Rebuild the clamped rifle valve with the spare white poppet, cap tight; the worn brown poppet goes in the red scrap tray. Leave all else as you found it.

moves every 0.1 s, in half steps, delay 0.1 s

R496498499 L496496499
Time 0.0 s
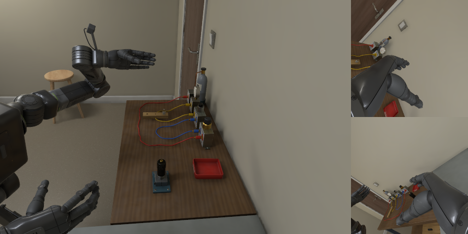C531 R444607349508505600599494492096t515488623i521606624m504606625r487607622l472604602e373672290 L476569467594501465465486407096t515512623i521394624m504394625r487393622l472396602e412619515

Lm500502500
Li498500500m500519499r500511501l500502501
R499498498 Li496500500m500544485r500542494l502524507
Li495500500m502556462r502564467l506554496
Lm502543456r503553448l507562468
Li498500500m502519467r502525453l504539454
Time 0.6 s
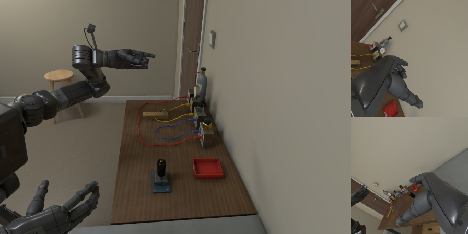C531 R445607349508505600599494492096t515488623i521606624m504606625r487607622l472604602e373672289 L476569467594501465465486407076t515512623i517395624m505446601r488448604l476435606e412619515

Lr501504475l502513462
Lm500501494l500499484
Lm500500496r500499497l501500495
L499498498r500500498
L500502494504502501500l500500498
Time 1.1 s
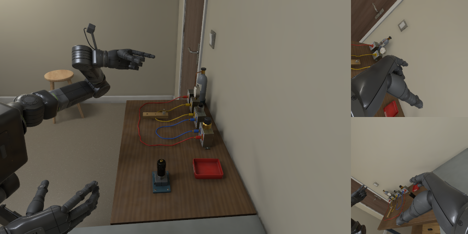C531 R445607349508505600599494492096t515488623i521606624m504606625r487607622l472604602e373672289 L476569467594501465465486407072t515512623i516395624m506456575r490460567l479461561e412619515

L504506487509506505500
L507512481516510511500l500500499
L511518474522512512500
L513522466527516516500
L515528461532522519500
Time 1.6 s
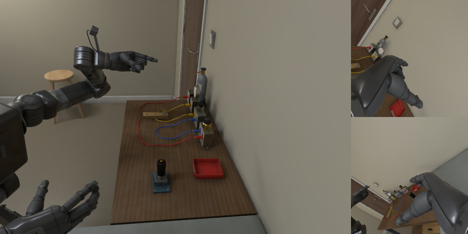C531 R444607349508505600599494492096t515488623i521606624m504606625r487607622l472604602e373672289 L479574461589516457457497410072t515512623i516395624m506456575r490460566l478461560e413619514

L517534455538526521500
L516542450544530520500
L513546445549536520500e505498495
L510548441550540520500e507496496
L506552439553544519500
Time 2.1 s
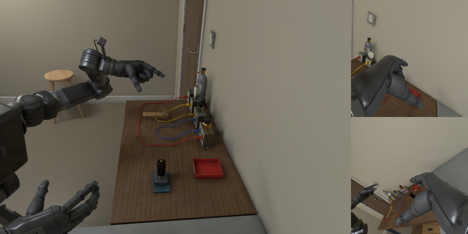C531 R445607349508505600599494492096t515488623i521606624m504606625r487607622l472604602e373672289 L483586449571547448435518426072t515512623i516395624m506456575r490460566l478461560e415620512

L502554438553550517500
L499556437554554515500e513500491
L494554438553556510500e513498491
L489552441552558506500e513498491
L486550444549562503500e514498487
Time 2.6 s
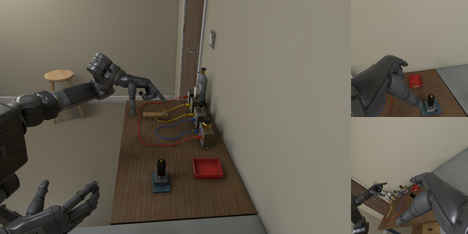C531 R445607349508505600599494492096t515488623i521606624m504606625r487607622l472604602e373672289 L481604432536582456407532485072t515512623i516395624m506456575r490460566l478461560e420619509

L486546446546564500500e513498489
L485544450540562497500e514498487
L482542452537562494500e513498489
L483536456534562491500e513496489
L484530460528560489500e511496491
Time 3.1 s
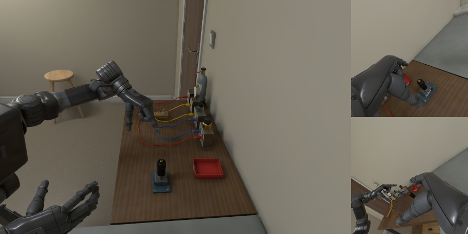C531 R445607349508505600599494492096t515488623i521606624m504606625r487607622l472604602e373672289 L478615420519594473415530543072t515512623i516395624m506456575r490460566l478461560e423619507

L485526463525558486500e511496489
L487524465519552484500e511498489
L490520468514548485500e511498491
L491516471512544485500e511496489
L493512473511540484500e508496492
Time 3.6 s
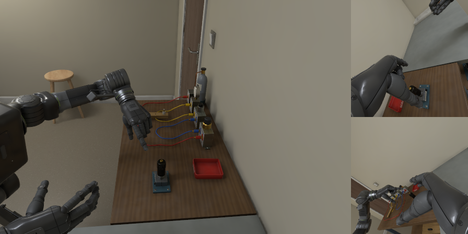C531 R445607349508505600599494492096t515488623i521606624m504606625r487607622l472604602e373672289 L475623411521596482454526585072t515512623i516395624m506456575r490460566l478461560e426618503

L492510477506534485500e506498493
L493508479503528488500e506498493
L496506484503522490500e506498493
L497504487503518490500e506498493
L496504491502514492500e503498497
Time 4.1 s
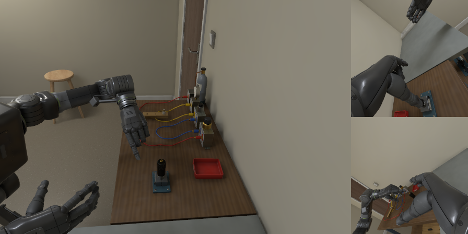C531 R444607349509505600599494492096t515488623i521606624m504606625r487607622l472604602e373672289 L474625406526595481477526594072t515512623i516395624m506456575r490460566l478461560e428617502

L496500493501508496500
L497498497501504498500
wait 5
L496496499
hold
hold
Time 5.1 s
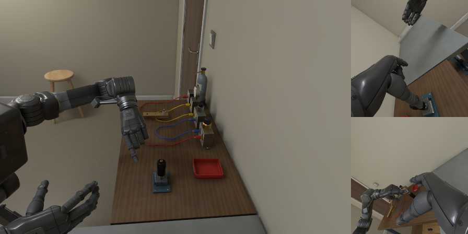C531 R444607349508505600599494492096t515488623i521606624m504606625r487607622l472604602e373672290 L474626405528594480484525595072t515512623i516395624m506456575r490460566l478461560e428617502

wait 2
Ri501500500r500489501l500498501
Ri502500500m501500500r500458494l502476507
Rm502500500r502436467l506446496
Rm502500500r503448447l507438468
Ri501500500r502476454l504461454
Rr501496475l502487462
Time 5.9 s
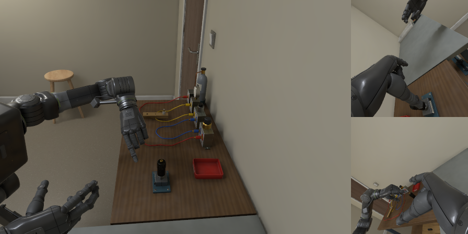C531 R444607349508505600599494492096t515488623i523606624m506606625r489544592l477552599e373672290 L474626405528594480484525595072t515512623i516395624m506456575r490460566l478461560e428617502

Rr500500493l500501484
Rl501500495
R498496501r500500498
R495492503504498501500l500500498
R494482507512496503500e504500501
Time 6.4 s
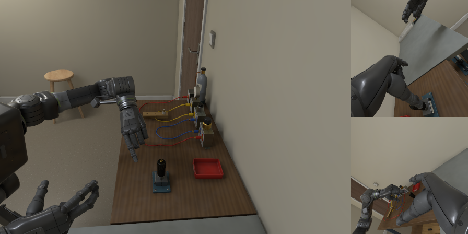C531 R445607349509505600599494492096t515488623i524605624m506606625r490540567l479539561e373672289 L474626405528594480484525595072t515512623i516395624m506456575r490460566l478461560e428617502

R491472510519494505500l500500499e504498499
R488462513527490507500e506496500
R485454517535486510500e508496500
R485446519542482514500e510494501
R481436517549478520500e512492501
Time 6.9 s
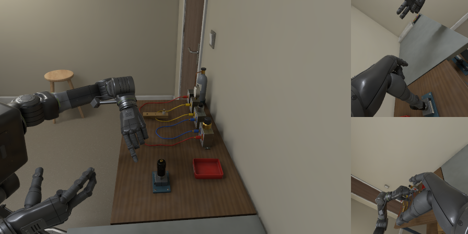C531 R442599352501485599600500499096t515488623i524605624m506606625r490540566l478539560e375671290 L474626405528594480484525595072t515512623i516395624m506456575r490460566l478461560e428617502

R480428513556472524500e514490502
R479426509560468529500e516492502
R481426501563462534500e518490503
R483426495567456537500e518488503
R491428489571452544500e518486503
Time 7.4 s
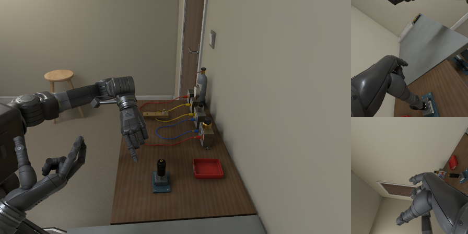C531 R437578354487437576594517530096t515488623i524605624m506606625r490540566l478539560e379669290 L474626405528594480484525595072t515512623i516395624m506456575r490460566l478461560e428617502

R498432483574446549500e520486503
R508440479574440554500e522486504
R519452476575436558500e522484504
R530464475577432561500e522484504
R541478478578430563500
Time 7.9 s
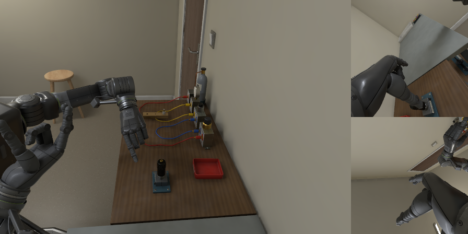C531 R440560346509401507548511587096t515488623i524605624m506606625r490540566l478539560e385663290 L474626405528594480484525595072t515512623i516395624m506456575r490460566l478461560e428617502

R551492487577428567500e523476500
R557502497578426571500e525462490
R561512506577428573500e526450482
R564526516576432579500e525440478
R564544524575440583500e521434477
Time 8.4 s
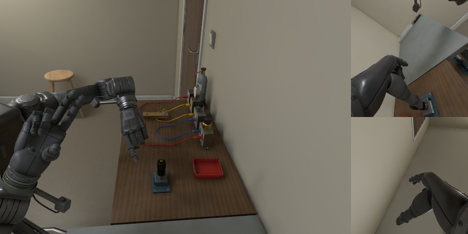C531 R456560344568432473498461592096t515488623i524605624m506606625r490540566l478539560e391656289 L474626405528594480484525595072t515512623i516395624m506456575r490460566l478461560e428617502

R557562526570450584500e517432476
R547576523570462584500e513432477
R536588518566476585500e510434478
R522592512562488583500e507434481
R509596505557500578500e505438483
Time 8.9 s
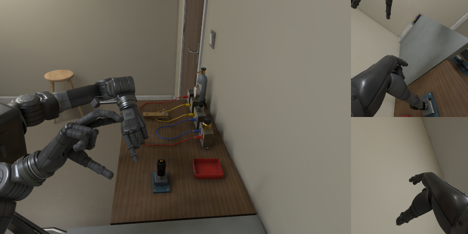C531 R472581351599514490517414549096t515488623i524605624m506606625r490540566l478539560e395639283 L474626405528594480484525595072t515512623i516395624m506456575r490460566l478461560e428617502

R498594493553510573500e500440484
R486592484545518569500e498444485
R477580477539526563500e499448489
R471572471533530555500e498452493
R467562470527532547500e496458493
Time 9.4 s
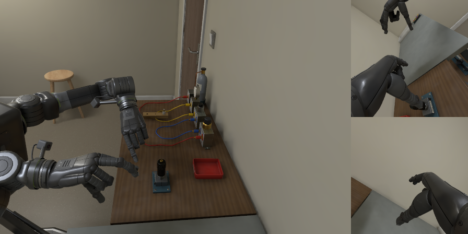C531 R471609349569572502572431505096t515488623i524605624m506606625r490540566l478539560e395624279 L474626405528594480484525595072t515512623i516395624m506456575r490460566l478461560e428617502

R467552468520532539500e496464493
R467540468516530533500e495468495
R471532471511528528500e497474495
R473522476509522521500e497478497
R478516482506518514500e497484497
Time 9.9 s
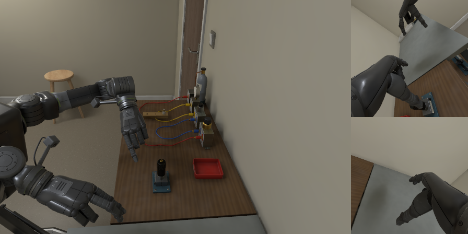C531 R461624341539592502588463469096t515488623i524605624m506606625r490540566l478539560e393614277 L474626405528594480484525595072t515512623i516395624m506456575r490460566l478461560e428617502

R485508488504512509500e498490499
R491504493
hold
hold
hold
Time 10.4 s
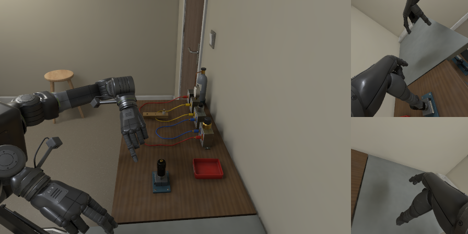C531 R458626339534594502587469462096t515488623i524605624m506606625r490540566l478539560e393613276 L474626405528594480484525595072t515512623i516395624m506456575r490460566l478461560e428617502

hold
hold
R496496499
R496494499
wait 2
R496498499
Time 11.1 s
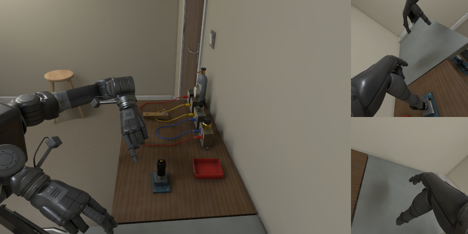C531 R458626339534594502587469462096t515488623i524605624m506606625r490540566l478539560e393613276 L474626405528594480484525595072t515512623i516395624m506456575r490460566l478461560e428617502

hold
B501503503
B506512515
B512526531
B518539546
B521548556
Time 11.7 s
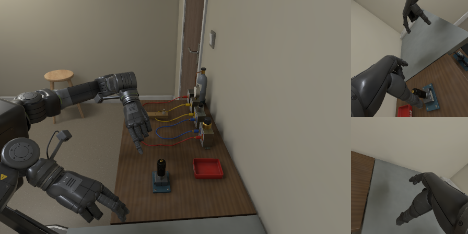C531 R466626351534594505589469467096t515488623i524605624m506606625r490540566l478539560e402613283 L477625418529594482478525594072t515512623i516395624m506456575r490460566l478461560e427617510

B522551561
B522551561
B519544553
B514533540
B508520524
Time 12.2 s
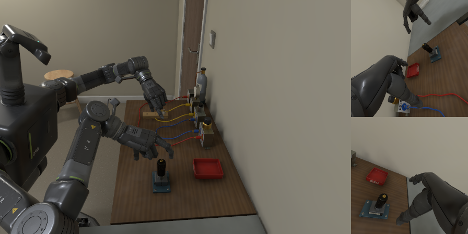C531 R490626404532594511594469487096t515488623i524605624m506606625r490540566l478539560e441613322 L487626471532594488458526587072t515512623i516395624m506456575r490460566l478461560e418617549

hold
hold
hold
hold
hold
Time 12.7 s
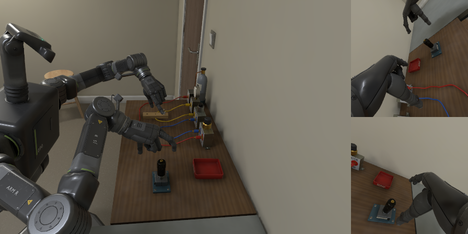C531 R491625408532594512594469489096t515488623i524605624m506606625r490540566l478539560e447613330 L486625475533594489456525586072t515512623i516395624m506456575r490460566l478461560e415617556

hold
hold
hold
R501506502500512506500t500502500i500496501m500498500
R506516508500524515500t500507501i500490501m500493500e520484539
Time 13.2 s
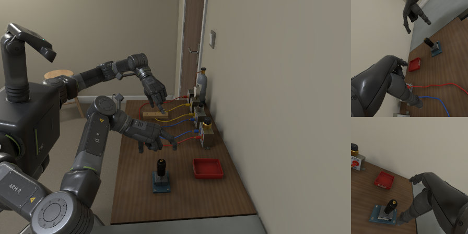C531 R491626409531594511595471487096t515488623i524605625m506606625r490540566l478539560e448612332 L487626477532594489456525586072t515512623i516395624m506456575r490460566l478461560e414617556

R507522512499530518500t500511501i500486501m500488500e521470543
R508520510499532518500t500515501i500488500m500488500e517464542
R506520510501532519500t500512500i500489500m500488500e514466539
R506518508502530517500t500511500i500489500m500488500e512468541
R506520508500530516500t500512500i500489500m500488500e512472541
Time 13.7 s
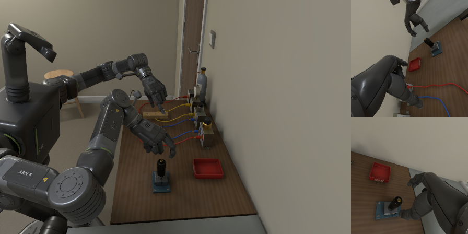C531 R493632412518598505592486463069t515505624i524587626m506590625r490540566l478539560e452606341 L487626477532594489456525586072t515512623i516395624m506456575r490460566l478461560e415617556

R507520506500530516500t500506500i500496500m500489500e510474540
R505522505500532515500t500504500i500496500m500495500e508476539
R503522503499534510500t500503500m500496500e506478537
R502522501500534508500t500503500e506482537
R500522500500534506500t500510499i500495499m500494499r500500499l501500499e504480532
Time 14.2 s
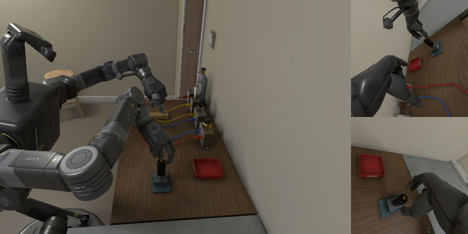C531 R494638414506600501578496437049t515514624i524578626m506578625r490540566l478539560e455599351 L487626477532594489456525586072t515512623i516395624m506456575r490460566l478461560e414617556

R499522498501534504500t500501500i500499500m500499500r500501500l501500500e503480534
R499522498499534504500t499500500m500501500e503482536
R499522498498534506500t500497500e503486536
R498520499500538506500t500499500i500501500e502486538
R498514499501552502500e499476548
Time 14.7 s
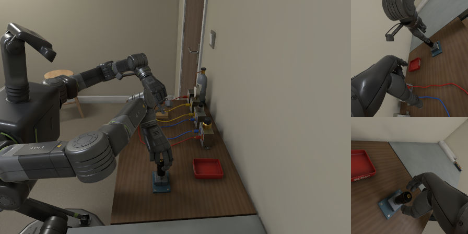C531 R494645414501600500554499416045t515517624i524577626m506577625r490541566l479539560e455594360 L487626477532594489456525586072t515512623i516395624m506456575r490460566l478461560e414617556

R499504498500566500500e495468555
R499496498500572500500e493466562
R499496498500576500500e491470562
R499496498500574500500e490476559 Le500502500
R499498498500570500500e493492550
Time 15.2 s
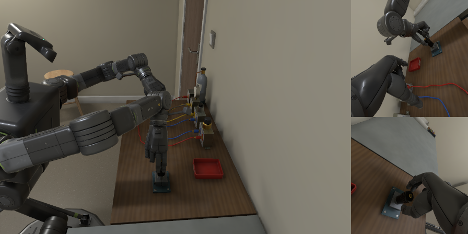C531 R495646414500600500494500400046t515516624i524577625m506578625r490541566l479539560e454587374 L487626477532594489456525586072t515512623i516395624m506456575r490460566l478461560e415617556

R498498499500542500500
R496498499502516501500
hold
hold
R499498498t500503500i500497500m500497500
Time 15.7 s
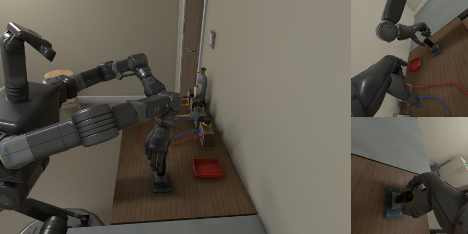C531 R494646414500600500468500405046t515516624i524577625m506578625r490541566l479539560e453586380 L487626477532594489456525586072t515512623i516395624m506456575r490460566l478461560e414617556

Rt500505500i500495500m500495500
Ri500495500
Rt500504500i500495500m500495500
Rt500504500i500495500m500495500
Ri500495500m500495500
Rt500504500i500495500m500495500
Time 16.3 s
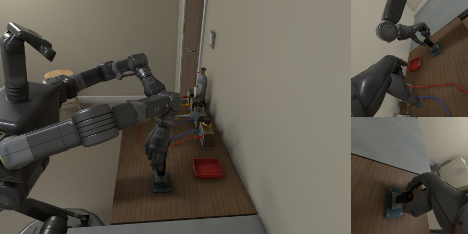C531 R495646414500600500468500405033t515522624i524570625m506571625r490541566l479539560e453586380 L487626477532594489456525586072t515512623i516395624m506456575r490460566l478461560e414617556

Rt500504500i500495500m500495500
Rt500504500i500499500m500495500
Rt500501500i500498500m500499500
Rt501514496i499492497m500494497r500500498l500500499
Rt503527491i498485495m500488494r500500497l500500497
R498498499500496500500
R498498499500476500500t503526491i498485496m500488495r500500497l501500497e489476503
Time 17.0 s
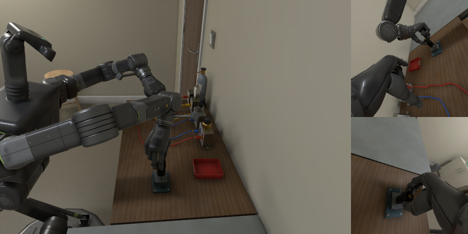C531 R495646414500600500469500405023t515527624i524566625m506565625r490541564l479539558e453586380 L487626477532594489456525586072t515512623i516395624m506456575r490460566l478461560e414617556

R499498498501454498500r500500497l501501497
R499496498501434498500t502528490i497483495m499486495e483460479
R501498498500418500500t500532488i497481494m499485494r500500497l500500498
R503498497500404500500t498534485i497478492m500484493l500500498
R502498499501400498500t495534485m501486493r500501497l500500498
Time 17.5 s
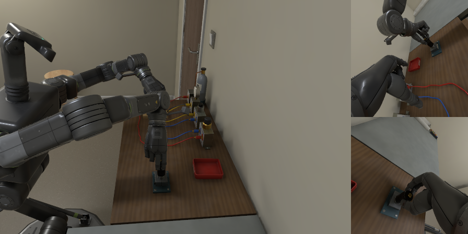C531 R494646414500600500513500401021t522528624i523567626m505562624r490540561l479540554e450578376 L487626477532594489456525586072t515512623i516395624m506456575r490460566l478461560e415617556

R502498501501432498500t493534485l500501498
R502498501500470500500i497479492r500501498
hold
Rt502534485i496481493m499483492r499501498l500501499
R497498497502492499500t504532486i496483493
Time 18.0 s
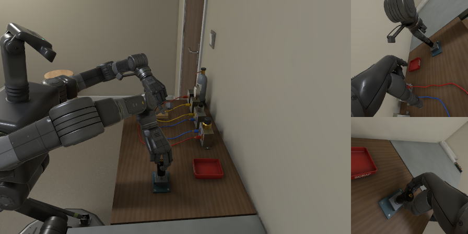C531 R495646414500600499558500419022t512528624i525564625m506566625r490541557l479541552e448575366 L487626477532594489456525586072t515512623i516395624m506456575r490460566l478461560e415617556

R497498497502456499500t504530488i496484494m500484493
R497498497500416500500t504528490i497485495m501485494r500501499
R497498497500394500500t504527490m501486494
R497498497500390500500t503526491i497486496m500486495e478516399 L499498498
R498498499500390500500t503525491m499487495
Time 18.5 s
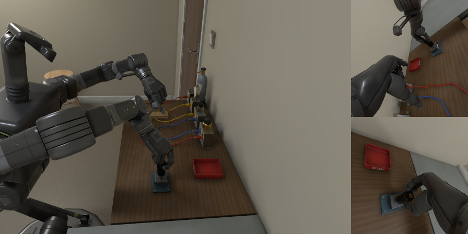C531 R495646414500600500591500458022t514528624i525565625m506565625r490543556l478542551e446575352 L487626477532594489456525586072t515512623i516395624m506456575r490460566l478461560e415617556

R498498499500390500500e476534406
R498498499502400501500t502524492
R499498498502410499500
R499498498502414499500
R498498499500418500500
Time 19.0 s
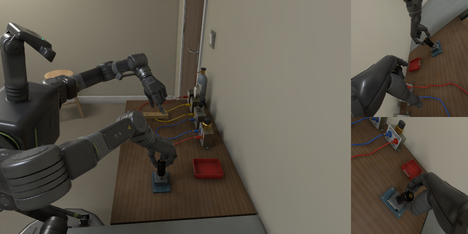C531 R495646414500600500588500548022t514528624i524565626m505565625r490543556l478542551e440584331 L487626477532594489456525586072t515512623i516395624m506456575r490460566l478461560e414617556

R498498499500420500500
R498498499500418500500
R497498497501414498500t502524492m501489496
R496498499501408498500
R498498499500400500500i498486495m501489495
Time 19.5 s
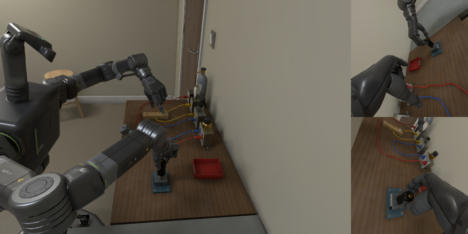C531 R495646414500600500532500595023t514527624i524565626m505565625r490543556l478542551e444599327 L487626477532594489456525586072t515512623i516395624m506456575r490460566l478461560e414617556

R498498499498394499500e546530575
R496498499501390498500
R496498499501388498500e542508605
R496498499500390500500
R496498499498394499500
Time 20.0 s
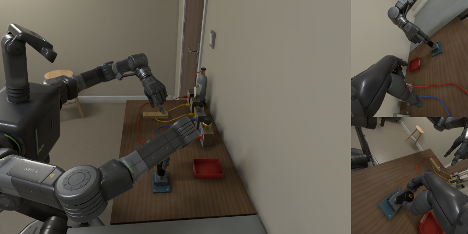C531 R495646414500600501433500574023t514527624i524565625m506565625r490543556l478542551e456607353 L487626477532594489456525586072t515512623i516395624m506456575r490460566l478461560e414617556

R496498499498416499500
R496498499498436499500e505474572
R496498499498444499500e496446567
R496498499499450498500e490432566
R497496497499466498500e489452547
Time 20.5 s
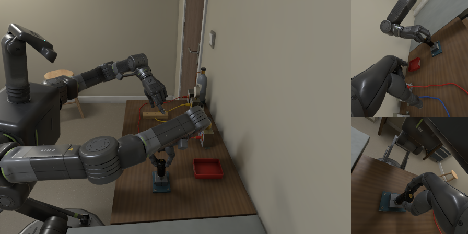C531 R495646414499600501401499516023t515526624i524564625m506564624r490543556l478542551e457598372 L487626477532594489456525586072t515512623i516395624m506456575r490460566l478461560e414617556

hold
hold
hold
Rt501522493i498489497m500492497
Rt500509498i499495499m500497499
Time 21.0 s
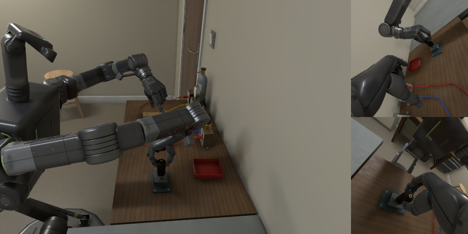C531 R495646414500600501400500505023t516526624i524565625m506564625r490543556l478542551e457595375 L487626477532594489456525586072t515512623i516395624m506456575r490460566l478461560e414617556

Rt500499500i500501500m500501500
R497498497499508498500t500499500
R499500498499546498500t500499500i500502500m500502500
R499500496498588499500t500499500i500502500m500502500e499512415
R500500494500610500500t500497500i500505500m500505500r500500501
R498498493500616500500t500495499i499507499m500507500r500497503l501498503e482520371
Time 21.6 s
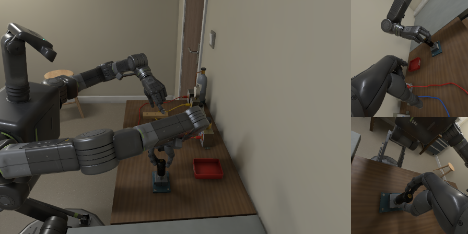C531 R495646414500600499411500545029t515523625i525567626m506567625r490543556l478542551e456596366 L487626477532594489456525586072t515512623i516395624m506456575r490460566l478461560e414617556

R497496497502616501500t500496500i499506500r500498506l501498506
R499496498502616499500t500498500r500499504l500499504
R499494498501616498500r500500506l500499502
R497496497501612498500t500501500l500500502e449452428
R498498499502604499500m500501500r500500504
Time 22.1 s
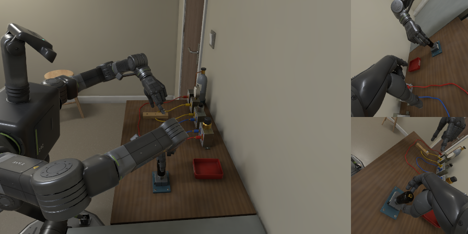C531 R495646414500600499504501600040t515519624i524574626m506573625r490540564l478539556e445592333 L487626477532594489456525586072t515512623i516395624m506456575r490460566l478461560e414617556

R498498499502594499500r500500502e455420483
R498498499502586499500l500500502
R498496499501580498500r500500501
R496498501500576500500
R498498501500572500500l501500501e460390601
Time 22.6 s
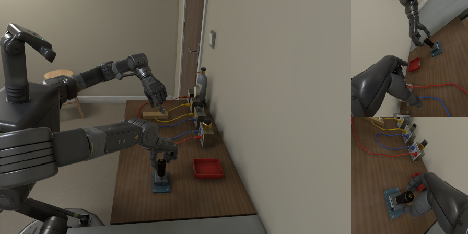C531 R495646414500600500568500573039t515520624i524574626m506574625r490540566l478539559e436573334 L487626477532594489456525586072t515512623i516395624m506456575r490460566l478461560e415617556

R498498499500572500500
R499496498500574500500e469432606
R499496498502580501500e491472570
R499500496502594501500e519504545
R501500498500608500500e540528536
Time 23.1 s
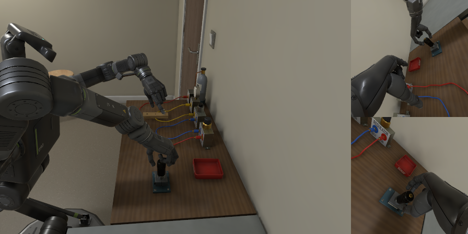C531 R494646414500600500599500512039t515520624i524574626m506574625r490540566l479539559e428553359 L487626477532594489456525586072t515512623i516395624m506456575r490460566l478461560e415617556

R500496500501614498500e556548536
R498500501500614500500e567566535
R498498499500612500500e571580534
R494500498501614502500e566584541
R495500496501616502500
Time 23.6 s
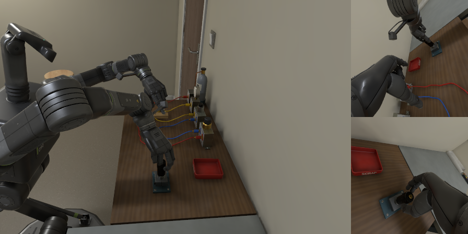C531 R495645414501600500562499422039t515520624i524574626m506574625r490540566l479539559e442566368 L487626477532594489456525586072t515512623i516395624m506456575r490460566l478461560e415617556

R497500497501614502500
R496498501500614500500e528558557
R496500499500598500500e532570534
R497500497500558500500
hold
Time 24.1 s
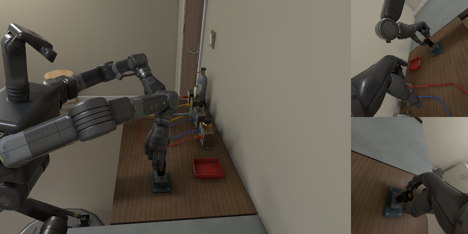C531 R495646414500600500471500404039t515520624i524574626m506574625r490540566l479539559e452582380 L487626477532594489456525586072t515512623i516395624m506456575r490460566l478461560e415617556

hold
hold
Rt500504500i500495500m500497500
Rt500505500i500494500m500496500
Ri500494500m500496500
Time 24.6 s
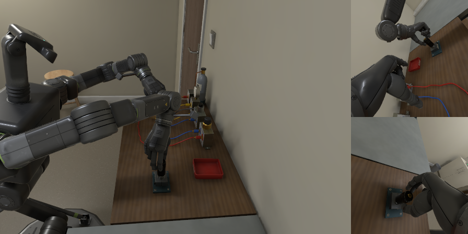C531 R495646414501600500468500405034t516523624i524571626m506572625r490540566l479539559e452584381 L487626477532594489456525586072t515512623i516395624m506456575r490460566l478461560e415618556

Rt499504500i500494500m500496500
Rt499503500i500494500m500496500
Rt500501500i500497500m500496500
Rt500499500i500499499m500496500
Rm500496500
Rt500507499i499494499m500498500r500500499
Rt501515497i499490498m500495498r500500497l500500498
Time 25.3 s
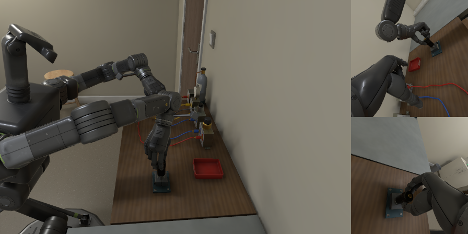C531 R495646414501600500469500405028t515524624i524567625m506566625r490540566l479539559e452584381 L487626477532594489456525586072t515512623i516395624m506456575r490460566l478461560e415618556

R498498499502486501500t501514497i499491498
R498498499502446501500t501515496i499491497m500494497r500500497l501500497
R499498498500406500500t501515496i498490497r500500497
R499498498500390500500t501517495i498489497m499492497r500500497l501501498
R499498498500386500500t501519495i498488497m499491497r500500497l500500498e482466431
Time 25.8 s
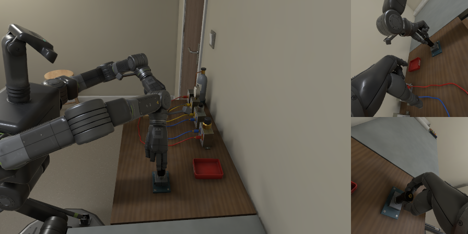C531 R495646414500600500514500401024t515526624i524565625m506566625r490540562l479539556e451580376 L487626477532594489456525586072t515512623i516395624m506456575r490460566l478461560e415618556

R498498499500386500500t501520494i498487497r500500497l500500498
R498498499500388500500i498487496l500500498e481486412
R496498499500388500500r500501497l500501498
R496498499500388500500t502520494l500501498e478512399
R496498499502386501500
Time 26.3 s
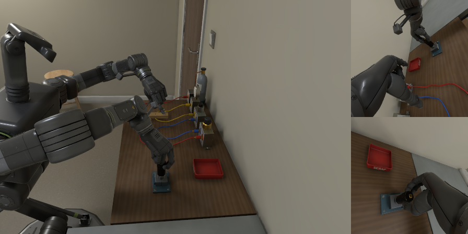C531 R495646414500600500593500462024t515527624i524565626m505566625r490541558l479540553e446575354 L487626477532594489456525586072t515512623i516395624m506456575r490460566l478461560e415617556

R496498499502388501500e474534399
R497498497500400500500r499501499l500501499
R496498499500408500500
R498498499502412501500
R499498498502416501500r500501499
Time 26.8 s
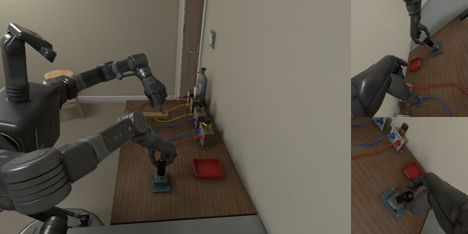C531 R495646414501600499585500553023t514527624i524565626m505566625r490542557l478542551e441584331 L487626477532594489456525586072t515512623i516395624m506456575r490460566l478461560e414617556

R499498498502420501500
R498498499500418500500
R499498498500416500500
R498498499500412500500
R498498499500404500500
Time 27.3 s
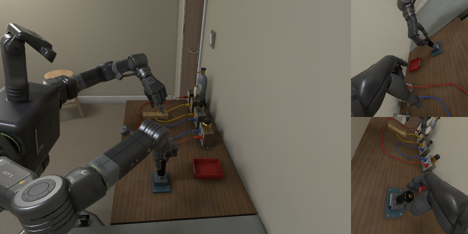C531 R495646414500600500525500597023t514527624i524565626m505566625r490542556l478542551e443599327 L487626477532594489456525586072t515512623i516395624m506456575r490460566l478461560e414617556

R499498498500396500500e543530570
R498498499500390500500
R496498499499388498500
R496498499499386498500e538502618
R498498499498390499500
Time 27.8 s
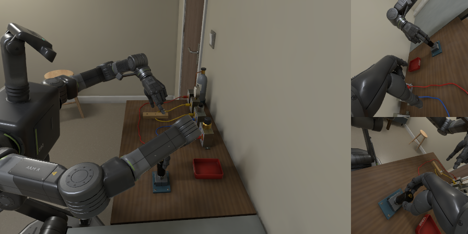C531 R495645414500600501434500575023t515526624i524565626m505565625r490542556l478542551e454607346 L487626477532594489456525586072t515512623i516395624m506456575r490460566l478461560e414617556

R496498499498414499500
R496498499498436499500e505476572
R496500499498446499500e497446565
R496498499499450498500m501494497r500501500e492432566
R499498498499464498500e488452551
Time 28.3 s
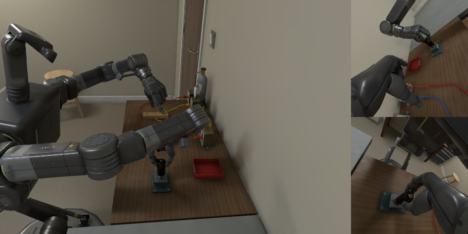C531 R495645414499600501401499517024t515526624i524564625m505564625r490542556l478542551e458601369 L487626477532594489456525586072t515512623i516395624m506456575r490460566l478461560e415617556

R499498498
hold
hold
Rt501519495i498489497m499494498
Rt500509498i499495499m500497499
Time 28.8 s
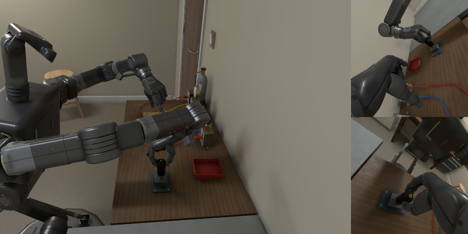C531 R495645414499600501400499505024t516526624i524564625m507565625r490543556l478542551e456595375 L487626477532594489456525586072t515512623i516395624m506456575r490460566l478461560e414617556

Rt500499500i500500499m501500500
R499498498501506498500i500501500m501501500
R499500498501546498500t500498500i500502500m500502500
R497500495500588500500t500498500i500502500m500502500e502512411
R498498493500610500500t500496500i500503500m500504500
R497498495500614500500t500495500i500507500m500506500r500498503l500499501e483518375
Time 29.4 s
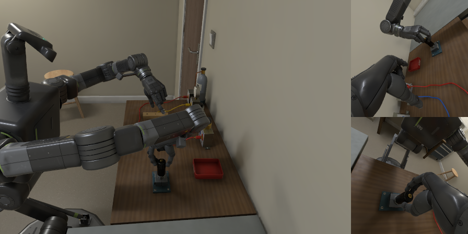C531 R495646414500600500407501536029t516523624i524567626m507567625r490543556l478542551e456595366 L487626477532594489456525586072t515512623i516395624m506456575r490460566l478461560e415617556

R496496499502616501500t500497500r500499503l501498505
R498496499502616499500i499504500r500498506l500499504
R499494498502614499500l500499503
R497498497502612499500l500500502e449452428
R496498499502602501500r500500502
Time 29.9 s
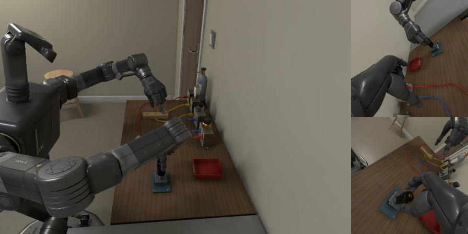C531 R495645414500600499484501599039t515519624i524574626m507573625r490541562l478540555e448594336 L487626477532594489456525586072t515512623i516395624m506456575r490460566l478461560e414617556

R498496499502596499500r500500502l500500502e454418485
R498500499501586498500r500500502
R498498499500582500500r500500502l500500502e460390549
R498496501502576501500r500500502
R498496501500574500500l501500501
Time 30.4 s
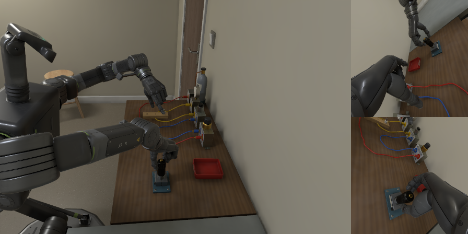C531 R495646414500600500569500573039t515519624i523574626m507573625r490541565l478540558e434566340 L487626477532594489456525586072t515512623i516395624m506456575r490460566l478461560e415617556

R496496499500572500500e460408616
R499498498500572500500e472442594
R499498498502576501500l500499501e493476562
R501500496500590500500e515504544
R501498498501604498500e537526537
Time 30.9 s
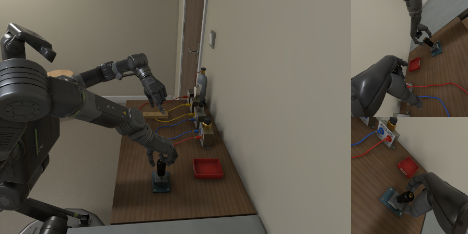C531 R494645414500600500599500514039t515519624i523574626m507573625r490541566l479539559e429553361 L487626477532594489456525586072t515512623i516395624m506456575r490460566l478461560e415617556

R500498500501614498500e556546536
R498496501502614501500e565562535
R496500501502614501500e573580537
R497500497499614502500e568586539
R497500497499616502500
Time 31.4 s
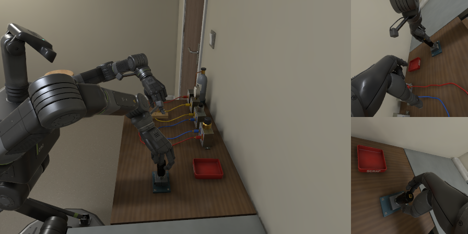C531 R495645414501600500564499423039t515519624i523574626m507573625r490541566l478539560e445569370 L487626477532594489456525586072t515512623i516395624m506456575r490460566l478461560e415617556

R495502496501614502500
R496498501502614501500e530562550
R496498499502604501500e537578531
R497502497499562502500
hold
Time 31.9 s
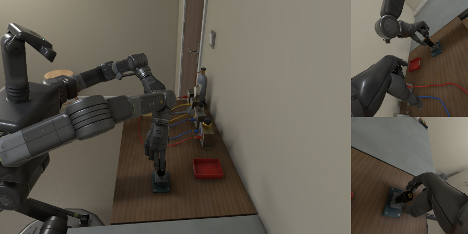C531 R495645414501600500478500402039t515519624i523574626m507573625r490541566l478539560e452582380 L487626477532594489456525586072t515512623i516395624m506456575r490460566l478461560e415617556

hold
hold
Rt500504500i500496500m499497501
Rt500505500i500494500m499496501
Rt500505500i500494500m500495500
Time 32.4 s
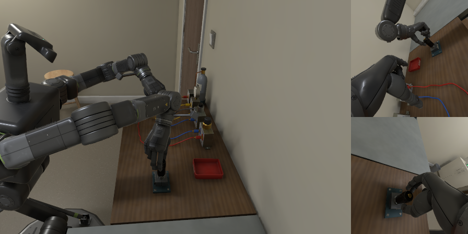C531 R494645414500600500469500405038t515520624i523573626m507573625r490541566l478539560e453585380 L487626477532594489456525586072t515512623i516395624m506456575r490460566l478461560e415617556

Rt499504500i500494500m500494500
Rt499504500i500494500m500494500
Rt500504500i500499500m500495500
Rt500501499i500497499m500499499
Rt501510498i499494498m500496498r500500499l501500499
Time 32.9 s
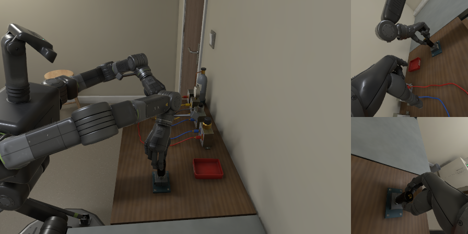C531 R495646414500600500469500405027t515525624i524567626m506566626r490541566l478539560e453585380 L487626477532594489456525586072t515512623i516395624m506456575r490460566l478461560e415617556

Rt501517495i499490497m500492496r500500497l501500497
Rt501515496m500493497
R498496499500490500500t501515496i499490497m500492497r500500497
R499496498501450498500r500500497l501501497e487468486
R499496498502410499500
R499496498500390500500t502517495i498490497m499491497r500500497
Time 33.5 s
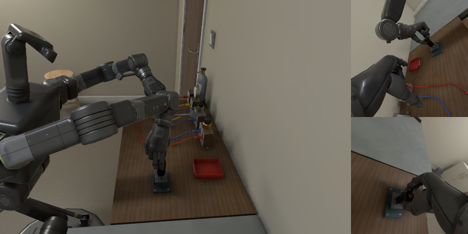C531 R495646414500600500483500401024t515527624i524566625m507565625r490541562l479539556e452582379 L487626477532594489456525586072t515512623i516395624m506456575r490460566l478461560e415617556

R499496498500388500500t502519495i498489497r500500497l500500498
R498496499500386500500t502521494i498488497m499490496l500500498
R498496499500388500500r500501497l500500498e481486412
R498496499500386500500t501520494l500501498
R498496499500388500500e477510396
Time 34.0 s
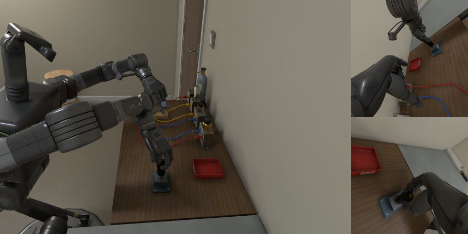C531 R495646414500600500576500435023t516527624i524566626m505565625r491541558l479540553e447575359 L487626477532594489456525586072t515512623i516395624m506456575r490460566l478461560e415617556

R498496499502388501500
R496496499502390501500r499501499l500501499e475532404
R496496499501396498500
R496496499501406498500
R496496499502412501500
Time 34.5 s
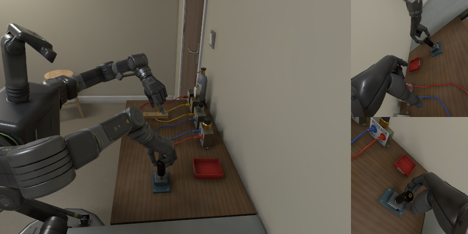C531 R495645414501600499593500537023t516527624i524566626m505565625r490542556l478541551e440584331 L487626477532594489456525586072t515512623i516395624m506456575r490460566l478461560e415617556

R498496499502418501500e500544471
R498498499500420500500e506540485
R496496501500420500500
R496496499500418500500
R496498499500412500500e531552523
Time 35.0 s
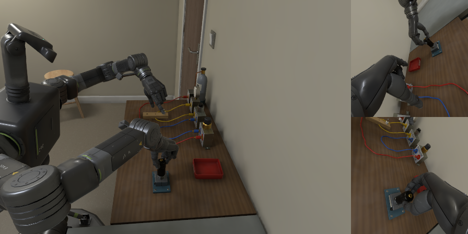C531 R495645414500600500543500590023t515527624i524565626m505565625r490542556l478541551e443596327 L487626477532594489456525586072t515512623i516395624m506456575r490460566l478461560e414617556

R496498499500402500500
R496496499500392500500
R496496499500386500500e551528593
R496498499498386499500
R496498499498386499500e539502621
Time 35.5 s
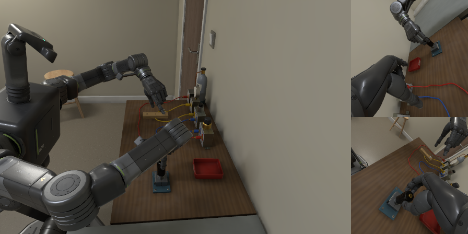C531 R495645414500600500463500593023t515527624i524565626m505565625r490542556l478541551e452605340 L487626477532594489456525586072t515512623i516395624m506456575r490460566l478461560e415617556

R496498499500390500500
R496496499500412500500
R497496497498434499500e506484576
R497498497497444497500t499521493i498488496m501492497r500501499e498456566
R496498499497448497500e488438565
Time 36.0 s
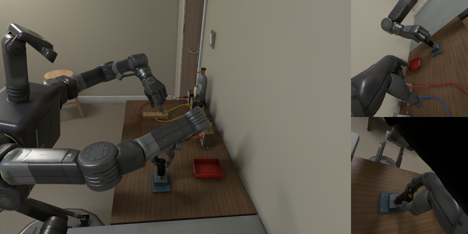C531 R495645414499600501405499532023t516527624i524565626m505564625r490542556l478541551e458604365 L487626477532594489456525586072t515512623i516395624m506456575r490460566l478461560e415617556

R497496497499462498500e491446556
R499496496500482500500
hold
hold
R497496497499500498500
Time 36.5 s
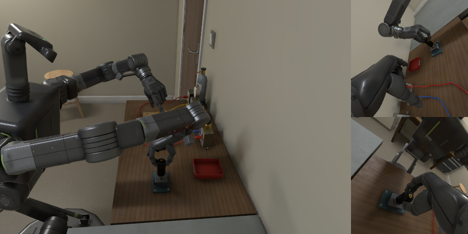C531 R495645414499600501400499505023t515527624i524565625m507564625r490543556l478542551e456595375 L487626477532594489456525586072t515512623i516395624m506456575r490460566l478461560e415617556

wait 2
Rt500511497i499494498m500495498
Rt501500500i500499500m500499500
Rt500499500i500501500m500501500
R499498498500508500500t500499500i500502500m500502500
R499498498500546500500t500499500i500502500m500502500
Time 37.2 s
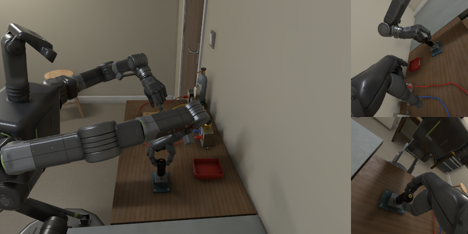C531 R495645414500600500400500507027t515524624i525567626m507566626r490543556l478542551e456594375 L487626477532594489456525586072t515512623i516395624m506456575r490460566l478461560e415617556

R497500497500588500500t500498500i500503500m500503500e500512411
R497498495500610500500t500493500i499507500m500507500r500499504l500499503e492516379
R497498495502614501500r500499503e482524371
R499496498502614499500t500497500r500498507l501498506
R498496499502614499500t500501500i500501500r500499504l500499503
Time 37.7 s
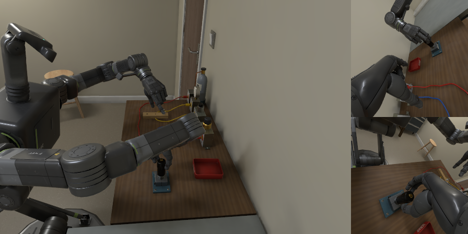C531 R495646413500600499437500578040t515518624i524574626m507573625r490542559l478541553e454597352 L487626477532594489456525586072t515512623i516395624m506456575r490460566l478461560e415617556

R498494501501614498500e447462407
R496496499502612499500r500500502l500500502
R496496499502602499500r500500502e453436460
R498498499502594499500r500500502
R499498502501588498500r500500502l501500502e457400519
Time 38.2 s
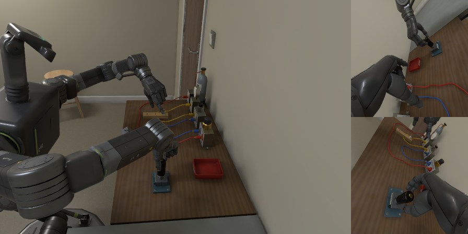C531 R495645414500600499538501593039t515520624i524574626m507574625r490541564l478539558e440583331 L487626477532594489456525586072t515512623i516395624m506456575r490460566l478461560e415618556

R498498501502582501500
R496498501502576501500e456380585
R496498499500574500500r500499501
R499496498500570500500e461416605
R499496498500566500500e480456573
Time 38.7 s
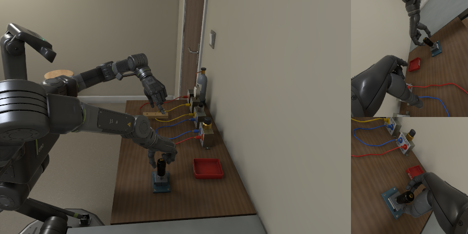C531 R494645414500600499585500552039t515520624i524574626m507574625r490540566l479539559e430558348 L487626477532594489456525586072t515512623i516395624m506456575r490460566l478461560e415617556

R501498496500564500500e494482550
R501498498500580500500e509498544
R498500499502600501500e531520538
R499496502501612498500e550538537
R498498501501614498500e563556536
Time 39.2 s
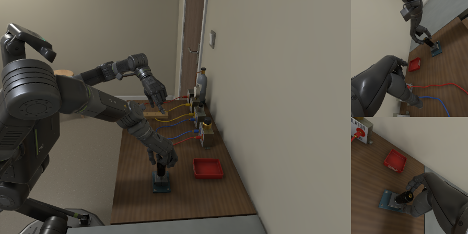C531 R495645414500600500598500480039t515520624i524574626m507574625r490540566l479539559e430554362 L487626477532594489456525586072t515512623i516395624m506456575r490460566l478461560e415617556

R496500499500612500500e571574536
R497500497501614502500e571586536
R497500497501614502500e555576548
R497502497501616502500
R496498501499612502500
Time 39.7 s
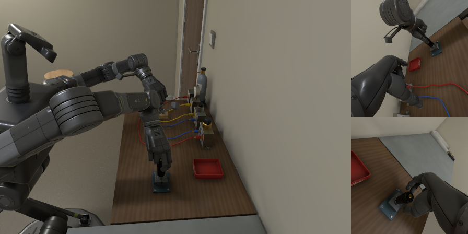C531 R495645414501600500533500405039t515520624i524574626m507574625r490540566l479539559e446571372 L487626477532594489456525586072t515512623i516395624m506456575r490460566l478461560e415618556

R496498501500610500500e534574541
R496500499500574500500
R498502493501532502500e515534504
hold
hold
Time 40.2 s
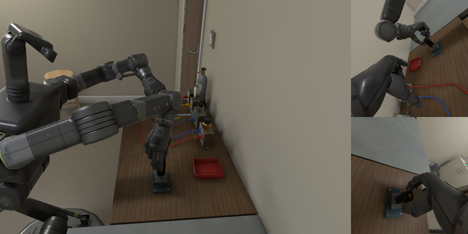C531 R495645414500600500468500405039t515520624i524574626m507574625r490540566l479539559e453584380 L487626477532594489456525586072t515512623i516395624m506456575r490460566l478461560e415617556

Rt500501500i500497500m500498500
Rt500505500i500494500m500495500
Ri500494500m500495500
Rt500504500i500494500m500495500
Rt500504500i500494500m500494500
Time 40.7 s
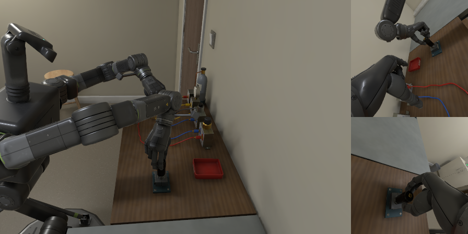C531 R495645414500600500468500405028t515524624i524567626m507568626r490540566l479539559e453585380 L487626477532594489456525586072t515512623i516395624m506456575r490460566l478461560e415617556

Rt500504500i500493500
Rt500501499i499497499m500499499
Rt501510498i499494498m499496498r500501498l500500499
Rt501518495i498491496m499492496r500500497l500500497
Rt502522494i498489496m499490496
R496498499501496498500t501520494r500500497
R498496499501462498500t501520494i498487497m500490497r500500497l501501498e488472492
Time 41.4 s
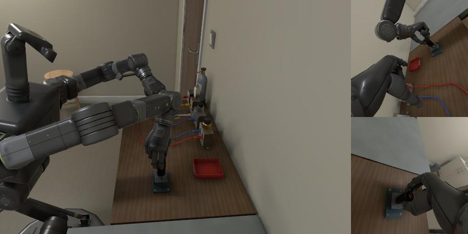C531 R495645414500600500468500405024t516527624i524566625m506566625r490540563l479539557e453585380 L487626477532594489456525586072t515512623i516395624m506456575r490460566l478461560e415617556

R499496498500418500500l501501498e480452476
R497496497500394500500r500500497l501501498
R497498497500388500500m500490496l500500498
R499498498500388500500
R498498499500386500500r500501497l500500498
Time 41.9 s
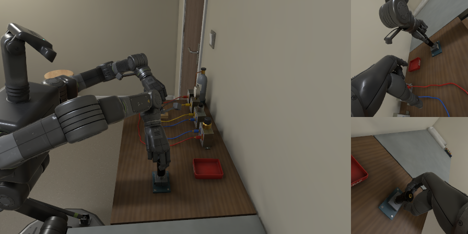C531 R495645414500600500546500411024t515527624i524565626m506565625r490540559l479540554e449576371 L487626477532594489456525586072t515512623i516395624m506456575r490460566l478461560e415617556

R498498499500388500500
R498498499502386501500e478506399
R496498499502386501500r499501499l500501499
R496498499501386498500
R496498499501396498500e480540416
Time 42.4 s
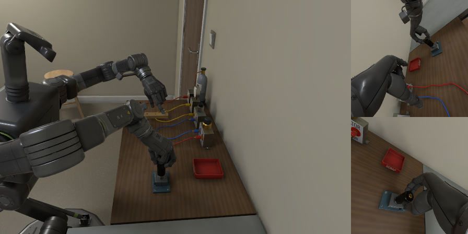C531 R495645414500600500600500495024t515527624i524565626m506566625r490541557l478541552e444576345 L487626477532594489456525586072t515512623i516395624m506456575r490460566l478461560e415617556

R496498499502404501500r500502499
R496498499502410501500
R496498499500416500500
R499498498499422502500e503542480
R498498499501422502500
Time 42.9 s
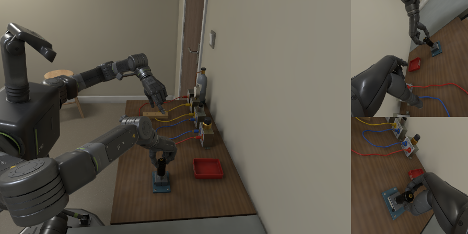C531 R495645414501600499570500571024t514527624i524565626m506566625r490543556l478541551e440587328 L487626477532594489456525586072t515512623i516395624m506456575r490460566l478461560e414617556

R498498499501418502500e522554504
R499498498500416500500
R498498499500406500500
R496498499500394500500e545542562
R496498499500388500500
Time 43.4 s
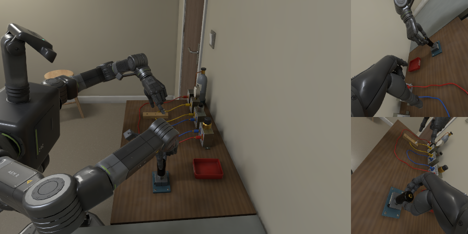C531 R495645414500600500499500600024t514527624i524565626m506566625r490543556l478541551e446601330 L487626477532594489456525586072t515512623i516395624m506456575r490460566l478461560e415617556

R498498499500386500500
R499498498500386500500e541508615
R497496497499386498500
R496494499499404498500
R498494499498432499500e509488581
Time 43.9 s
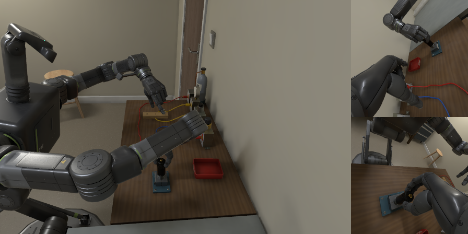C531 R495645414500600501411500545024t514527624i524565626m506565625r490543556l478541551e458605361 L487626477532594489456525586072t515512623i516395624m506456575r490460566l478461560e415617556

R499496498498448499500e501466565
R497496497498452499500e493446562
R497496497499456498500e489438563
R499494498499472498500e489456547
hold
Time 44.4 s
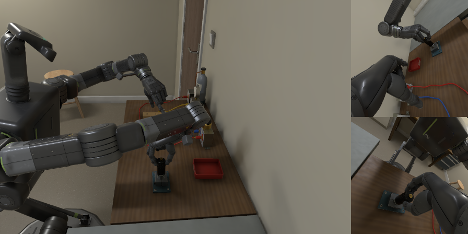C531 R495644414500600500400500507024t514527624i524565626m506566625r490543556l478541551e457595373 L487626477532594489456525586072t515512623i516395624m506456575r490460566l478461560e414617556

R499502496500498500500t504520494i498488496
hold
R497498495 Lt500498501i500502501
R497492495500506500500 Lt500493501i499507501
R497484495500512500500 Lt500488501i499511501
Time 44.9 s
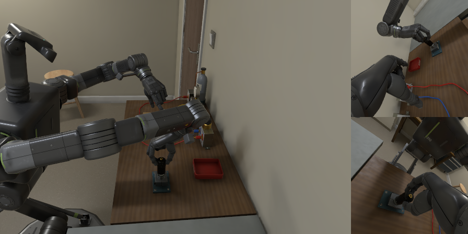C531 R495644414500600500400500505024t515526624i524565626m506565625r490543556l478541551e456593376 L487626477532594489456525586070t515512623i516396624m506456575r490460566l478461560e415617556

R497478495500516500500 Lt500486501i500512501
R497474497500520500500e501500488 Li500513500
R497468497500526500500 Li500513500
R497462497500532500500 Lt500497498i500512500
R499456498501536498500e496492470 Lt500493499i500512500
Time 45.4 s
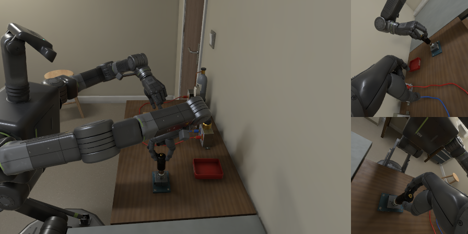C531 R495638413500600500403500524024t515526624i524565626m506565625r490543556l478541551e456592372 L487626477532594489456525586045t515496625i515416625m506456575r490460566l478461560e415617556

R498456499500538500500 Lt500489500i500512500
R497458497500538500500 Lt500489500i500505500
R497458497500538500500e493492467 Lt500489500i500505500
R495466486502538499500e491494450 Lt500491500i500502500
R495476474505538497500e487488434 L497498495t500492499i501513498m500500499r500499499l501500499
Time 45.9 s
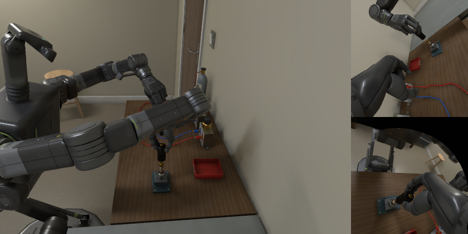C531 R495627413500600500417500556024t515526624i524565626m506565625r490543556l478541551e454588363 L487626477532594489456525586025t515482624i515428625m506456575r490460566l478461560e414617556

R495486459504538493500m500491497e477488419 L500502477502502501500t500501500i500501500r500499500l501500500
R493490450505536491500e473500410 L503502457506506500500t500499500i500501500
R490496445507536491500e470510407 L505506435509508498500i499495501m500500501r500500501
R491498443507536491500e464510411 L507508421511510499500
R493496444507536491500e458502420 L508510409511512499500
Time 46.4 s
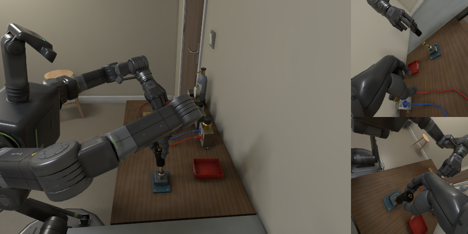C531 R493625402507600503441502581024t515526624i524565626m506565625r490543556l478541551e447587341 L488627467532594492460522589019t515478624i515431625m506456574r490460566l479461560e421617552

R492494446507536491500e454496427 L509512399513512499500i500499500
R492498446506536493500 L510512395513514497500
R490496445507536491500 L509512391513514497500
R490498445505536491500 L511514391513514497500
R492496448505536491500 L511512393513514497500e558482408
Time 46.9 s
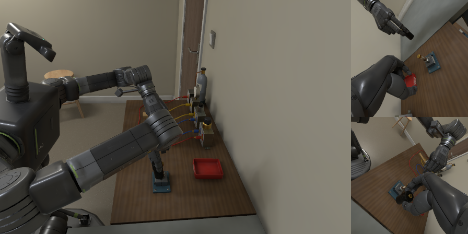C531 R492624388516599504471500596024t515526624i524565626m506565625r490543556l478541551e435588321 L491631440532595499471511595019t515478624i515430626m506456575r490460566l479461560e440614534

R492496448504536493500 L510512397513514499500e551480406
R491496450506536493500 L508514403511512499500e542486406
R493496450507536491500 L507524423509510498500e528500427
R493496450505536491500 L504536449507508498500
R491496450505536491500 L501544475
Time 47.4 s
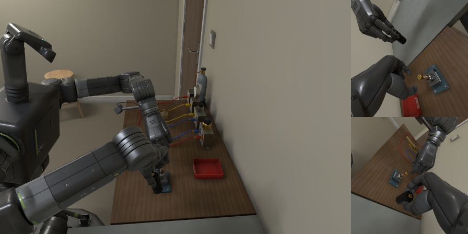C531 R491624372525597502508496600024t515526624i524565626m506565625r490543556l478541551e417592305 L494638414533594506483500599019t515477624i515429626m506456575r490460566l479461560e454612507

R490496452505536491500 L499544496
R490496452505536491500 L499538502
R492496452504536493500e449518474 L499530504
R494496455504534493500e454514479 L498526501
R495496459504530493500 L498526501
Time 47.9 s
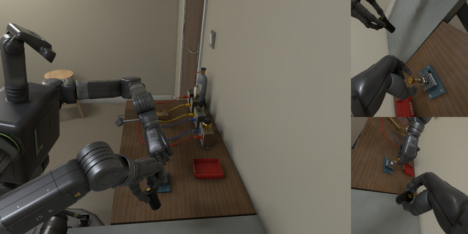C531 R489624358532595497539490591024t515526624i524565626m506565625r490543556l478541551e403597297 L494648413534594506483500599019t515477624i515429626m506456575r490460566l479461560e454618507

R494496476502518494500 L497516503
hold
hold
hold
hold
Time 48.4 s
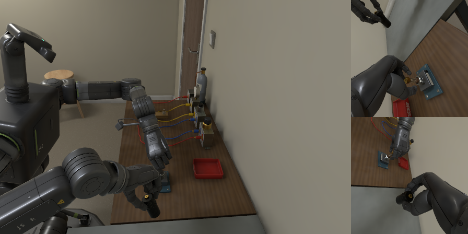C531 R489624355534594495546488588024t515526624i524565626m506565625r490543556l478541551e400599295 L494651413534594506483500599019t515477624i515429626m506456575r490460566l479461560e454619508

hold
hold
R497498503 L499496504
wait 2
R497496503500502500500
hold
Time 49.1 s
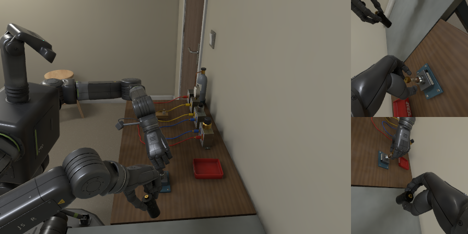C531 R489624355534594495546488588024t515526624i524565626m506565625r490543556l478541551e400599295 L494650414534594506483500599019t515477624i515429626m506456575r490460566l479461560e454619508

R498496501500500500500 Lt500495500i500505500
hold
Lt500495500i500505500
Lt500496500i500506500
Lt500496500i500505500
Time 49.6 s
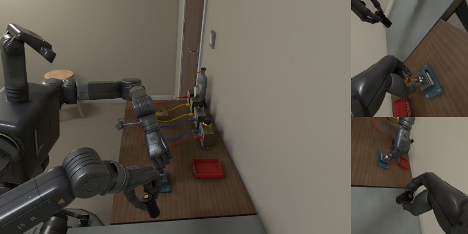C531 R489624355534594495547488588024t515526624i524565626m506565625r490543556l478541551e400599295 L494650414534594506483500599011t515472624i516435626m506456575r490460566l479461560e454619508

Lt499496500i500506500
Lt499496500i500506500
Lt500496500i501506500
Lt500496500i501506500
Lt500499500i500503499
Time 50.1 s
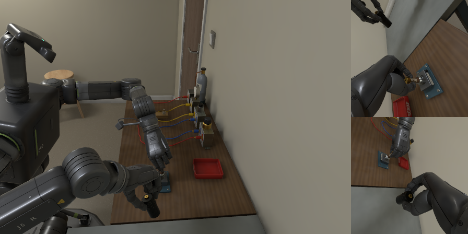C531 R489624355534594495547488588024t515526624i524565626m506565625r490543556l478541551e400599295 L494650414534594506483500599003t515468625i516442626m506456575r490460566l479461560e454619508

Lt501495498i501507497m500500498r500500499l500500499
Lt501493498i501508497m500500497r500500497l500500497
L499494502t501491497i501508497
L498484501i501507498m500500497r500500497
L498476501m500500497r500500497l501500497
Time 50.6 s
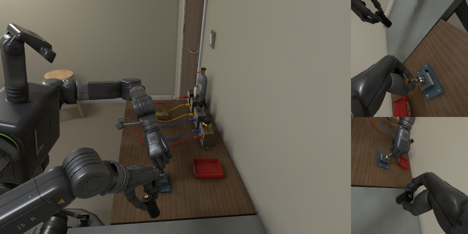C531 R489624355534594495547488588024t515526624i524565626m506565625r490543556l478541551e400599295 L495650414534594506483500599002t515467624i516444625m506456572r490460564l479461557e454619508

Rt502521494m500492497 L498474501t501492498m500500497
L499470504m500500497r500500497
L498464506i501508497m500500497r500500497l500499498
L497466520500496500500e497476512
L497476549500488500500m500500497r500499498
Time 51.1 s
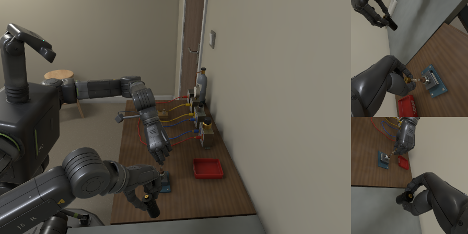C531 R489624355534594495547488588024t515526624i524565626m507565625r490543556l478541551e400599295 L494642414534594506483500599002t515467624i516444625m506456568r490460559l479460554e454615508

L497486578500482500500
L495496600500478500500i501507498l500499499
L494500610500476500500
L496502611500476500500r499499499
L497502609500476500500e450500577
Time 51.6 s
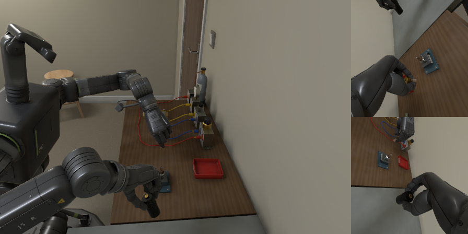C531 R489624355534594495546488588024t515526624i524565626m507565625r490543556l478541551e400599295 L494641438532594512465500594002t515467624i516444626m506456565r490459558l479459552e447614524

L495502609500474500500
L496500611500474500500
L496502611500476500500
L496502611500476500500
L496502611502474501500
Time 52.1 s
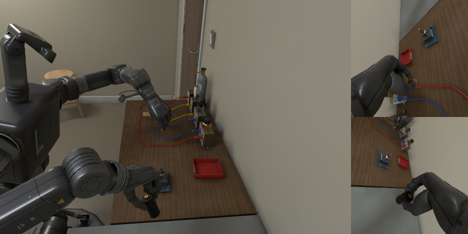C531 R489624355534594495547488588024t515526624i524565626m507565625r490543556l478541551e400599295 L493642470529594519443501582002t515467624i516444626m506456565r490459557l478459552e428616547

L497502609502474501500e435494548
L496502611500474500500
L497500609500476500500
L497502609499476502500
L497502609500474500500
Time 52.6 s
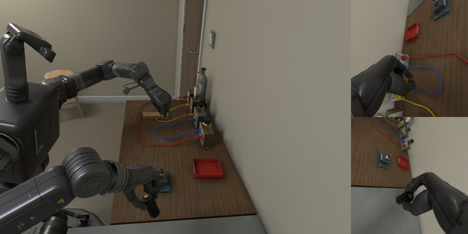C531 R489624355534594495547488588024t514526624i524565626m507565625r490543556l478541551e400599295 L493643497524594525427500569002t515467624i516444626m506456565r490459557l478459552e414615556

L497502609500474500500
L497500607502476501500
L497500607502476501500
L497508593500480500500
L497522565500486500500
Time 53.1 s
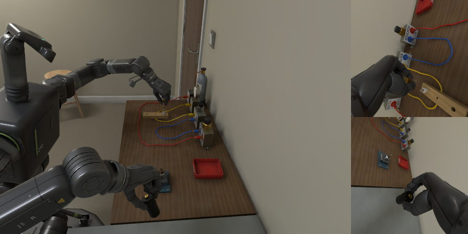C531 R489624355534594495547488588024t514526624i524565626m507565625r490543556l478541551e400599295 L492644528517594529413500549002t515467624i516444626m506456565r490459557l478459552e397616563

L498532537500490500500
L498536514
L497528503
L496514499502500499500
hold
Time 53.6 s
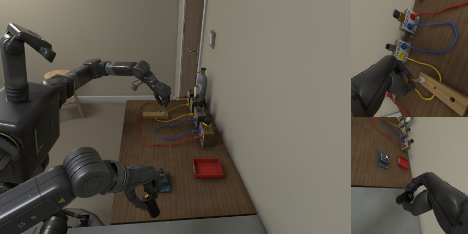C531 R489624355534594495547488588024t514526624i524565626m507565625r490543556l478541551e400599295 L492652533515594530411500545002t515467624i516444626m506456565r490458557l478459552e394617564

hold
hold
Rt504521494i498487496
hold
L499498498
hold
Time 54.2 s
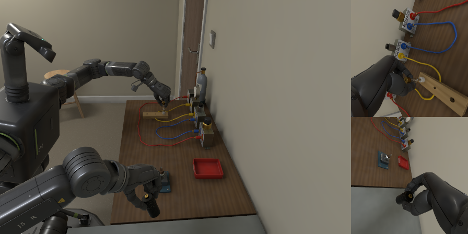C531 R489624355534594495547488588024t515526624i524565626m507565625r490543556l478541551e400599295 L492652533516594531411500545002t515467624i516444626m506456565r490458557l478459552e394617564

hold
hold
L501502498
L501508496
L501512496
L499514498
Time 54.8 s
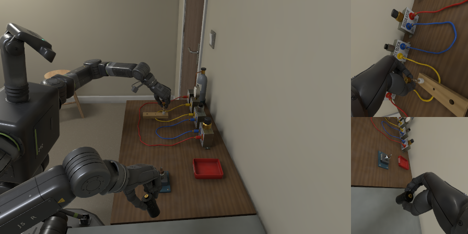C531 R489624355534594495547488588024t515526624i524565626m507565625r490543556l478541551e400599295 L492654532516594531411500545002t515467624i516444626m506456565r490458557l478459552e395618564

L498514499
L498514501
L498508501
L498502499
hold
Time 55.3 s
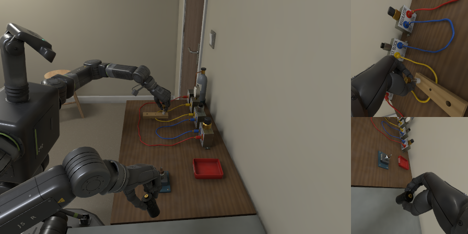C531 R489624355534594495547488588024t515526624i524565626m507565625r490543556l478541551e400599295 L492657532516594531411500545002t515467624i516444626m506456565r490458557l478459552e394618564

hold
Lt502492498r500499500
Lt501496499i500503499
Lt500501500i500499500r500501500
Lr500501500
Lt500502500i500499500
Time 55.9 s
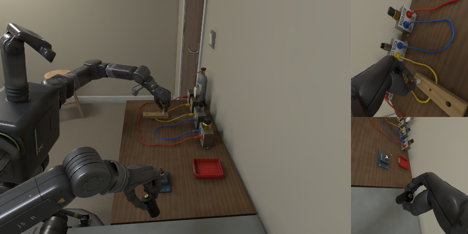C531 R489624355534594495547488588024t515526624i524565626m507565625r490543556l478541551e400599295 L492657532516594531411500545003t515467624i516443626m506456565r490458558l478459552e395618564

Lt500502500i500498500
Lt500503500i499496500
Lt500508500i499489500m500501503r500500503l500501502
Lt500507500m500502504r500500504
Lt501504500m500500507r500501503l500502505
Lr500500502
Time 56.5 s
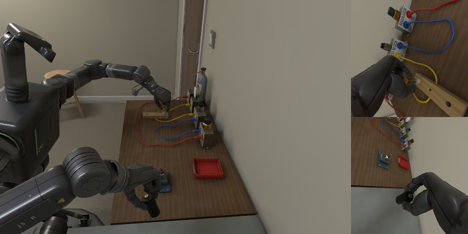C531 R489624355534594495547488588024t515526624i524565626m507565625r490543556l478541551e400599295 L492657532516594531411500545015t514475624i515433626m506457568r490459560l478460554e395618564

Lr500500502l501501504
Lm500500502r500500502
Lm500500502r500500502
L498498499500502500500r500500502l500500501
Lr500500502
L498496499500500500500r500500502
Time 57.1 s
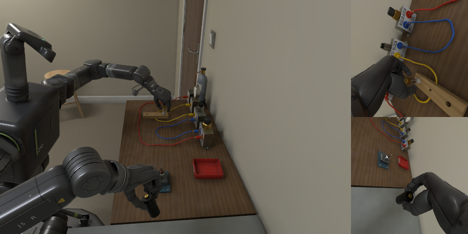C531 R489624355534594495547488588024t515526624i524565626m507565625r490543556l478541551e400599295 L493657532516594531411500546017t515476624i515431626m506457574r490459564l479461559e395618564

L498484499
L498466499
L498454499
L498452499e502486501
L498450491
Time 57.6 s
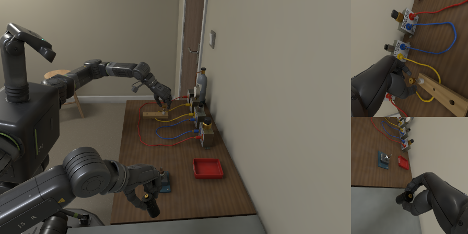C531 R489624355534594495547488588024t515526624i524565626m507565625r490543556l478541551e400599295 L493651532516594531411500546017t515476624i515431626m506457574r490459566l479461559e395617563

L498446479500504500500
L499458450498512501500
L499478419498518501500
L499492398499524502500
L499496392499524502500
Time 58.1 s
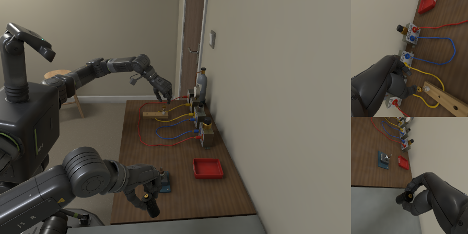C531 R489624355534594495547488588024t515526624i524565626m507565625r490543556l478541551e400599295 L493641519518594528416500554017t515476624i515431626m506457574r490459566l479461559e404615561

L499498390499524502500e559496475
R498496501 L499498390498526501500e560494471
L499498390498526501500e563496466
L499498390498526501500e564500462
L499498392498526501500e564500457
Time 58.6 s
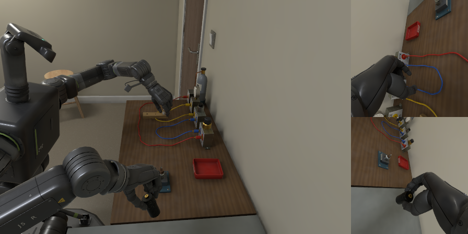C531 R489624355534594495547488588024t515526624i524565626m507565625r490543556l478541551e400599296 L493641492522595523429499570017t515476624i515431626m506457574r490459566l479461559e416615555

L499498390498526501500e565498452
L501498392498524501500
L501498392498524501500
L499496392498526501500
L499498392498526501500
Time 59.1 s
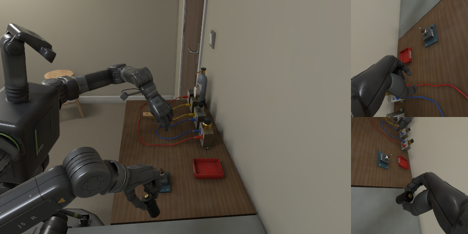C531 R489624355534594495547488588024t515526624i524565626m507565625r490543556l478541551e400599295 L494641462525596516447499585017t515476624i515431626m506457574r490459566l479461559e434615541

L501498392498524501500e555496428
L500498394498524501500e550494425
L500496394498526501500e547496420
L498496394498526501500e542498416
L500504402498522501500
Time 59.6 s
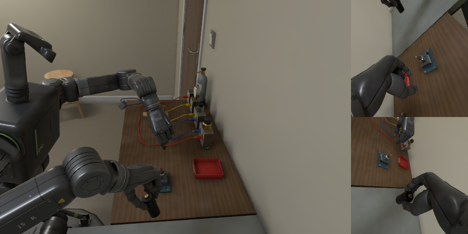C531 R489624355534594495547488588024t515526624i524565626m507565625r490543556l478541551e400599295 L494641433525596509469499595017t515476624i515431626m506457574r490459566l479461559e448614522

Rt502521494m499493498 L499510419498518499500
L499522444498514499500
L499530473
L500536494498502499500
L498534501
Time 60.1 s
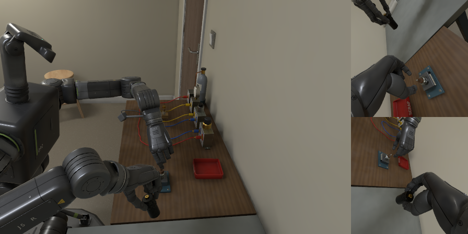C531 R489624355534594495547488588023t514527624i524565626m506566626r490543556l478541551e400599295 L495646414526597505483500599017t515476624i515431626m506457574r490459566l479461559e454616507

L498522501
L498508501500500500500
hold
hold
hold
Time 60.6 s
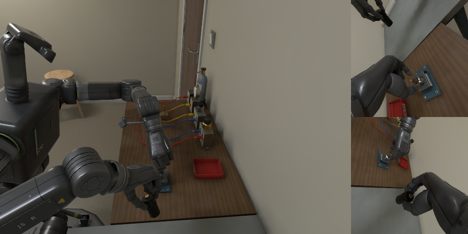C531 R489624355534594495547488588023t514527624i524565626m506566626r490543556l478541551e400599295 L494651414526597504483500599017t515476624i515431626m506457574r490459566l479461559e454620507

hold
hold
L498498506
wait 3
Lt500497500i500505500
Lt500495500i500507500
hold
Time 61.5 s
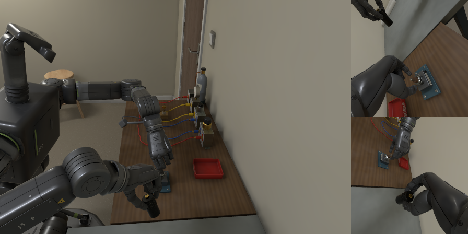C531 R489624355534594495547488588023t514527624i524565626m506566626r490543556l478541551e400599295 L494651414526597504483500599016t515475624i515431626m506457574r490459566l479461559e454620507

L497498503t500496500i501507499
Lt500496500i501507500
Lt500496500i501506500
Lt499496500i500505500
Lt500496500i501506500
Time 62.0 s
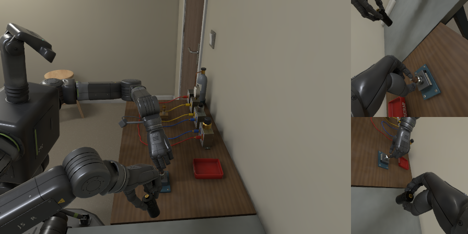C531 R489624355534594495547488588023t514527624i524565626m506566626r490543556l478541551e400599295 L494651414526597504483500599004t516469624i516442626m506456574r490459566l479461559e454620508

Lt500496500
Lt500495500i500501499
Lt500495500i500500499
Rt504521494i498486495m500492497 Lt500497499i501507498
Lt501493497i502512496m500500497r500500498l500499498
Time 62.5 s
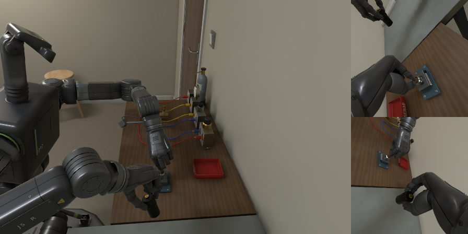C531 R489624355534594495547488588023t514527624i524565626m506566626r490543556l478541551e400599295 L494651414526597504483500599000t515464625i516445626m506456574r490459566l479461559e454620508

Lr500500497l501500497
L499500504i501510497m500500497l501499497
Li501508498m500500497r500500497l501499498
Lm500500497r500500497l500500498
Lm500500497l500500498
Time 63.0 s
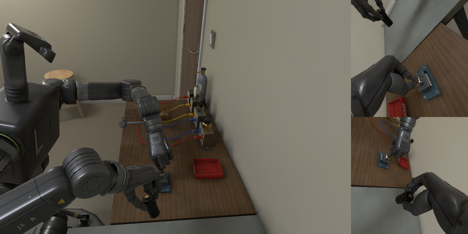C531 R489624355534594495547488588023t515526624i525564626m506565625r490543556l478541551e400599295 L494651414526597504483500599000t515465624i516448626m506456570r490459563l479460556e454620508

Lm500500497r500500497l500500498
hold
Lm500500497r500499498l500499498
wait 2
Lt500492498m500499499r500499499
L499496504
L499488504
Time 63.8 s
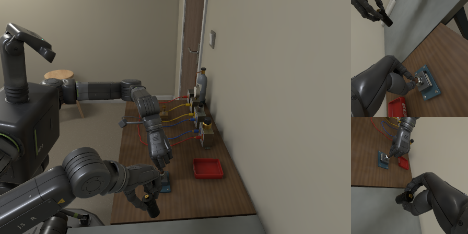C531 R489624355534594495547488588023t515526624i525564626m506565625r490543556l478541551e400599295 L494651414526597504483500599000t515465624i517447626m506456565r490459558l478459552e454620508

L498480506
L499472504
L497470503t501493498i501506498
L498468501t501494499i501504499m500500502r500500501l500500501
L503468503t501494498e501476496
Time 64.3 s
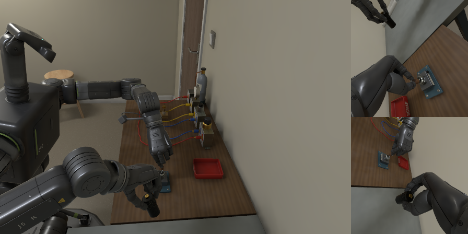C531 R489624355534594495546488588023t515526624i525564626m506565625r490543556l478541551e400599296 L494646414526597504483500599000t515466625i517448626m506455564r490458558l478459552e454617507

Rt505521493i497486495 L520470510501496496500m500501503r500500502l501500502
L541478517503492490500t501493498
L565490528504488487500
L580500534504488485500
L587504537505486483500
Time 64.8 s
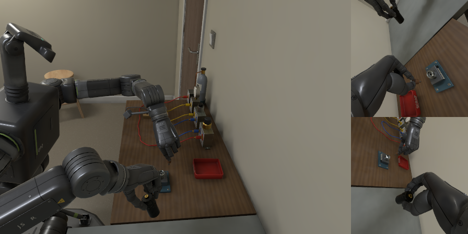C531 R489624355534594495547488588023t516526624i524565626m506565625r490543556l478541551e400599295 L503641418531595507478499598000t515465624i517447626m506456567r490458560l479459554e454613507

L587506537505484483500
L589504537507484481500
Rt502521494 L591506540507484481500t502493498i500506498e505496481
L591504538505486481500e506496479
L587506537505486483500t502492498i501507498m500500499r500500499l500500499e505502474
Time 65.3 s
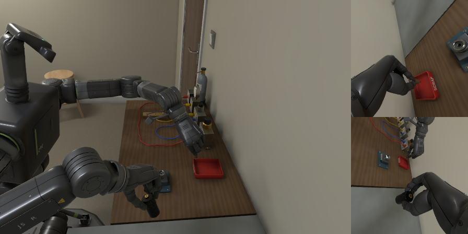C531 R489624355534594495547488588023t516526624i524565626m506565625r490543556l478541551e400599295 L530643429544588519463499593000t515465624i517447626m506456567r490458560l479459554e455613502

L576514533504488485500t502491497i502508497m500499498e506508472
L561524527504490487500r499500498
L537536516503494490500t501492498i501509497l500500499
L515538506502496494500t501493498m500500499
L503524503t501494499i500508498
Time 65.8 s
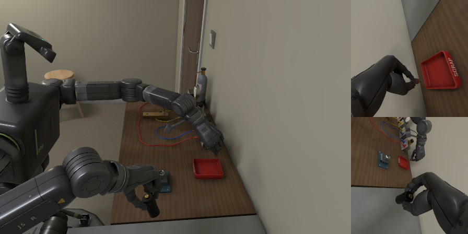C531 R489624355534594495547488588023t515526624i524564625m506565625r490543556l478541551e400599295 L547648435551582526456499590000t516463624i517446626m506455565r490458558l479459553e456616497

Lt501496499i501506498m500500501
Lr500500501l501500501
Lm500501502r500500502
L497500503m500501502l501500502
L498510501
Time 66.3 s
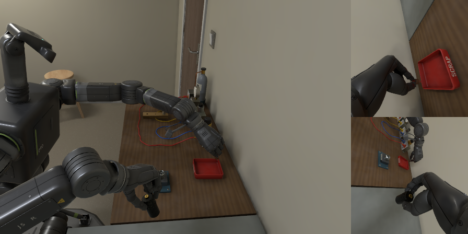C531 R489624355534594495547488588023t515526624i524564625m506565625r490543556l478541551e400599295 L547652435551582526455500589000t515467625i517449625m506456567r490458559l479459554e456618497

L499518502
L499524502
L498524501
L492520498
L488514497
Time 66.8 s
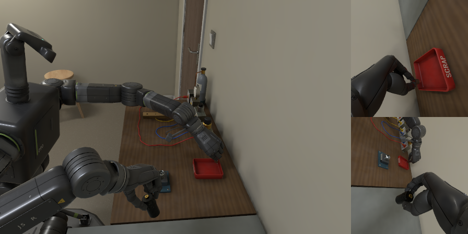C531 R489624355534594495547488588023t515526624i524564625m506565625r490543556l478541551e400599295 L547657435551582526455500589000t515467625i517449625m506456568r490458560l479459555e456620497

L483510495
L479506492
L477506492
L477508492
L479510492
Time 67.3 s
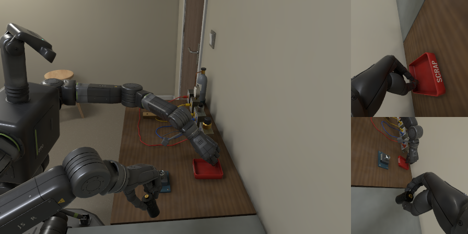C531 R489624355534594495547488588023t515526624i524564625m506565625r490543556l478541551e400599295 L543660433551582526455500589000t515467625i517449625m506456568r490458560l479459555e455623500

L481512493
L483516493
L485514496
L492508500e499500502
hold
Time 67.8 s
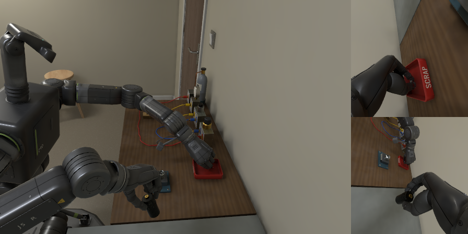C531 R489624355534594495547488588023t515526624i524564625m506565625r490543556l478541551e400599295 L539664431551582526455500589000t515467625i517450625m506456568r490458560l479459555e455624501

Rt502521493m501492497 Lt500493499i500502500
hold
hold
Lt500500499i499497501m500500502r500500502l500500501
Lt500506500i498490501m500500505r500502503l501502503
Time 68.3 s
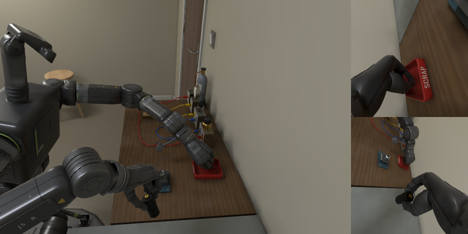C531 R489624355534594495547488588024t514526624i524564625m507565625r490543556l478541551e400599295 L539665431551582526455500589000t515461624i517451625m506456568r490458560l479459555e455624501

Lt500509500i498486500m500500506r500501504l500501504
Lr500502504l501502503
Li499492500r500500502l500500502
Lr500500502
hold
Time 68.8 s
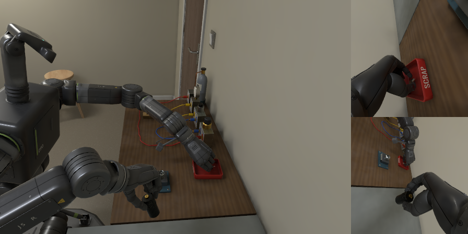C531 R489624355534594495547488588024t514526624i524564625m507565625r490543556l478541551e400599295 L539665431551582526455500589008t515470624i515437625m506456574r490460565l479461559e455624501

hold
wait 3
L498494501
L498478501
Rt504521494i497487496 L498462501
L498452501
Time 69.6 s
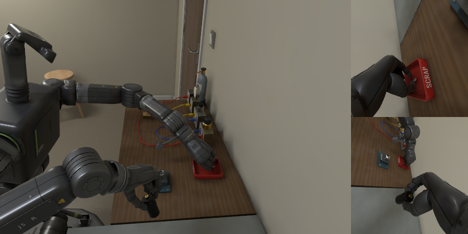C531 R489624355534594495547488588024t515526624i524564625m507565625r490543556l478541551e400599295 L539661431551582526455500589008t515470624i515437625m506456574r490460566l479461559e455622501

L498446501
L497432503
L493420509498500501500
L484422535495494505500e493458527
L472434563492490508500
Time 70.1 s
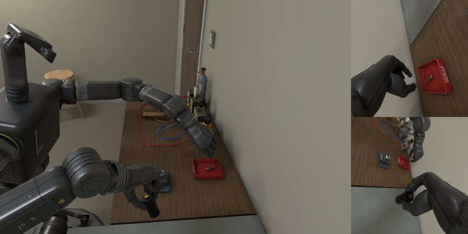C531 R489624355534594495547488588024t516526624i523565625m507565625r490543556l478541551e400599295 L538644433550583525454501589008t515470624i515437625m506456574r490460566l479461559e455614503

L462460587491486510500
L456484598489484511500
L455496604486482513500
L453498603486482513500
L453498603488482513500e453502580
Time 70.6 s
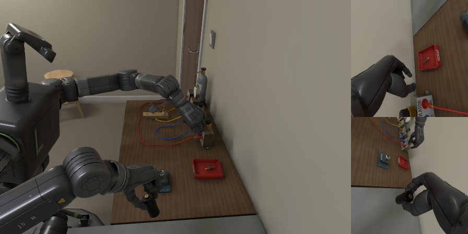C531 R489624355534594495547488588024t516526624i523565625m507565625r490543556l478541551e400599295 L528639456539589523442504581008t515470624i515437625m506456574r490460566l479461559e448613521

L453498601488482515500
Rt501521494 L454496606488482515500
L455498604488484513500
L455498604488482513500
L453498603488482513500
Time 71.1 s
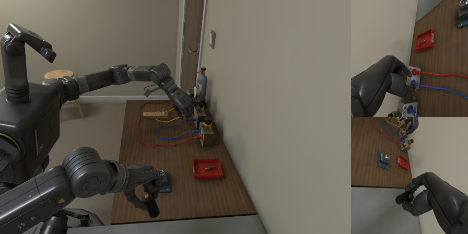C531 R489624355534594495547488588024t515526624i523564625m507565625r490543556l478541551e400599295 L515639483525595517429505571008t515470624i515437625m506456574r490460566l479461559e434615541

L453498601488484513500e434498552
L455498604488484513500
L455496602488482513500
L455500604488482513500
L455498604486482513500
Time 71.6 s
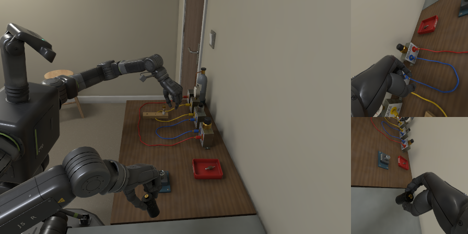C531 R489624355534594495547488588024t514526624i523564625m507565625r490543556l478541551e400599295 L503639509511599509419504558008t515470624i515437625m506456574r490460566l479461559e416615555

L453502601488482513500
Rt503522494i499488496m499492497 L459510590489484511500
R498498499 L468524572491488510500
L481538540
L492542514499498502500
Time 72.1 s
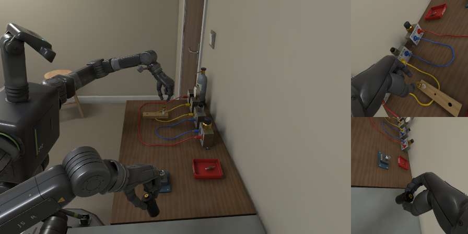C531 R489624355534594495547488588024t515526624i524564625m506565625r490543556l478541551e400599295 L492643532501600500411501546008t515470624i515437625m506456574r490460566l479461559e400616562

L498526501
hold
hold
hold
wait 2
L499498498
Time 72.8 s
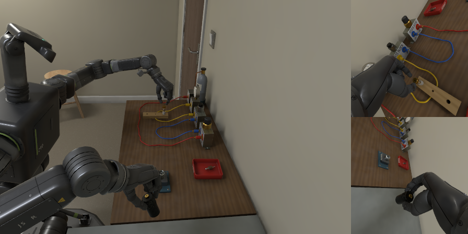C531 R489624355534594495547488588024t515526624i524564625m506565625r490543556l478541551e400599295 L492648533500600500411500546008t515470624i515437625m506456574r490460566l479461559e398617563

hold
L499498498
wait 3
Lt500502501i500497501m500500501
Lt499511502i500486502m499499513
Lt499526502i503472502m498486535
Lt500536499i506466499m497456547
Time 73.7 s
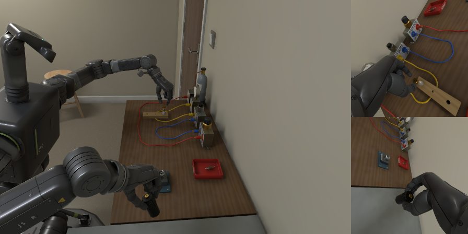C531 R489624355534594495547488588024t515526624i524564625m506565625r490543556l478541551e400599295 L492648533500600500411500546013t515473625i515433626m506457577r490460566l479461559e398618563

Lt501532497i505473497m499445538
Li506483497m502456518
Lm503473502
hold
Li501501501m500497499
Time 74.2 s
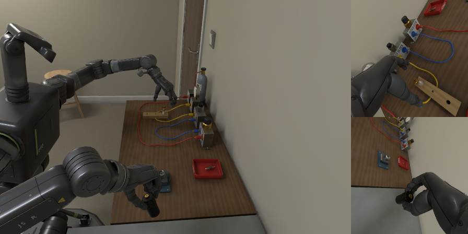C531 R489624355534594495547488588024t515526624i524564625m506565625r490543556l478541551e400599295 L492648533500600500411500546096t515512623i523395625m506398626r490460566l479461559e398618563

Rt504521494 L498502499t500495501i500506500m500507499
L498508499t500489501i500512501m500512500
L498512499t500487501i500513500m500512500
L498512499t500487500i500512500m500512500
L498512499t499488500i500512500m500512500
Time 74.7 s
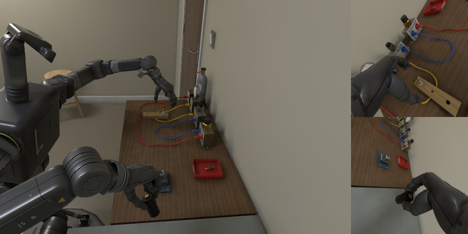C531 R489624355534594495547488588024t515526624i524564625m506565625r490543556l478541551e400599295 L492650533500600500411500546077t516500624i523408625m506407625r490460566l479461559e398618563

L498512499t499487500i500512500m500512500
L498512501t500487500i500512500m500512500
L498512501t500489500i500512500m500512500
L498510499t500490500i500505500m500505500
L499510498t500498500i500505500m500505500
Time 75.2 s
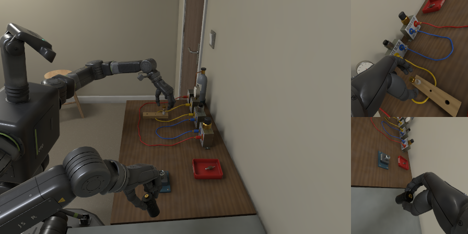C531 R489624355534594495547488588024t515526624i524564625m506565625r490543556l478541551e400599295 L492653533500600500411500546044t515484624i523425625m506424625r490460566l479461559e397619563

L498510499t500497500m500503500
L498512499t501500500i500501500m500501500
L498512499t501494499i500503499m500503499r500500498l500500499
L498512499t500498500i500501500m500501500r501500500l500500501
L498510499t500497500i500501500m500502500r501500500l501500500
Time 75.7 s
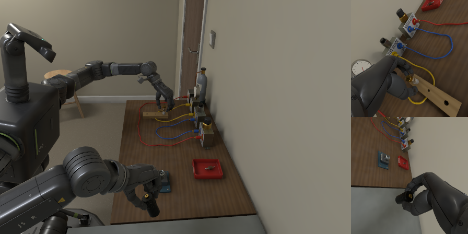C531 R489624355534594495547488588024t515526624i524564625m506565625r490543556l478541551e400599295 L492657533500600500411500546034t515478624i523430625m506429625r490460566l479461559e397619563

L498510499t500495499i500503500m500503499r500500498l501500498e498492501
L498510499t499500500i500499500m500499500r499500501l501500500e496496501
L498510499t500501500m500499500r499500501l500500501
L498510499
hold
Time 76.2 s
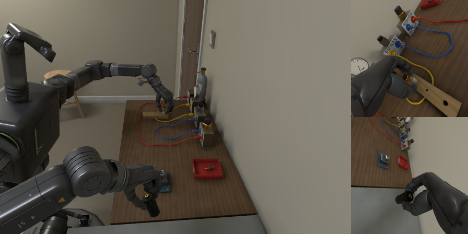C531 R489623355534594495547488588024t515526624i524564625m506565625r490543556l478541551e400599295 L492660533500600500411500546030t515475624i523430625m506430625r490460566l479461559e396619563

Lt500501500
hold
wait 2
Lt500497500i500503500m500503500
Lt500496500i500504500m500504500
Lt500496500i500504500m500504500
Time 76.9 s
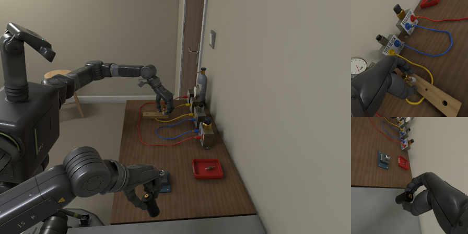C531 R489624355534594495547488588024t515526624i524564625m506565625r490543556l478541551e400599295 L492661533500600500411500546029t515475624i523431625m506431625r490460566l479461560e396619563

Lt500496500i500504500m500504500
Lt500497500i500504500m500504500
Lt500497500i500504500m500504500
Lt500497500i500505500m500504500
Lt500497500i500505500m500504500
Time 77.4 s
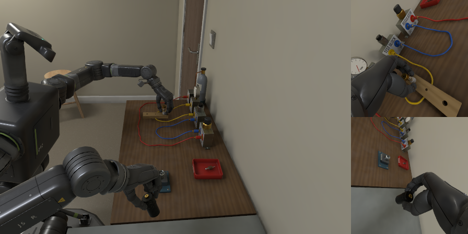C531 R489624355534594495547488588024t515526624i524564625m506565625r490543556l478541551e400599295 L492661533500600500411500546017t515470624i523438625m506438625r490460566l479461560e396619563

Lt500497500i500505500m500504500
Lt499496500i500505500m500504500
Li500505500m500504500
Lt500501500i500500499m500505500
Lt500498500i500502500m500501500
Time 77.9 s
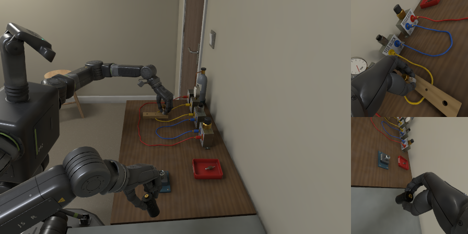C531 R489624355534594495547488588024t515526624i524564625m506565625r490543556l478541551e400599295 L492661533500600500411500546010t515468625i524443626m506443625r490460566l479461560e396619563

Lt501493498i499503499m500501499r500500499l500500499
Rt502521494 Lt501490497i499505499m500501498r500500497l500500497
Lt501493498i499504499l501500497
L498496499t501493499i499505499m500503499r500500497
L498488499r500500497l501499497
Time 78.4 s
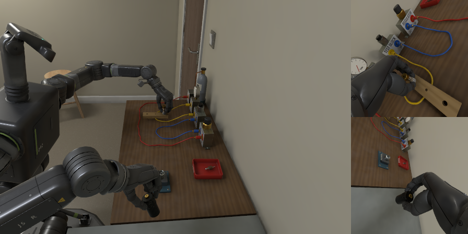C531 R489624355534594495547488588024t515526624i524564625m506565625r490543556l478541551e400599295 L492661533500600500411500546009t515467624i524443626m506443625r490460563l479461557e396619563

L498480499i499505498
L498476499
L499474498t501493498r500499498l500499498
L499466498
L499456498
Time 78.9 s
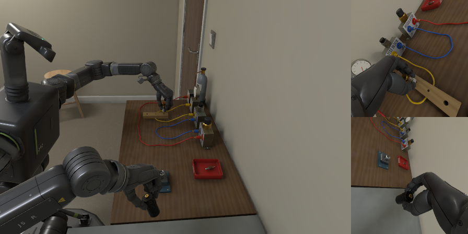C531 R489624355534594495547488588024t515526624i524564625m506565625r490543556l478541551e400599295 L492656533500600500411500546008t515467625i524443626m506443625r490459560l479459554e397619563

L499444489500502500500t501492498r500499498l500500499
L498442470500506500500
L501456436500514500500m500503499
L500480409500520500500r500499499e541494486
L501492392500524500500t501492497e546496484
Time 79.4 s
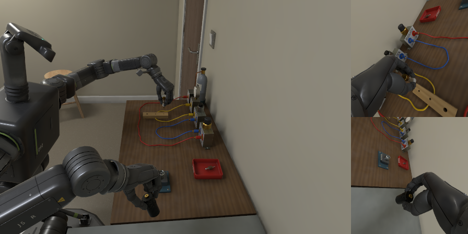C531 R489624355534594495547488588024t515526624i524564625m506565625r490543556l478541551e400599295 L492645523500600500415500552008t515467625i524443626m507443625r490458558l478459553e401617562

L501496390500526500500t501491497m499504498l500499499e549500480
L501498390500524500500i499505498e554502476
L501496392500524500500
L499498392500524500500i499506498r500500499
L501496390498524499500
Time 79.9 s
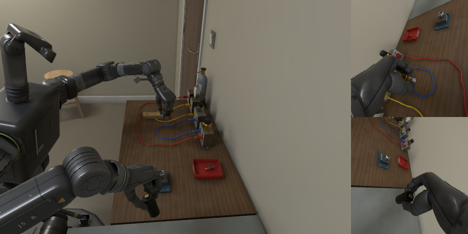C531 R489624355534594495547488588024t515526624i524564625m506565625r490543556l478541551e400599295 L493644494500600500428500570008t515466624i524443626m506444625r490458557l478458552e415617556

L502498388498526499500l500500499
L501498390500524500500r499499499e563498451
L501498392500524500500e562494447
L501496390498524499500e562496440
L501498392498524499500e562500434
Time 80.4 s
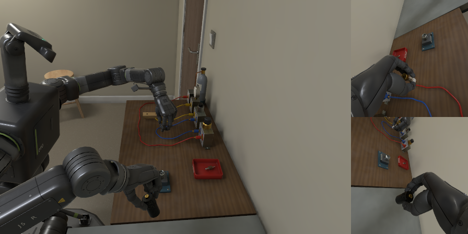C531 R489624355534594495547488588024t515526624i524564625m506565625r490543556l478541551e400599295 L494644462499600500448500585008t515466624i524443626m506444625r489457556l478458551e435617540

L501496392501524498500e559498429
L501496392501524498500e557498422
L501496392498524499500e552496417
L501498392498524499500
L500498394498524499500
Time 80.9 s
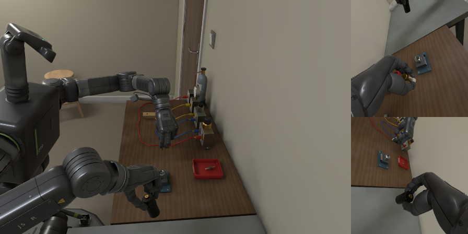C531 R489624355534594495547488588024t515526624i524564625m506565625r490543556l478541551e400599295 L495644432500600500468500595008t515466624i524443626m506444625r489457556l478458551e449616519

L499498404500522500500
L500500417501520498500
L499510444499514498500
L499520473
L500514494498502499500
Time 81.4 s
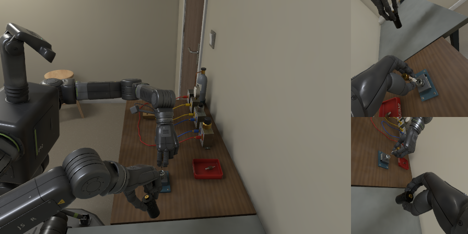C531 R489624355534594495547488588024t515526624i524564625m506565625r490543556l478541551e400599295 L495646414500600500483500599008t515466624i524443626m506444625r489457556l478458551e455617503

Rt504521493 L498504501
L498498501
hold
L498498501
L495504503
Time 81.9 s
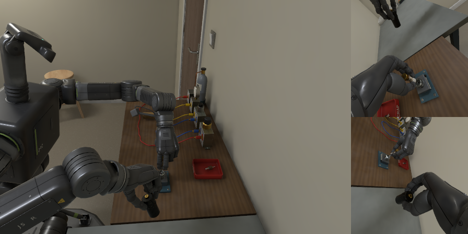C531 R489624355534594495547488588023t516526624i524565626m506565625r490543556l478541551e400599295 L495647413500600500483500599008t515466624i524443626m506444625r489457556l478458551e455618502

L495510505e501498502
L497512503
L499510504
L498514501
L498514501
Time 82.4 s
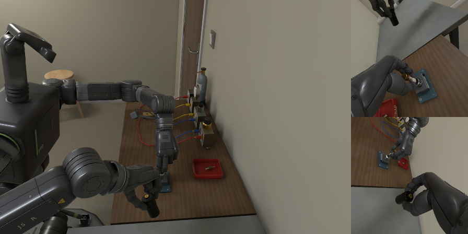C531 R489624355534594495547488588023t516526624i524565626m506565625r490543556l478541551e400599295 L495651414500600500483500599008t515466624i524443626m506444625r489457556l478458551e455619504

L498512501
L498510501
Rt502521494m500491496 L498506501
hold
hold
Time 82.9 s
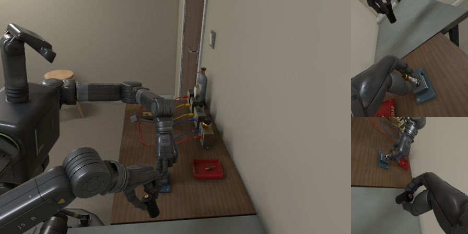C531 R489624355534594495547488588024t516526624i524565626m507565625r490543556l478541551e400599295 L495654414500600500483500599008t515466624i524443626m506444625r489457556l478458551e455621504

hold
hold
L497498503
L496498505
hold
hold
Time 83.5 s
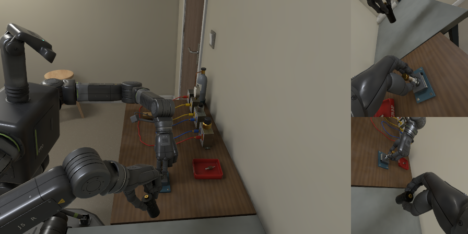C531 R489624355534594495547488588024t515526624i524564625m507565625r490543556l478541551e400599295 L495654414500600500483500599008t515466624i524443626m506444625r489457556l478458551e455621504

hold
Lt500496499i499503499m500502499
Lt500501500i500499500m500499500
hold
Lt500502500i500498500m500498500
Lt500502500i500498500m500498500
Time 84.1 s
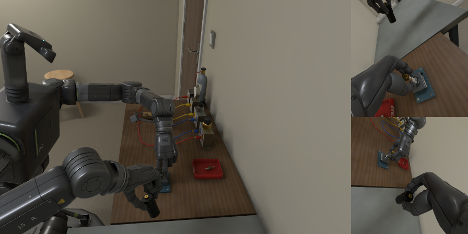C531 R489624355534594495547488588024t515526624i524564625m507565625r490543556l478541551e400599295 L494654414500600500483500599010t515468624i524442626m506442625r489457556l478458551e455621504

Lt500503500i500497500m500496500
Lt500508500i500490500m500490500r500500503l500500502
Lt500510500i500487500m500487500r500502506l501502505
Lt500508500r500501504l501501503
Lr500502505l501502505
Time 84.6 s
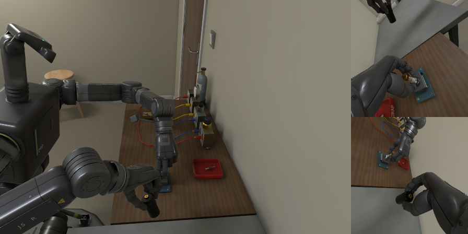C531 R489624355534594495547488588024t515526624i524564625m507565625r490543556l478541551e400599295 L494654414500600500483500599027t515475624i524433626m506433625r490458559l478459553e455621504

Lr500501504l501501504
Lm501500500r501502503
Lr500500502
Lr500500502l500500501
hold
hold
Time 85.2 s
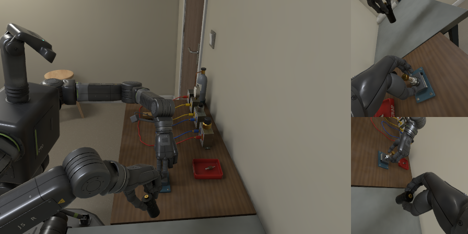C531 R489624355534594495547488588024t515526624i524564625m507565625r490543556l478541551e400599295 L494654414500600500483500599037t514479624i524427626m507428625r490460565l479461559e455621504

R498496514499492502500 L498486501
R501496534496482505500 L498468501
R503498549496472507500 L499456502
R505498557495468509500 L499452502
R504498559495466509500 L498452501
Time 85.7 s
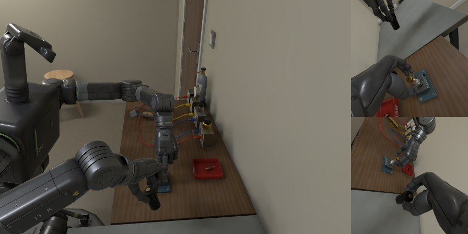C531 R490624362531595498533491594024t515526624i524564625m507565625r490543556l478541551e405596298 L495648414500600499483501599037t514479624i524427626m507428625r490460566l478461559e455618504

R504498559495466509500e554472536 L498452501
R504498559495466509500 L496450515501498498500
R504496559495466509500 L492448537499494496500
R504496561495466509500 L488456565494490490500e480482565
R504498561495466509500 L486468589493486488500e466494592
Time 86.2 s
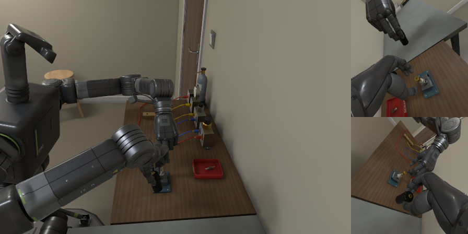C531 R491624378522598502503497600024t515526624i524564625m507565625r490543556l478541551e420590307 L494635419503600499481502598037t514479624i524427626m507428625r490460566l478461559e454612505

R504498561495466509500 L484476603491484487500e455504604
R504498559495466509500 L481480607492484485500
R504498559495466509500t502522493m500492497 L481480607492484485500
R505498557495466509500 L483480605492486485500
R504498559495466509500e554496575 L484478603492486485500
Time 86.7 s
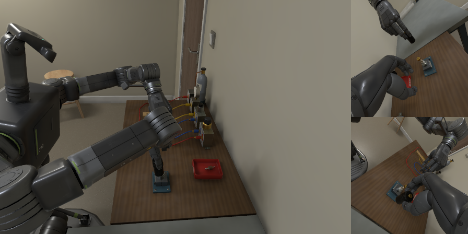C531 R493624395511599503468501595024t515526624i524564625m507565625r490543556l478541551e438587325 L490629448518598492467514593037t514479624i524427626m507428625r490460566l478461559e438614537

R504498559495466509500e551496580 L484478603494484486500
R504498559495466509500e549500586 L484482595493484488500e426504565
R507500558495466509500e547504594 L485484583494486490500e429502555
R505504551496466507500 L488484565496490491500
R501512540496464505500 L491490549496492493500
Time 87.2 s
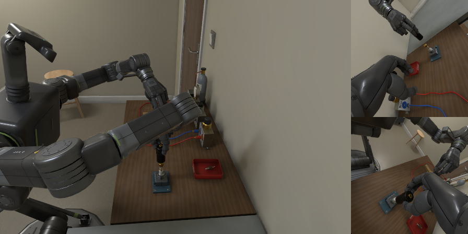C531 R494624409503600502443500582024t515526624i524564625m507565625r490543556l478541551e448587343 L488624470530595489457523588037t514479624i524427626m507428625r490460566l478461559e422615551

R501520525497464503500 L494494529
R501526513498466501500
R499522504500476500500 L498496499
R496510499500488500500
hold
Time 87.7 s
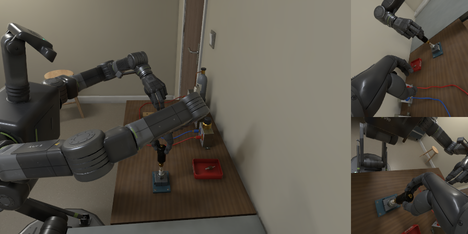C531 R495630415500600500422500563024t515526624i524564625m507565625r490543556l478541551e454592358 L487624476532594489456526586037t514479624i524427626m507428625r490460566l478461559e415616555

R497496497
hold
hold
hold
R499498496 L500498494
hold
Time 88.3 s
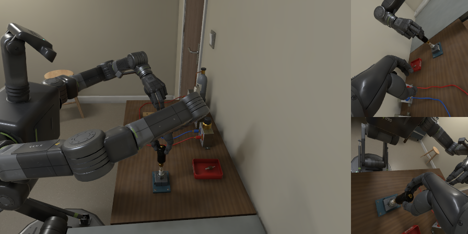C531 R495630414500600500422500563024t515526624i524564625m507565625r490543556l478541551e454592359 L487624476532594489456525586037t514479624i524427626m507428625r490460566l478461559e416616555

hold
R497498497t504521494
hold
R497500497500498500500
R497506497500488500500
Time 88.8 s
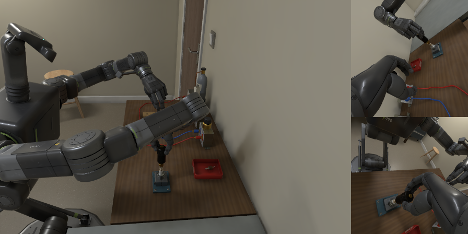C531 R495630414500600500422500562024t515526624i524564625m507565625r490543556l478541551e454592359 L487624476532594489456525586037t514479624i524427626m507428625r490460566l478461559e416616555

R497514497500476500500
R498520499500468500500e507512535
R498522499500466500500e506512537
R498522499500466500500e508512539
R497522497500464500500e506514537
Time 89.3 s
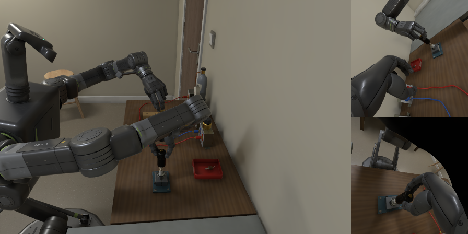C531 R495635414500600500409500542024t515526624i524564625m507565625r490543556l478541551e456594364 L487624476532594489456525586037t514479624i524427626m507428625r490460566l478461559e416616555

R497524497500464500500e501504535 L497498497
R497524497500466500500e499488541
R496522499500464500500e494480546
R498518499500468500500e494484544
R499512498500480500500e496492528 Le501500498
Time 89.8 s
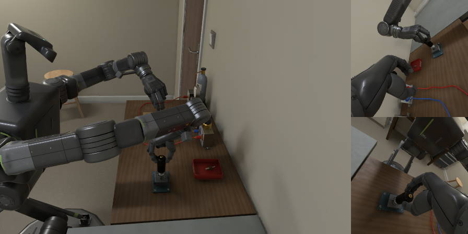C531 R494642414500600500401500510024t515526624i524564625m507565625r490543556l478541551e456593374 L487623476532594489456525586037t514479624i524427626m507428625r490460566l478461559e416616555

hold
R497492495501500498500
hold
hold
R498500501
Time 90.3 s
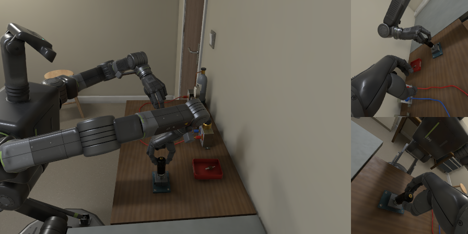C531 R495643414500600500400500505024t515526624i524564625m507565625r490543556l478541551e455592377 L487624475532594489456525586037t514479624i524427626m507428625r490460566l478461559e416616555

hold
R496504499e506512502
R497504497e505518495
R497506497
R498506499
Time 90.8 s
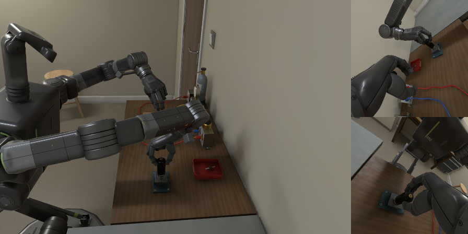C531 R495644414500600500400500505024t515526624i524564625m507565625r490543556l478541551e456593376 L487624476532594489456525586037t514479624i524427626m507428625r490460566l478461559e416616555

hold
hold
hold
R496502499500546500500e504512455
R496502499500592500500e502518403
R499502498502612501500
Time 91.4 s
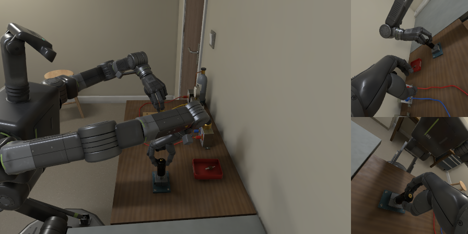C531 R495645414500600499401501517024t516526624i524564625m507565625r490543556l478541551e456595372 L487624476532594489456526586037t514479624i524427626m507428625r490460566l478461559e416616555

R497502497502614501500e480518370
R496500499502616499500
R499500498502616499500
R499500498502616501500
R497502497502614501500e449452428
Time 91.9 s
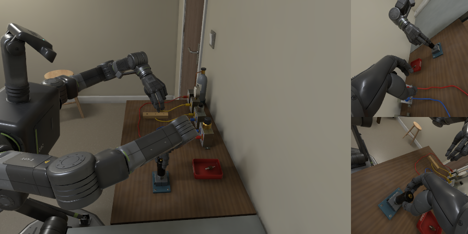C531 R495645414501600499463501593023t515526624i524564625m507565625r490543556l478541551e450596341 L487624475532594489456525586037t514479624i524427626m507428625r490460566l478461559e416616555

R496500499502604501500
R496500499502594499500
R496502499502586501500e458406516
R496502501500580500500
R496500501500576500500
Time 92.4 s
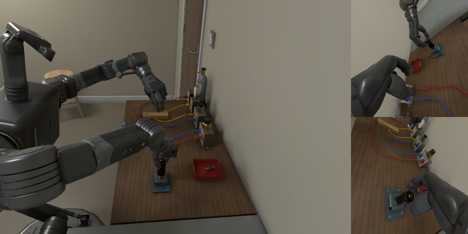C531 R495645414500600500557500582023t514526624i524564625m507565625r490543556l478541551e436572335 L487624475532594489456525586037t514479624i524427626m507428625r490460566l478461559e416616555

R496500501500572500500
R496500499500572500500t506522493e460406616
R496500499500570500500e472438596
R496500499500574500500e490472568
R496502499500588500500e513500549
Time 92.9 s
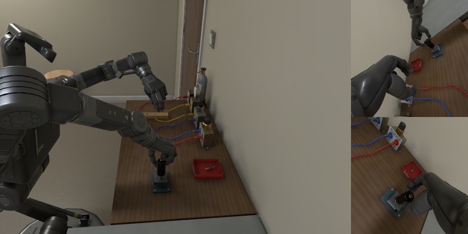C531 R495645414500600500593500537023t513527624i524564625m507566625r490543556l478541551e428554355 L487624476532594489456525586037t514479624i524427626m507428625r490460566l478461559e416616555

R496502499500606500500e534522541
R498500499500612500500t507521494e554542538
R498500501500614500500e566562539
R498500501500614500500e571578536
R498500501500614500500e568586539
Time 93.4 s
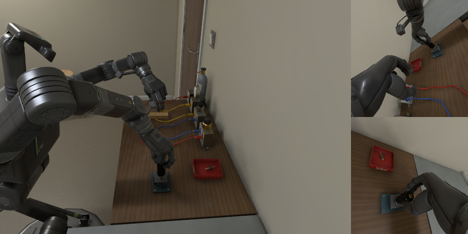C531 R495645414500600500585500448023t514527624i524564625m507566625r490543556l478541551e437560366 L487624475532594489456525586037t514479624i524427626m507428625r490460566l478461559e416616555

R496500499500614500500
R496500499500616500500
R498500501500614500500e532562558
R498500501499608502500e537582537
R498500499499570502500
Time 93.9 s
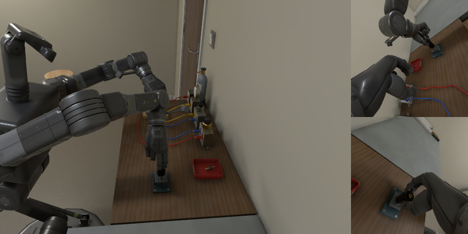C531 R495645414501600500499500400023t515527624i524565626m507566625r490543556l478541551e450578378 L487624476532594489456525586037t514479624i524427626m507428625r490460566l478461559e416616555

hold
hold
hold
Rt503515496i498489497m499493498
R498500499502502501500t501505499i499496499m500497499
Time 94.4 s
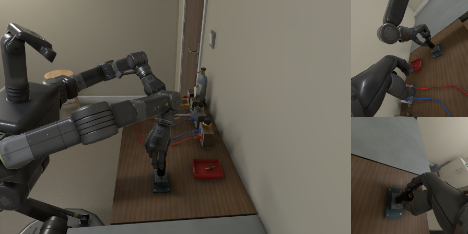C531 R495645414500600500469500405023t516527624i524565626m507566625r490543556l478541551e453585381 L487624476532594489456525586037t514479624i524427626m507428625r490460566l478461559e416616555

Rt500499500i500501500m500501500
R498500499500492500500t500499500i500501500
R498500499501454498500t500498500i500502500m500502500e488470490
R499500498501412498500t500498500i500502500m500502500
R497498497500392500500t500495500i500506500m500505500r500499501l500499501
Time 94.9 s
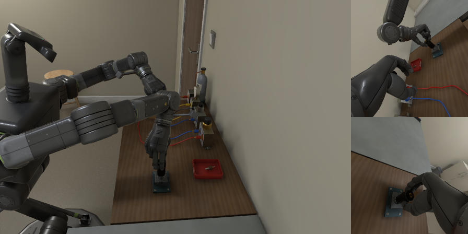C531 R495646414500600500490500400029t516525624i525569626m507569626r490543556l478541551e451580377 L487624476532594489456525586037t514479624i524427626m507428625r490460566l478461559e416616555

R497496497500386500500t499495500i499506499m500506499r500499502l500499504
R499496498500388500500m500504499r500498506l500499503
R499496498500388500500i499501500m499502500r500499504l501499506
R498498499500388500500r500497504e481498403
R497498497502388501500r500498504l501499504
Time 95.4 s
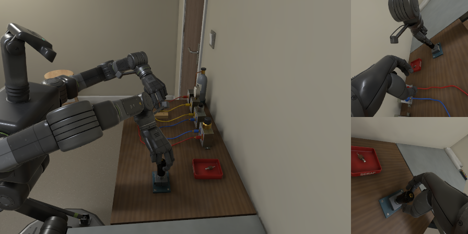C531 R495646414500600500574500433039t515520624i524574625m507574625r490541561l478540555e447575360 L487624475532594489456525586037t514479624i524427626m507428625r490460566l478461559e416616555

R497498497502390501500l500500502e476522398
R499498498500388500500l500500501
R499498498500396500500r500501501e479536419
R499498498502406501500r500501501
R501498498502414501500r500501501
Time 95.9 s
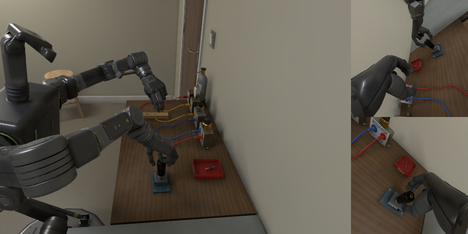C531 R494645414500600499593500536039t515520624i524574626m506574625r490539565l478539559e441583332 L487623475532594489456525586037t514479624i524427626m507428625r490460566l478461559e416616555

R501500496502418501500
R501498496502422501500r500500501e506544479
R499498498500420500500
R498498499501418498500e523550508
R499500498500416500500
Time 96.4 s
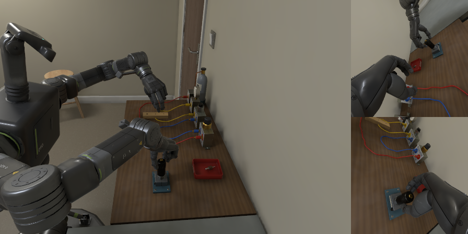C531 R495645414500600500551501586039t515520624i524574626m506574625r490540566l478539559e442593327 L487623475532594489456525586037t514479624i524427626m507428625r490460566l478461559e416615555

R499498498500406500500
R498498499500394500500e545540564
R498498499500386500500
R498498501501386498500e546516604
R498498501500388500500
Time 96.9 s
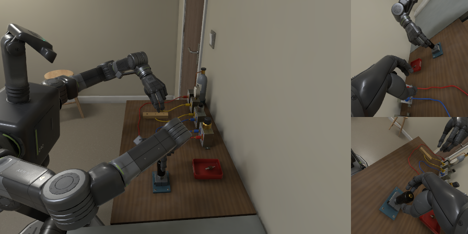C531 R495645414500600500464500593039t515520624i524574626m506574625r490540566l478539559e452604340 L487624475532594489456525586037t514479624i524427626m507428625r490460566l478461559e416616555

R496498499498390499500
R497498497498408499500e517494604
R499498498498432499500e507482581
R499498498499446498500e499460564
R497500497499450498500e493442562
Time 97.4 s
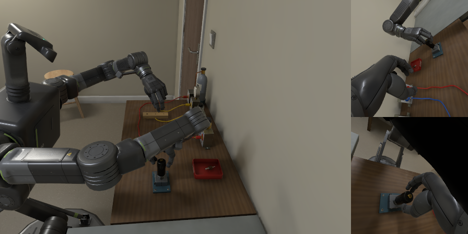C531 R495645414499600501404499528039t515520624i524574626m506574625r490540566l478539559e458602368 L487624476532594489456525586037t514479624i524427626m507428625r490460566l478461559e416616555

R499494496499460498500e489446555
hold
R499498498500494500500
hold
hold
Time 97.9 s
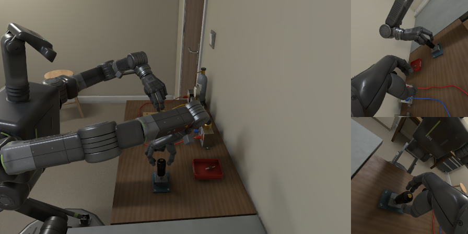C531 R495645414500600500400500505039t515520624i524574626m506574625r490540566l478539559e456595375 L487624476532594489456525586037t514479624i524427626m507428625r490460566l478461559e416616555

Rt500504500i500494500m500495500
hold
Rt500504500i500494500m500495500
Rt500504500i500494500m500495500
Ri500494500m500495500
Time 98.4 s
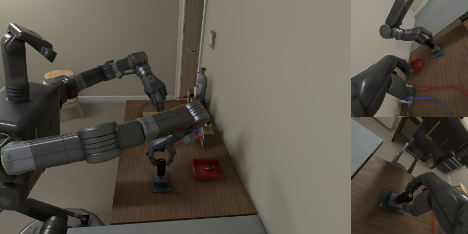C531 R495645414500600500400500505030t515524624i524568626m506569625r490540566l478539559e456595375 L487624476532594489456525586037t514479624i524427626m507428625r490460566l478461559e416616555

Rt500503500i500498499m500495500
Rt500498500i500499499m500495500
Rt500501500i500496499m500499500
Rt500508498i499492498m500497498r500500499
Rt501517496i498488497m500493496r500500497l500500497
Rt502522494i498486496m500490496l501500497
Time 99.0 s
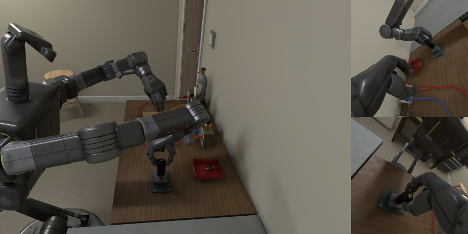C531 R495645414500600500400500505026t515524624i524566626m506565626r490540566l478539559e456595375 L487624476532594489456525586037t514479624i524427626m507428625r490460566l478461559e416616555

Rr500500497
R497498497500520500500r500500497l501501498
R497498497500564500500l501501498
R497500497500598500500r500500497l500500498e498518396
R499498498500612500500r500500497l500500498
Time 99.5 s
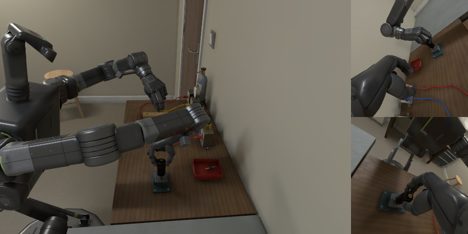C531 R495645414500600500403500525023t515526624i525565626m506564625r490540561l479540555e456595370 L487624476532594489456526586037t514479624i524427626m507428625r490460566l478461559e416616555

R499498498500616500500e475516373
R497498497501616498500r500501497l500501498
R497498497502614499500e456480397
R497498497502614501500
R497498497502608501500t505521494r499501499l500501499e448442440 Le502502499
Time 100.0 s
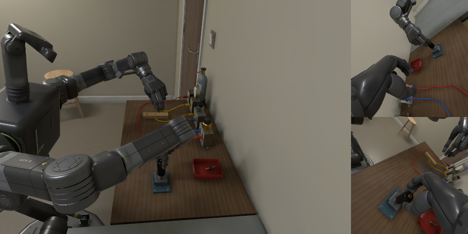C531 R495645414500600499482501598023t514526624i525564626m506564625r490541557l479541552e447593335 L487624475532594489456525586037t514479624i524427626m507428625r490460566l478461559e416616555

R496498499502600499500
R494498498501590498500e457414498
R494498500500584500500t505521494r500502499l500500499e460398533
R494498500500578500500e459382567
R494498500500574500500
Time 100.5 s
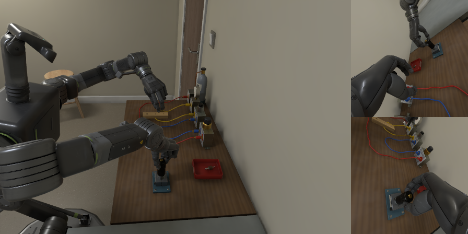C531 R495645414500600500557500582023t514526624i525564626m506564625r490542556l478542551e437575334 L487624475532594489456525586037t514479624i524427626m507428625r490460566l478461559e416616555

R494498500500570500500
R494498500498564499500e469432597
R494498498498562499500e483466568
R496498499500564500500t507520494i497487496e496486551
R496498501498582499500e515502544
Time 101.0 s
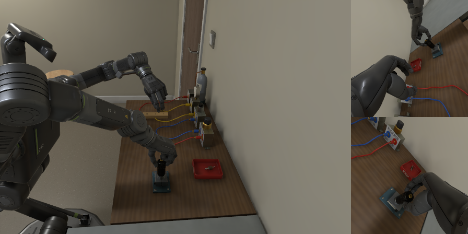C531 R495645414500600500594500534023t514526624i525565626m506565625r490543556l478542551e428553356 L487624476532594489456525586037t514479624i524427626m507428625r490460566l478461559e416616555

R496498501498602499500e537524539
R496498501500612500500e553542540
R497498503500614500500e566562539
R497498503498614499500e572578539
R497498503498614499500e570588540
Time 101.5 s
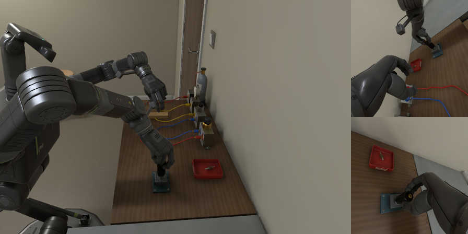C531 R495645414500600501585500448023t516526624i524565626m506564625r490543556l478542551e437560366 L487624475532594489456525586037t514479624i524427626m507428625r490460566l478461559e416616555

R498498501499614502500
R498498501499616502500
R497498503500614500500e529558560
R499498502500606500500e537578539
R500498500500568500500
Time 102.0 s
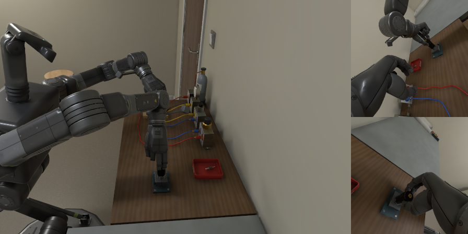C531 R494646414500600500498500400023t516527624i524566626m506564625r490543556l478542551e450578379 L487624476532594489456525586037t514479624i524427626m507428625r490460566l478461559e416616555

Rt502519494i498485495
R498498499500504500500
hold
Rt502515496i498489497m500494498
R500498500500500500500t501505499i499496499m500498499
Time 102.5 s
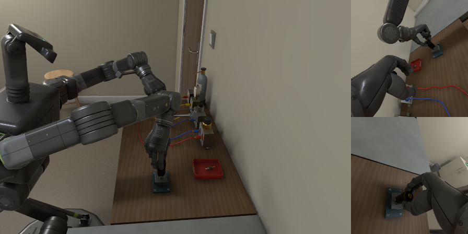C531 R494646414500600500468500405023t516526624i524565626m506564625r490543556l478542551e453584380 L487624476532594489456525586037t514479624i524427626m507428625r490460566l478461559e416616555

Rt500499500i500501500m500501500
Rt500499500i500501500m500501500
R498498499500492500500t500498500i500502500m500502500
R498498499500452500500t500498500i500502500m500502500e489472493
R498498499500412500500t500495500i499507500m500506500r500499501l500499501
R497496497500392500500i499507499m500508499r500499502
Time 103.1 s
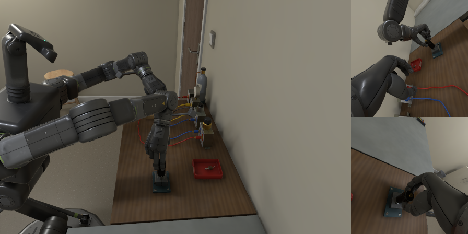C531 R495646414500600500491500400030t516524624i525569626m506568626r490543556l478542551e452582380 L487624476532594489456525586037t514479624i524427626m507428625r490460566l478461559e416616555

R497498497500388500500t499497500i499504499r500498506l500499504
R499496498500386500500m500503500r500499504
R499498498500388500500r500497504l501499506e483486412
R498498499502388501500m500499500r500498503
R496498499502388501500m500499500r500499503l501499504e476506398
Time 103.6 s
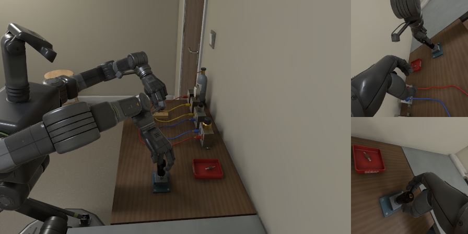C531 R495646414500600500581500441040t515520624i524574625m506575625r490540562l478540556e447575360 L487624475532594489456525586037t514479624i524427626m507428625r490460566l478461559e416616555

R497498497500388500500r500500502
R499498498500390500500r500500502
R499498498500398500500r500501502e480542414
R499500496502406501500
R499498498502412501500
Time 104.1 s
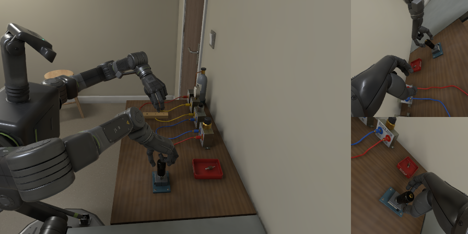C531 R494645414500600499594500535039t515520624i524574625m506574625r490539565l479539559e441581335 L487624475532594489456525586037t514479624i524427626m507428625r490460566l478461559e416616555

R501500498502418501500e497546464
R501498498502422501500e505542481
R501498498500420500500
R499500498500418500500e522556504
R499500498500414500500
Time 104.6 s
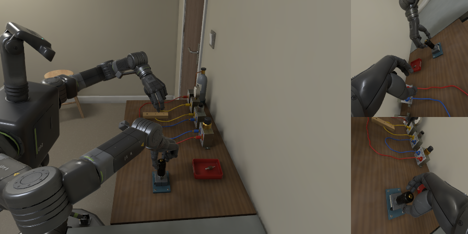C531 R495645414500600500538500593039t515520624i524574625m506574625r490540566l479539559e443596327 L487624475532594489456525586037t514479624i524427626m507428625r490460566l478461559e416616555

R498500499500404500500e538550542
R498496499501394498500
R496498499501386498500e550530589
R498500499500386500500
R498498499500386500500e542508619
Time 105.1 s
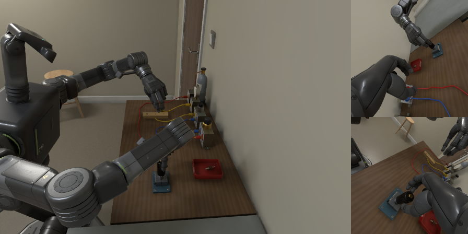C531 R495645414500600500455500589039t515520624i524574625m506574625r490540566l479539559e451605339 L487624475532594489456525586037t514479624i524427626m507428625r490460566l478461559e416616555

R498500499500388500500
R498498499498408499500
R496498499496434499500e507484579
R497498497497446497500e500458562
R497498497499448498500e493438564
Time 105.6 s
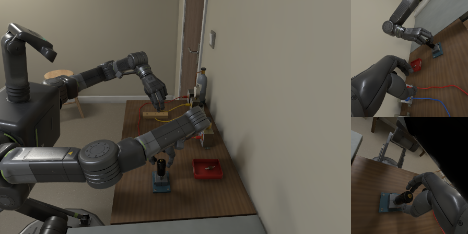C531 R494646414500600500403500523039t515520624i524574625m506574625r490540566l479539559e458602368 L487624476532594489456525586037t514479624i524427626m507428625r490460566l478461559e416616555

R499498496500460500500e488444559
R501494496500480500500
hold
hold
hold
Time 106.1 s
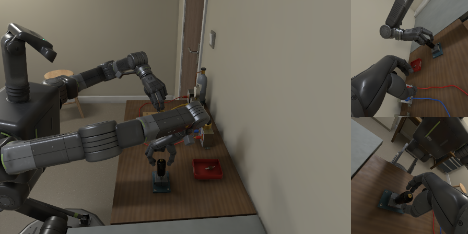C531 R495645414499600500400499505039t515520624i524574625m506574625r490540566l479539559e456595376 L487624475532594489456525586037t514479624i524427626m507428625r490460566l478461559e416616555

Rt500505500i500496500m500495500
R496498499
Ri500496500m500495500
Rt500504500i500496500m500495500
Rt500499500i500496500m500495500
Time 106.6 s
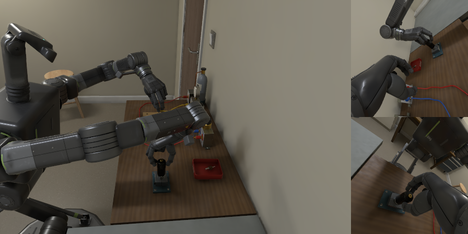C531 R495646414499600500400499505031t515524624i523570625m506569625r490540566l479539559e456595376 L487624476532594489456525586037t514479624i524427626m507428625r490460566l478461559e416616555

Ri500496500m500495500
Ri500496500m501500500
Ri500496500m500501500
Rt500504499i500499499m500498499
Rt501512498i499496499m500493498r500500498l500500499
Rt501513497i499495498r500500497l501500497
Rt501513497i499494498m500493497
R497498497501520498500t501513497i499493498m499492497r500500497
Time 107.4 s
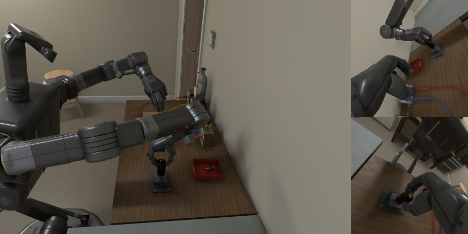C531 R495646414499600500400499506025t515525624i523566625m507565625r490540564l479539557e456595375 L487624476532594489456525586037t514479624i524427626m507428625r490460566l478461559e416616555

R497500497501564498500r500500497l501500498e503506437
R497498497500598500500t501513497l500500498e497514398
R499498498500612500500t501515496i499493498r500500497l500500498e488520378
R499498498500612500500t502517495i499492498m500492497l500500498e478518378
R499498498502616501500t503519495i499491498m500491497r500501497l500501498
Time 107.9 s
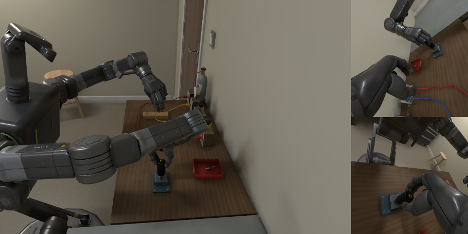C531 R495646414500600499421501561024t514526624i523565625m506564625r490540560l479539555e455596357 L487624475532594489456525586037t514479624i524427626m507428625r490460566l478461559e416616555

R497498497502616499500t504519495l500501498
R496498499501614498500m500490496e447460413
R496498499502608499500r499501499l500501499
R496498499502598499500e452426470
R496498499500590500500
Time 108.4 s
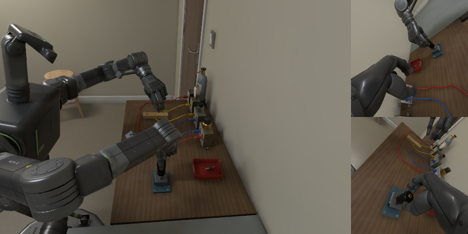C531 R495646414500600499512501599023t514526624i524565625m506564625r490541557l479540552e444590332 L487624475532594489456525586037t514479624i524427626m507428625r490460566l478461559e416616555

R496498501500584500500r500501499l500501499
R496498501500578500500e462388564
R496498501500574500500
R496498501498572499500
R496498499498570499500e464422608
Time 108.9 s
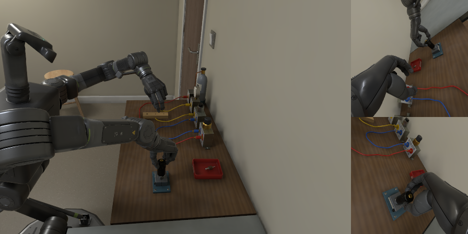C531 R495646414499600501577500564023t513526624i524564625m506564625r490542556l478542551e433563342 L487624475532594489456525586037t514479624i524427626m507428625r490460566l478461559e416616555

R496498499498568499500t506519494r500501499e481458578
R496498499498572499500e500486554
R496498499498590499500e519508543
R498498501498606499500e541530540
R498498501498614499500t505518495i498490497e560550539
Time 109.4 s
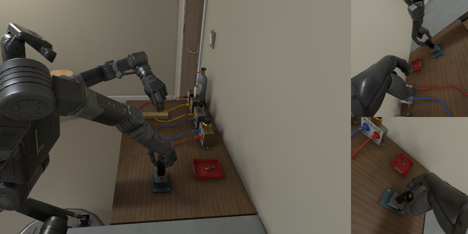C531 R495646414499600501600501501023t514527624i524565625m506565625r490543556l478542551e429553361 L487624475532594489456525586037t514479624i524427626m507428625r490460566l478461559e416616555

R498498501498614499500e567564541
R498498501498614499500e573582543
R498498501498614501500e566586547
R498498499499614502500
R498498499499612502500
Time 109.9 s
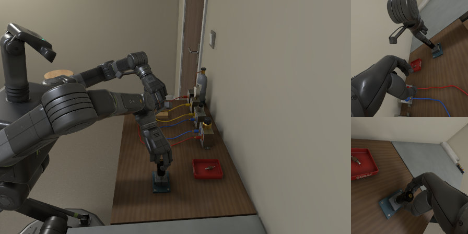C531 R495646414500600500551500414023t514527624i524565625m506565625r490543556l478542551e446570370 L487624475532594489456525586037t514479624i524427626m507428625r490460566l478461559e416616555

R498498501500612500500e531564552
R498498501500596500500e535576530
R498498499499556502500 Le500498500
hold
hold
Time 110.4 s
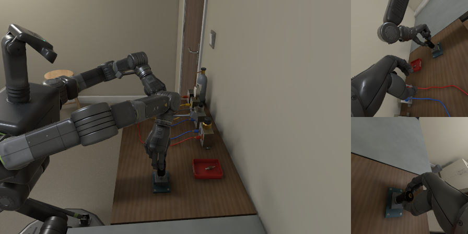C531 R495646414500600500469500405023t515527624i524566625m506565625r490543556l478542551e453585380 L487624475532594489456525586037t514479624i524427626m507428625r490460566l478461559e416616555

hold
R498498499500500500500t502511497i499493498m500494498
Rt500502500i500499500m500499500
Rt500499500i500501500m500501500
R498498499500492500500t500499500i500501500m500501500
R498498499500454500500t500498500i500502500m500502500e488472490
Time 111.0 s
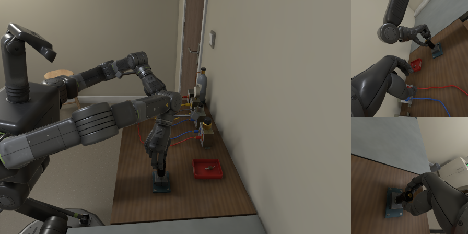C531 R494646414500600500468500405026t516525624i524567626m506566625r490543556l478542551e453585380 L487624476532594489456525586037t514479624i524427626m507428625r490460566l478461559e416616555

R499498498500412500500t500497500i500502500m500502500
R499498496500390500500t500495500i499506500m500507500r500499502l500499502e479452449
R499498498500386500500r500499503l500499503e486472430
R499496498500388500500i500504500r500498507l501498506
R499496498502388501500r500500505l500499504e482486408
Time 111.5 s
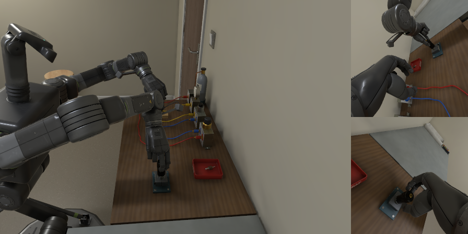C531 R495646414500600500541500409037t516521624i523573626m506573626r490542557l478541552e449576370 L487624476532594489456526586037t514479624i524427626m507428625r490460566l478461559e416616555

R497498497502388501500m501500500r500499503
R496498499500386500500r500500502l500500502
R496498499501388498500r500500502e478522400
R499498498502390499500r500500502
R499500496502398501500r500500502l501500501
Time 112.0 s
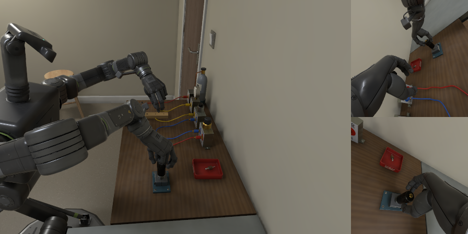C531 R494646414500600500599500489039t516520624i524574626m507574626r490541563l478540557e444577344 L487624475532594489456525586037t514479624i524427626m507428625r490460566l478461559e416616555

R499500496500406500500l501500501e483542433
R501498498500412500500r500500502
R501498498502420501500r500499501l500499501
R501498498502424501500e501540480
R499500498500424500500
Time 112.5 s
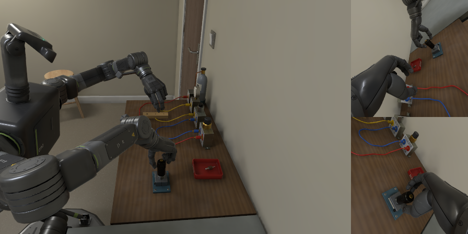C531 R494646414500600500569500573039t516520624i524574626m507574626r490540566l479539559e441590327 L487624475532594489456525586037t514479624i524427626m507428625r490460566l478461559e416616555

R499498498500418500500
R499498498500414500500
R498500499500408500500e537550539
R498500499500398500500
R498498499501392498500e546528581
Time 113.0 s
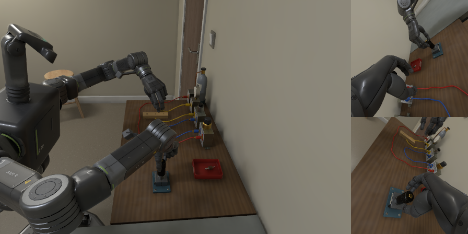C531 R495646414499600499507501600039t516520624i524574626m507574626r490540566l478539559e446601331 L487624475532594489456525586037t514479624i524427626m507428625r490460566l478461559e416616555

R498500499501388498500
R498498499500384500500
R498500499498386499500e534500625
R498498499498404499500
R496496499498428499500e510488584
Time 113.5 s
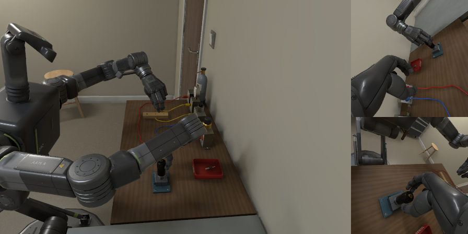C531 R495646414500600501419499559039t516520624i524574626m507574626r490540566l478539559e457606356 L487624476532594489456525586037t514479624i524427626m507428625r490460566l478461559e416616555

R497496497498444499500e500468566
R497498497499448498500e493440564
R499496498499458498500e488442559
R499496496499476498500
R499498496
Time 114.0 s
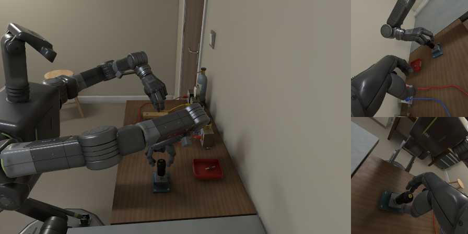C531 R495646414500600500400500506039t516520624i524574626m507574626r490540566l478539559e456595375 L487624476532594489456525586037t514479624i524427626m507428625r490460566l478461559e416615555

hold
hold
Rt499504501i500495500m500495500
Ri500494500
Rt499504500i500494500m500494500
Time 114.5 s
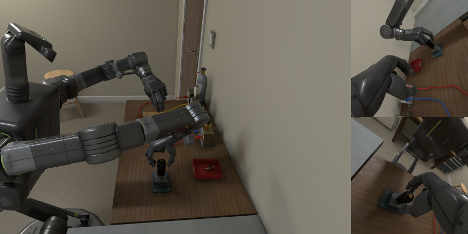C531 R495646414500600500400500505038t516520624i524573626m507573626r490540566l478539559e457595375 L487624475532594489456525586037t514479624i524427626m507428625r490460566l478461559e416615555

Rt500506500i500494500m500494500
Rt500506500i500494500m500494500
Rt500501500i500494500m500494500
Rt501505499i499496499m500497499
Rt502519494i498491497m499492496r500501498l501501499
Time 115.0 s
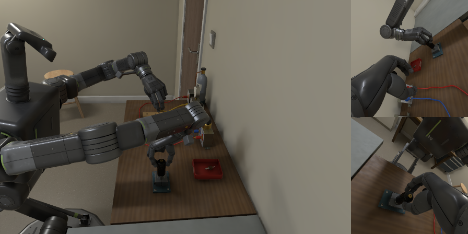C531 R494646414500600500400500505026t515524625i524565626m507565626r490540566l478539559e457595375 L487624476532594489456525586037t514479624i524427626m507428625r490460566l478461559e416615555

Rt503532488i497485494m499487493r500500497l501500497
Rt504536485i497482493m499484492
R496498499500516500500r500500497l501500497
R496498499500556500500i497481494m499483493r500500497
R496498499502590501500l501500498e496508408
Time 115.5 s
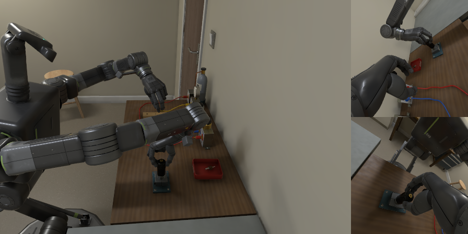C531 R495646414500600499401500515022t515527624i524565625m506564625r490540562l479539556e457595374 L487624476532594489456525586037t514479624i524427626m507428625r490460566l478461559e416615555

R497498497502602501500t504535486r500500497l500500498e491514388
R497498497502606501500e483520381
R498498499500606500500r500501497l500500498
R498498499501606498500
R496498499501604498500
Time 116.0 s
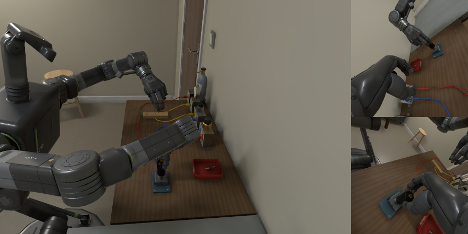C531 R495646414500600499454500589022t514527624i523565626m505564625r491540558l479539553e453597346 L487623475532594489456525586037t514479624i524427626m507428625r490460566l478461559e416615555

R498498499501604498500t505535485i498482493r499501498l500501499
R498498499500602500500e453442452 Le502498499
R498498499502596501500
R496498499502586499500e461410508
R496498501501580498500r500502499l500501499
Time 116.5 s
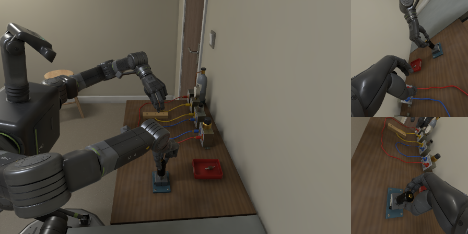C531 R495646414500600500541500591022t513527624i525564625m505564625r490541556l479540552e441586331 L487624475532594489456525586037t514479624i524427626m507428625r490460566l478461559e416615555

R498498501498576499500
R498498501498574501500e460384599
R498498499498572499500
R498498499498572499500e465424611
R496498499498574499500t509535486m500482492l500501500e485464577
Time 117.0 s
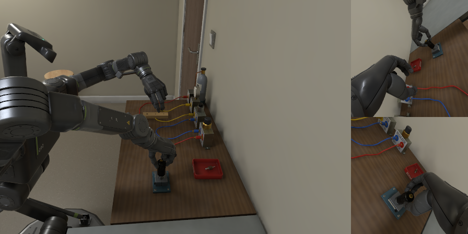C531 R495646414500600501589500545022t512528624i525564625m505565626r490543556l478541551e430557349 L487624475532594489456525586037t514479624i524427626m507428625r490460566l478461559e416615555

R499498498498574499500e506494545
R499498498498582499500e524514532
R498498499498594499500e544534529
R499498502498602499500e560552531
R499498502498606499500t506534486i496481493e568566533
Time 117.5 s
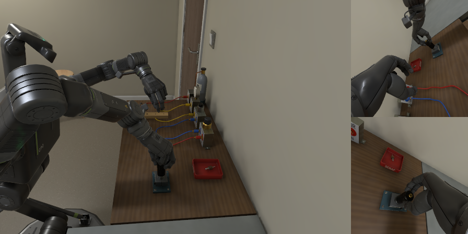C531 R495646414500600501596500471022t514528624i525565625m506565626r490543556l478542551e433556361 L487624475532594489456525586037t514479624i524427626m507428625r490460566l478461559e416615555

R499498502499608502500e571582536
R498498499499606502500e558576545
R497498497498608501500t511534486m499481491
R494498498498606501500
R494498498499584502500t516534486m499480491
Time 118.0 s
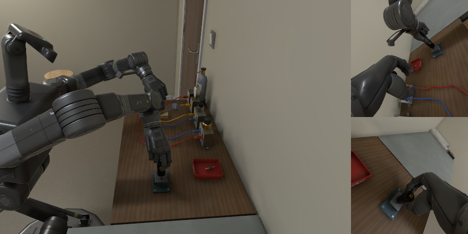C531 R495646414500600500531500405021t507529623i525564625m505565625r490543556l478542551e447573372 L487624476532594489456525586037t514479624i524427626m507428625r490460566l478461559e416615555

R496496499499544502500
R496496501499514502500t521533486i495481493
R496496501
Rt523533486
Rt513518495i497490497m500490496
Rt500501500i501500500m500499500
Rt500499500i500501500m500501500
Rt500499500i500502500m500501500
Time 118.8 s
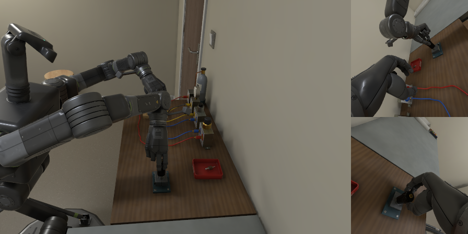C531 R495646414501600500504500400022t503529623i526564625m506566626r490543556l478542551e450577378 L487624475532594489456525586037t514479624i524427626m507428625r490460566l478461559e416615555

Rt501498500i499502500m500501500
Rt501497500i500502500m500502500
Rt505491500i499507499m500508499r500498504l501498502
Rt507487501i499514499m500514499r500499504l500499503
Rt508484501i498518499m500516499r500498507l501498506
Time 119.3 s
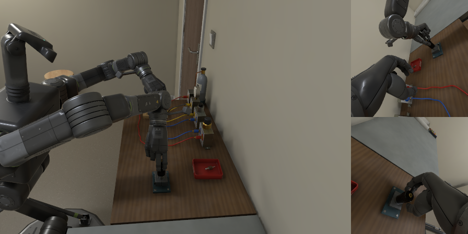C531 R495646414500600500503500400030t505525623i526569626m506570626r490543556l478542551e450577378 L487624476532594489456525586037t514479624i524427626m507428625r490460566l478461559e416615555

Rt506489501i499511500m500510500l500499503
Rt504494500m500504500r500500504l501498503
Rt503498500r500500502l501499503
Rr500500502
hold
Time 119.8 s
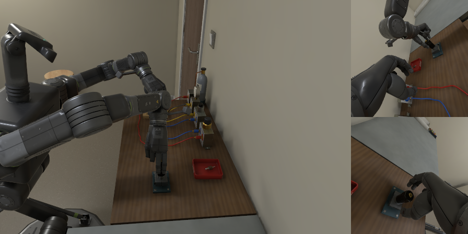C531 R495646414500600500503500400060t514510624i524585625m506585625r490541564l479539557e450578378 L487624476532594489456525586037t514479624i524427626m507428625r490460566l478461559e416615555

Rr500500502l500500501
Rr500499501
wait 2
R499490498500492500500
R499478498500478500500
R497468497500466500500
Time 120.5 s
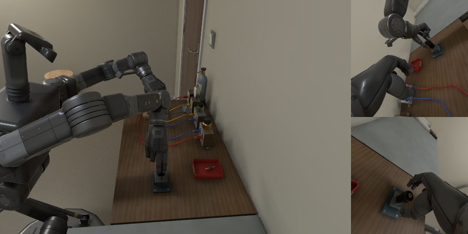C531 R495645414500600500507500400060t515509624i524585625m506585625r490540566l479539559e449577378 L487624476532594489456525586037t514479624i524427626m507428625r490460566l478461559e416615555

R497464497501462498500e484470481
R499464498501462498500e483470479
R499464498500464500500e483474479
R497464497500464500500
R495468495501462498500
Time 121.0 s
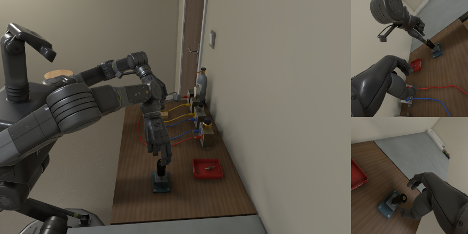C531 R495636414500600500540500408060t515509624i524585625m506585625r490540566l479539559e445570372 L487624476532594489456525586037t514479624i524427626m507428625r490460566l478461559e416615555

R492468485501464496500
R486470475500466492500
R479474463501466488500
R472478453500466484500
R469480446501468482500e455480413
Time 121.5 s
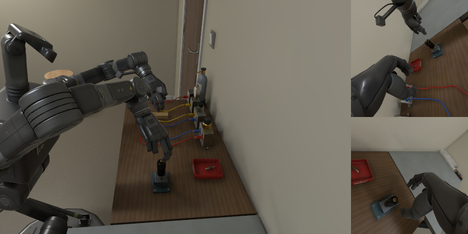C531 R491629407509600501570495429060t515509624i524585625m506585625r490540566l479539559e437563354 L487624476532594489456526586037t514479624i524427626m507428625r490460566l478461559e416615555

R468480443501468482500
R468480443503468482500
R469482446503470482500
R471482448501470482500e459536401
R473484453500472484500e461546406
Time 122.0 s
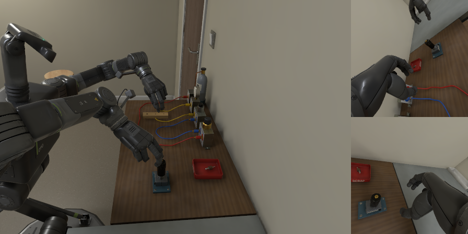C531 R484624394523597507584483449060t515509624i524585625m506585625r490540566l479539559e426563334 L487624475532594489456525586037t514479624i524427626m507428625r490460566l478461559e416615555

R481488464501480488500
R490492483
hold
hold
hold
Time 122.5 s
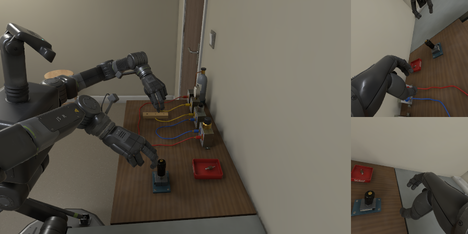C531 R481622389529595511588477459060t515509624i524585625m506585625r490540566l479539559e420569320 L487624475532594489456525586037t514479624i524427626m507428625r490460566l478461559e416615555

hold
R497498497
hold
hold
hold
hold
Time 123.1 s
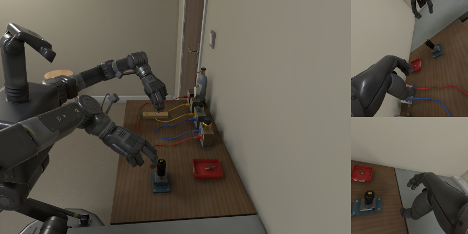C531 R481622389529595510588477459060t515509624i524585625m506585625r490540566l479539559e420569320 L487624475532594489456525586037t514479624i524427626m507428625r490460566l478461559e416615555

hold
hold
hold
hold
hold
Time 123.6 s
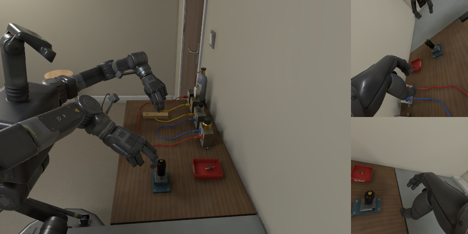C531 R481622389529595510588477459060t515509624i524585625m506585625r490540566l479539559e420569320 L487624475532594489456525586037t514479624i524427626m507428625r490460566l478461559e416615555

done
